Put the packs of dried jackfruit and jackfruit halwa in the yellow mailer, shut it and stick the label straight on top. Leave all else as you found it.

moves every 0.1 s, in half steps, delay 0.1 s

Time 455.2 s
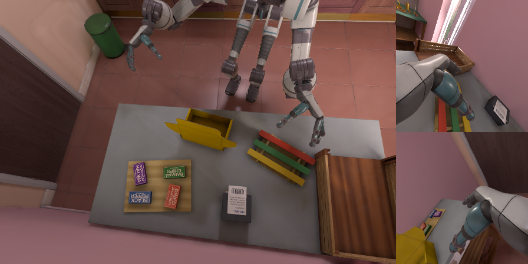C570 R417715421531543415405510470119t521486652i530630654m506630655e433777551 L581713323449548429418497556119t521513652i530370654m506370654e618790417

hold
R500496500 L500496500e487500501
R500486500e502492496 L500486500e459496507
R500474500e503482493 L500474500e439486513
R500464500e505472492 L498462501e434474516
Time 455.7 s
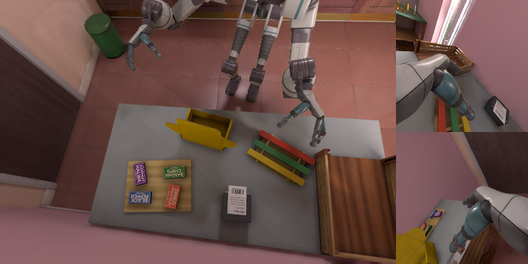C570 R418714421531543415405510470119t521486652i530630654m506630655e433776551 L581712323449548429418497556119t521513652i530370654m506370654e615790418

R501454502e502462492 L501452502e435464513
R501444502e496456490 L500444500e433454507
R500442500498500501500e494454490 L500444500e439452505
R499448498e496458490 L498450501e452454507
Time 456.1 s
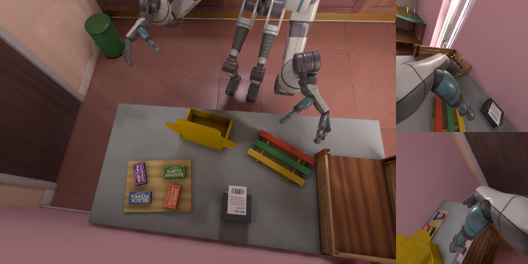C570 R418703421531543415405509470119t521486652i530630654m506630655e433769549 L581701323449548429418497557119t521513652i530370654m506370654e601782420

R499454498e500460493 L500454500e463458509
R500454500e500460493 L502454499498498501500e466456510
R501454502e500460493 L500454500e466456510
R501458502e503462493 L498456501e470456509
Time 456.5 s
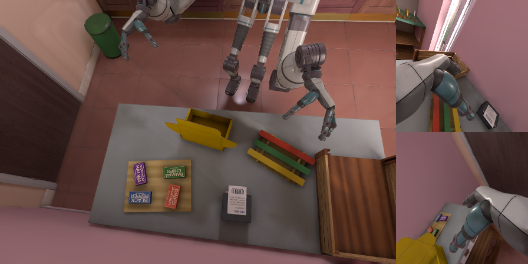C570 R418693421531542415405509470119t521486652i530630654m506630655e432760547 L581691323449548428417497556119t521513652i530370654m506370654e592773421

R500456500e503462493 L498456501e470454509
R500454500e502460492 L500456500e469452510
R500454500e502458492 L500454500e466450510
R500456500e504460495 L500456500e469450510
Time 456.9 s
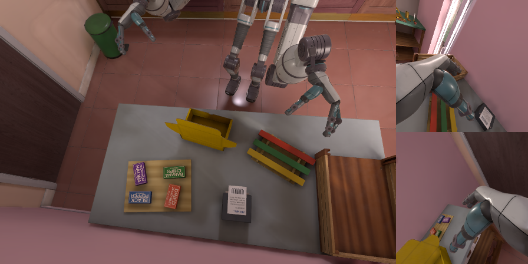C570 R418683421531542415405509470119t521486652i530630654m506630655e433752546 L581681323449547428417497556119t521513652i530370654m506370654e586763422

R500458500e507460496 L500456500e471450514
R500456500e506460494 L500454500e468448516
R500454500e507458493 L500454500e463446516
R500456500e508460495 L500458500e461446520
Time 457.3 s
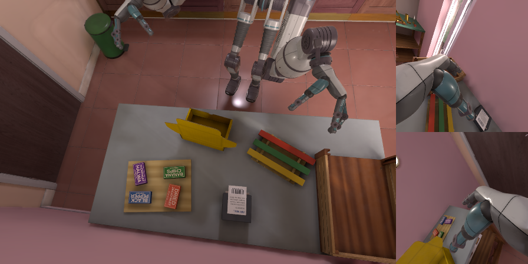C570 R418674421531542415405509470119t521486652i530630654m506630655e434744544 L581672323449547428417497556119t521513652i530370654m506370654e579753425

R500462500e514462496 L500464500e460446526
R500472500e522468500 L500474500e462450534
R500486500502500499500e523478502 L499488498502500499500e463460535
R500498500e516492499 L499500498e467476526
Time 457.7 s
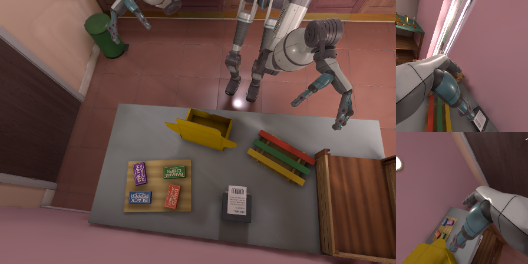C570 R418667421531542415405509470119t521486652i530630654m506630655e436736544 L581665323449548428417497556119t521513652i530370654m506370654e572742430

R499504498 Le479492511
hold
L500494500
hold
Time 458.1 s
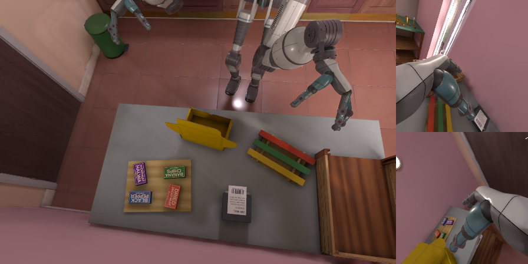C570 R417668421531543415405510470119t521486652i530630654m506630655e439736544 L581666323449548429417497556119t521513652i530370654m506370654e567739434

hold
B507496505
B519489513
B533481523
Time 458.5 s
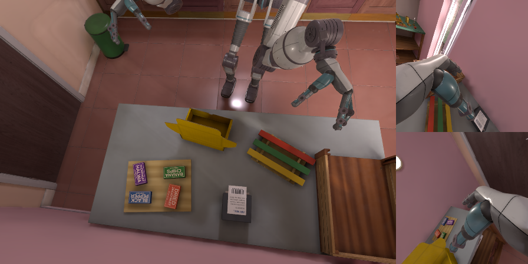C570 R418667420531542415405509470119t521486652i530630654m506630655e438735543 L581666323450548428417497556119t521514652i530370654m506370654e567739433

B544475530
B552471535
B554470537
B552471536
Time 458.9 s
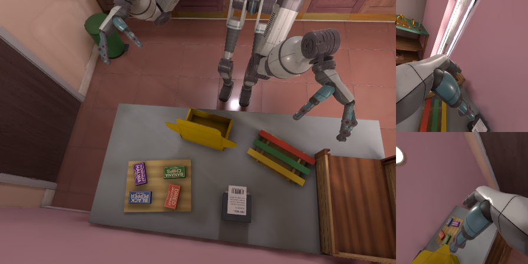C570 R410668393539543418408510462119t521486652i530630654m506630655e422735521 L581666311456548424412497548119t521514652i530370654m506370654e559739422

B546474532
B537479526
B524486517
B511494508
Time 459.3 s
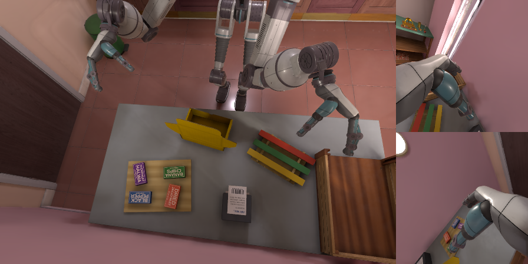C570 R405668366546543422412510454119t521486652i530630654m506630655e406735494 L583666300463548421409497541119t521514652i530370654m506370654e551739408

hold
hold
hold
hold
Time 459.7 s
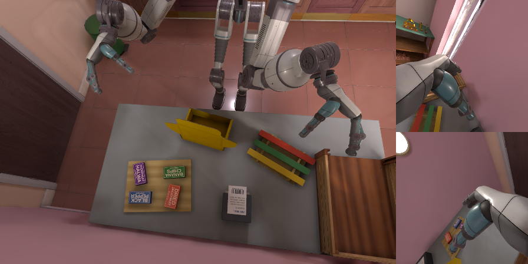C570 R406667366546543422412509453119t521486652i530630654m506630655e404735490 L585665300464548420408497540119t521514652i530370654m506370654e550739406

hold
hold
L501498502
hold
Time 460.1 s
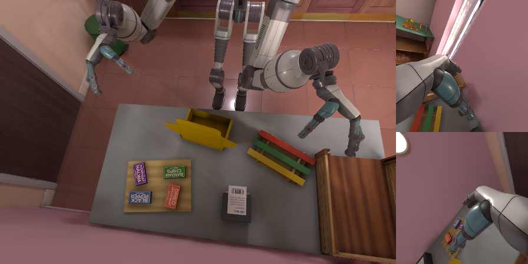C570 R406668365546543422412510453119t521486652i530630654m506630655e404735490 L584666299464548420408497540119t521514652i530370654m506370654e550739406

hold
hold
R504506488499494506500t500503501i500497501m500497500
R510510475498488511500t500506501i500493501m500493500
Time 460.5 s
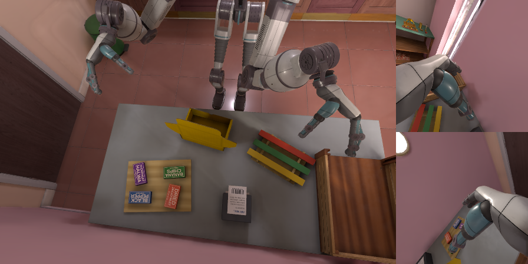C570 R406668365546543422412509453119t521486652i530630654m506630655e404735490 L584666299464548420408497540119t521514652i530370654m506370654e550739406

R516520461496480519500t500509501i500490501m500490500
R519526452495474525500t500510500i500490500m500489500
R519532448496472527500t500510500i500491500m500490500
R518532446494472528500t500507500i500495500m500496500
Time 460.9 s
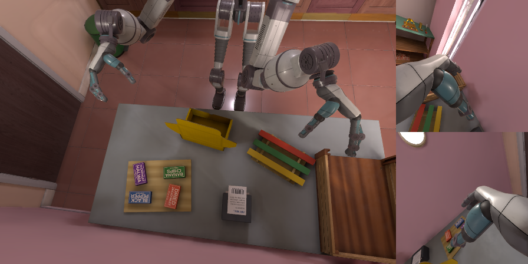C570 R409672357551548429420496440099t522498653i530617655m506618654e402734490 L584666300464548420408497540119t521514652i530370654m506370654e550739406

R520534447493472526500t500507501i500496500m500497500
R522536448493472526500t500502500i500501500
R522536448494470528500t500503500i500498500m500495500
R522536448494470528500t500504500i500497500m500498500
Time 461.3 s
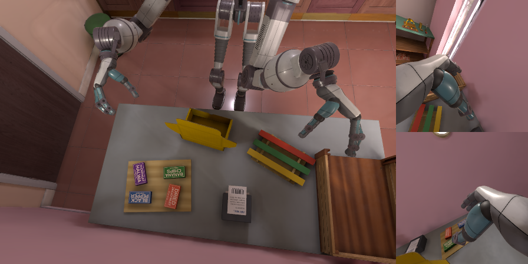C570 R414679346554556437436479426088t522505654i530613655m506614654e398731489 L584666300464548420408497540119t521514652i530370654m506370654e550739406

R519536448494470528500t500514500i500490500m500496500
R520538449493472526500t499500500i500500499m500499500
R520536449491472527500t500496500i500501500m500499500
R522536448494472528500i500503500
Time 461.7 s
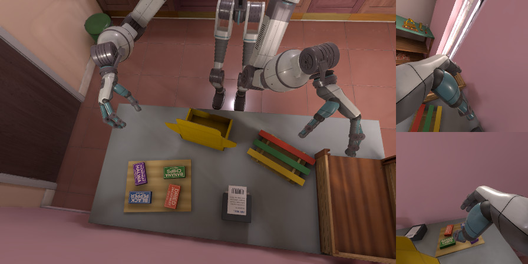C570 R417686337555563445455467417075t521513654i530607655m506610654e392725485 L584666299464548420408497540119t521514652i530370654m506370654e550739406

R522536448494470528500
R524536449494470528500
R524538449494472528500
R524534449494472528500
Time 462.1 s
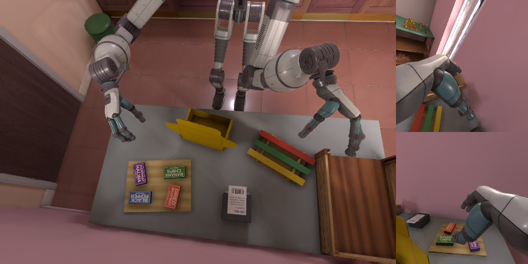C570 R422695326551573454484456412083t521507654i530610655m506610654e388719477 L584666300464548420408497540119t521514652i530370654m506370654e550739406

R524536449494470528500
R525536451494470528500
R525536451494472528500
R525534451494472528500
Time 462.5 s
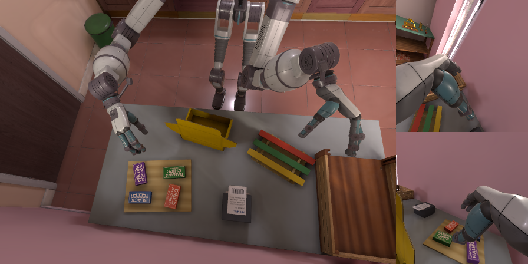C570 R427703316545581461512452413083t521507654i530610655m506610654e388716465 L584666299464548420408497540119t521514652i530370654m506370654e550739406

R524534449494472528500
R524534449494472528500
R525536451494472528500
R525534451494472528500
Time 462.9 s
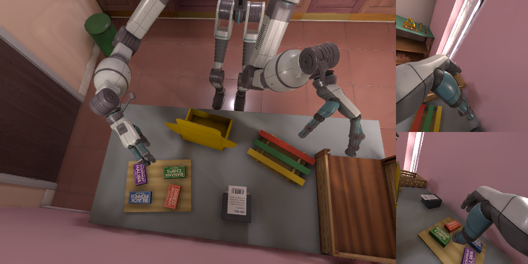C570 R431709307537586466535453419083t522507654i530610655m506610654e391714451 L584666300464548420408497540119t521514652i530370654m506370654e550739406

R525534451494472528500
R527534449495472529500
R525536451495472529500
R525536451494472528500
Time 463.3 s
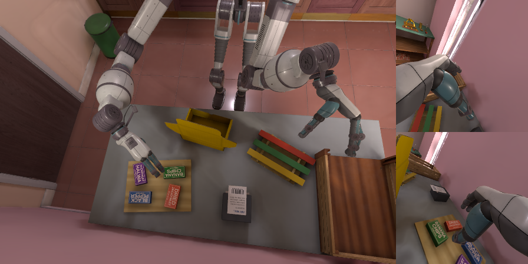C570 R436717297526591468559459430083t522507654i530610655m506610654e397711437 L584666300464548420408497540119t521514652i530370654m506370654e550739406

R525536451494472528500
R525536451494472528500
R526536452495472529500
R526538452495472529500
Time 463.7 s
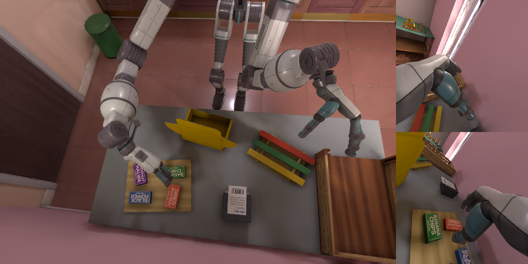C570 R441726285513594468581472448083t522507654i530610655m506610654e404706423 L584666300464548420408497540119t521514652i530370654m506370654e550739406

R525536453495472529500
R525538453494472528500
R523540454494472528500
R522542457496474527500
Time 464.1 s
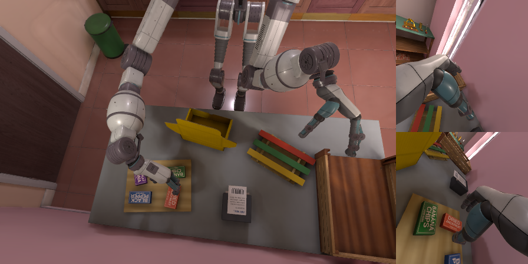C570 R445733276502594466592486465083t522507654i530610655m506610654e412700410 L584666299464548420408497540119t521514652i530370654m506370654e550739406

R518538465497480521500
R514534474497486514500
R509522487
R502508496499498503500
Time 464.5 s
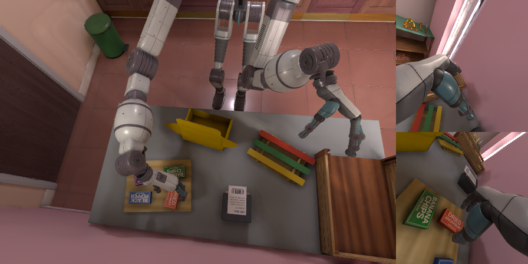C570 R449741268493593463598499480083t522507654i530610655m506610654e421696401 L584666299464548420408497540119t521514652i530370654m506370654e550739406

hold
hold
R501524494i500499500m500498500
R501548490t500503500i500496500m500495500
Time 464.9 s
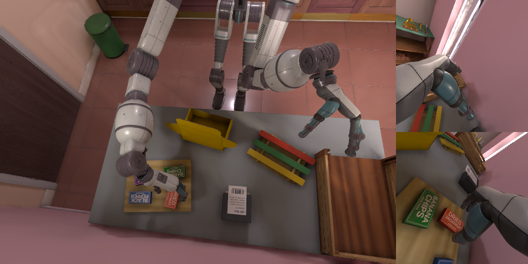C570 R449742268493593463598500480083t522507654i530610655m506610654e422696400 L584666300464548420408497540119t521514652i530370654m506370654e550739406

R502560492500502500500i500495500m500495500
R500550496i500495500m500495500
R499530498t500503500i500495500m500495500
R500510500i500495500m500495500
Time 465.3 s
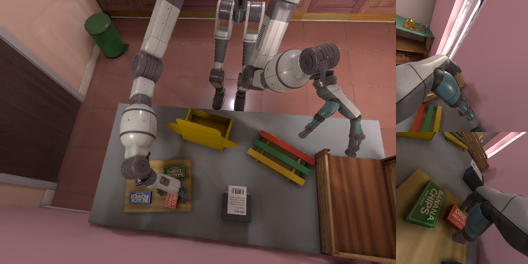C570 R449753267493593464598500480074t522509654i530604655m506604655e426698399 L584666299464548420408497540119t521514652i530370654m506370654e550739406

Rt500503500i500495500m500495500
Rt500503500i500495500m500495500
Rt500503500i500495500m500495500
Rt500504500i500495500m500495500
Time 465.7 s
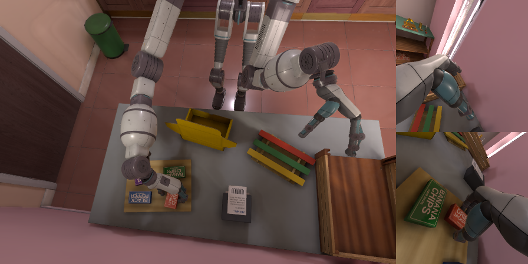C570 R449753267492593463598500480066t522512654i530598655m506598655e427698399 L584666300464548420408497540119t521514652i530370654m506370654e550739406

Rt500504500i500495500m500495500
Rt500504500i500495500m500495500
Rt500504500i500495500m500495500
Rt500505500i500495500m500495500
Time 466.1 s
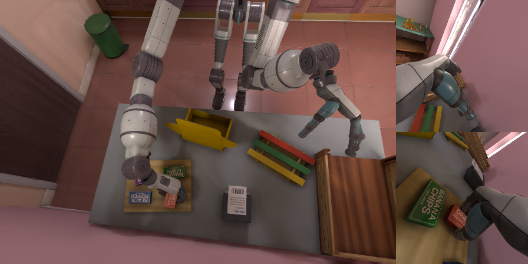C570 R449753267492593463598500480054t522517654i530591655m506591655e427698399 L584666300464548420408497540119t521514652i530370654m506370654e550739406

Rt499500500i500498500m500499500
Rt500504499i500498499
Rt500508499i500496499m500499499
Rt501511499i500495499m500497499
R500496500i500494499
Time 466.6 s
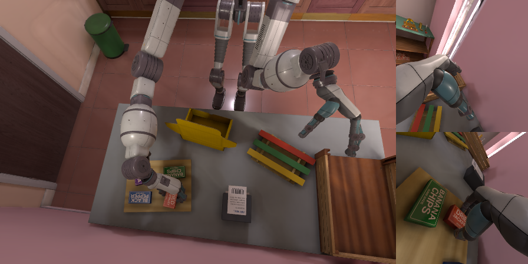C570 R449753267492593463598500480050t522519653i530589654m506590654e427698399 L584666299464548420408497540119t521514652i530370654m506370654e550739406

R498474501t501510499i500493499m500495499
R497448507t500510499
R491420520i500493499
R484408539500502500500e441492533
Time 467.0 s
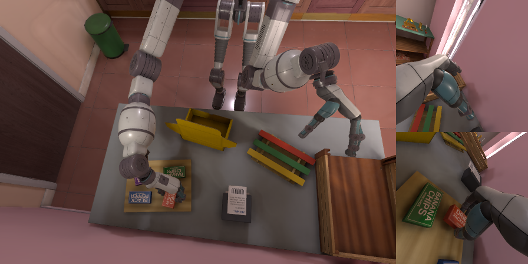C570 R448746267492593463598500480048t522520653i530588654m506589654e425697399 L584666299464548420408497540119t521514652i530370654m506370654e550739405

R477404557e428494546
R472412572502502499500e424498556
R470422583502502499500
R469430589502502499500
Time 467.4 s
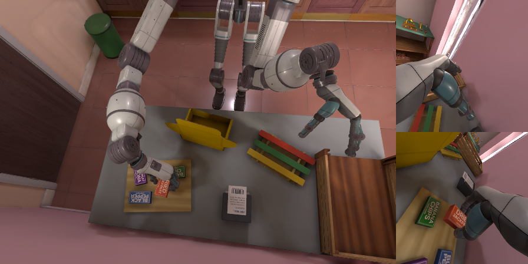C570 R444727280491592463598501478048t522520653i530588654m506588654e411696408 L584666300464548420408497540119t521514652i530370654m506370654e550739406

R470436595501502497500
R473442598501502497500
R474448604502502499500
R477450605502502499500
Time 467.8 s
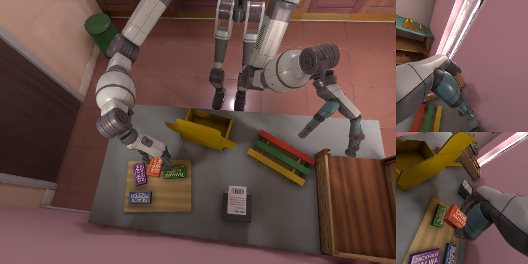C570 R439716296491592463597500476048t522520653i530588654m506588654e397697423 L584666299464548420408497540119t521514652i530370654m506370654e550739405

R481452607502502499500
R487458610503502498500
R496462612503502498500e445482585
R506466613503502498500
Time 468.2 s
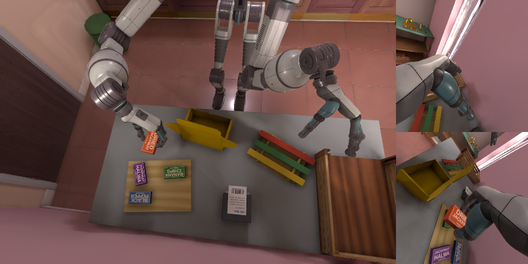C570 R435705321490592463597500474048t522520653i530588654m506588654e385696440 L584666299464548420408497540119t521514652i530370654m506370654e550739405

R522470612502502499500
R537480609502502499500
R554490603502502499500
R568500592502502499500
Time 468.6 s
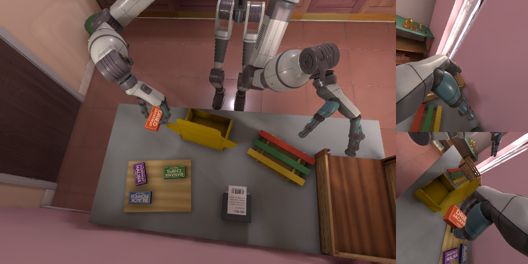C570 R440700343489592463596500472048t522520653i530588654m506588654e376693457 L584666300464548420408497540119t521514652i530370654m506370654e550739406

R586518575502502499500
R597532555502502499500
R602548530503502498500
R599560506502502499500
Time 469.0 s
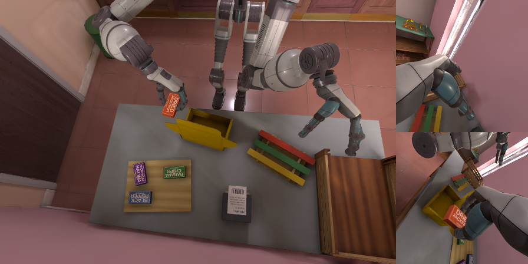C570 R455703357488592463596501471048t522520653i530588654m506588654e375695463 L584665300464548420408497540119t521514652i530370654m506370654e550739406

R591570482501502497500
R581576467499502498500
R570580458500502500500
R561580454500502500500
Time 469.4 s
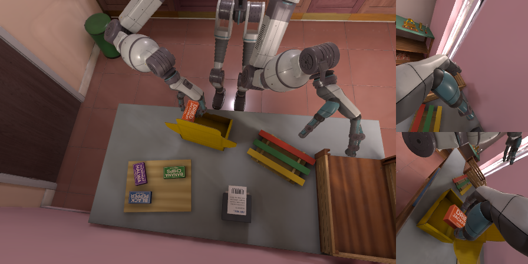C570 R476719353488593465595500469048t522520653i530588654m506588654e384707455 L584666299464548420408497540119t521514652i530370654m506370654e550739406

R544570460
R525556472
R510532486
R502512496t502510499
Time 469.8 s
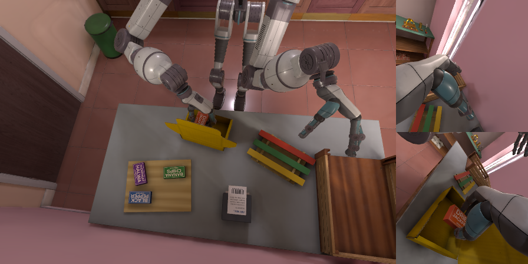C570 R484732346488593465595500468048t521520653i530588654m506588654e393715450 L584666299464548420408497540119t521514652i530370654m506370654e550739406

hold
hold
R500524500
R500550500
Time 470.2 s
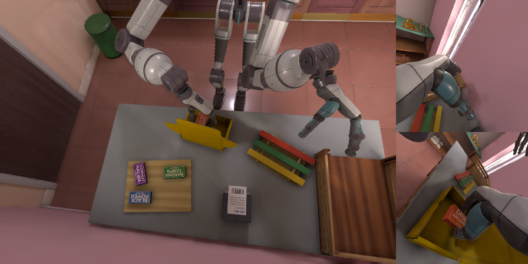C570 R484732346488593465595500468048t523520653i530588654m506588654e394716450 L584666300464548420408497540119t521514652i530370654m506370654e550739406

R498574501
R497576499
R498570501
R500556500t499510499m500497499
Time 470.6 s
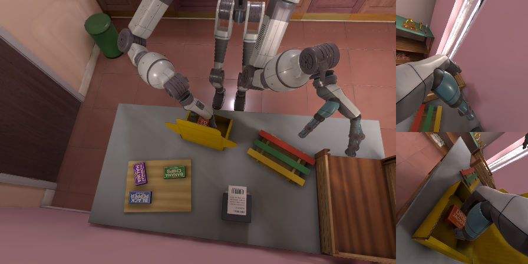C570 R483747346488593465595500468048t523520653i530588654m506588654e395720454 L584666300464548420408497540119t521514652i530370654m506370654e550739406

R500540500
R501528502
R498514501
hold
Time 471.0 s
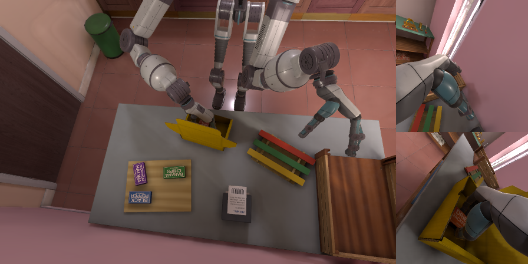C570 R483754346488593465595500468048t522520653i530588654m506588654e397722457 L584666299464548420408497540119t521514652i530370654m506370654e550739406

R500500500
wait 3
Rt501505500i500497500m500498500
R500498500t499500500i500499500m500499500
Rt500499500i500501500m500501500
R499496498
Rt500500499i500501500m500501500
R500492500t500499500i500501500m500502500
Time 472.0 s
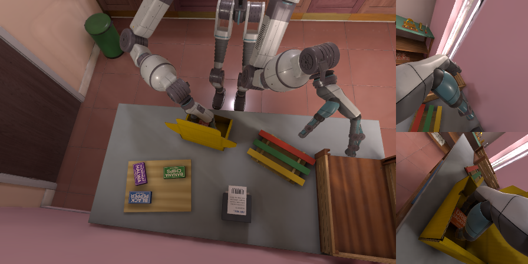C570 R483755346488593465595500468052t521518654i530589655m506590655e396722457 L584666299464548420408497540119t521514652i530370654m506370654e550739406

R500472500t500496500i500506500m500505500
R498446501t500493500i500511500m500511500
R494416502t500492500i500513500m500512500
R484400505500498500500t500491500i500512500m500512500
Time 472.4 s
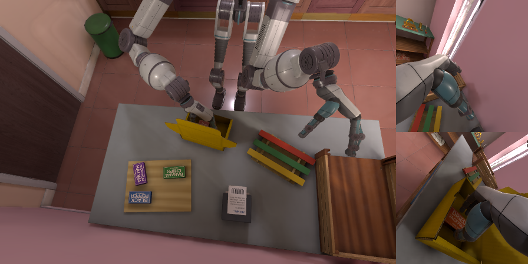C570 R483749346488593464595500468062t521514653i530596655m506596655e396721456 L584666299464548420408497540119t521514652i530370654m506370654e550739406

R459400510500492500500t500493500i500509500m500510500
R430418521502488499500t500496500m500506500
R403446526502486499500t500499500
R390470528500486500500t500501500
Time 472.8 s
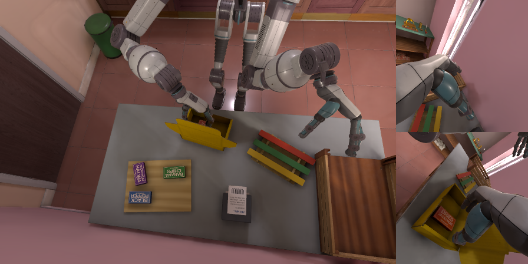C570 R476730348490593464596500472084t521505653i530609655m506609655e388711455 L585666299464548420408497540119t521514652i530370654m506370654e550739406

R382494528500484500500
R381506526502484499500
R381514522503486501500
R381516514501486502500
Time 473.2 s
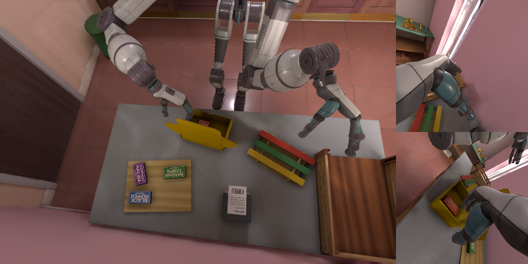C570 R453727354494592462599500483084t521506653i530609655m506610655e376699469 L584666300464548420408497540119t521514652i530370654m506370654e550739406

R381516500501486502500
R384516482502486499500
R398512451501486502500
R417514422501486502500
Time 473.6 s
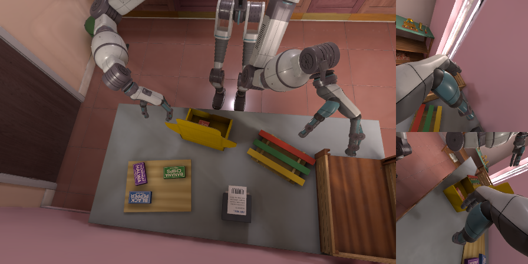C570 R432729355497593462600500492084t521506653i530609655m506610655e371692478 L584666300464548420408497540119t521514652i530370654m506370654e550739406

R441514400501486502500
R458514389501486502500
R469514385500486504500
R474514381500486504500
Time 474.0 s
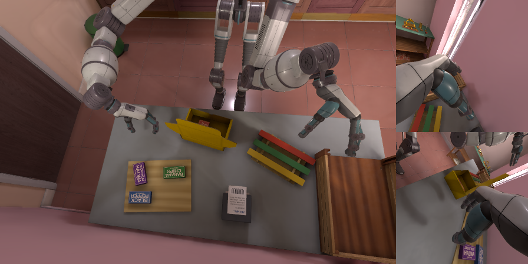C570 R416732340503593462600498503084t521506653i530609655m506610655e377697461 L584666300464548420408497540119t521514652i530370654m506370654e550739406

R481518381499486503500
R485520379499486503500
R486524381500488504500
R489524386500488504500
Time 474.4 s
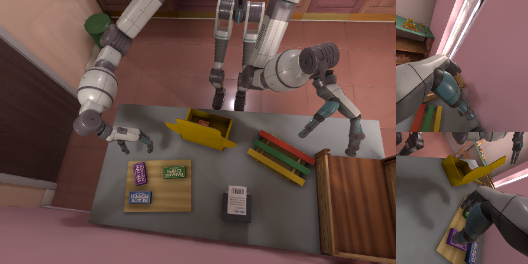C570 R410736313507592463599498515084t521506653i530609655m506610655e389697434 L584666300464548420408497540119t521514652i530370654m506370654e550739406

R492526410500490504500
R497526436
R500518467
R501506487
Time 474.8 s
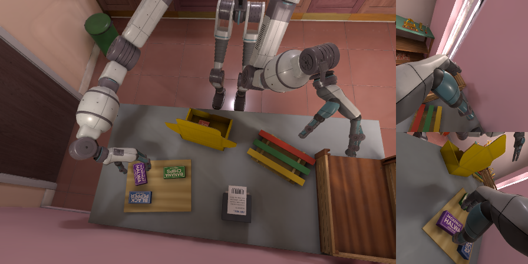C570 R408741295510593464597498522084t521506653i530609655m506610655e403689411 L584666299464548420408497540119t521514652i530370654m506370654e550739406

R501500497499500503500
R500498500
R502500499
hold
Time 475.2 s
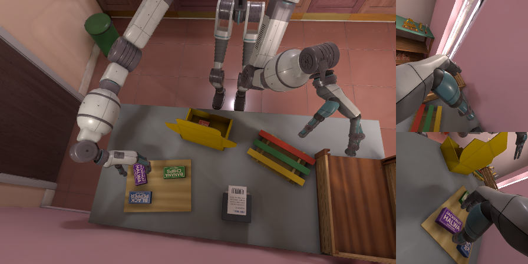C570 R408742293509593464597499522084t521506653i530609655m506610655e404688409 L584665300464548420408497540119t521514652i530370654m506370654e550739406

hold
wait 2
R502500499
hold
hold
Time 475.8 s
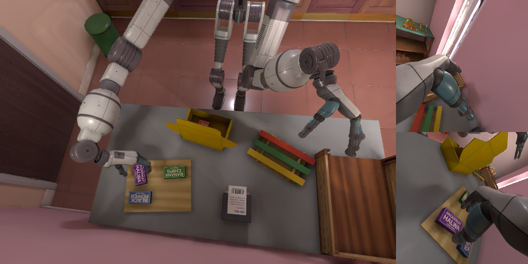C570 R408742293508593464598500522084t521506653i530609655m506610655e404688409 L584666300464548420408497540119t521514652i530370654m506370654e550739406

hold
R500524500t500503500i500498500m500497500
R501548497t500505500i500496500m500495500
R501562497m500495500
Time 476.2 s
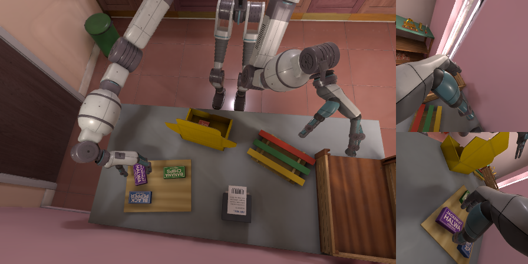C570 R408743293508593463598500522083t521506653i530609655m506609655e405688409 L584665300464548420408497540119t521514652i530370654m506370654e550739406

R501550497t500504500i500496500m500495500
R500530500t500504500i500496500m500495500
Rt500504500i500496500m500495500
Rt500504500i500496500m500495500
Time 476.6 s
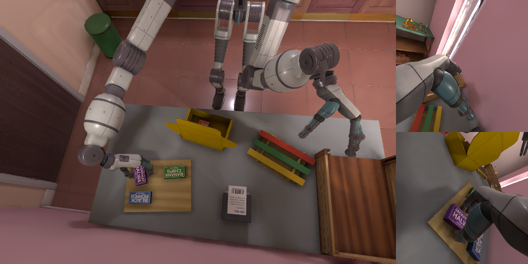C570 R408753292509593464597499522071t521512653i530604655m506602655e409691407 L584666299464548420408497540119t521514652i530370654m506370654e550739406

Rt500504500i500495500m500494500
Rt500504500i500495500m500494500
Rt500504500i500495500m500494500
Rt500504500i500495500m500494500
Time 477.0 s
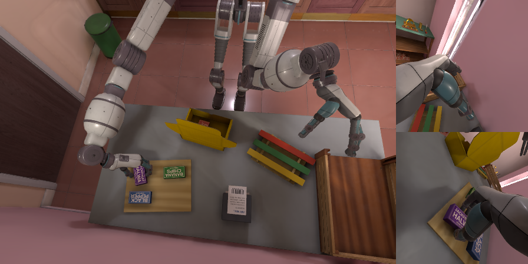C570 R408753292509593464598500522058t521517653i530597655m506594655e408691407 L584666300464548420408497540119t521514652i530370654m506370654e550739406

Rt500504500i500494500m500494500
Rt500499500i500494500m500499500
Rt500499500i500494500
Rt500501500i500499500m500498499
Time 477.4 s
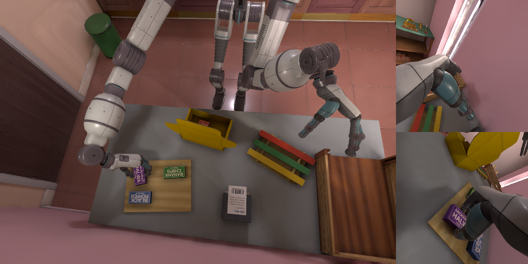C570 R408753292508593464598500522052t521518653i530590655m506591655e408691407 L584666300464548420408497540119t521514652i530370654m506370654e550739406

Rt500507499i500498499m500497499
Rt501511499i500496499m500496499
Rt501512499i500494499m500496499
hold
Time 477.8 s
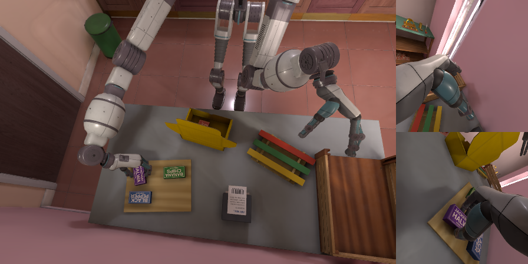C570 R408753292508593464598500522050t522520653i530590655m506590655e408691407 L584666299464548420408497540119t521514652i530370654m506370654e550739406

Ri500493499m500495499
Rt500510499
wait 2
R500476504e480496513 L486500504499508498500t500497501i500503501m500503500e528512503
R501454513 L472502508498518497500t500494501i500507501m500507500e560522509
R503442541500504500500 L459504514498526497500t500491501i500510501m500510500e588530515
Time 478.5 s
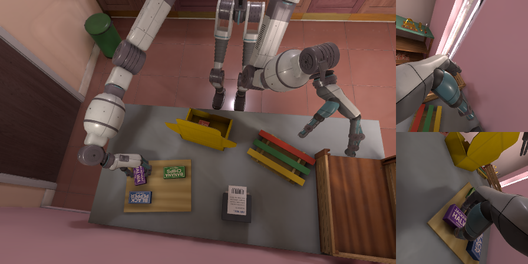C570 R408752293508593464598500522049t522520653i530589655m506589655e407691408 L583666300463548421409497541119t521513652i530371654m506371654e552740406

R509446570500508500500 L450506518496532498500t500490500i500510500m500511500e604530519
R511460595499512498500 L443512518495538496500t500490500i500509500m500510500e617530523
R517468605499512498500 L438514518495540496500t500489500i500509500m500510500e622524524
R522478609501514497500 L438514518495540496500t500489500i500510500m500510500e627514524
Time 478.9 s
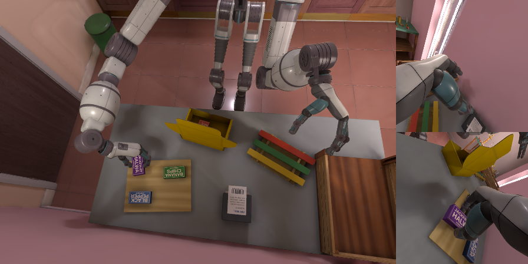C570 R410742305505593463599501517049t522520653i530589655m506589655e394695425 L573667303449548429419501559096t522500653i530385655m506384654e572746409

R527482609501514497500 L438516518495540496500t500489500i500510500m500511500e629506520
R528484608501514497500 L437518517497542495500t500489500i500510500m500511500e616498518
R533484607501512497500 L437518517498542497500t500490500i500510500m500511500e579498516
R538482604500512496500 L437516517496540498500t500491500i500504500m500505500e545498514
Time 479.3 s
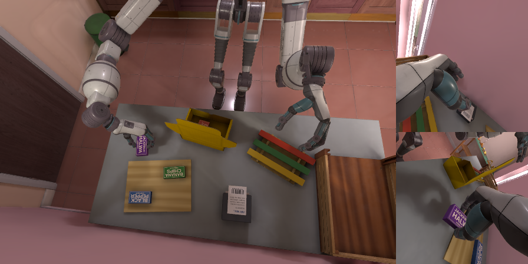C570 R415738327501593463600502507049t522520653i530589655m506589655e382699450 L559671307433549444438506579069t522487653i530398655m506398654e596747413

R544488602501514497500 L437520517495540496500t500498500i500505500m500505500e526502512
R551486598501514497500 L436518515495540496500t500498500i500504500e520500506
R560484594501512497500 L436516515495540496500t499500500i500502500m500501500
R572484582501512497500 L436518515497540495500t500491499i500506499m500503499
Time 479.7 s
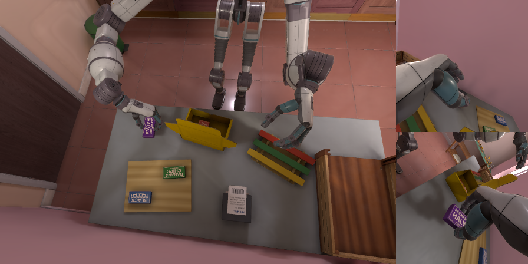C570 R422735345498593462600501498049t522520653i530589655m506589655e373696472 L547674310423550460459510591056t522480653i530404655m506405654e603747415

R583484570501514497500 L436518515497540495500t500499500i500501500m500501500
R594486547501514497500 L435520513495540496500t500496500i500503500m500502500
R603488524501512497500 L435520513495540496500t500502500i500498500m500499500
R610490498500512500500 L435522513495538496500
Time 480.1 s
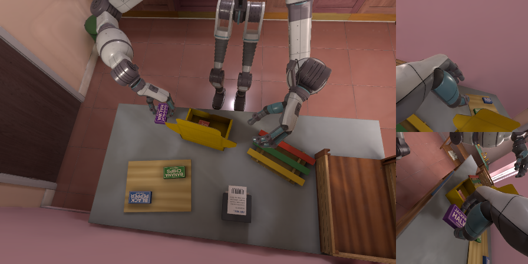C570 R440732362494593463599501487049t522520653i530589655m506589655e370693482 L532678315416552484489514598049t521476653i530408655m506407654e607745413

R610492479500514500500 L435522513497538495500t500502500
R608494464499514498500 L434524511498540497500
R601496454499514498500 L437520509496538498500
R598500449499512498500 L444522509496530498500
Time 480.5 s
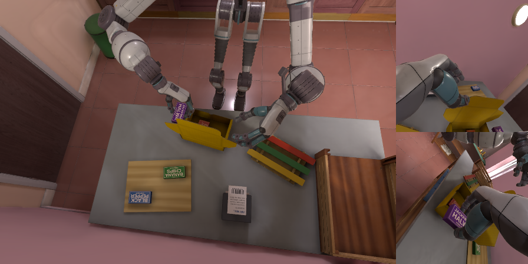C570 R459730360491593463598501478049t522520653i530589655m506589655e378703470 L520682318416555502513516598051t521477653i530407655m506406654e608743409

R593502448500512500500 L454520510496520498500e480498491
R576506456500510500500 L471514507
R554508466 L488506503
R528508480
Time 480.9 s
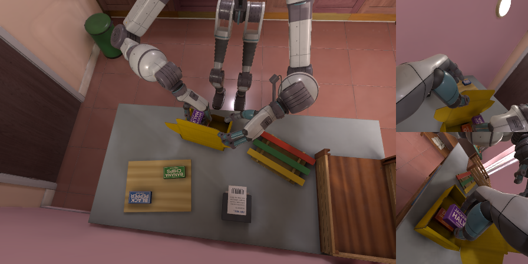C570 R478731349488593465595501469049t522520653i530589655m506589655e391714453 L510686321419557517532517593051t521477653i530407655m506406654e605742406

hold
R500500500
hold
hold
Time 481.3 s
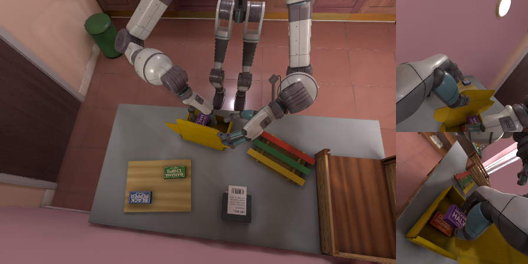C570 R484732345488593465595500468049t522520653i530589655m506589655e394716449 L509687321419556517532518593051t521477653i530407655m506406654e604742407

hold
R500520500
R500542500
R501560502
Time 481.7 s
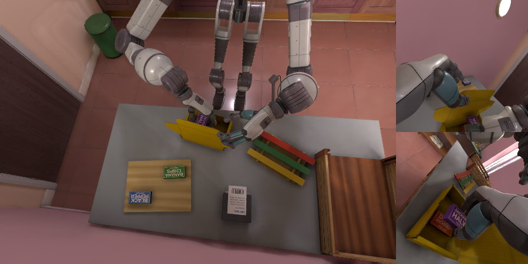C570 R483735346488593465595500468049t522520653i530589655m506589655e394716450 L509687321419556517532518593051t521477653i530407655m506406654e604742407

R500560500
R500552500
R500538500
R501528502
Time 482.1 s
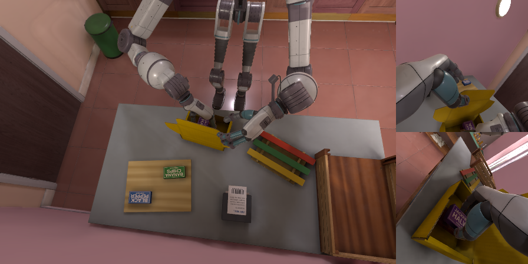C570 R483745345488593465595500468049t522520653i530589655m506589655e395720454 L509687321419557517532518593051t521477653i530407655m506406654e604742407

R500520500
R500512500
hold
R501502502500502500500
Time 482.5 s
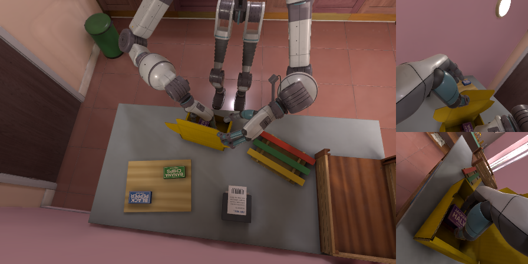C570 R484749345488593464595500468049t521520653i530589655m506589655e396721456 L509687321419556517532518593051t521477653i530407655m506406654e604742407

hold
R500502500500500500500
hold
hold
R500500500
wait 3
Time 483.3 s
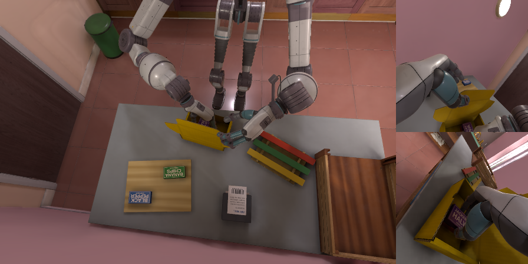C570 R484749345488593465595500468049t521520653i530589655m506589655e396721456 L509687321419556517532518593051t521477653i530407655m506406654e604742407

R500500500
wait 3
Ri500495499 L498502501
R500502500t500505500i500497500m500498500 L485510502504500500500t500496500i500504500m500503500
Rt500499500i500500501m500501500 L473522506506500498500t500495500i500505500m500504500
Ri500501500 L464528506506500498500i500505500m500504500
Rm500501500 L464530506506500498500t500496500i500505500m500504500
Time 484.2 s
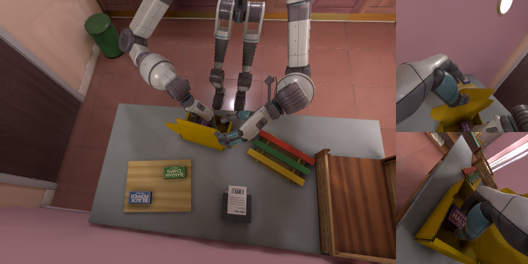C570 R484749346488593464595500468051t521518653i530590655m506590655e396721456 L506689322420557518532515594044t521473653i530411655m506409654e603742407

Rt500499500i500501499m500501500 L465528505506500498500t500497500i500505500m500504500
Ri500502500m500502500 L472524504505500497500t500497500i500505500m500504500
Rt500495500i500506500m500506500 L482514502503500498500t500497500i500505500m500504500
Rt500493500i500510500m500510500 Lt500496500i500505500m500504500
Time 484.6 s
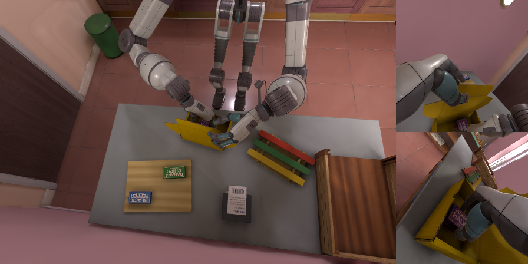C570 R484750346488593465595500468054t521517653i530592655m506592655e396721456 L499695323420557521532511594034t522470653i530417655m506414654e599744408

Rt500491500i500512500m500512500 Lt500496500i500505500m500504500
R500502500t500493500i500510500m500510500 Lt500496500i500505500m500504500
R500510500496500500500t501497500 Lt500496500i500505500m500504500
R498520501492500503500 Lt500496500i500505500m500504500
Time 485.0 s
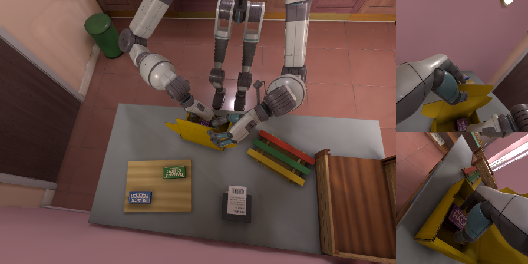C570 R484750345488593465595500468075t521509653i530604655m506604655e396721456 L499695323420557521532510594026t522466653i530422655m506419654e599744408

R499524503490500504500t500501500 Lt500496500i500505500m500504500
R501524502490500504500t500501500 Lt499496500i500505500m500504500
R502524503490500504500 Lt499496500i500505500m500504500
R501524502492500503500 Lt500496500i500506500m500504500
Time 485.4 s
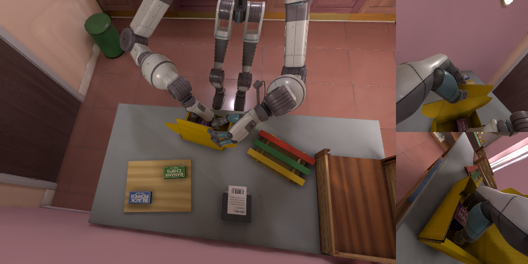C570 R483755345486590459595500468078t521509653i530607655m506607655e396723459 L499695323420557521532510594014t521461653i530429655m506424654e599744408

R500514500494500502500 Lt500495500i500506500m500504500
Lt500495500m500504500
Lt500495500m500504500
Lt500501500m500504500
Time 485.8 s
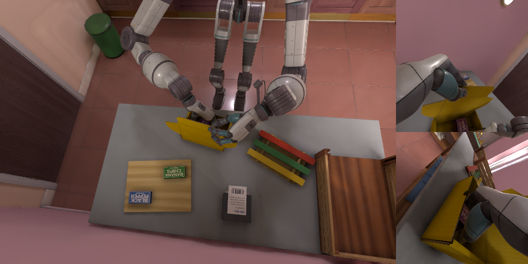C570 R484756346486588455595498468077t521509653i529606655m506607655e396724462 L499695323420557521532511594004t521456654i530434655m506429654e599744408

Ri502501500 Lm500504500
Lm500504500
Lt501489497i500507497m500501499
Lt502480494i500512495m500502498
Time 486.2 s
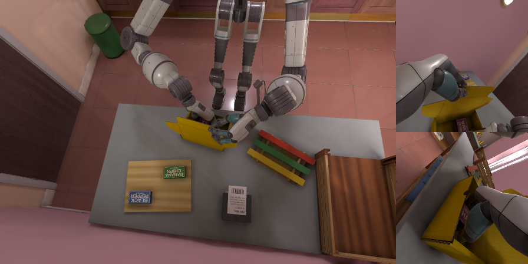C570 R484756346486588455595498468078t521509653i529606654m506607655e396724462 L499695323420557521532510594002t522457653i530435655m506434654e599744408

R500510500i503501501 Lt502474491i499516493m500504497
L501500497
Lt502478492i499517493
hold
Ri503501500
L499500498
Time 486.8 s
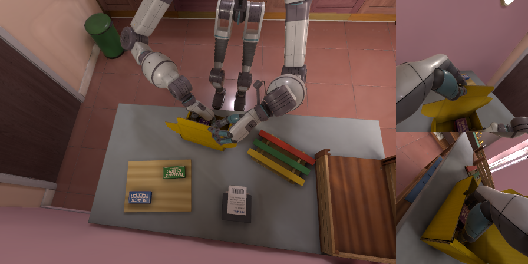C570 R484755346486588455595498467078t521509653i529607655m506607655e396724463 L499695323420557521532510594000t522453653i530435655m506435653e599744408

R500512500 L500500500496500500500
R500514500 L502502506489500502500
L504506514480502506500
L507508519472502508500
L508512523466500510500
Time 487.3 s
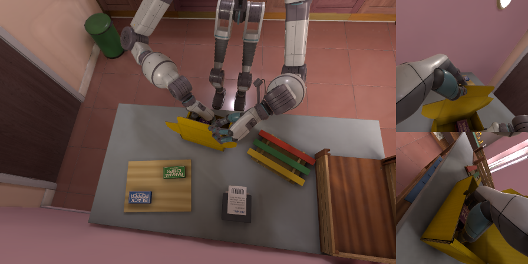C570 R484756346486588454595498467078t521509653i529607654m506607655e396724463 L500695324419557517532517593000t522453653i531435655m506435653e600746412

Ri503501500 L508516523463500509500
L507518526462502510500e515528571
L506520525462502510500i497519492
L506522525462502510500
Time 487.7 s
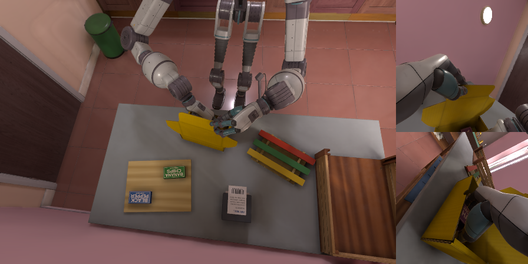C570 R484756346486588454594498467078t521509653i529607654m506607655e396724463 L501696329416554505530539587000t524453653i532434655m506435653e603751424

Ri504501501 L507524522463502509500
L506528520463502509500
L505528518462502508500
L504530517462500508500
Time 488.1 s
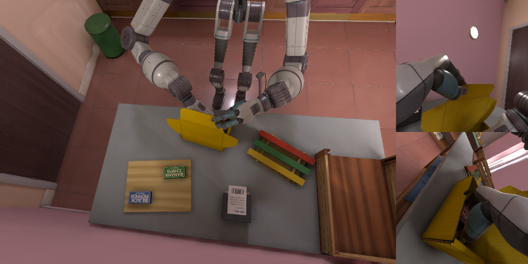C570 R484756346486588454594498467078t521509653i529607654m506607655e396724463 L503697334412547493527563573000t523451653i529433656m506435653e609754436

L503532512464502506500e526502538
L501534509463502505500i500519492
L500536500462502500500
L495538489463504498500
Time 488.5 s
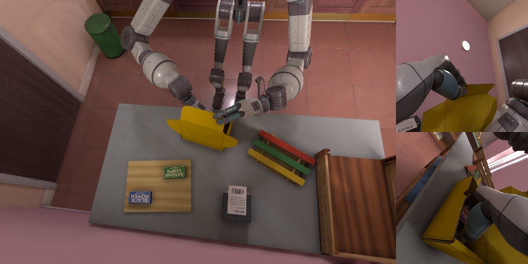C570 R484756346486588454594498467078t521509653i530607655m506607655e396724463 L504700338409538482524581553000t523451653i529434656m506434653e614755444

L490536473468504494500
L486536464474504493500t502478491i498516493m501506497
L485536462483504492500
Ri504500500 L488532470490504495500
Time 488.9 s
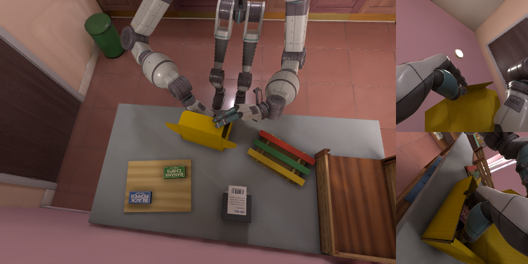C570 R484755346486588454594498467078t521509653i530607655m506607655e396724463 L503707334409533475526592529000t522453653i531435655m506432653e607756445

L493524481
Lt504477491i499515494m500511496
hold
L498512497504502495500
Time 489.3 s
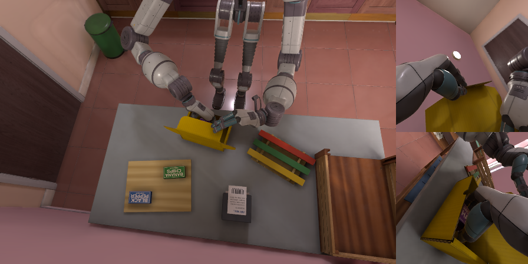C570 R484756346486588454594498467078t521509653i530607654m506607655e396724463 L501709331409532474526594523000t521453653i530435655m507429654e602757442

hold
hold
hold
Lt503488496i500508497m500506497
Ri503499501 L498510497t501500500i500501500m500501500
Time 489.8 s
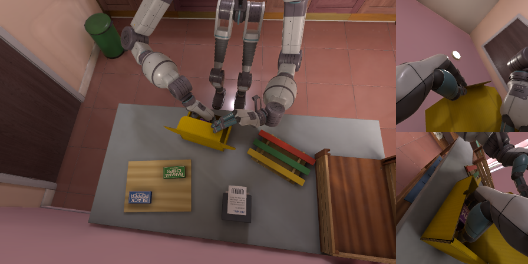C570 R484756346486588454594498467078t521509653i530607654m506607655e396724463 L501709331409533474527594523000t521453653i529435655m506429654e603757442

Lt500501500i500499500m500499500
L499506498
Lt500500499i500499500m500499500
Ri503500500 L498502497m500499500
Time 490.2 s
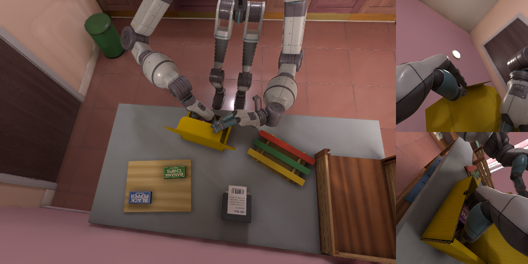C570 R484755346486588454594497467078t521509653i530607655m506607655e396724463 L502710331409534474528593524005t521455653i529433656m506428654e604757442

L498496497t500505500i500495499m500495500
L498488497t500508500i500488499m500490500
L502486496t500510500i500484499m500489500
L513486494502498499500t501510500i500482497m500490500
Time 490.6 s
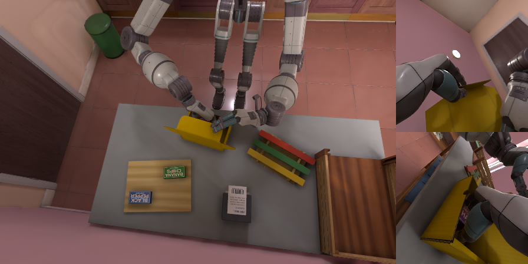C570 R484756345486588454594498467078t521509653i530607655m506607655e396724463 L501708331410534475529593524015t521459653i530427655m506422654e605756441

L534488486507496500500t501511500i500482497m500490500
L555490479510496501500t500511500i500489499m500490500
L571500469516494499500t500511500i500495502m500490500
L572510464523492499500t500507500i500500502m500495500
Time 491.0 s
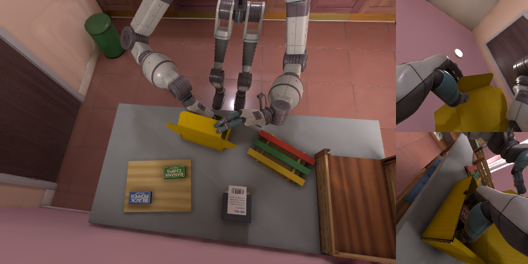C570 R484756345487588454594497467078t521509653i530607655m506607655e396724463 L506705329410535474528592527042t522470653i530407652m506410654e610755439

L562526456531488499500t500503500e563480495
L548540453535486499500m500502500
L539548454537484498500
L530550457537484498500
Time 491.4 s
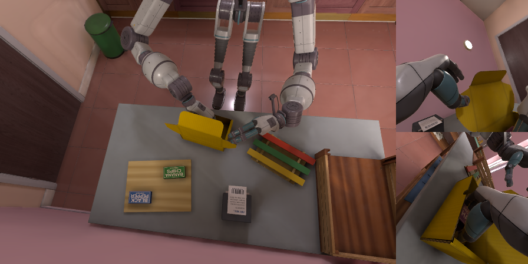C570 R484756345486588454594498467078t521509653i530607655m506607655e396724463 L520710320412541476526584548054t521479653i530405654m506404654e622751438

L509552470535484499500
L491550487533486500500
L485542514528490499500
L489530538522494498500
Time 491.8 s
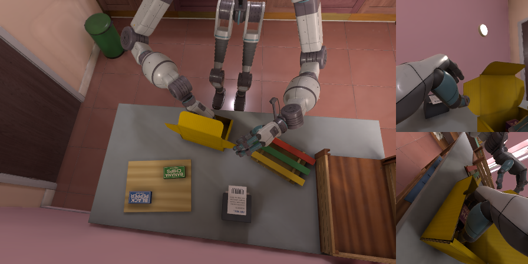C570 R484756345486588454594498467078t521509653i530607655m506607655e396724463 L524720314415548478520569570054t521479653i530405654m506405654e629747437

L501516554518498498500
R500514500 L510506560514502500500
L509506563518504498500
L499508562523506499500
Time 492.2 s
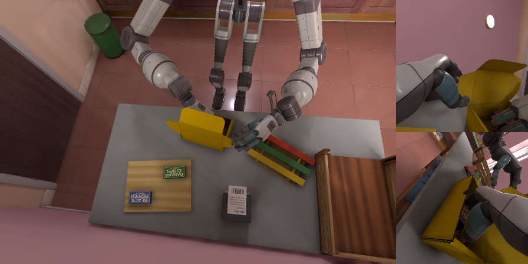C570 R484756345487588454594497467078t521509653i530607655m506607655e396724463 L523724324416551483519558579054t521479653i529404654m506405654e631749445

L482508557529508498500i501502500
L465508549532510498500
Ri502501501 L454506536532510498500i501504501
Ri502502501 L455506526528508499500
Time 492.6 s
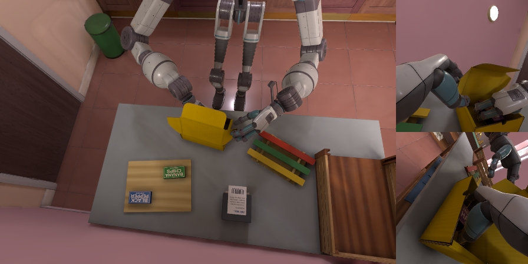C570 R484755346487588454595498468077t521509653i530605655m506607655e396724463 L522725335416553494522545587054t521479653i529403654m506405654e631749450

Ri502504501 L470504519522508498500
L486504519519508497500i501504500
Ri502505500 L497502521521508496500
L498502527526508496500
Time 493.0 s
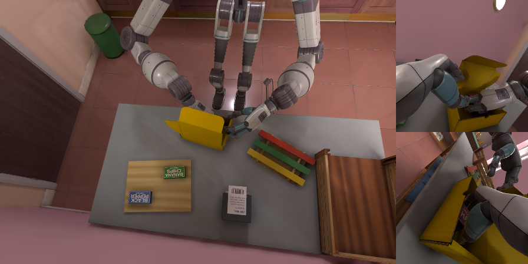C570 R484755346487588454595497468076t521509653i530604655m506607655e396724463 L516726341416554508527528592053t521479653i530406655m506405654e628750447

Ri501506500 L498500527527508494500i500500499e505494485
Ri501506500 L499500524526506496500i500499499e503494486
L498500520519506497500i499498500
L500502514515504498500i499498500
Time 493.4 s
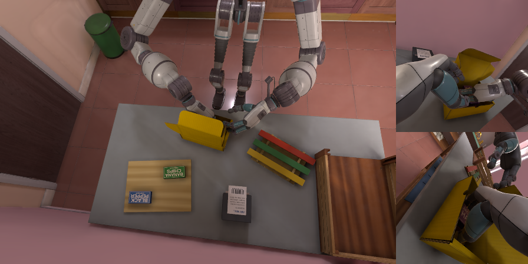C570 R484756346487588454595498468078t521509653i529606655m506607655e396724463 L516726348419554522532509594052t521479653i530408654m506405654e629749445

Ri503504500
L500502500i500499500m499499500
hold
Ri503501500
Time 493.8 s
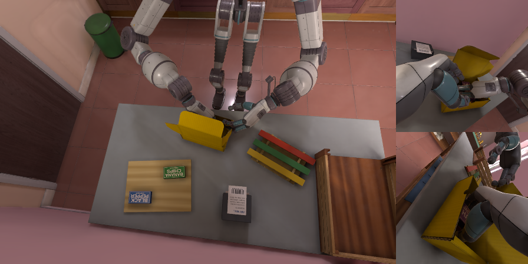C570 R484756346486588454595498468079t521509653i529609655m506607655e396724463 L516726350420553527533502594053t521479653i530406654m506406654e630748444

R500510500t500501500i502500500m500498500 Lt500498500i500501500m500501500
R503490505t500505500i501495500m500495500 Lt500495500i500505500m500505500
R505462511 Lt500492500i500508500m501509500
R501426521503502501500t500504500i500495500 Lt500490500i500510500m500510500
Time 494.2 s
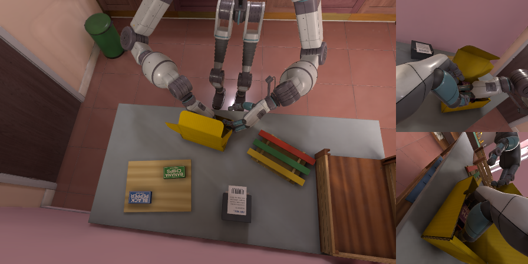C570 R484755346486588455595499467073t522511653i530607655m506603655e396724463 L516726350420553527533503594047t521476653i530409654m505408654e631748444

R493406530504504495500t500501500i500499500 L497500502t500498500i501500500m500502500
R480408539509512485500t500508500i500495500m500496499 L476504511500502496500t500495499i500503499m500501499
R464416544513518475500t500501500i500497500m500499500 L450508515496502490500t500501500i500502500m500501500
R447430551514522470500t500505500i500495500m500498500 L423516513496502486500t500498500i500504500m500504500
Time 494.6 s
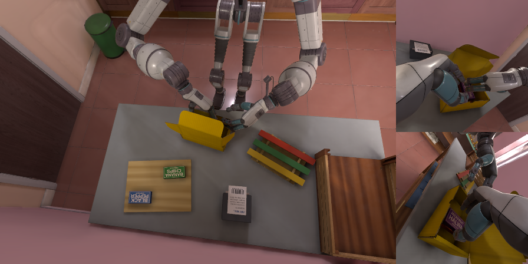C570 R483739352488590458593496464067t522515653i530603655m506601655e392719462 L514726351420554527534502594036t521470653i530414654m506414654e630749443

R435440554513522468500t500497500i500500501m500502500 L406526508494502483500t500498501i500503501
R425450553513522468500i500501500m500501500 L398536496493502481500t500497500i500503500m500504500
R420452549513522468500 L404540488493502481500t500499500i500501500m500499500
R414454540514522470500e448430597 L426544488494502483500t501491498i500506498m500503499
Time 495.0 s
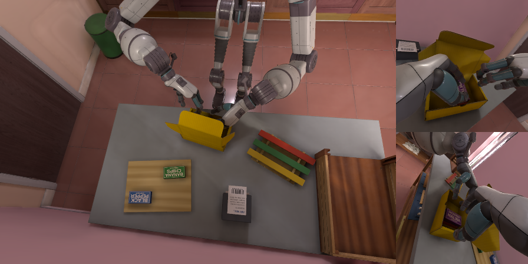C570 R471725363502594467584480449065t522516653i530601655m506601655e381710478 L497731352427563526536502593029t522467653i530418655m506418654e618751436

R411454528514522470500 L447546496494502487500t500500501i500501500m500501500
R412452504513522468500 L474540500t500499500m500500501
R415450478513522468500 L491530501t500494499i500504500m500502500
R424460449514522470500 L501524502t499500500i500499500m500501500
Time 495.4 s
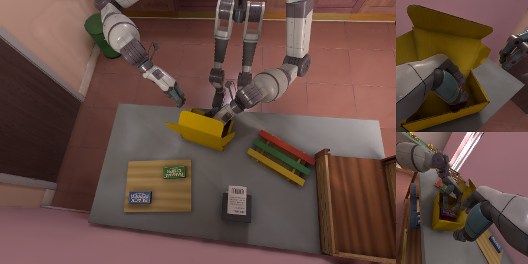C570 R455716369518595474570469435066t522515653i530601655m506601655e371695495 L485740351433570525537503593025t522464653i530420654m506419654e609753432

R435474425514522470500 L502526499
R449492409514522470500 L501526497
R459508403512522471500 L499522498t500502500m500499500
R470522401512524471500 L501518502m500498501
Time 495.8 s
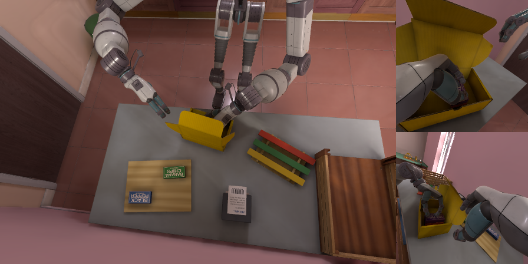C570 R441709354537590479549462421066t522515653i530601655m506601655e372697490 L485745351433570524537503593023t521464653i530420654m506422653e609753434

R481532400512524471500 L501516502m499496502
R500536403512524471500 Lm499496503
R517538408511522472500 L500516500
R538530433507516481500 L500516500503500498500m498495504
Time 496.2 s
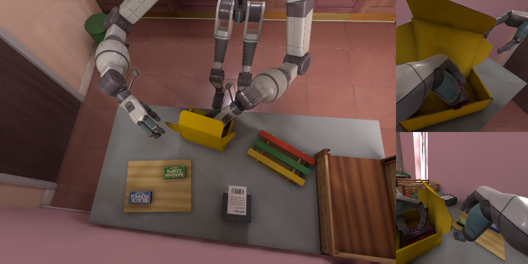C570 R439714334553582480527461412066t522515653i530601655m506601655e380708476 L486745351433570523537504593024t521465653i530420654m507422652e609753435

R552522462502510489500
R545512500
R530512528500502500500 Lm498493504
R524506542 Lm498493504
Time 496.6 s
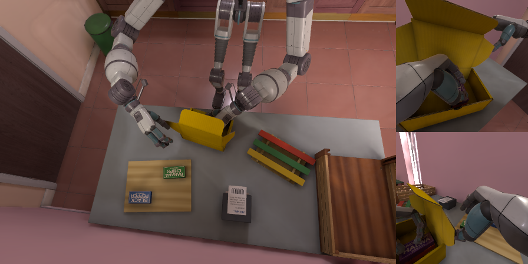C570 R447718328558579479519462410066t522515653i530601655m506601655e386715470 L486745351433570523537504593024t521465653i530420654m506422653e609753435

R528506544 Lm498492504
R535504537 Lm498492505
R543502530 Lm498491505
R549498521t503499500
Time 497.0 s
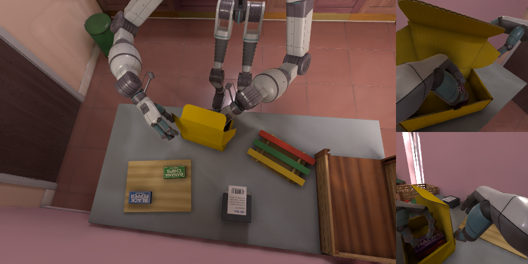C570 R454719337557579479519462410066t519515653i530601655m506601655e385715477 L486745351433570523537504593024t521465653i530420654m506422653e609753435

R551496513t504499500 Lm498490505
R548492500
R541492493t505499500 Lm498489505
R526494493
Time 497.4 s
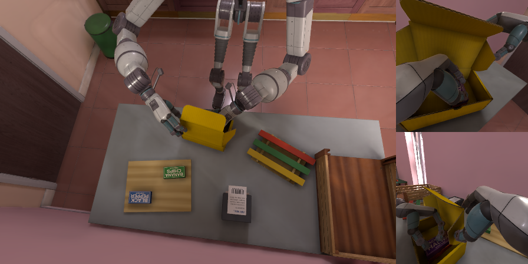C570 R463718340557579479519462410067t519514653i530601655m506601655e386717477 L486745351433570523537504593024t521465653i530420654m506421654e609753435

Rt506500500
Lm497488505
R501502497t504501500
L499502498500500500500
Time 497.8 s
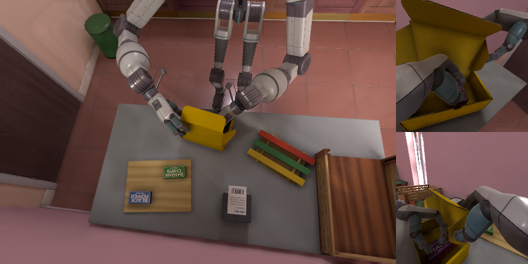C570 R466717340557579479519462410068t522513653i530601655m506601655e388718475 L486745351433570523537504593024t521465653i530420654m506421654e609753435

Lm498487504
Rt503501501 Lm498489503
Lm499495501
Rt501502501 Lm500498501
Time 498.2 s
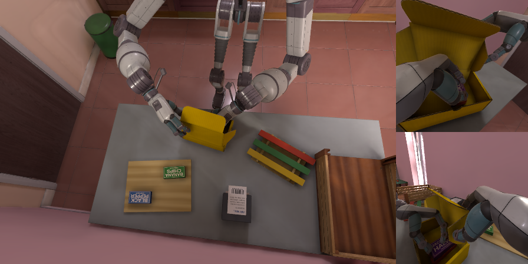C570 R466717339558579479519462410067t523514653i530601655m506601655e388718475 L486744351433570522537505593029t521465653i530420654m504411657e609753435

L500500500500500500500m500501500
Lm500502500
Rt500501500 Lm500504499
Rt500500499 Lm501505498
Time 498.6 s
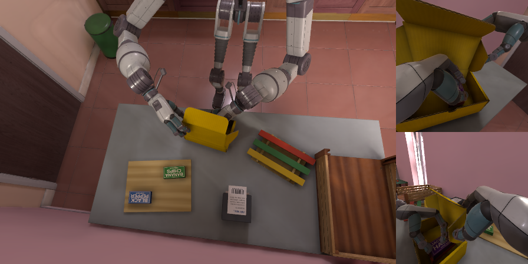C570 R466717339558579479519462409066t523515654i530601655m506601655e388718475 L486744351432570522537506593029t521465653i530420654m505412657e609753435

Rt499500499 L500502500m501505498
R494502502t498502500i500497500m500497500 L500506500502500499500t500504500i500496500m501499498
R483500504t498505500i500495500m500495500 L500518500503500498500t500508500i500492500m500494499
R474500504i500495500m500495500 L499522503505500497500t500510500i500490500m500491499
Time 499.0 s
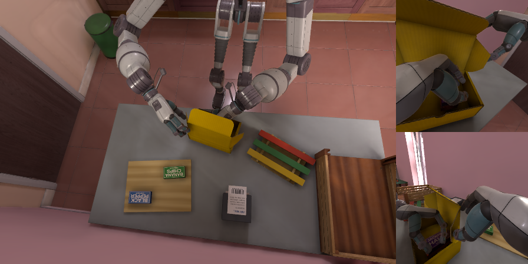C570 R465717339558579479519462409063t522517653i530600655m506599655e388718475 L486744351433571523537505593030t521467653i530417654m506416654e609753435

R469498503t500504500i500495500m500495500 Lm500493500
R469498501t500504500i500495500m500495500 L503500501m499493501
R470494498i500496500 L507476496m499493502
R476488496t500504500i500497500 L522448498500502500500m499494502
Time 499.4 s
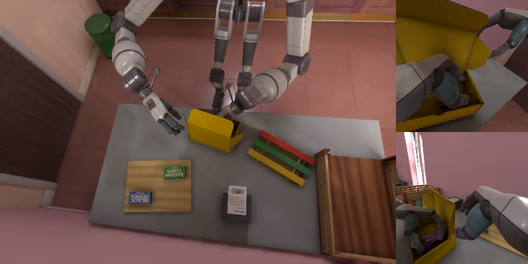C570 R459716340558579479519462410051t521522653i530593655m506593655e385715478 L486745351434571524537503593046t521475653i530409654m506409653e609753435

R483480499500502500500t500499500i500499500 L549428507494508502500m500499501
R492480503t500501500 L577428517488514500500m500502500
L598442520487516501500
R503496501t500501500 L605450516485518502500
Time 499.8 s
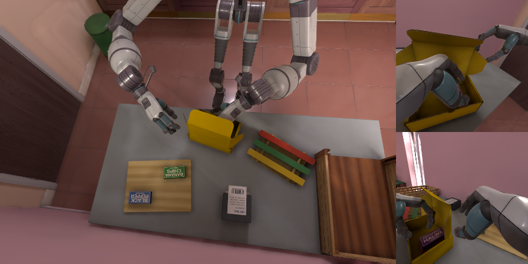C570 R456713340558579479518462409048t521524653i530592655m506592655e383713478 L497732353435572524542509590048t521475653i530409654m506407655e618750431

L602448504485518502500m500501500
L591434487487518501500
L577422468487518501500e564446459
L562418449487518501500e539450442
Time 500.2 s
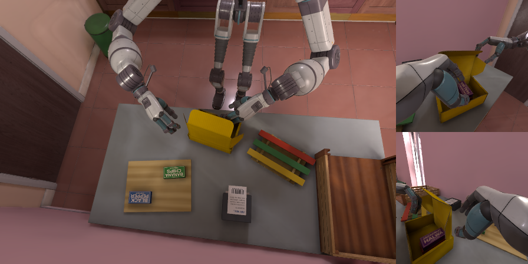C570 R456713340558579478518462409047t521524653i530592655m506592655e383713478 L515722353437574523551517584047t521476653i530409654m506408654e639740430

L549422431486518500500e519454429
L535436414484518501500
L518460398485518502500
L503490389487516501500
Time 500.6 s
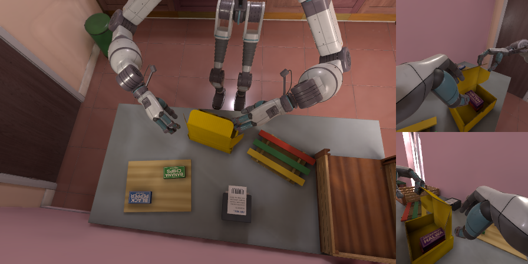C570 R456713340558579479518462409047t521524653i530592655m506592655e383713478 L526705338440576523562527573047t521476653i530409654m506408655e644730417

L488518389487516501500
L471538407484514501500
L449552442484514501500
L443546482487512501500
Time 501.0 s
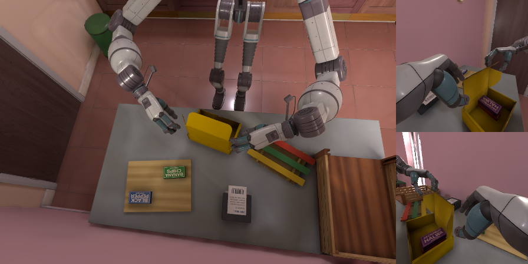C570 R456713340557579479518462409047t521524653i530592655m506592655e383713478 L523709317441578523570535562047t521475653i530409654m506408655e634727403

L452528514491508501500
L471512526t499502501
L486504519497500499500
L495504508t499503501
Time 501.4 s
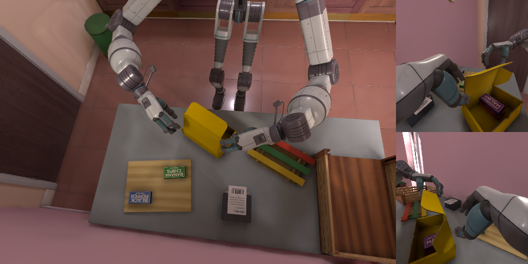C570 R456713340558579479518462409047t521524653i530592655m506592655e383713478 L514714319442579522573538557046t522474653i530409654m506408655e627730401

hold
hold
Lt498503500i500499501
L500500500
R500500504500506500500 L499488498
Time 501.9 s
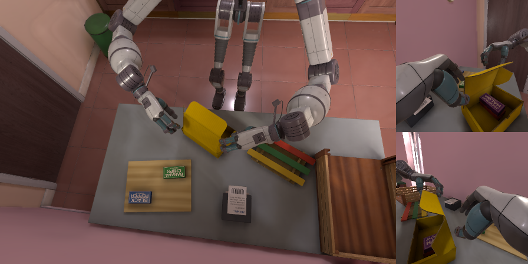C570 R456713340558579479518462409047t521524653i530592655m506592655e383713478 L514714319442579521573538557047t522475654i530408655m506408655e627730401

R500500512500512500500 L497472495500502500500
R501502521500520500500 L491470487500508500500i500501499
R503500527500526500500 L486478474500516500500
R503502527500530500500 L481490462500522500500t500499500
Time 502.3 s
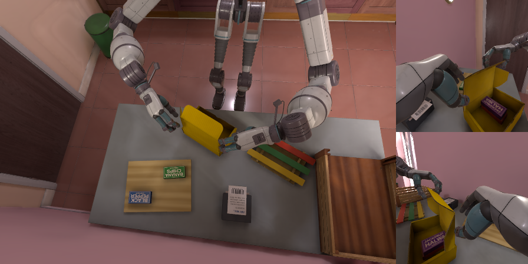C570 R456713343555579473509462408047t521524653i530592655m506592655e383713482 L513709317443579524575538554049t521478654i530408655m506408655e626728398

R502502525498528501500 L479498456500526500500t501498500
R503502519500522500500 L479510459500526500500
R501500513500516500500 L480518468500524500500
R502500506 L485528484500520500500
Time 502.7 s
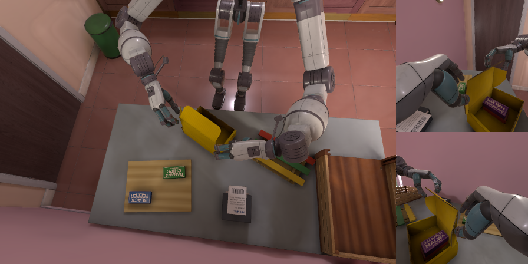C570 R456713347550579463492462408047t521524653i530592655m506592655e387719490 L509709309448579533583538540047t522475653i530408654m506408655e616722387

L490534495499514498500
L496526500499508498500t498502500
hold
Lt497503500
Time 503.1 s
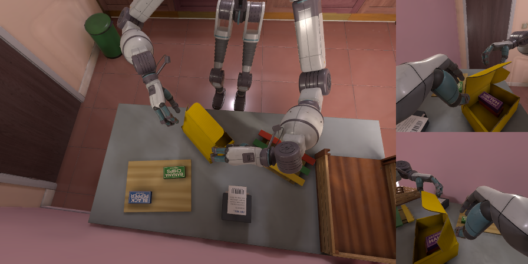C570 R457713347549579462490462408047t521524653i530592655m506592655e389721491 L507714308452579538587538532045t523473653i530408654m506408655e611720383

R500500500 Lt497504500
R499500498 L501504502500498500500t496504500
R496500490500492500500 L505504504500490500500t496505500
R490502480500482500500 L511504510500482500500
R484502468500472500500 L519504514500472500500
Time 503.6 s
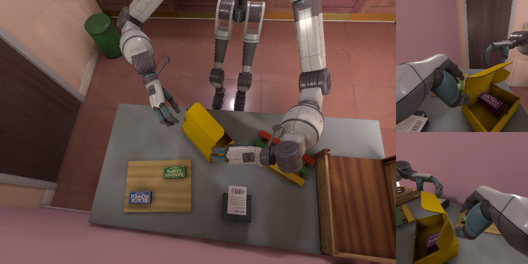C570 R456713347549579463492462408047t521524653i530592655m506592655e388720490 L508714309451579537586538533047t522475653i530408654m506408655e612721384

R479500459500466500500 L522502519500466500500t499501500
R474498455500464500500 L525500524498462501500t502498500
R475498457502464499500 L522500527499460503500
R483498466502472499500 L523500528501460502500
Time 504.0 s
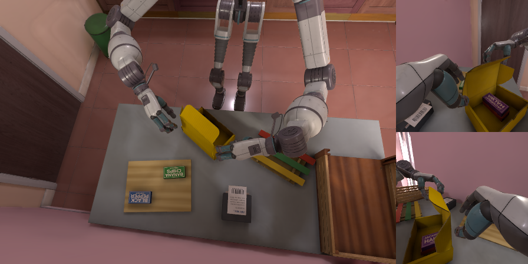C570 R453713340556579475513462408047t521524653i530592655m506592655e380709481 L511714312445579525577537552050t520478653i530408654m506408655e621727394

R489498476500480500500 L520500528501462502500
R494498487500490500500 L518500529500464500500
R498500497500496500500 L514498526500468500500
L508490516498478501500
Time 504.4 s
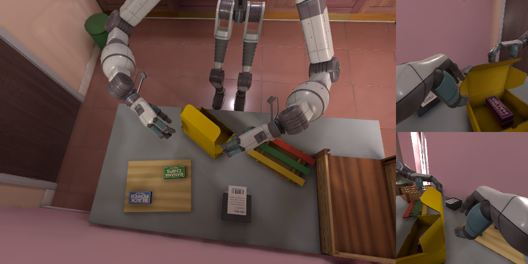C570 R450713335559579484527462411047t521524653i530592655m506592655e381709472 L515715316439579510560538571048t521476653i530408654m506408655e630732407

L502486503498488501500
R499500498 L497478492500494500500
L496474486
L500464486
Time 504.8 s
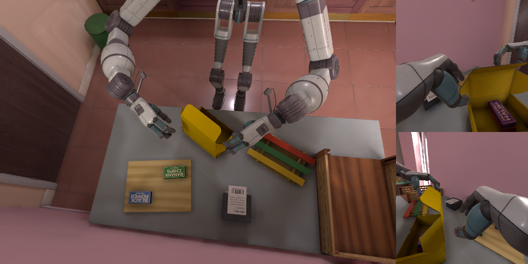C570 R450713335559579484527462411047t521524653i530592655m506592655e381709472 L516712318438579502551538577048t521476653i530408654m506408655e631734410

L507458488
L513452491
L516456492
L510472494
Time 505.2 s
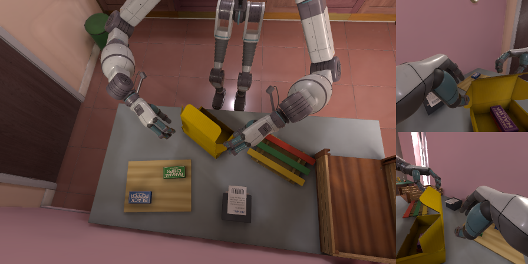C570 R450713335559579484527462411047t521524653i530592655m506592655e381709472 L517704315438579502551538577048t521476653i530408654m506408655e631731405

hold
L500502500
hold
hold
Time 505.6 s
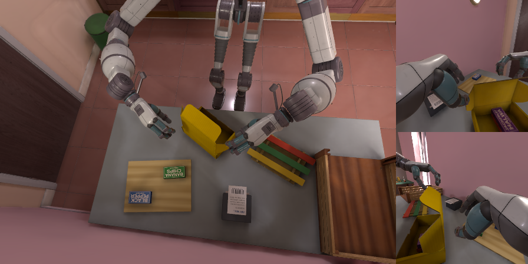C570 R450713335559579484527462411047t521524653i530592655m506592655e381709472 L518700314438579502551538577048t521476653i530408654m506408655e632729403

hold
hold
L499500503
hold
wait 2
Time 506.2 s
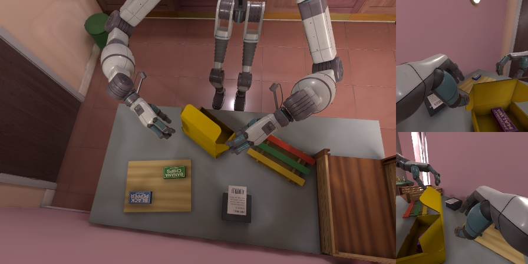C570 R450713335559579484527462411047t521524653i530592655m506592655e381709472 L518700315438579502551538577048t521476653i530408654m506408655e632729403

L495502492500508500500
L486502483500518500500
L476502473500526500500
R500502500 L470502467500532500500
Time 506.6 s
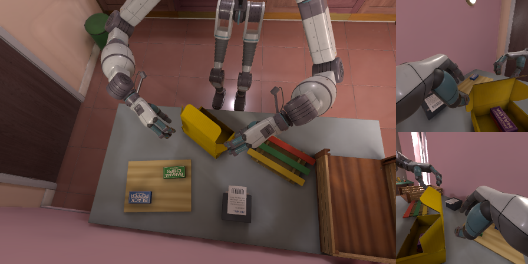C570 R450713335559579484527462411047t521524653i530592655m506592655e381709472 L517700313439579505555538574048t521476653i530408654m506408655e631728401

R501502509500508500500 L467502464500536500500
R503500519500518500500 L466502462500538500500
R505498535500528500500 L466502465500538500500
R508498542499534498500 L466506469500536500500
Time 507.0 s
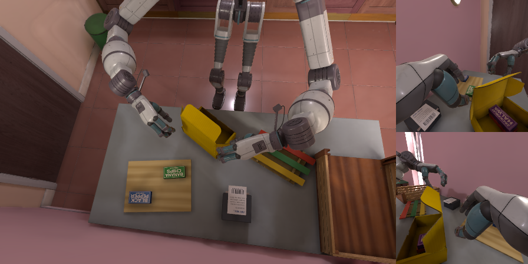C570 R451713337558579480520463409047t521524653i530592655m506592655e380708475 L510701306443579523574538556048t521476653i530408654m506408655e622722389

R510498546497536499500 L472520475500534500500
R513498546498536501500 L479534482500532500500
R514498541500534500500e522536550 L488548493499530498500
R516498532500530500500 L495554503499526498500
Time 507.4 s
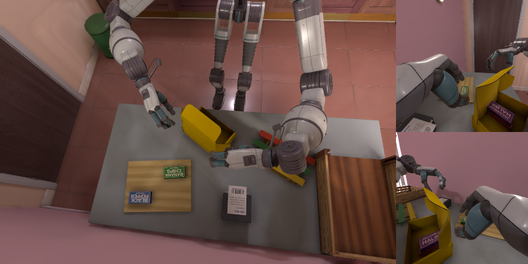C570 R452713346551579465496462408047t521524653i530592655m506592655e379708489 L505706302449578536585538536048t521476653i530408654m506408655e610716379

R516500521500520500500 L497546514500518500500
R519500511500512500500 L496530519500510500500
R521500503 L497516525
R522500500 L498506527
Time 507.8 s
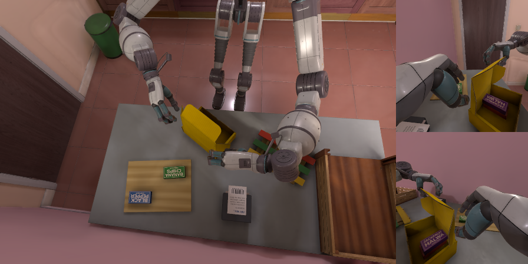C570 R455713349546579459484462409047t521524653i530592655m506592655e385717494 L505713305454578541588539526048t521476653i530408654m506408655e606717378

R513500499 L500500519
hold
hold
R500502500
hold
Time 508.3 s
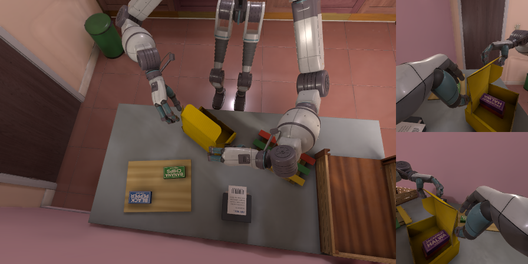C570 R458713349546579459484462409047t521524653i530592655m506592655e387719493 L505714308454579541589538526048t521476653i530408654m506408655e607719380

hold
hold
R500502500
hold
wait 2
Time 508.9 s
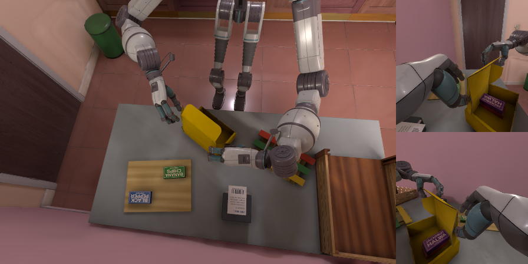C570 R458713350546579459484462409047t521524653i530592655m506592655e387720493 L505714308454579541589538526048t521476653i530408654m506408655e607719380

R517500504 L501502516
R533502503 L500504533
R543504501 L496506543
R543506496 L493504540
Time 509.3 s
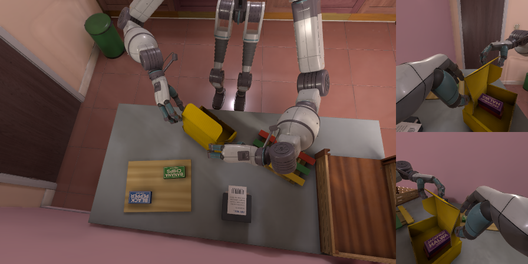C570 R461713350546579459484462409047t521524653i530592655m506592655e389722492 L505715312454579541589538526048t521476653i530408654m506408655e609720382

R539510494 L491510539t501499500
R535518499 L494516535
R529524508t501500500 L504526528
R522532517 L512530523
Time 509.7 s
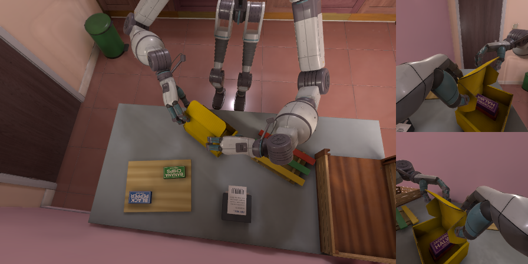C570 R469715349546579459484462409047t521524653i530592655m506592655e395727488 L503717319454579541589538526048t521476653i530408654m506408655e611724387

R519536519 L517536520
R516536518t501500500 L516536518
R512538516 L516540514
R509542513 L513540509
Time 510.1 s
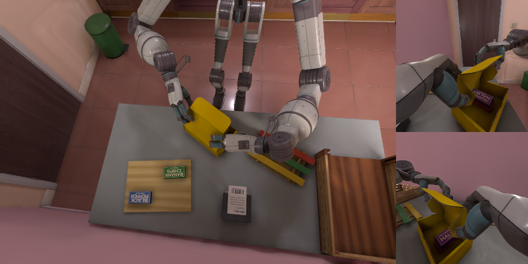C570 R473722353546579459484462409048t521524653i530592655m506592655e399731493 L506723324454579541589538526048t521476653i530408654m506408655e615728392

R505542511 L512542507
R502540511i500499500 L509538504
R502526506 L506524501
Ri500498500
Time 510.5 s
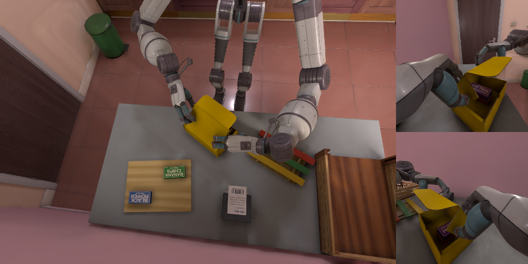C570 R474729356546579459484462409048t522523653i530593655m506592655e401733499 L509731325454579541589538526048t522476653i530408654m506408655e617730396

Rt500501500 Lt500499501i500501501
L500502500
Rt500499500i499500500m500502500 L501498497t500501500i500499500m500498500
Rt499495500i500504500m500506500 L507482486t500505500i500494500m500494500
R498502501t499493500i500507500m500507500 L515458471t500508500i500492500m500493500
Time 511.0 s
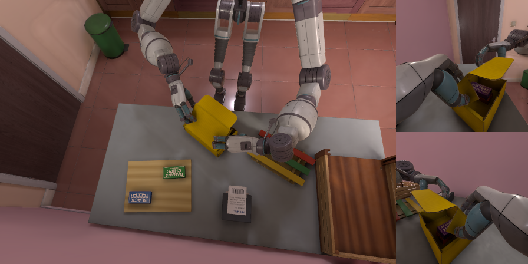C570 R474731356546579459484462409049t522523653i530593655m506592655e402733500 L510732325454579541589538526049t521477654i530408655m506408655e617731396

R499504503t500493500i500506500 L524426478t501507500i500495500
R500504504t500495500i500504500 L528404496t500503500
Rt500499500i500501500 L522394527
R502500506i500499500 L508398550t500498499
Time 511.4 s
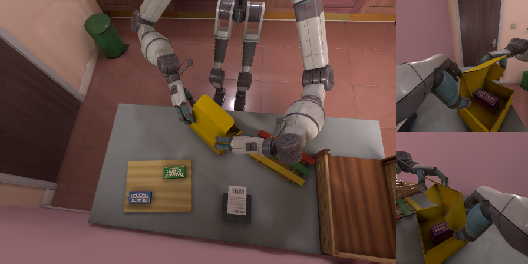C570 R474731356546579459484462409064t521515653i530600655m506599655e402733501 L514719322454579541589538526064t521485654i530401655m506401655e619726391

Rt501502500 L485414569t501498499
L466430581
L452458592
L449486594
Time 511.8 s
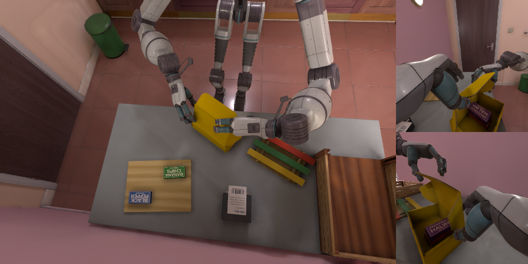C570 R474731357546579459484462409063t521516653i530600655m506599655e402733501 L512701334454579541589538526063t521484653i530401655m506401655e623724391

L455522581
L468546558
L483554530
L495548510
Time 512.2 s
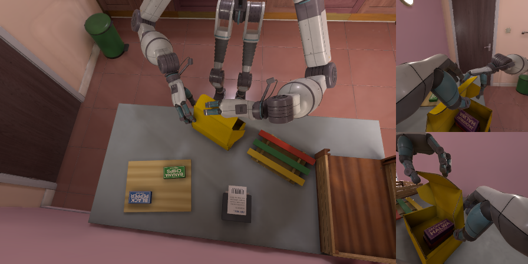C570 R474731357546579459484462409063t521516653i530600655m506599655e402733501 L503703351454579541589538526063t521483653i530401655m506401655e623729397

L500544500
L502544499
Rt500501500 L500544500m500502500
R496498498 L500544500m500502500
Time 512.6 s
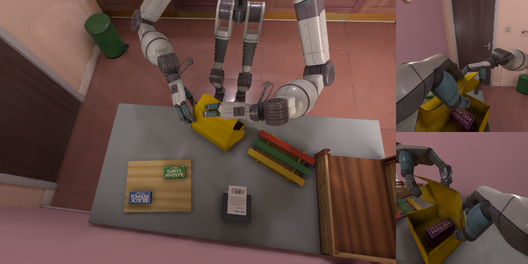C570 R474731357546579459484462409063t521516653i530600655m506599655e402733501 L502711352453579541588539526065t522484653i530400655m506397655e623732402

R480490487 L497538499t500495500i499504500
R459480474499498503500 Lt500493500i498507500m500505500
R448472460497488507500
R450470451494478513500t501505500
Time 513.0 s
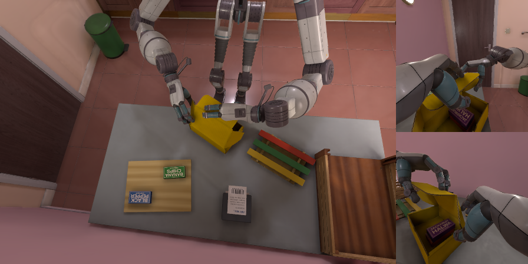C570 R473730357546579459484462409065t521514653i530599655m506599655e399731500 L503714352451577540587542526068t522482653i532396655m506392654e623734405

R466474439492470517500t503507500
R483482433491468520500t503508500 Lt499498500
R500492429491468520500t502505500
R512500430491468520500t501505500 L497524502
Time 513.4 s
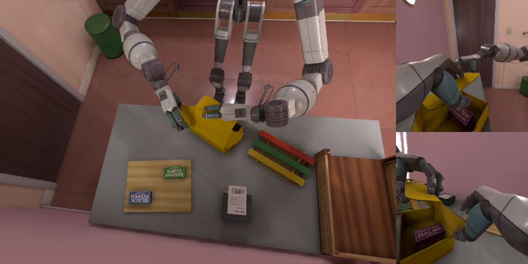C570 R464725346544582463506456410063t522516653i530599655m506599655e383714487 L503714352450577539586543527066t523479653i532396655m506391654e623735405

R524508433491468520500
R532514435491468520500t499504500
R538520440491468520500
R544524446491466520500t498504500
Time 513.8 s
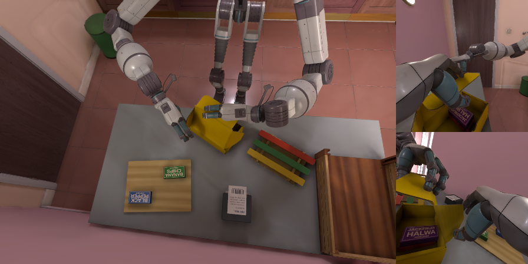C570 R468726333540586468532454417062t523517653i530599655m506599655e381707469 L503714352450577539586543527066t523479653i532396655m506391654e624735405

R545530455490466518500t499503500
R546534461490468518500t500501500
R540542474492472517500
R534546486494476516500t501499501
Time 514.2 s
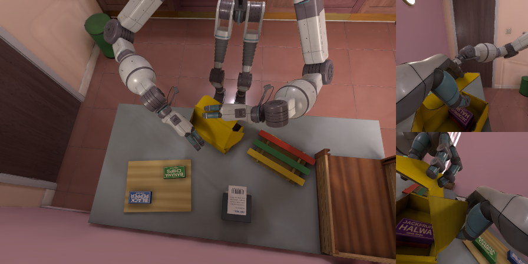C570 R477731324535589471557455431059t521520653i530599655m506599655e385706453 L503714352450577539586543527066t523479653i532396655m506391654e624735405

R523546499496484509500
R516538506t501498500
R506524506
Rt500498500
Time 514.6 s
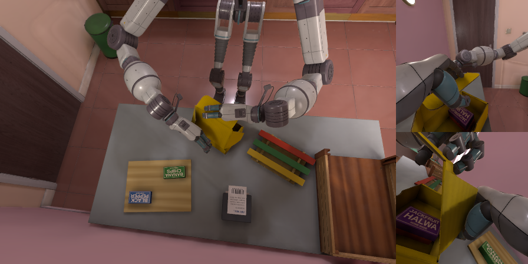C570 R483740323532591472568458440060t521519654i530599655m506599655e389709449 L503714352450577539586543527066t523479653i532396655m506391654e624735405

Rt500498500
R499504498
R497502495
R488492481 L497520502
R476482466 L497516502
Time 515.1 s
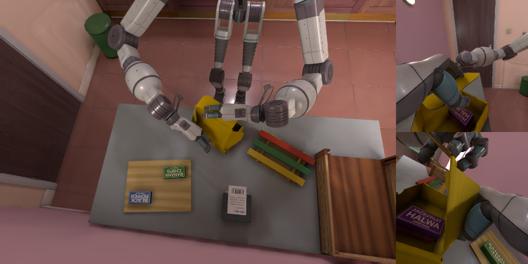C570 R483741324532591473568458440062t521517654i530599655m506599655e389709449 L503714352450577539586543527066t523479653i532395655m506391654e624735405

R468472457500502500500t500500499
R466468458502506499500
R473456470505514497500
R480446484508522495500
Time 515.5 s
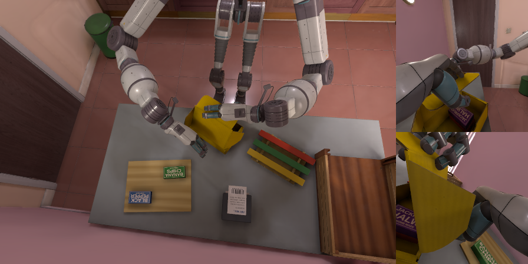C570 R478736316532591472567458438062t521517653i530599655m506599655e389707445 L502714352451577540587542527065t523479653i532396655m506392655e624734405

R488434496510530494500t500500501e481472503
R490434504512534492500
R495436508513536491500
R499442513515536490500
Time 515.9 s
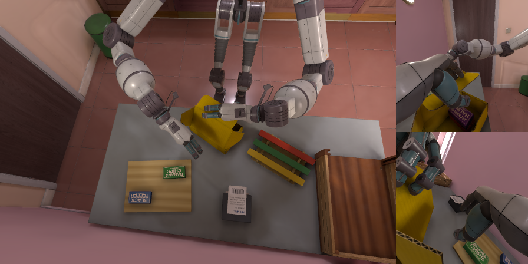C570 R474723315530591473552460424063t521516653i530599655m506599655e386702445 L502714352451577540587542527065t523479653i532396655m506392655e624734405

R503454524516536492500
R509468537515534493500
R515486550513534491500
R519498559513534491500
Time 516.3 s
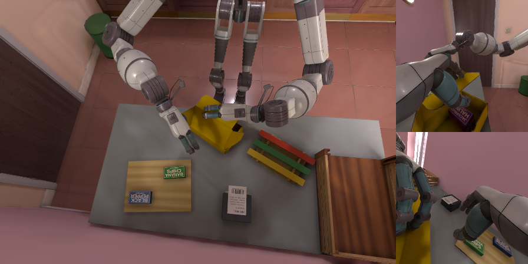C570 R475713320530592475528467410063t521516654i530599655m506599655e386703447 L503714352451577540587542527065t523479653i532396655m506392655e623734405

R512502559512530492500
R500502552510524494500
R477500538507514496500
R459500529502506496500e469480544
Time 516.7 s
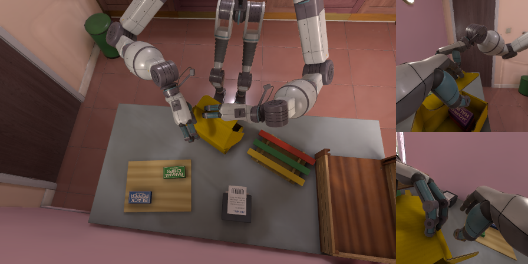C570 R477712332530592476506473404063t521516654i530599655m506599655e387708453 L503714352451577540587542527065t522479653i532396655m506392655e623734405

R450500525497502495500
R453508530496502490500
R460516537494502487500
R468522542493504485500
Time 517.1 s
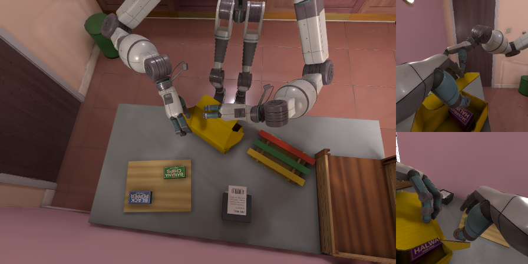C570 R469712338533591474502471404062t521517654i530599655m506599655e380704464 L503714352451577540587542527065t522479653i532396655m506392655e624734405

R476530544492504484500
R483532544492504484500t500500499
R496532543493504485500
R508532538492504488500
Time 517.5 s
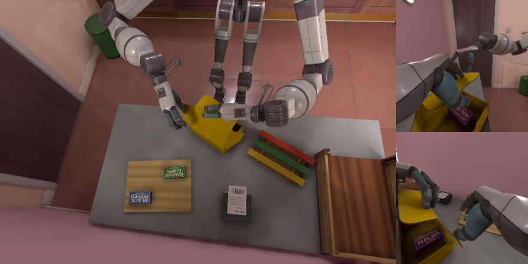C570 R464717347541585468496466406061t522518653i530599655m506599655e376703481 L502714352451577540587542527065t522479653i532396655m506392655e623734405

R518530531492502488500
R518528524495502489500t500497500
R513518513497502492500
hold
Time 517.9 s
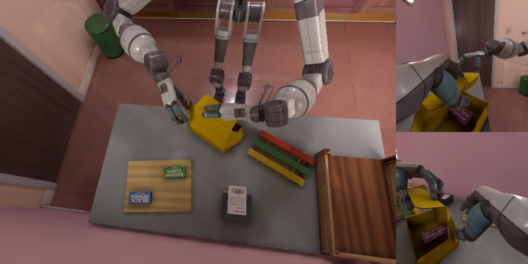C570 R466722354547580463491462408061t521518653i530599655m506599655e378707492 L502714352451577540587542527065t522479653i532396655m506392655e623734405

Rt501496501
hold
R498504497t502496501
R486496490500504500500t502496501
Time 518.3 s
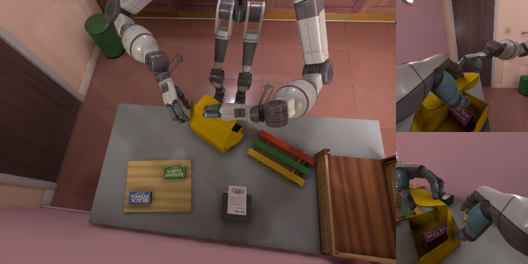C570 R467722355548579462490462408061t520518653i530599655m506599655e379708494 L503714352451577540587542526065t522479653i532397655m506392655e623734405

R473486479500506500500t502496501
R463478464 L497518499
R459478455500502500500t500501500 L496518500
R451486453t500502500e481468474 L487518501502498492500
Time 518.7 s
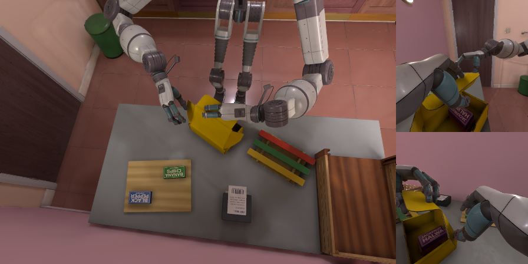C570 R464720352547579461488462408065t522514654i530599655m506599655e377706492 L503714352451577540587542526065t522479653i532397655m506392655e623734404

R443494456t500502499e478462483 L479518504502494492500
R436498460e478460488 L473518506502492492500
R436500463 L470518505502490492500
R444502467 L470518505502490492500
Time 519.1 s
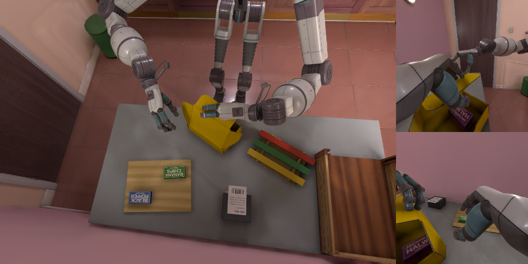C570 R454717344547579461488462408063t522516653i530599655m506599655e373699488 L500714352450577539586542529063t522479653i532398655m506393655e622735405

R456500471 L470518505502490492500
R475502483 L472518504502490492500
L473516503504490491500
L477508498508496490500
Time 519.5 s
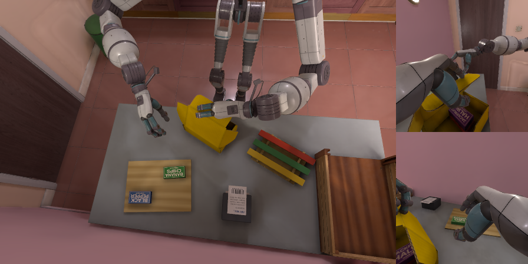C570 R443717338547579461488462408063t522516653i530599655m506599655e371694486 L494713353447577535584541535061t522478653i532399655m506394655e620737406

L483500492511500488500
L484494486514502489500
R499502498 L485490484514502489500
L481488481513496491500t499500500i499502500m500502500
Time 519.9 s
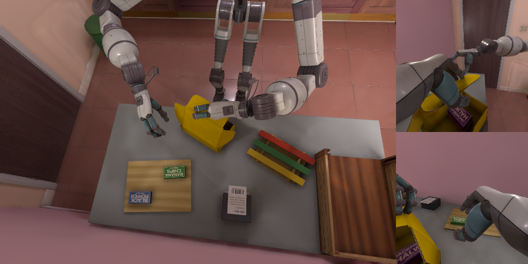C570 R443717337547579461488462409063t522516653i530599655m506599655e371694486 L490712353449577539585536539059t522478653i531402655m506397655e617735402

L479488478513490491500t500501500i499500499
L476488477512486492500t500502500
L476486477510486494500t500500501i500501500m500503500
L480478484513484494500t500504500i500498500
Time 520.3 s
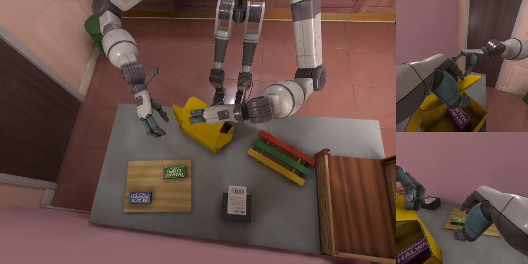C570 R443717337547579460488462409063t522516653i530599655m506599655e371694486 L487710349452576543585528545058t521479653i530404654m506398655e612733396

L487468494515482493500
L494468502511484495500
L498482504505490497500
L501498502
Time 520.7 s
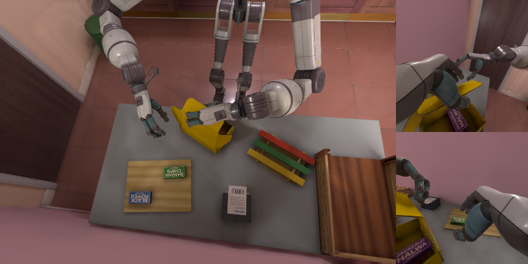C570 R443717337547579460488462409063t522516653i530599655m506599655e371694486 L483704347450574544579519558062t521483653i530402654m506401655e610730393

hold
L500500500t500499500m500501499
R500500500 L502484503502496499500t500495500i500504500m500505499
L506460510506490498500t500492500i500507500m500508500
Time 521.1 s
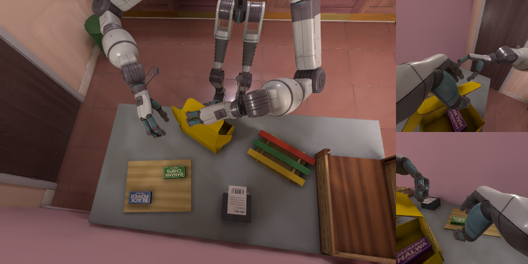C570 R443717337547579461488462408063t522516653i530599655m506599655e371694486 L483703347449574544578518559062t521483653i530401654m506401655e610730393

L515440519510486496500t500490500i500510500m500510500
L520436528511484495500t500489500i500511500m500510500
L534446545511482495500t500490500i500511500m500511500
L546462565511480495500t500492500i500504500m500504500
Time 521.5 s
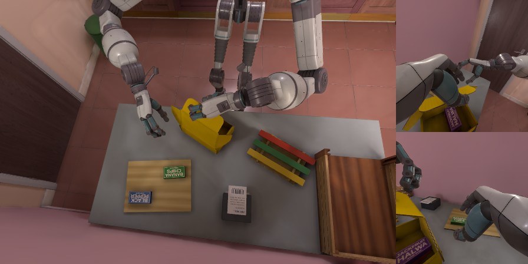C570 R443717337547579461488462409063t522516653i530599655m506599655e371694486 L485694349447573544574514566044t521474653i530410654m506411654e612727390

L556484580513482494500t500498500i500504500m500504500
L558502584513482494500t500502500i500499500m500501500
L549540569510488496500t500495498i500504499m500503499
L536578548t500499500i500501500m500501500e553540587
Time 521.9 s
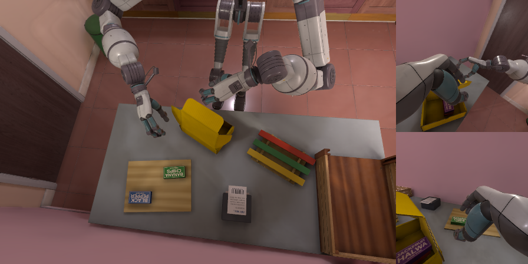C570 R443717337547579461488462409063t522516653i530599655m506599655e371694486 L494688363444572542564506576028t521466653i530418654m506418654e622728396

L522606531503500501500t500497500i500501500
L513612520t501491498i500505499m500503499
L501610502t500500501i500500501m500500501
R500500500 L488604481t500498500i500501500m500501500
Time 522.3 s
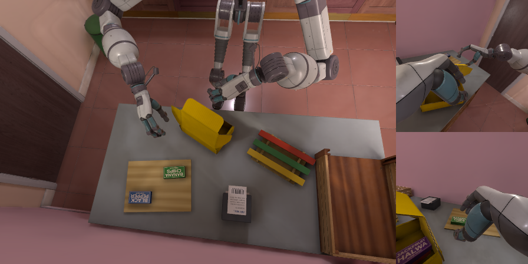C570 R443717337547579461488462408063t522516653i530599655m506599655e371694486 L501704372443570542561503579024t521464653i530420654m506420654e632736415

L475592464t499505502i500497501m500498501
L466578455t500503500m500499500
L461560447
R500500500 L456544443t500501500
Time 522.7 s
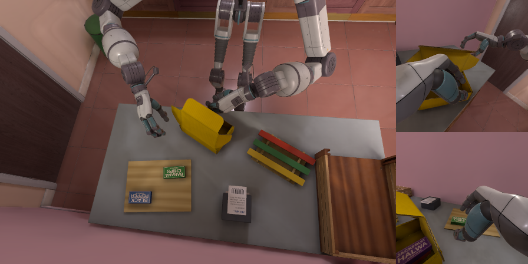C570 R443717337547579461488462408063t522516653i530599655m506599655e371694486 L498723368443570542562503579023t521463653i530420654m506420654e631740421

L460534445499498498500
L465536453
R504500510500498500500 L478542469
R511500521500496500500 L489548486
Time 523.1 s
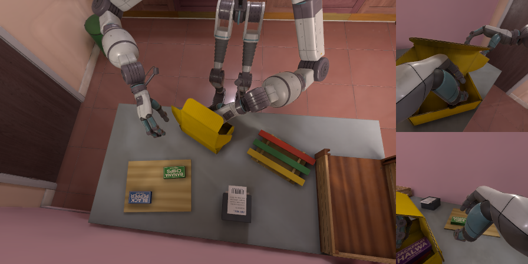C570 R443717337547579461488462408063t522516653i530599655m506599655e371694486 L489734356443570542561502579026t521465653i530419655m506419654e622742416

R517500530500494500500 L498546497
R518500531500494500500 L502540499
R515500531500494500500 L500534500
R515504531502494499500 L500530500
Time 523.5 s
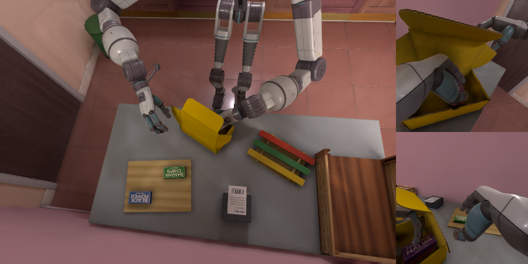C570 R446717342548579462491462408063t522516653i530599655m506599655e370691489 L488743354443571542561502579026t521465653i530419655m506419654e621743418

R521506529 L500524500
R530512528
R541514524 Lm499497502
R547510518 Lm498496503
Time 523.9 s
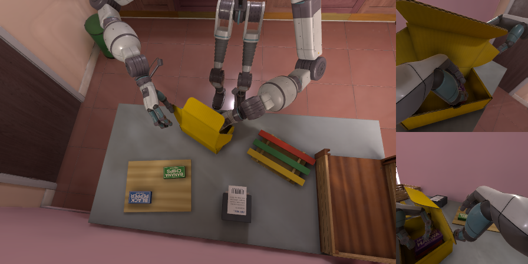C570 R450718349549579464493462408063t522516653i530599655m506599655e369691493 L488745354442570541561504579024t521465653i530419655m507422652e621744419

R548502505
R551496494t500501501 Lm498495504
R548492486 Lm498495504
R544490479t502501501
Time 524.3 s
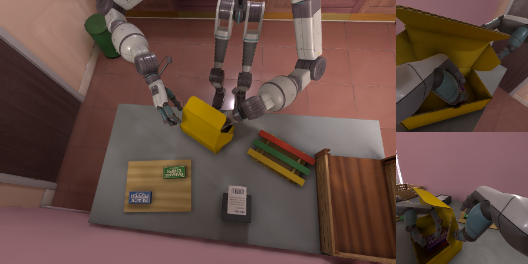C570 R460719351549579464493462408063t520516653i530599655m506599655e373699492 L488745354442571541561504579024t521465653i530419655m507422653e621744419

R528492480 Lm498494504
Rt504502500 Lm497493505
Rt505503500 Lm497492505
Lm497491505
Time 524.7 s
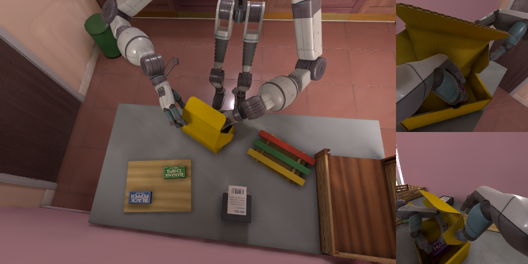C570 R466718348549579464493462408064t518515654i530599655m506599655e377705486 L488745354442571541561504579024t521465653i530419655m506422653e621744419

Rt505501500i500499500m500499500
R494500502t503500500i500496500m500496500 Lm498490505
R485502510499502498500t502499500i500495500m500495500
R476502515i500495500m500495500 Lm498489505
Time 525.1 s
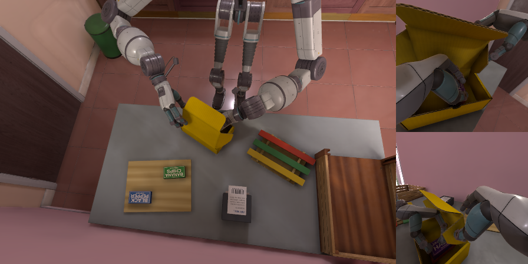C570 R465718349549579464493462408062t520516654i530598655m506598655e377704487 L488745354442571541561505579024t521465653i530419655m505422654e621744419

R474502514500502500500t501502500i500499500m500500499
R473498510t501509499i500496499m500499499 Lm498488505
R472496508t501510499i500496499m500498499
R473490506t501509499i500495499m500497500 Lm498488505
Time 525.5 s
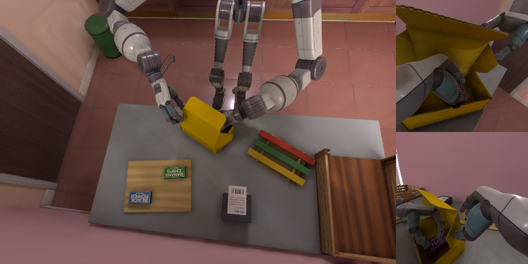C570 R461717352549579463492462408056t521518653i530593655m506594654e374700492 L488745354442571541561505579025t521465653i530419655m506421654e621744419

R474488504t501507499i500495500m500496500 L498518501m498487505
R482490502t501507499i500495500m500496500 L500502500
Rt500498501i500503501m500501501 L502476499m498487505
L513452509m499489503
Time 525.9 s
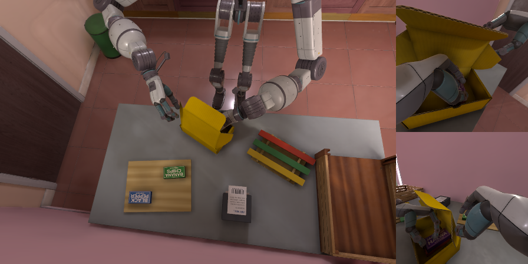C570 R456715353549579463492462408041t522528652i530588654m506590654e371694495 L488745354442571541561504579025t521465653i530419655m506421654e621744419

Rt499495501 L529434524m501501499
L555440545497504502500m502509497e552486519
L578458562492510503500m501510497e576482541
L592468567490512504500m500506497
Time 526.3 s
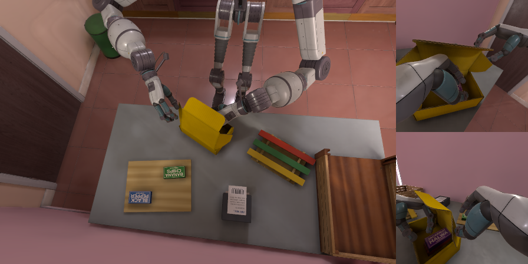C570 R455715353549579463492462408047t521525653i530591655m506592655e370693495 L494733358443571541562504579029t521465653i530419655m505413657e626741419

L597464559490514504500
L598460546493514504500m500501499
L600452531493514504500
L600442508492514505500
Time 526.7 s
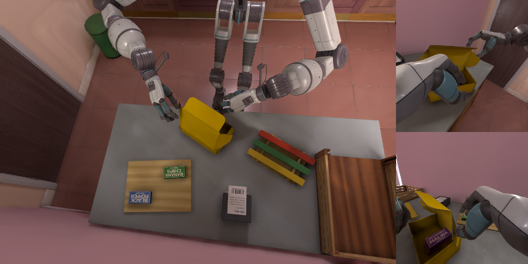C570 R456715353549579463492462408047t521524653i530591655m506592655e370693495 L513726370445573541568511573026t521465653i530419655m505419654e646734429

L594434483490514504500
L582434454492512503500e541452479
L569436430492512503500
L553442412490514504500
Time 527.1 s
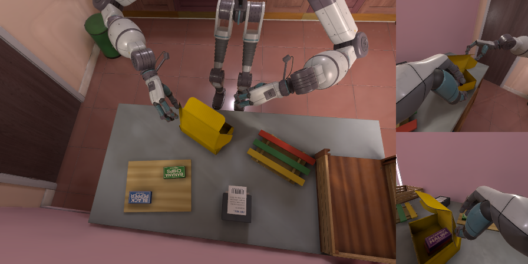C570 R456715353549579463492462408047t521524653i530591655m506592655e371693495 L532713368446574540573517566026t521465653i530419655m505419654e661723430

L535448399490514504500
L515464390490512504500
L501476386490512504500
L483490385490512504500
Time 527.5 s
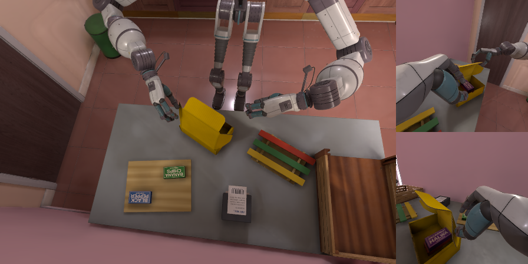C570 R456715353549579463492462408047t521524653i530591655m506592655e371693495 L540703348448575540578524558026t521465653i530419655m505419654e657718416

L470502386490512504500
L456516390489510505500
L448524396488510503500
L440534406488510503500
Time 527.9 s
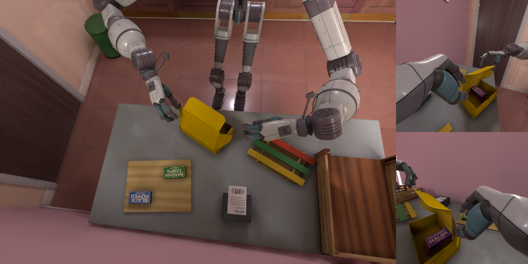C570 R456715353549579463492462408047t521524653i530591655m506592655e371693495 L535702325449576540582530549026t521465653i530419655m505419654e642718398

L431540414488510503500
L422550441489510502500
L416554473489510502500
L431548511489508502500
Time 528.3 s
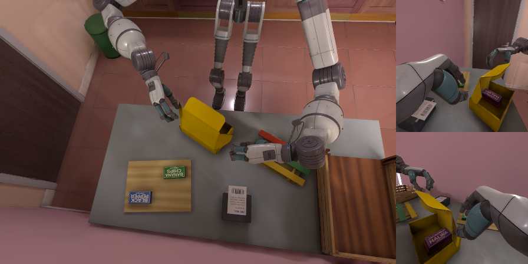C570 R456715353549579463492462408047t521524653i530591655m506592655e371693495 L521710308450577539585535539026t521465653i530419655m505419654e623718385

L455532538
L481514538496502500500
hold
L500500504
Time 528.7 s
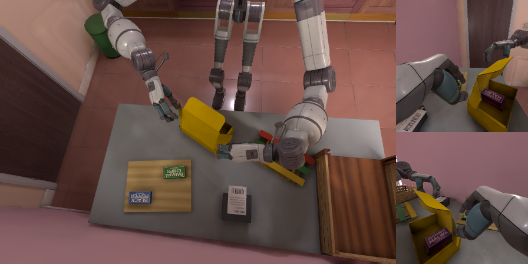C570 R455715353549579463492462408047t521524653i530591655m506592655e370693495 L511717312451579538586538534026t521465653i530419655m505419654e617722387

hold
hold
hold
hold
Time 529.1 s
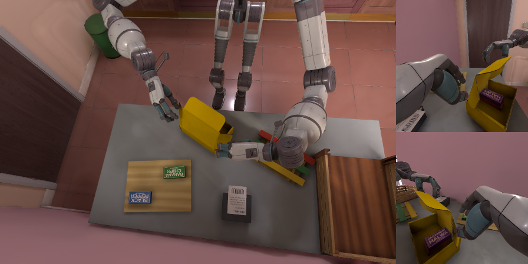C570 R455715353549579463492462408047t521524653i530591655m506592655e371693495 L511717313451579537586538533026t521465653i530419655m505419654e617722387

R502504503 L498504504t500502500i500498500m500497500
R503506505 L495506508t500506500i500494500m500494500
R504508507 L493508512t500509500i500491500m500491500
R503508505500502500500 L495506510t500509500i500492500m500492500
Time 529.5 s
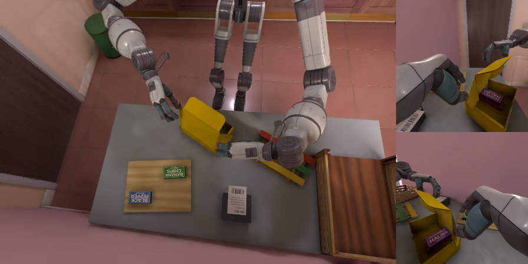C570 R456716354549579463492462408047t521524653i530591655m506592655e371694496 L510718314451579537586538533031t521467653i530417655m505416654e618723388

R504508507t501500500 L495506510i500495500
R506508506 L495504510
R505508504 L493504512
R505508504 L493506512500502500500
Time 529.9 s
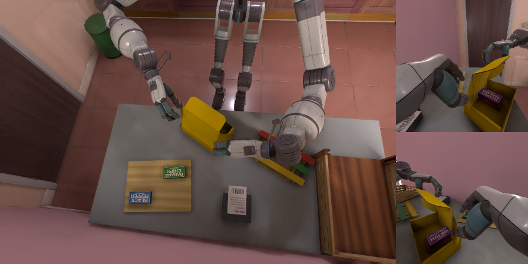C570 R457717355549579463491462408047t521524653i530591655m506592655e372695497 L509719316451579537586538533047t521476653i530409655m505408654e618724389

R513504501e504510495 L489504516
R523500495e509520485 L485502521
R530498491e517530478 L483500525
R531496485e519534474 L480498525
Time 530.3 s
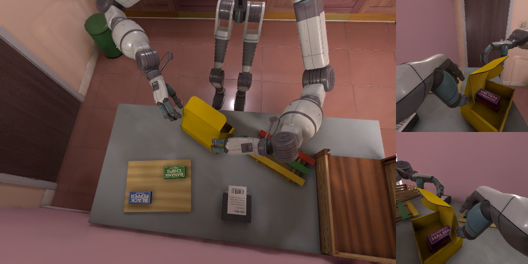C570 R459718355549579463491462408047t521524653i530591655m506592655e373698496 L507720319451579538587538532048t521476653i530408655m505408654e618725390

R530498483e521534473 L477498524
R527502483e519532474 L476500522t501499500
R522508493 L487508520
R518518505 L498518520t502498500
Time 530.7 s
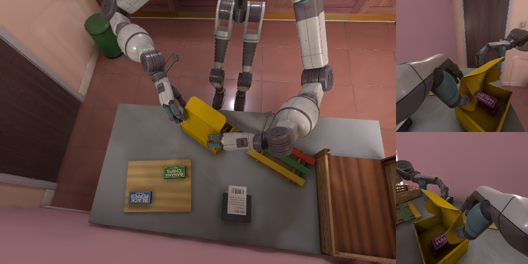C570 R465718352549579463491462408048t521524653i530591655m506592655e376704490 L503719324451579538587538532049t520477653i530408655m505408654e617727392

R516524514 L509524518
R515526516 L512524516t502498500
R511528517 L511526514t502498500
R509526513 L510526512
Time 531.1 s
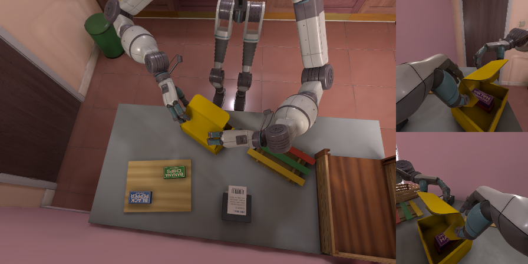C570 R468721353549579463491462408048t521524653i530591655m506592655e379708492 L504723327451579538587538532048t521476653i530408655m505408654e619729395

R504516507 L507518507t502499500
hold
R500502500
hold
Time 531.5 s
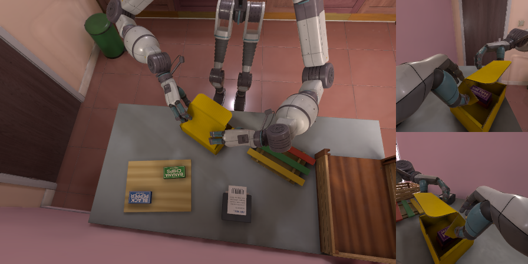C570 R469725356549579463491462408048t521524653i530591655m506592655e380709494 L505727329451579538587538532046t522475653i530408655m505408654e621730398

R501504502 L500504500t501500500
R505514504500502500500 L504514502
R508526509500504500500t501501501 L508528505500502500500t501501500
R510534512 L509536506500504500500
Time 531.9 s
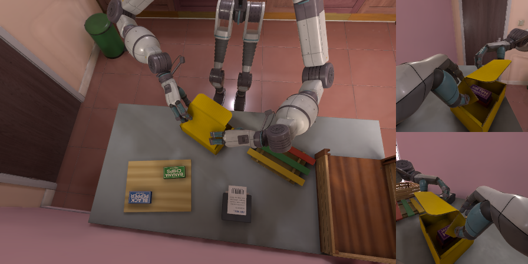C570 R470727356549579463491462408047t521524653i530591655m506592655e380710495 L506728329452579538587538532046t522475653i530408655m505408654e621730398

R508534512499500503500 L509534506497504499500
R507526507504494510500 L506526506492508495500
R507514503506488517500 L502516506485512491500t500501500
R507506500508482523500t500501499 L497508507477518486500t500499500
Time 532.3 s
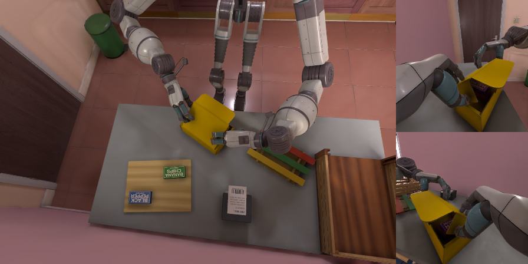C570 R471733359546581464494463407048t521524654i530592655m506592655e382713497 L508734331454581537589538527049t522477653i530407655m505408654e621732400

R509504499510478527500 L496506509474522481500
R512502500510476531500 L498504511473524479500
R512500500510476531500 L498502511472524482500m501501501
R510500501512476530500 L499504513473524484500
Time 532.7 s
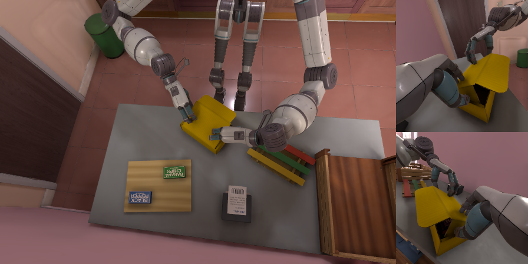C570 R473734359533591475515469406048t521523653i530591655m506592655e377705487 L508735332469591527595530507048t522476653i530408655m505408654e622727395

R510500501510478527500t501502500 L499502510476522485500t499500500
R508500502508484521500 L500502507481516486500
R506500501506490513500 L499502506487510491500m499500499
R502500499503494508500 L499500503492506495500
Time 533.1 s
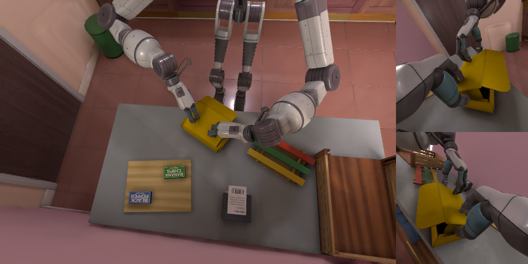C570 R474735360519597485532479407047t521525653i530592655m506592655e376701476 L509736333481597516597521490048t521476653i530408655m506409655e621723390

R502500499 Li500501500
hold
Rt500500499 L500502500
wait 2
R489482490t500500501
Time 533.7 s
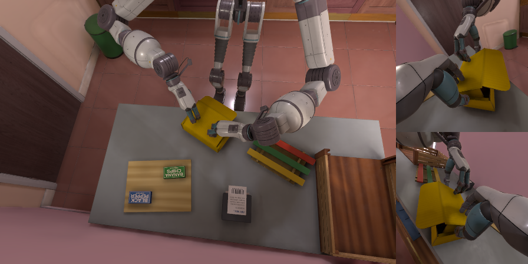C570 R474734360517597486534481408047t521524653i530592655m506592655e376701474 L509736333482597514597519487047t521476653i530408655m505409654e621723390

R480466480499496498500t500500501 L500500500i500501499
R478460457493486497500 L496492493
R484468441489476498500 L491484487
R494478431486472497500 L489478479i500501500
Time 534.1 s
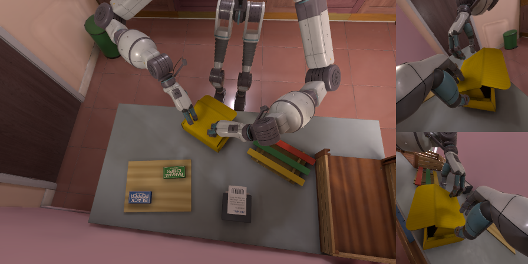C570 R471729356519597485537479410047t521524653i530592655m506592655e374698472 L508735333482597514597519487047t521476653i530408654m505409654e621722389

R498490430486474497500e504490457 L491478475
R503500438488478496500 L494476475
R504504447489480498500 L497470476503498501500
R508508452491480496500 L499456477507494503500
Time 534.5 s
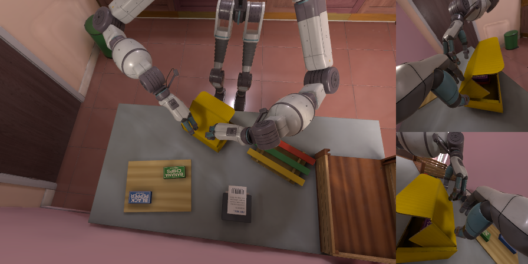C570 R471726342523595480553470420047t521524653i530592655m506592655e375695463 L507731329483597514597519487047t521476653i530409654m505409654e618720385

R509514454491480496500 L500442474509492506500i500499500
R515520457489482498500 L501436476510490508500
R521526463490482499500 L502434480513488509500
R524528471492482498500 L502430496514486507500
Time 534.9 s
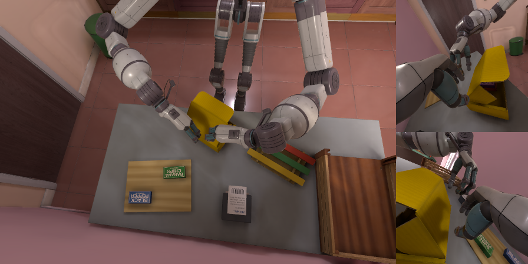C570 R473729332528593477563464431047t521524653i530592655m506592655e379698456 L506720324478596518597523493047t521476653i530408654m505409654e616716381

R523528476492484498500 L502428515515486509500
R522532486492486498500 L499430536518484513500
R518534495493488500500 L496440553519482514500
R515532502494490499500 L489462569518482513500
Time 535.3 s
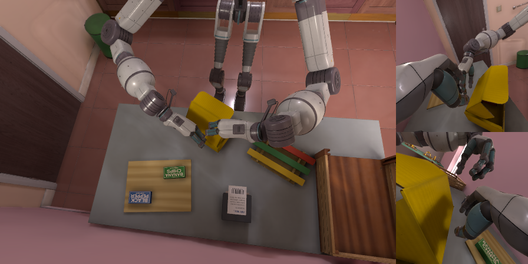C570 R478734327532591475570460441047t521524653i530592655m506592655e383703451 L506705326470592526595529506048t521476653i530408654m505409654e617715381

R512526504497494499500 L481482578516484511500
R509522506 L475500583516488511500
R506518506 L472504582515488509500
R503512505 L472508582515488509500
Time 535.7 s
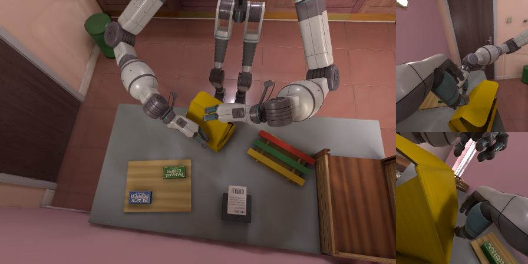C570 R481741328533591475573458445047t521524653i530592655m506592655e386706451 L501700344459585533591536522048t521476653i530408654m505409654e621722389

L474508578514488507500
L479506563512490507500
L486502545509494506500
L493502523
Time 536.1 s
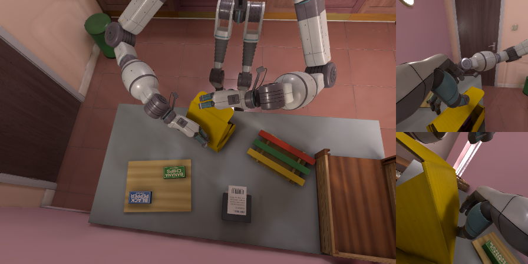C570 R481741328533591475572458445047t521524653i530592655m506592655e386707452 L496701358452580536587537533048t521476653i530408654m505409654e623730398

hold
hold
L500500500500500500500
L499502498t500502500i500498500m500497500
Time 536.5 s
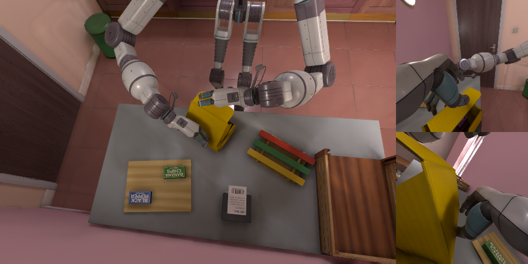C570 R481742328533591475572458445047t521524653i530592655m506592655e386707451 L496701360451579537586538534048t521476653i530408654m505409654e623731400

R502500503500498500500 L504516491t500506500i500494500m500494500
R503500505 L505530482t500507500i500493500m500493500
R504502502 L509542487
L509546499500498500500
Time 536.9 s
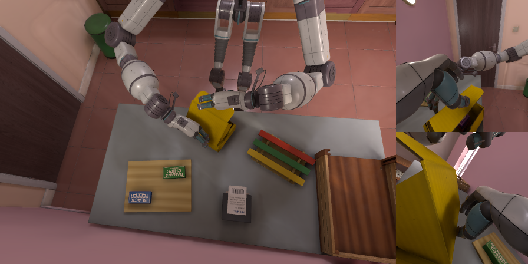C570 R481742329534591475573458446047t521524653i530592655m506592655e386707452 L496704358451579537586538533058t521481653i530403654m505403654e623732401

L512548511
L514548517
L515552519
L512554516
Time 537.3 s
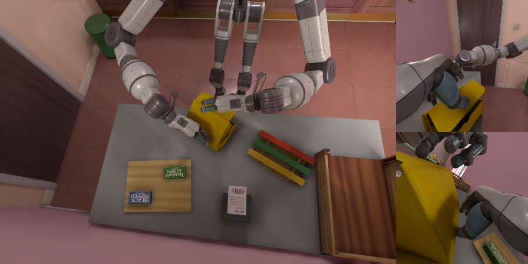C570 R481742329534591475573458446047t521524653i530592655m506592655e386707452 L499715360451579537586538534062t522483653i530401654m505401654e627735407

R500500500 L508552512
L503548505
L497540495
L489528486t499501500
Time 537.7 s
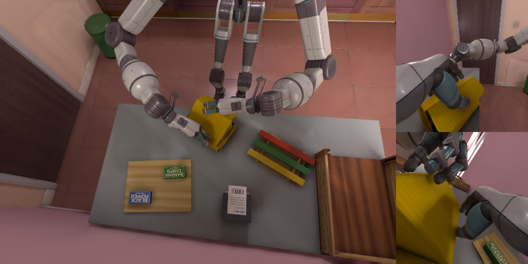C570 R481742329534591475573458446047t521524653i530592655m506592655e386707452 L500725362451579537586538534062t522483653i530401654m505401654e630737414

L483514477
L480502472i500500501
L478498469
L479504471t498498500
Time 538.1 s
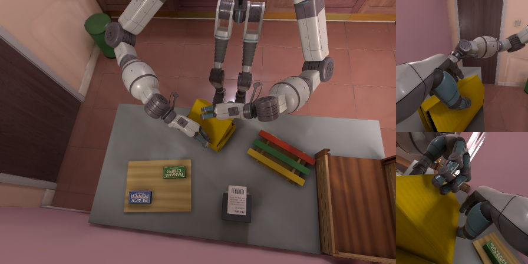C570 R481742329534591475573458446047t521524653i529592655m506592655e386707452 L497727358451579537586538534065t523486653i530400655m505401654e626738413

L483516477t497497500
L490526488t496496500
L498534497t495495499
Ri501500500 L502536503t495494499
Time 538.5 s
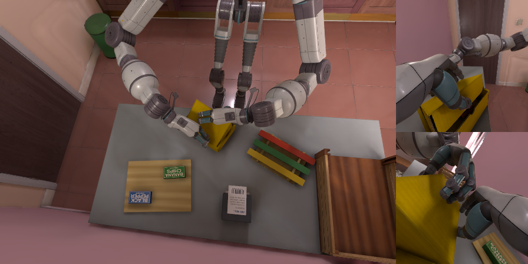C570 R481742328534591475573458446047t521524653i529592655m506592655e386707452 L494730354451579537586538534065t524486654i530401655m505401654e622738410

L507536507
Rt502500500 L508534509t495495500
L507522507
L502512503m500501501
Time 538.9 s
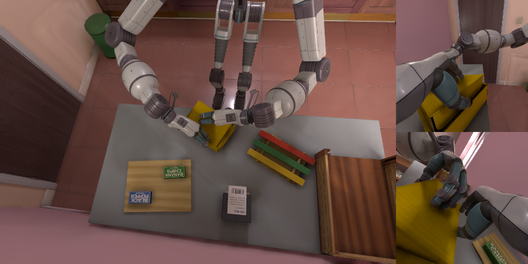C570 R481741329534591475573458446048t520524653i530592655m506592655e386707452 L495736356450579536586538534063t522483653i530401655m506399654e624740414

hold
Rt503500500 Lm500504501
Lt495500500i500498500m500502501
L500508500507502493500t495505499i500495499m500498500
L499508498516502488500t495506499m500497500
Rt503500500 L502510499523502483500t496507499i500497500
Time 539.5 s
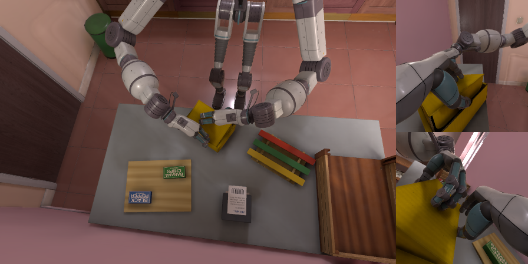C570 R481741329534591475573458446048t521524653i530592655m506592655e386707452 L496736356451579537586537535064t521483653i530399655m506398654e624740414

L506514501526502481500
L508520505525502479500t498504500m499501501
Rt499500500 L509526506521502482500m498503501
Rt498500500 L506528506515502486500t500503500
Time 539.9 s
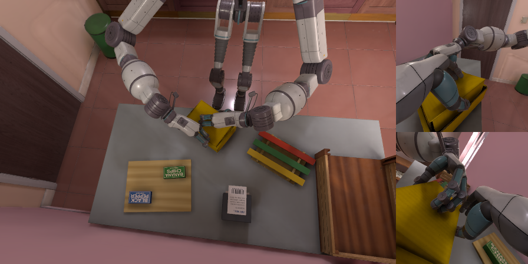C570 R481741329534591475573458446048t524524653i530592655m506592655e386707452 L497737356459576550589522540074t518488653i530396655m508392654e623737409

L503530505t501504500m497506501
L500530504t501504500m497508502
Ri499500500 Lm496509502
Lt499501500m496503501
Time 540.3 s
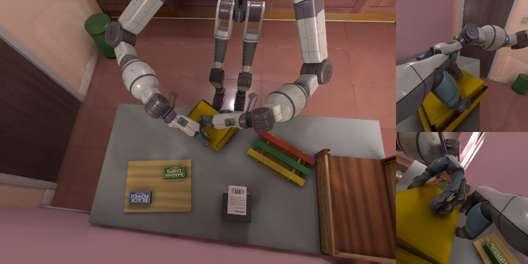C570 R482742329534591475573458446048t522524653i530592655m506592655e386707452 L498738356461575552590519540075t522488653i530396655m509391654e623737408

Lt499495500i500503500m497502500
Lt499491500i500505500m497503500
L500522504506502491500t499490500i500505500m498504500
L498514504510500489500t499494500i500501500
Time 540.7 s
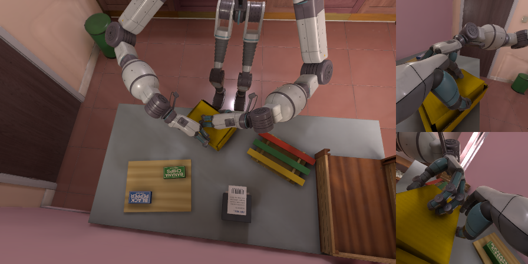C570 R482742329534591475573458446048t522524653i529592655m506592655e386707452 L498738357461576553590519539072t523486653i530399655m509388654e623736408

L497506502514500484500t499501500i500496500
L497500502519502481500t499506500i500493500m496507501
L498498501521502482500t500506500m498507501
L500498500516500485500m497504501
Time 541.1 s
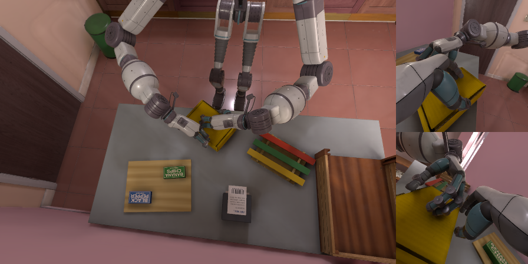C570 R481742329534591475573458446048t522524653i529592655m506592655e386707452 L498738357466574558591511540074t521487653i530396655m508390654e622735405

L500504500511500488500m498503501
L502508499
L501512502
L501514502m498502500
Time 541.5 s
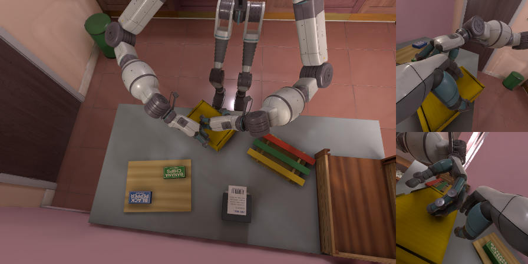C570 R481741329534591475573458446048t522524653i529592655m506592655e386707452 L498737357471571564591501541077t521491653i530394655m507393655e620733401

Lm497502500
hold
hold
R489500486t500503500i501496500m500496500 Lt500497500i500503500m498504500
R476500470t500507500i501493500m500493500 Lt500493500i500507500m499507500
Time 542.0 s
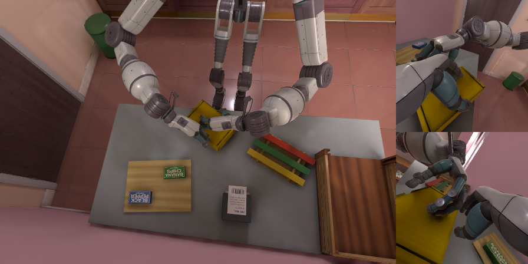C570 R481742329534591475573458446048t522524653i529592655m506592655e386707452 L498738357470571564591502541077t521491653i530394655m507393654e620733401

R468502461t499510500i500490500 L497512495t500490500i500509500m499510500
R466500462t499504500i500495500m500494500 L491510489t500489500i500510500m499511501
R469482466502506499500t500504500i500496500m500495500e498486485 L486510485t500490500i500511500m498511501
R472466468502512496500t500501500m500499500e490476488 L488510484502500496500t500491500i500511500m498510501
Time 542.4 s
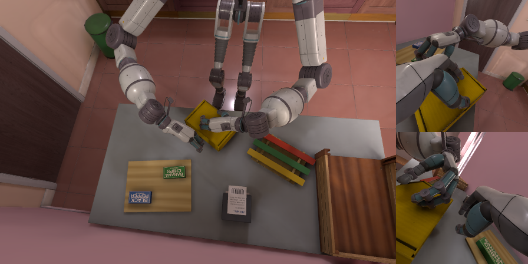C570 R475741322534591475573458446031t521532653i530583655m506584655e387707449 L496738356471571564591502541055t521480653i530405655m508405654e619733401

R479464475506522494500t501509498i500493498m500498499e485476498 L488510484t500492500i500505500m498503501
R482474483509532492500t500502500i500499500m500498500 L489506486t500497500i500504500m498503501
R483478485511536491500t500503499i500498499m500498499 L492484491t500497500
R483478485511538491500t500508498i500495499m500496499 L497460492t500496499i500505499
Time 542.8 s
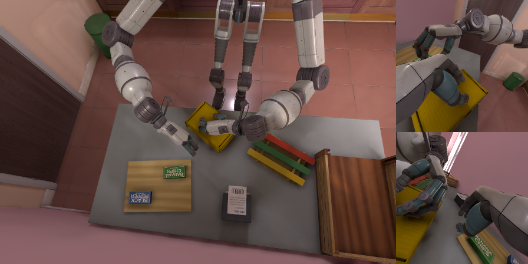C570 R471734317534590474560458432023t522537653i530579654m506581654e385703448 L494737352471571564591500540037t521472653i530413655m506415653e616733398

R486478485511536491500t500499500i500502500m500500501 L509442480493492497500t501489498i500508499m500503500
R488478489508536490500t500496501m500501501 L520444464485482498500t500499500i500499500m501500500
R489482490506532491500 L526460455479474497500m500499500
R493486493506524494500i500501501 L525474453476472496500
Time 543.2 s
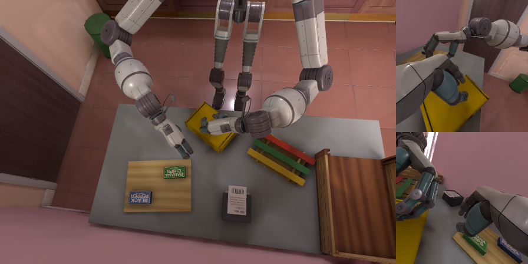C570 R468730314533590472541460418022t522538652i530579654m506580655e384702450 L495728348469574559589501546027t522465652i530419654m506416654e618729394

R494490494505514497500 L525486451473470496500
R498500497502506499500 L525492451473470496500t500501500
R499502498 L525496451473470496500
L525496451473470496500
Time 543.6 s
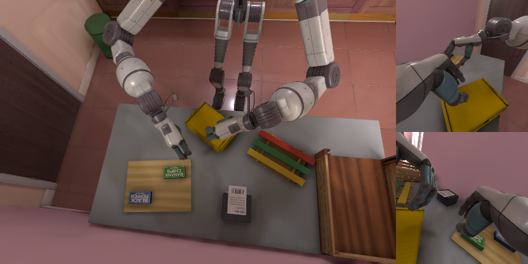C570 R466728313533590471529461413025t522535653i530580655m506581655e385704450 L500725337461584538578508562035t521469653i530414655m506414654e625727396

L525500451473470496500
L525504451473470496500
L522508453472470494500
L521512451472470494500
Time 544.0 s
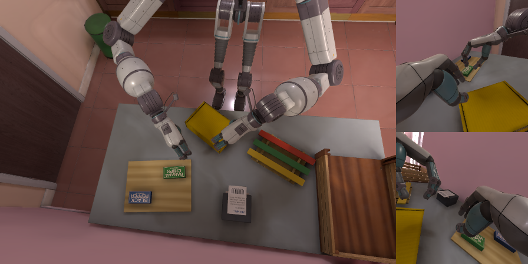C570 R467728313533590471529461413025t522535653i530580655m506581655e385704450 L505724326458590513564519575035t521469653i530414655m506414654e629728399

L521512451472470494500
L521516451473470496500
L519518452472470497500
L519520452471468495500
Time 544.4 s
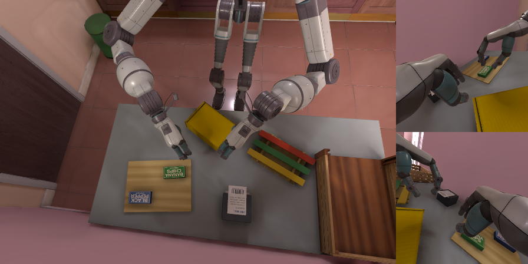C570 R467728313533590471529461413025t522535653i530580655m506581655e385704450 L510727313462591485546533582035t521469653i530414655m506414654e628732404

L519520452472468494500
L519522452472468494500
L519522452472470494500
L518524450472468494500
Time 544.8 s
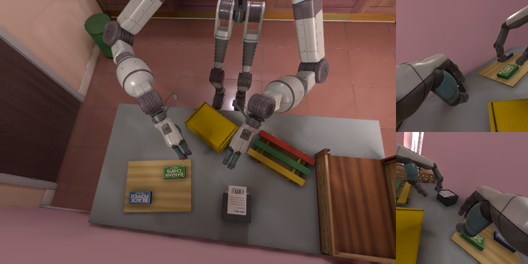C570 R467728313533590471529461413025t522535653i530580655m506581655e385704450 L515730302471587460529548583035t521469653i530414655m506414654e621740412

L516524452472468494500
L514526451472468494500
L515526450472470494500
L515530453475472495500
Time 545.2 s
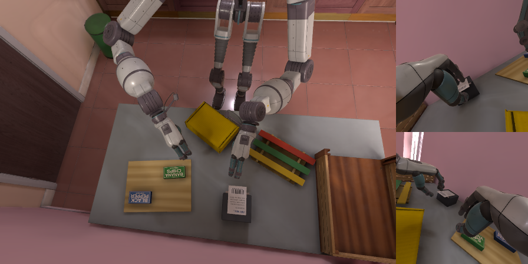C570 R467728313533590471529461413025t522535653i530580655m506581655e385704450 L519734291484578440514562577035t521469653i530414655m506414654e608748420

L514534458483480496500
L511534465
L507524477496496498500e491498496
L504510491499498498500e498498497
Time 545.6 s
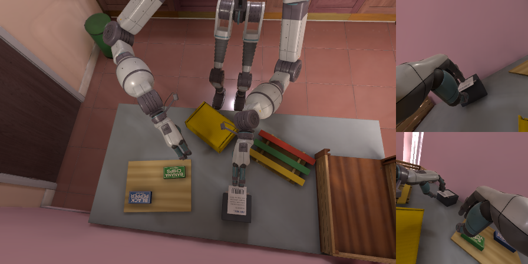C570 R466728313533590471529461413025t522535653i530580655m506581655e385704450 L522738283492572431507569572035t521469653i530414655m506414654e597752425

L500502500
hold
hold
R500500500
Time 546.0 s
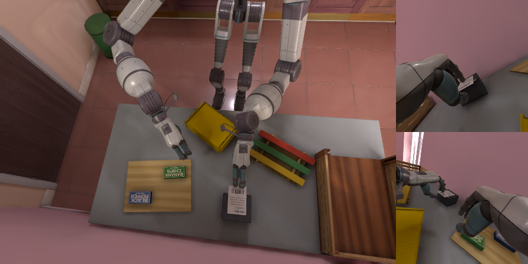C570 R467728313533590471529461413025t522535653i530580655m506581655e385704450 L522740282493572431507569572035t521469653i530414655m506414654e596752425

L499500491t500497500i500503500m500503500
L498500475t500495500i500505500m500505500
L498498463i500505500
L498498463t500496500i500505500m500505500
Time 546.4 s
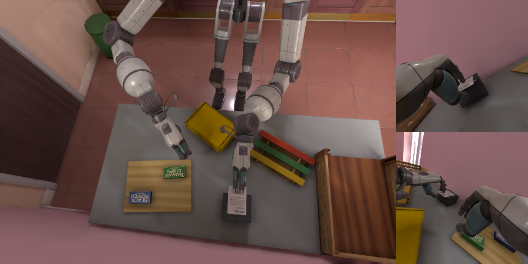C570 R467728313533590471529461413025t522535653i530580655m506581655e385704450 L522740278493572431507569572028t521466653i530418655m506418654e596752423

L499500472t500497500i500505500m500505500
Lt500497500i500505500m500505500
Lt500501500i500505500m500505500
Lt500502500i500505500m500505500
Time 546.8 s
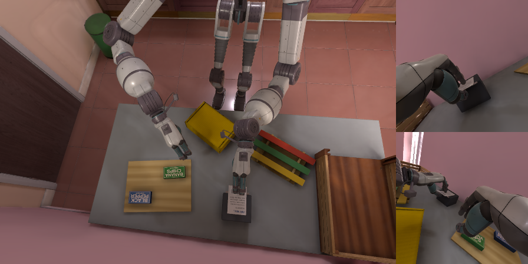C570 R467728313533590471529461413025t522535653i530580655m506581655e385704450 L522740274493572431507569572019t521462653i530423655m506423654e594750419

Li500505500m500505500
Li500506500m500505500
Li500506500m500505500
Li500506500m500505500
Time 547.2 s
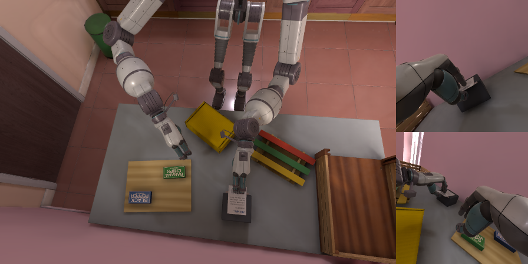C570 R467728313533590471529461413025t522535653i530580655m506581655e385704450 L522739274493572431507569572014t521464653i530431655m506430655e594750419

Lt500499500i500501500m500501500
Lt501491499i500505498m500502499
Lt500498500i500502500m500502500
Lt500496500i500501500m500503500
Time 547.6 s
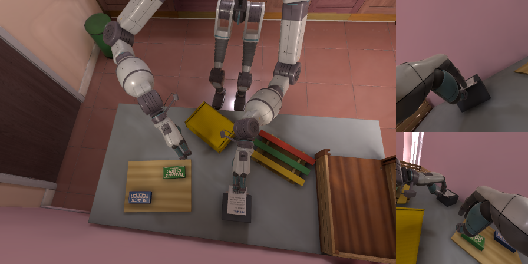C570 R467728313533590471529461413025t522535653i530580655m506581655e385704450 L522739274493572431507569572005t522460653i530436654m506433654e594750419

L499500498t500495500i500499500
hold
Lt500498500i500501500
Lt501490497i500508497m501504498
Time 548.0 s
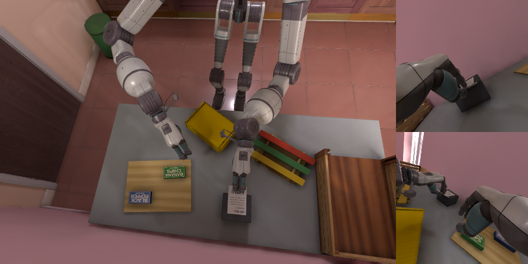C570 R467728313533590471529461413025t522535653i530580655m506581655e385704450 L522739274493572431507569572003t521458653i530435655m506435655e594750419

Lt502480493i499515494m501507496
Lt503474490i499517492m501510495
L500504500
Li499517492
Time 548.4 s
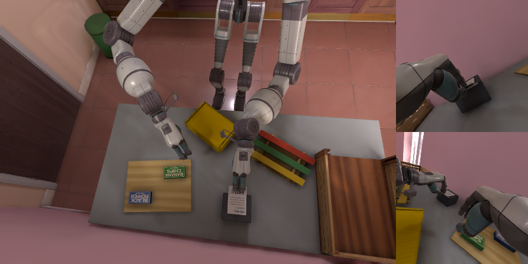C570 R467728313533590471529461413025t522535653i530580655m506581655e385704450 L522739274493572431507570571000t522455652i530437654m506436654e594750419

Lt503478492
Lm500510495
Li502517493
Lm501510495
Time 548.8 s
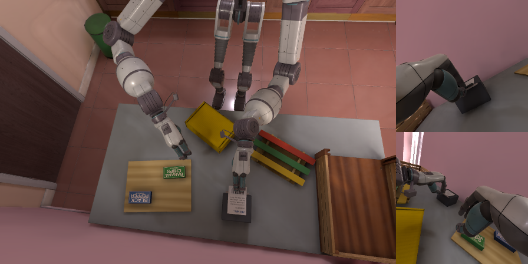C570 R466729313533590471529461413025t522535653i530580655m506581655e385704451 L521739274493571430507570571000t520454652i526437654m506436654e594750419

hold
hold
hold
L502490499
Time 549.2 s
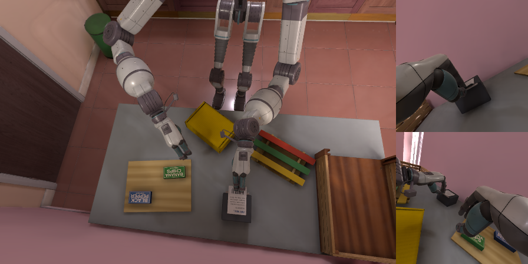C570 R467728313533590471529461413025t522535653i530580655m506581655e385704450 L521738274493571430507570571000t520455652i525438654m506437654e594750419

L502470496
L501454494e509486473
L501444494e508484469
L500430488t503480492i503517492m500507496e504480462
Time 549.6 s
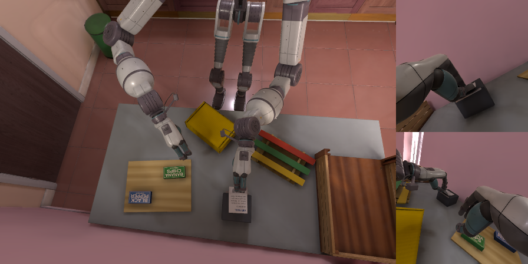C570 R467728313533590471529461413025t522535653i530580655m506581655e385704450 L522732273493572431507570572000t521453652i526438654m506438653e595749416

L497420488e502476458
L493418504500504500500e511478465
L487428532500510500500i500515493e521486482
L482452564498516501500e536500508
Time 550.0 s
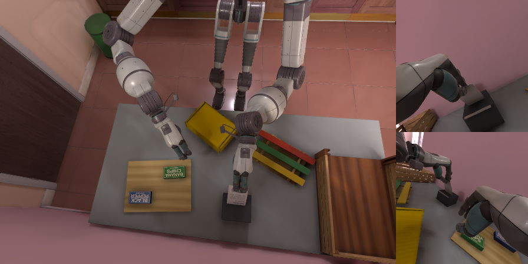C570 R466728313533590471529461413025t522535653i530580655m506581655e385704450 L520717273492572431508569571000t522453652i530439654m505438653e596744409

L476474589497520502500e545510530
L473496603498522501500t499479492i495512494e551516546
L473500603498522501500e550514549
L473502603498522501500e549510547
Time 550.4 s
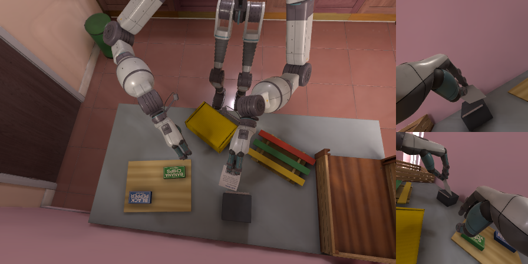C570 R467728313533590471529461413025t522535653i530580655m506581655e385705450 L515712291482571432517571569000t523453652i531439654m505438653e604746413

L473504603498522501500i499515493e551508546
L473504603498522501500e550506544
L471502604497522502500e549504543
L471502604497524502500e546502542
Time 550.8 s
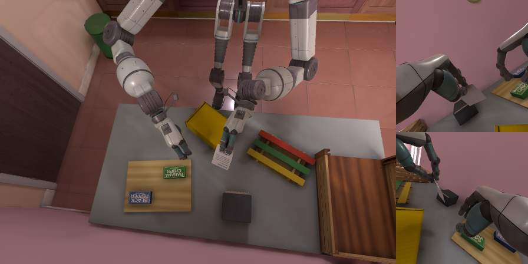C570 R467728313533590471529461413025t522535653i530580655m506581655e385704450 L509712312472569434527572564000t523453652i533439654m505438653e613748423

L473504603498524501500e545500540
L473502603498524501500e541498538
L473502603499522503500e540496536
L472504601499522503500
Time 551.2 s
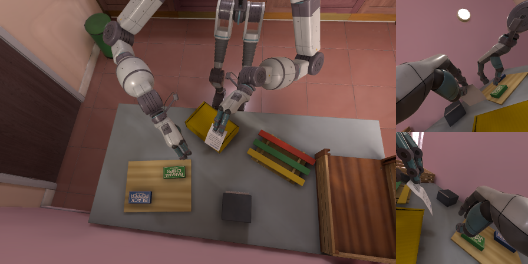C570 R467728313533590471529461413025t522535653i530580655m506581655e385704450 L503712333461568438536574557000t523453652i533439654m505438653e622748431

L474508593498520501500
L483520566498516501500
L490530537
L497524514
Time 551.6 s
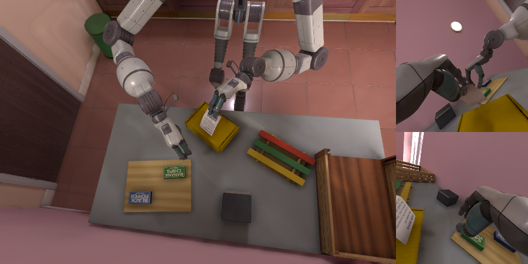C570 R467728313533590471529461413025t522535653i530580655m506581655e385704450 L499714350453567442542575552000t523453652i533439654m505438653e628748439

Lt498486495i496511495m501507496
L500502500500502500500t498488496i496510496m501506497
L500502500i497511495
hold
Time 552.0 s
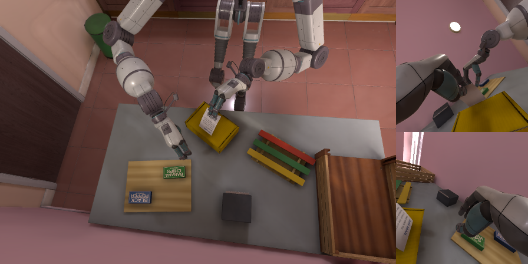C570 R467728313533590471529461413025t522535653i530580655m506581655e385704450 L498717351453567442542575551000t522454652i529438654m505438653e629748441

L500502500
L500516500502498499500
R502500503 L498532501503496501500
R518498517 L500542504
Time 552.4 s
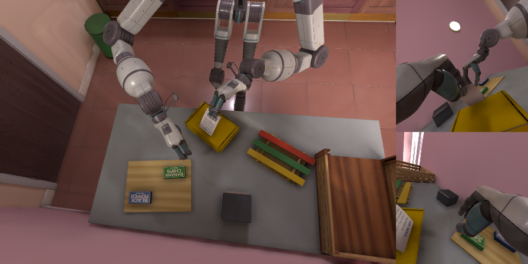C570 R467728313533590471529461413025t522535653i530580655m506581655e385704450 L498719351453567443542574552000t522454652i529439654m505438653e629748442

R535494537 L505542508
R558486558 L511540514
R570486572 L515538516
R576492575 L515538516e516500540
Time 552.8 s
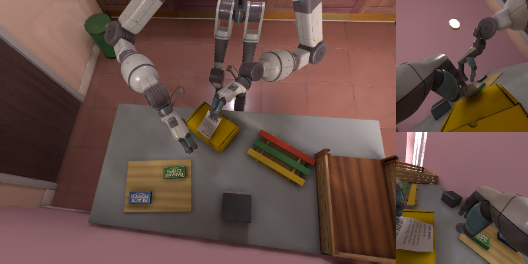C570 R475727322533590471529461413025t522535653i530580655m506581655e385707453 L500727353453567443541574553000t522454652i529439654m505438653e629750450

R573506570 L511538514e514498536
R559524555 L509538511e510500534
R537536536 L508534509e506500532
R521538518 L506522506t498488496e504502521
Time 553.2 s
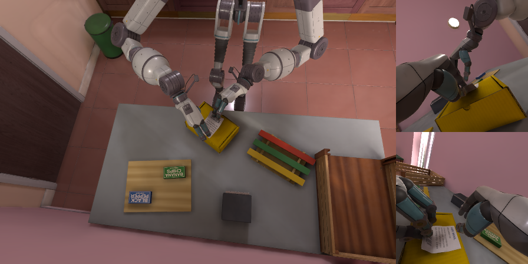C570 R488729334532590470529461413025t522535653i530580655m506581655e389714458 L502735355453567442541574553000t522454652i529439654m505438654e632750458

R510530505500498500500 Le501500509
R504530500
R502526499 Lt498486495
R502516499
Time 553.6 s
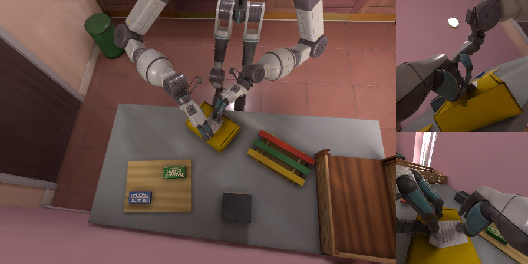C570 R490736336533590471530461413025t522535653i530580655m506581655e391717460 L503736356453567442541574553000t522454652i529439654m505438654e632750461

Lt498485495i500512495m501507496
hold
Rt499498501 Lt498484494
R499506498t499497501 Lt499488496i499509496m501505497
R499510498 L498500501t499496499i499503499m500502499
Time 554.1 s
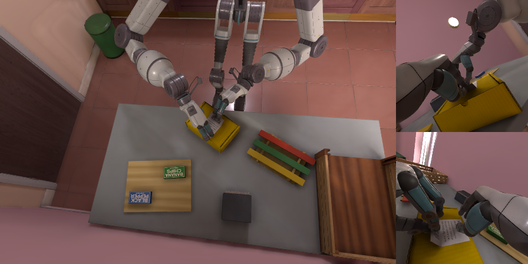C570 R491736336533590471530461413023t522537653i530580655m506581655e391718461 L503736356453567442541574553000t522454652i530439654m505438653e632750460

R499512498 Lt500501500i500499500m500499500
Rt499496502
R501512497t499495502 Lt500501500i500499500m500499500
Rt499493502 Li500499500m500499500
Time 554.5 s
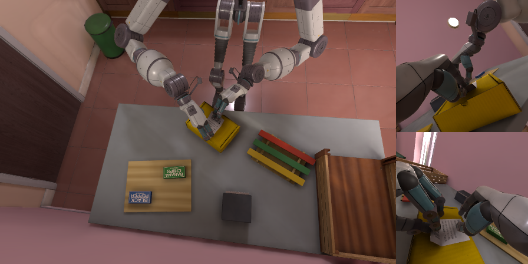C570 R490736336533590471530461413021t522539653i530580655m506581655e391718461 L503736356453567442541574553000t521456652i530438654m505437653e632750461

Lt501503500i500497500m500497500
Rt499492501 Lt501508500i500490500m500491500
Rt499491501 Lt501512500i500485501m500487500
Rt498490502 Lt501511501i500489501m500489501
Rt498490502 Lt501508500i500494500
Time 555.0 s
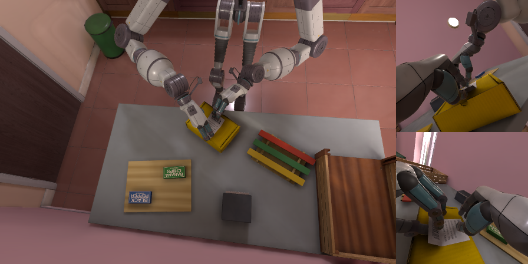C570 R491736336533590471530461413022t522539653i530580655m506581655e391718461 L503737356453567442541574553016t521464653i530428654m505428653e632750461

Rt498489502 Lt501507501i500498500
L508502509500500500500t501507501
L523500525
Rt496489501 L537498540
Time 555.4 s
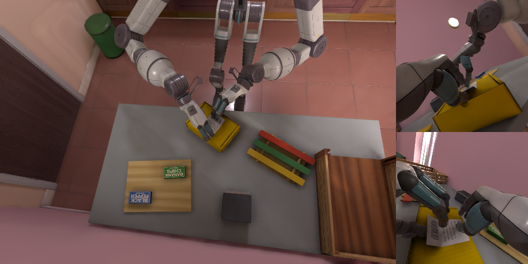C570 R491736336533590471530461413023t523537653i530580655m506581655e391718461 L503736356453567442541574553024t522466652i530422655m505422654e632750461

L546494549t500507501
Rt491490501 L544492550
Rt489491501 L538486545t499505501
R497500495t493495501 L527486530
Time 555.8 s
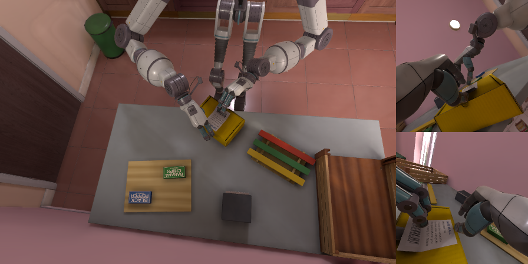C570 R491736336533590471530461413026t526535653i530580655m506581655e392718461 L510735364453567442541575553027t522469653i530422655m505422654e640746471

R499470498t501505499 L513492513t499500501e517490508
R510464515t504508499 Lt499498500e508496497
R531482542e502506511 Lt499497500
R538508549 L500500500t500496499
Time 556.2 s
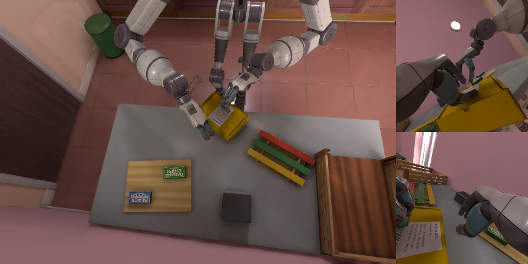C570 R491733336533590471530461413028t520532654i530580655m506581655e391718460 L514733369453567442541574553030t521472654i530422655m505422654e644744475

R524530530 Lt500496499
R505534508
R500522500 Lt500497500
R499514498 Lt500498500
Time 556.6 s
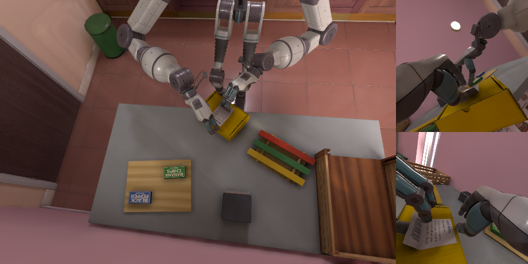C570 R496737343533590471530461413023t522537653i530580655m506581655e393721464 L514733369453567442541574553026t521468653i530422655m505422654e644744475

Lt500498500
Rt498495501
Rt498494501
R501500497t497493502
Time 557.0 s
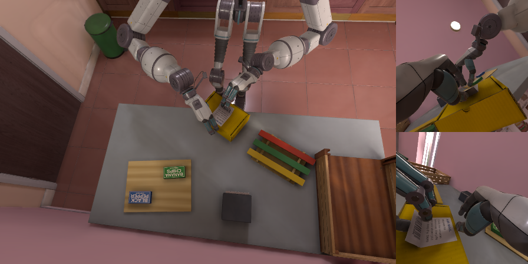C570 R496737343533590471530461413021t523539652i530580655m506581655e393721464 L514733369453567442541574553024t521466653i530422655m505422654e644744475

R501480497t497492502 Lt501500500
R513472513
R535482540t499498500
R543508549t501502499 Lt500501500
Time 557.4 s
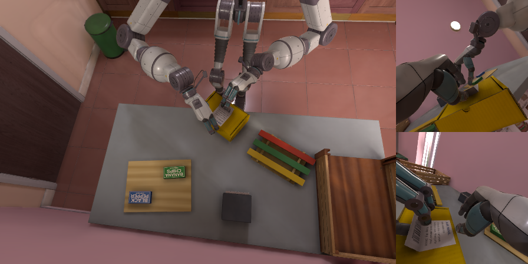C570 R496735343533590471530461413027t521533654i530580655m506581655e393720463 L514733369453567442541574553023t521465653i530422655m505422654e644744475

R527530530t501503499
R507534507 Lt500501500
R499522498 Lt500501500
R498518497
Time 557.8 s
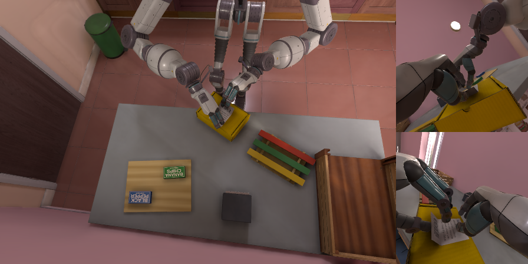C570 R503737350533590471530461413021t522539652i530580655m506581655e396725467 L514733369453567442541574553025t521467653i530422655m505422654e644744475

Rt498493502
Rt498491503
Rt497490503 Lt501499500
Rt497488503
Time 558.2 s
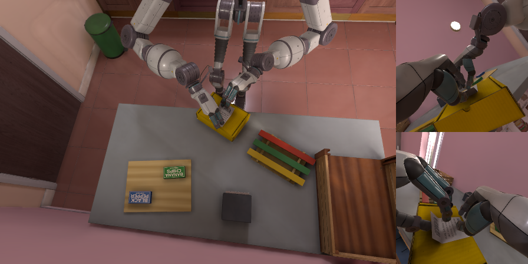C570 R502737350533590471530461413018t523542651i530580655m506581655e396725467 L514733369453567442541574553026t521468653i530422655m505422654e644744475

R496516493t497487503 L497500495
R489516486t497486503 L490500488
R479516475t496485503 L480500477
R471516466t496483502 L472502468t501499500
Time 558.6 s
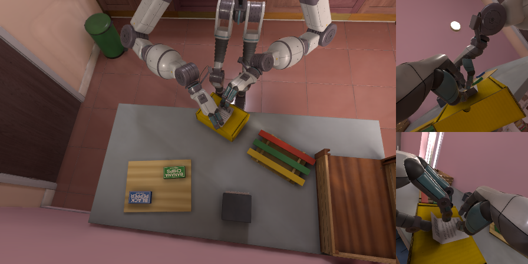C570 R502737350533590471530461413019t523541652i530580655m506581655e396724466 L514733369453567442541574553025t521467653i530422655m505422654e643744474

R461518458t495483502 L465502460
R458518453t495482502 L459502455
R454518451t494482502e480474484 L457502451t501501500
R456518450t494481502 L458500453
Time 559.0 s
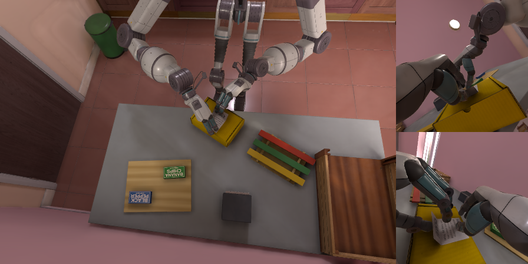C570 R496736343533590471530461413021t523539652i530580655m506581655e393721464 L507733362453567442541574553023t522465653i530422655m505422654e637748465

R459520455 L463500457
R466522462t494482502 L470502464t499502501
R473522472 L478502473
R480522480 L485500481t499499500
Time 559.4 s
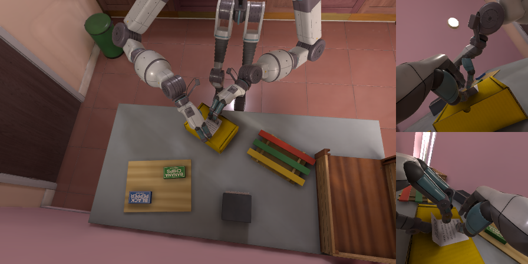C570 R488736334533590471530461413024t522536653i530580655m506581655e389716460 L499733353453567442541574553025t522467654i530422655m505422654e629751456

R488522484 L490500488t500497499
Rt494482503 Lt500496499
Lt500497500
Rt494482502 Lt500497500
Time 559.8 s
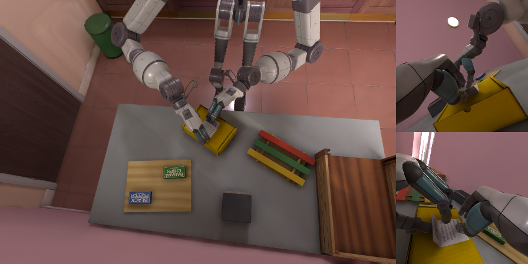C570 R486736332533590471530461413024t522536653i530580655m506581655e389714459 L497733351453567442541574553023t522465653i530422655m505422654e627752453

hold
hold
R496524498
L497502495
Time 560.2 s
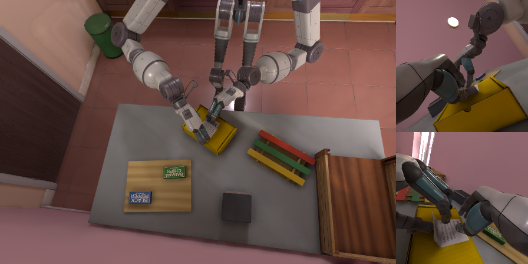C570 R486736332533590471530461413025t522535653i530580655m506581655e389714459 L497733351453567442541574553020t522463653i530422655m505422654e627752453

hold
L498502494
hold
hold
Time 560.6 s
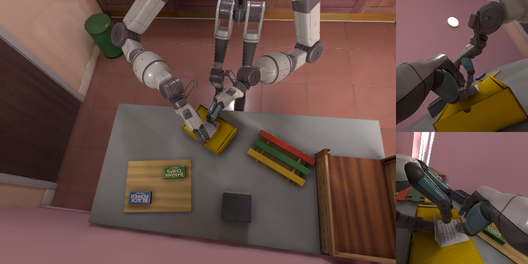C570 R486736332533590471530461413025t522536653i530580655m506581655e389714459 L497733351453567442541574553020t522462653i530422655m505422654e626752453

Rt493482502 L502502503
Rt493482501 L505500508
L510500512e516494511
L514500515
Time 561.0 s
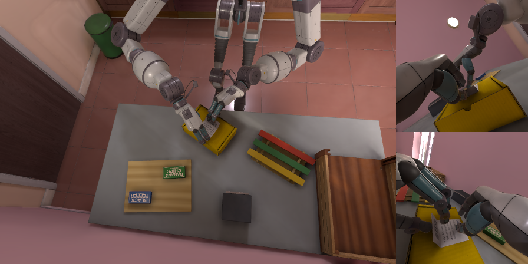C570 R486736332533590471530461413025t521536653i530580655m506581655e389714459 L498733352453567442541574553020t522462653i530422655m505422654e627752454

L514500517
L511500514
L507500507
Rt494482502
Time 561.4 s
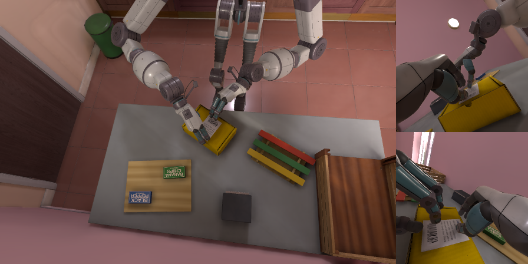C570 R486736332533590471530461413025t521535653i530580655m506581655e389714459 L501733355453567442541574553020t522462653i530422655m505422654e631750457

hold
hold
Rt494483502 L510492512
R496520498 L520480528
R496496498 L526466533
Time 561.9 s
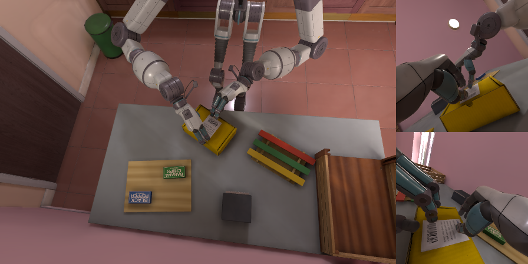C570 R486736332533590471530461413025t522535653i530580655m506581655e389714459 L502732357453567442541574553020t522462653i530422655m505422654e632750458

R497472499 L523456528
R505466504 L518454524
R515472516t502504500 L515462519
R529490531t505513499 L510478512
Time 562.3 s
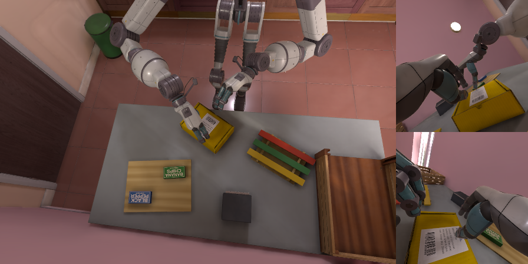C570 R486731332533590471530461413041t516520655i530580655m506581655e388713458 L507723363453567442541574553020t522462653i530422655m505422654e637748460

R536502538t505514499
R527526528t503509499
R513542513
R502544503t501502499
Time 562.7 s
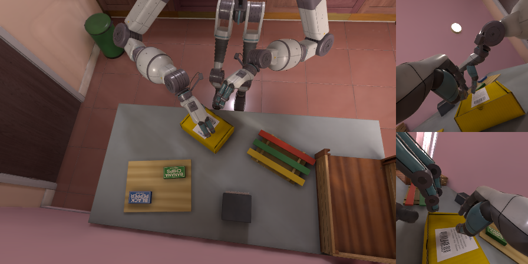C570 R492732338532590471530461413027t521533654i530580655m506581655e390717460 L508721365453567442541574553020t522462653i530422655m505422654e638747460

R500530500
R500518500
Rt499496501
Rt499494502
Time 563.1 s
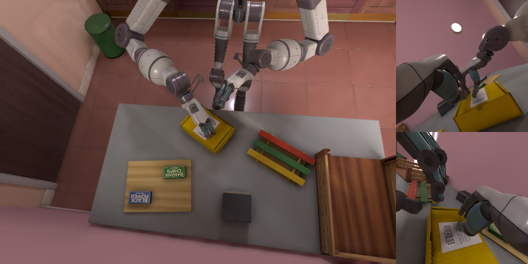C570 R492737339533590471530461413020t522540652i530580655m506581655e391719462 L508721365453567442541574553020t522462653i530422655m505422654e638747460

Rt499492502
Rt499491502
Rt499490502
Rt499489502
Rt499488503
Rt499487503 L500500500
Rt499487503
Rt499486502 L500500500
Rt499485502
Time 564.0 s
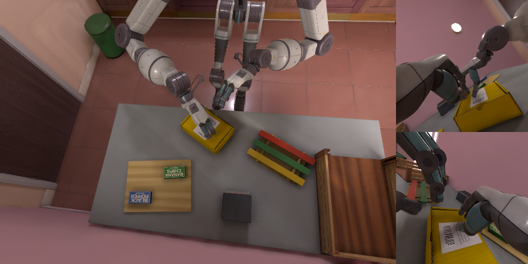C570 R492737339533590471530461413020t522540653i530580655m506581655e391719462 L508721365453567442541574553020t522462653i530422655m505422654e638747460

Rt499484502
hold
R498502501t498483503
R498480501
R500466504t498485502e489484490
R505468516t499494500
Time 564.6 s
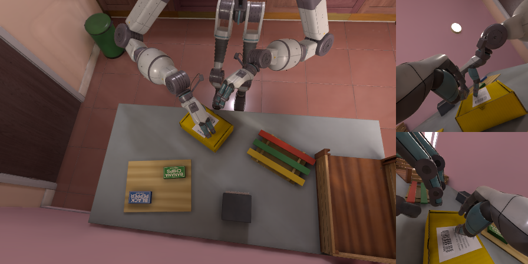C570 R492734339533590471530461413035t520526655i530580655m506581655e391718461 L508721365453567442541574553020t522462653i530422655m505422654e638747460

R510480531t501508499
R517496549t501512499
R516514547t501510499
R509536530t501505499
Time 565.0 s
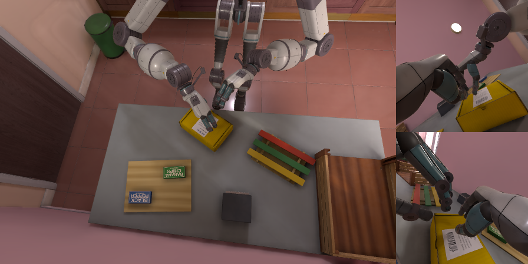C570 R495731346533590471530461413028t521532654i530580655m506581655e390717463 L508721365453567442541574553020t522462653i530422655m505422654e639747460

R502544511
R501536502
R500520500
R500516500
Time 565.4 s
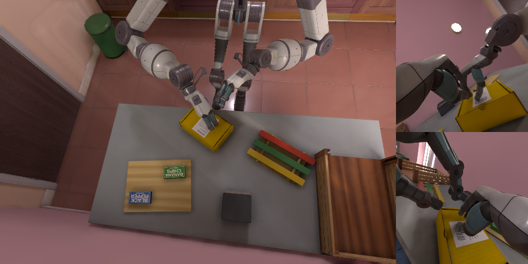C570 R496737348533590471530461413021t522539652i530580655m506581655e391720468 L508721365453567442541574553020t522462653i530422655m505422654e639747460

Rt499494501
Rt498492502
Rt498491502
Rt498490502
R501512497t498489503
R501504497t498484503i500503500m500503500 L507498493t499504500i500496500m500496500
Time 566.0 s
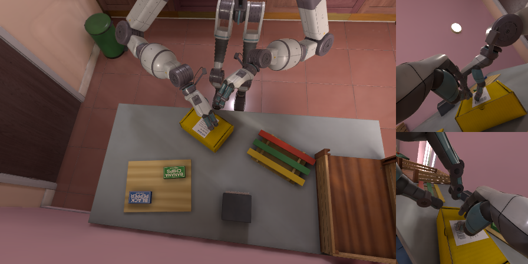C570 R496737349533590471530461413019t522541652i530580655m506581655e391720468 L508721365453567442541574553020t522462653i530422655m505422654e638747460

R501490497t497479502i500507500m500507500 L521492482t499507500i500493500m500492500e528482480
R497476499t497473501i500510500m500510500 L536484467t500510500i500490500m500490500e543470468
R492468505t498473499i500511500m500510500 L550478459t500511500i500489500m500489500e555462463
R478458514499500498500t500484499i500511500m500510500 L555476456t500511500i500489500m500489500e557458463
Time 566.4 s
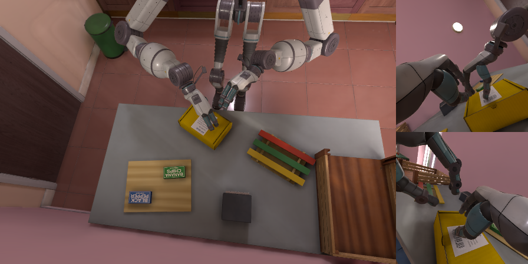C570 R495735348533590471530461413043t520523654i530587655m506587655e390719467 L512719361453567442541574553034t521469653i530415655m505414654e643744457

R463450524498498497500t502499500i500508500m500508500 L555476456t500511500i500490500m500490500e558454465
R453444530497498495500t502506500 L546480461e549458473
R449444532498498494500t501507500 L536486470t500504500e536468482
R449446532498498494500 L523492483e522482490
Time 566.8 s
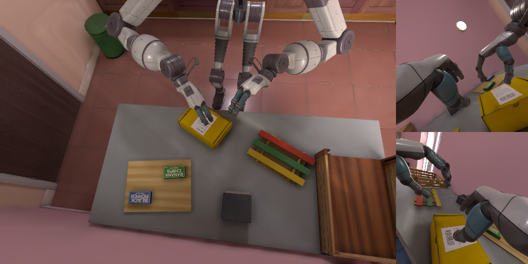C570 R488724354535589470530459414064t521514653i530598655m506598655e383711472 L523714352453567443541574553061t521483653i530402655m505401654e655735450

R449446532497498495500
R454454529498500497500
R466464522500500496500 L498500501
R480478513
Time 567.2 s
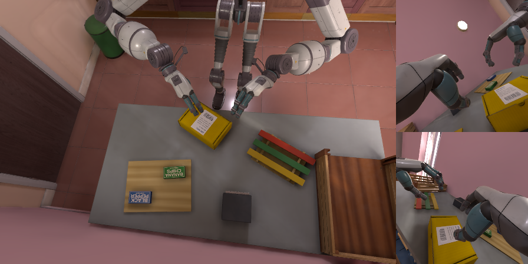C570 R478713360538587468529456415062t521516653i530598655m506599655e373698481 L525713350453567442541574553062t521483653i530401655m505401654e658732448

hold
hold
hold
L500500500
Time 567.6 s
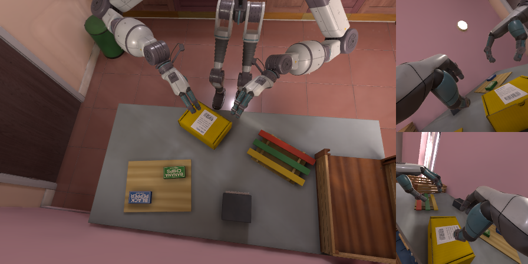C570 R477711361539587469528456415062t521516653i530598655m506599655e371693484 L525713350453567442541574553062t521483653i530401655m505401654e657733448

hold
hold
L501500502
hold
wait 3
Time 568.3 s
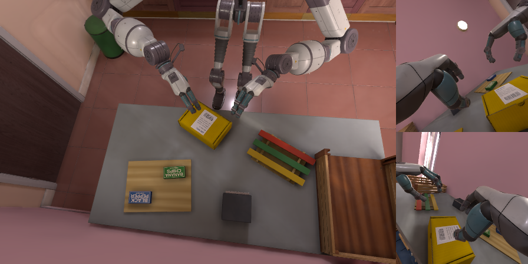C570 R477711361539587469528456415062t521516653i530598655m506599655e371693484 L526713351453567442541574553062t521483653i530401655m505401654e658732448

hold
hold
hold
hold
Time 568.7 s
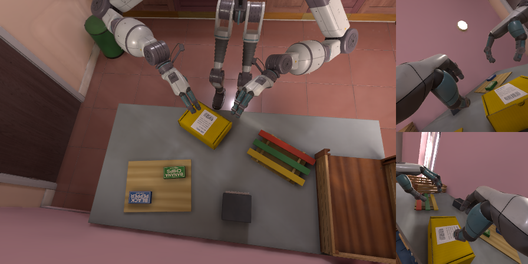C570 R477711361539587469528456415062t521516653i530598655m506599655e371693484 L526713351453567442541574553062t521483653i530401655m505401654e658732448

hold
hold
hold
hold
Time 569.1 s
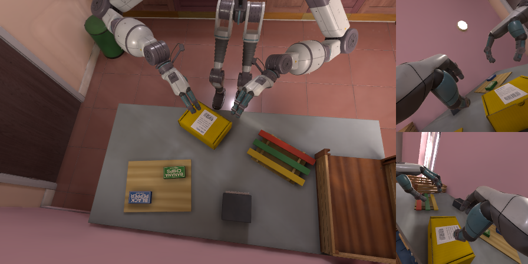C570 R477711361539587469528456415062t521516653i530598655m506599655e371693484 L526713351453567442541574553062t521483653i530401655m505401654e658732448

done
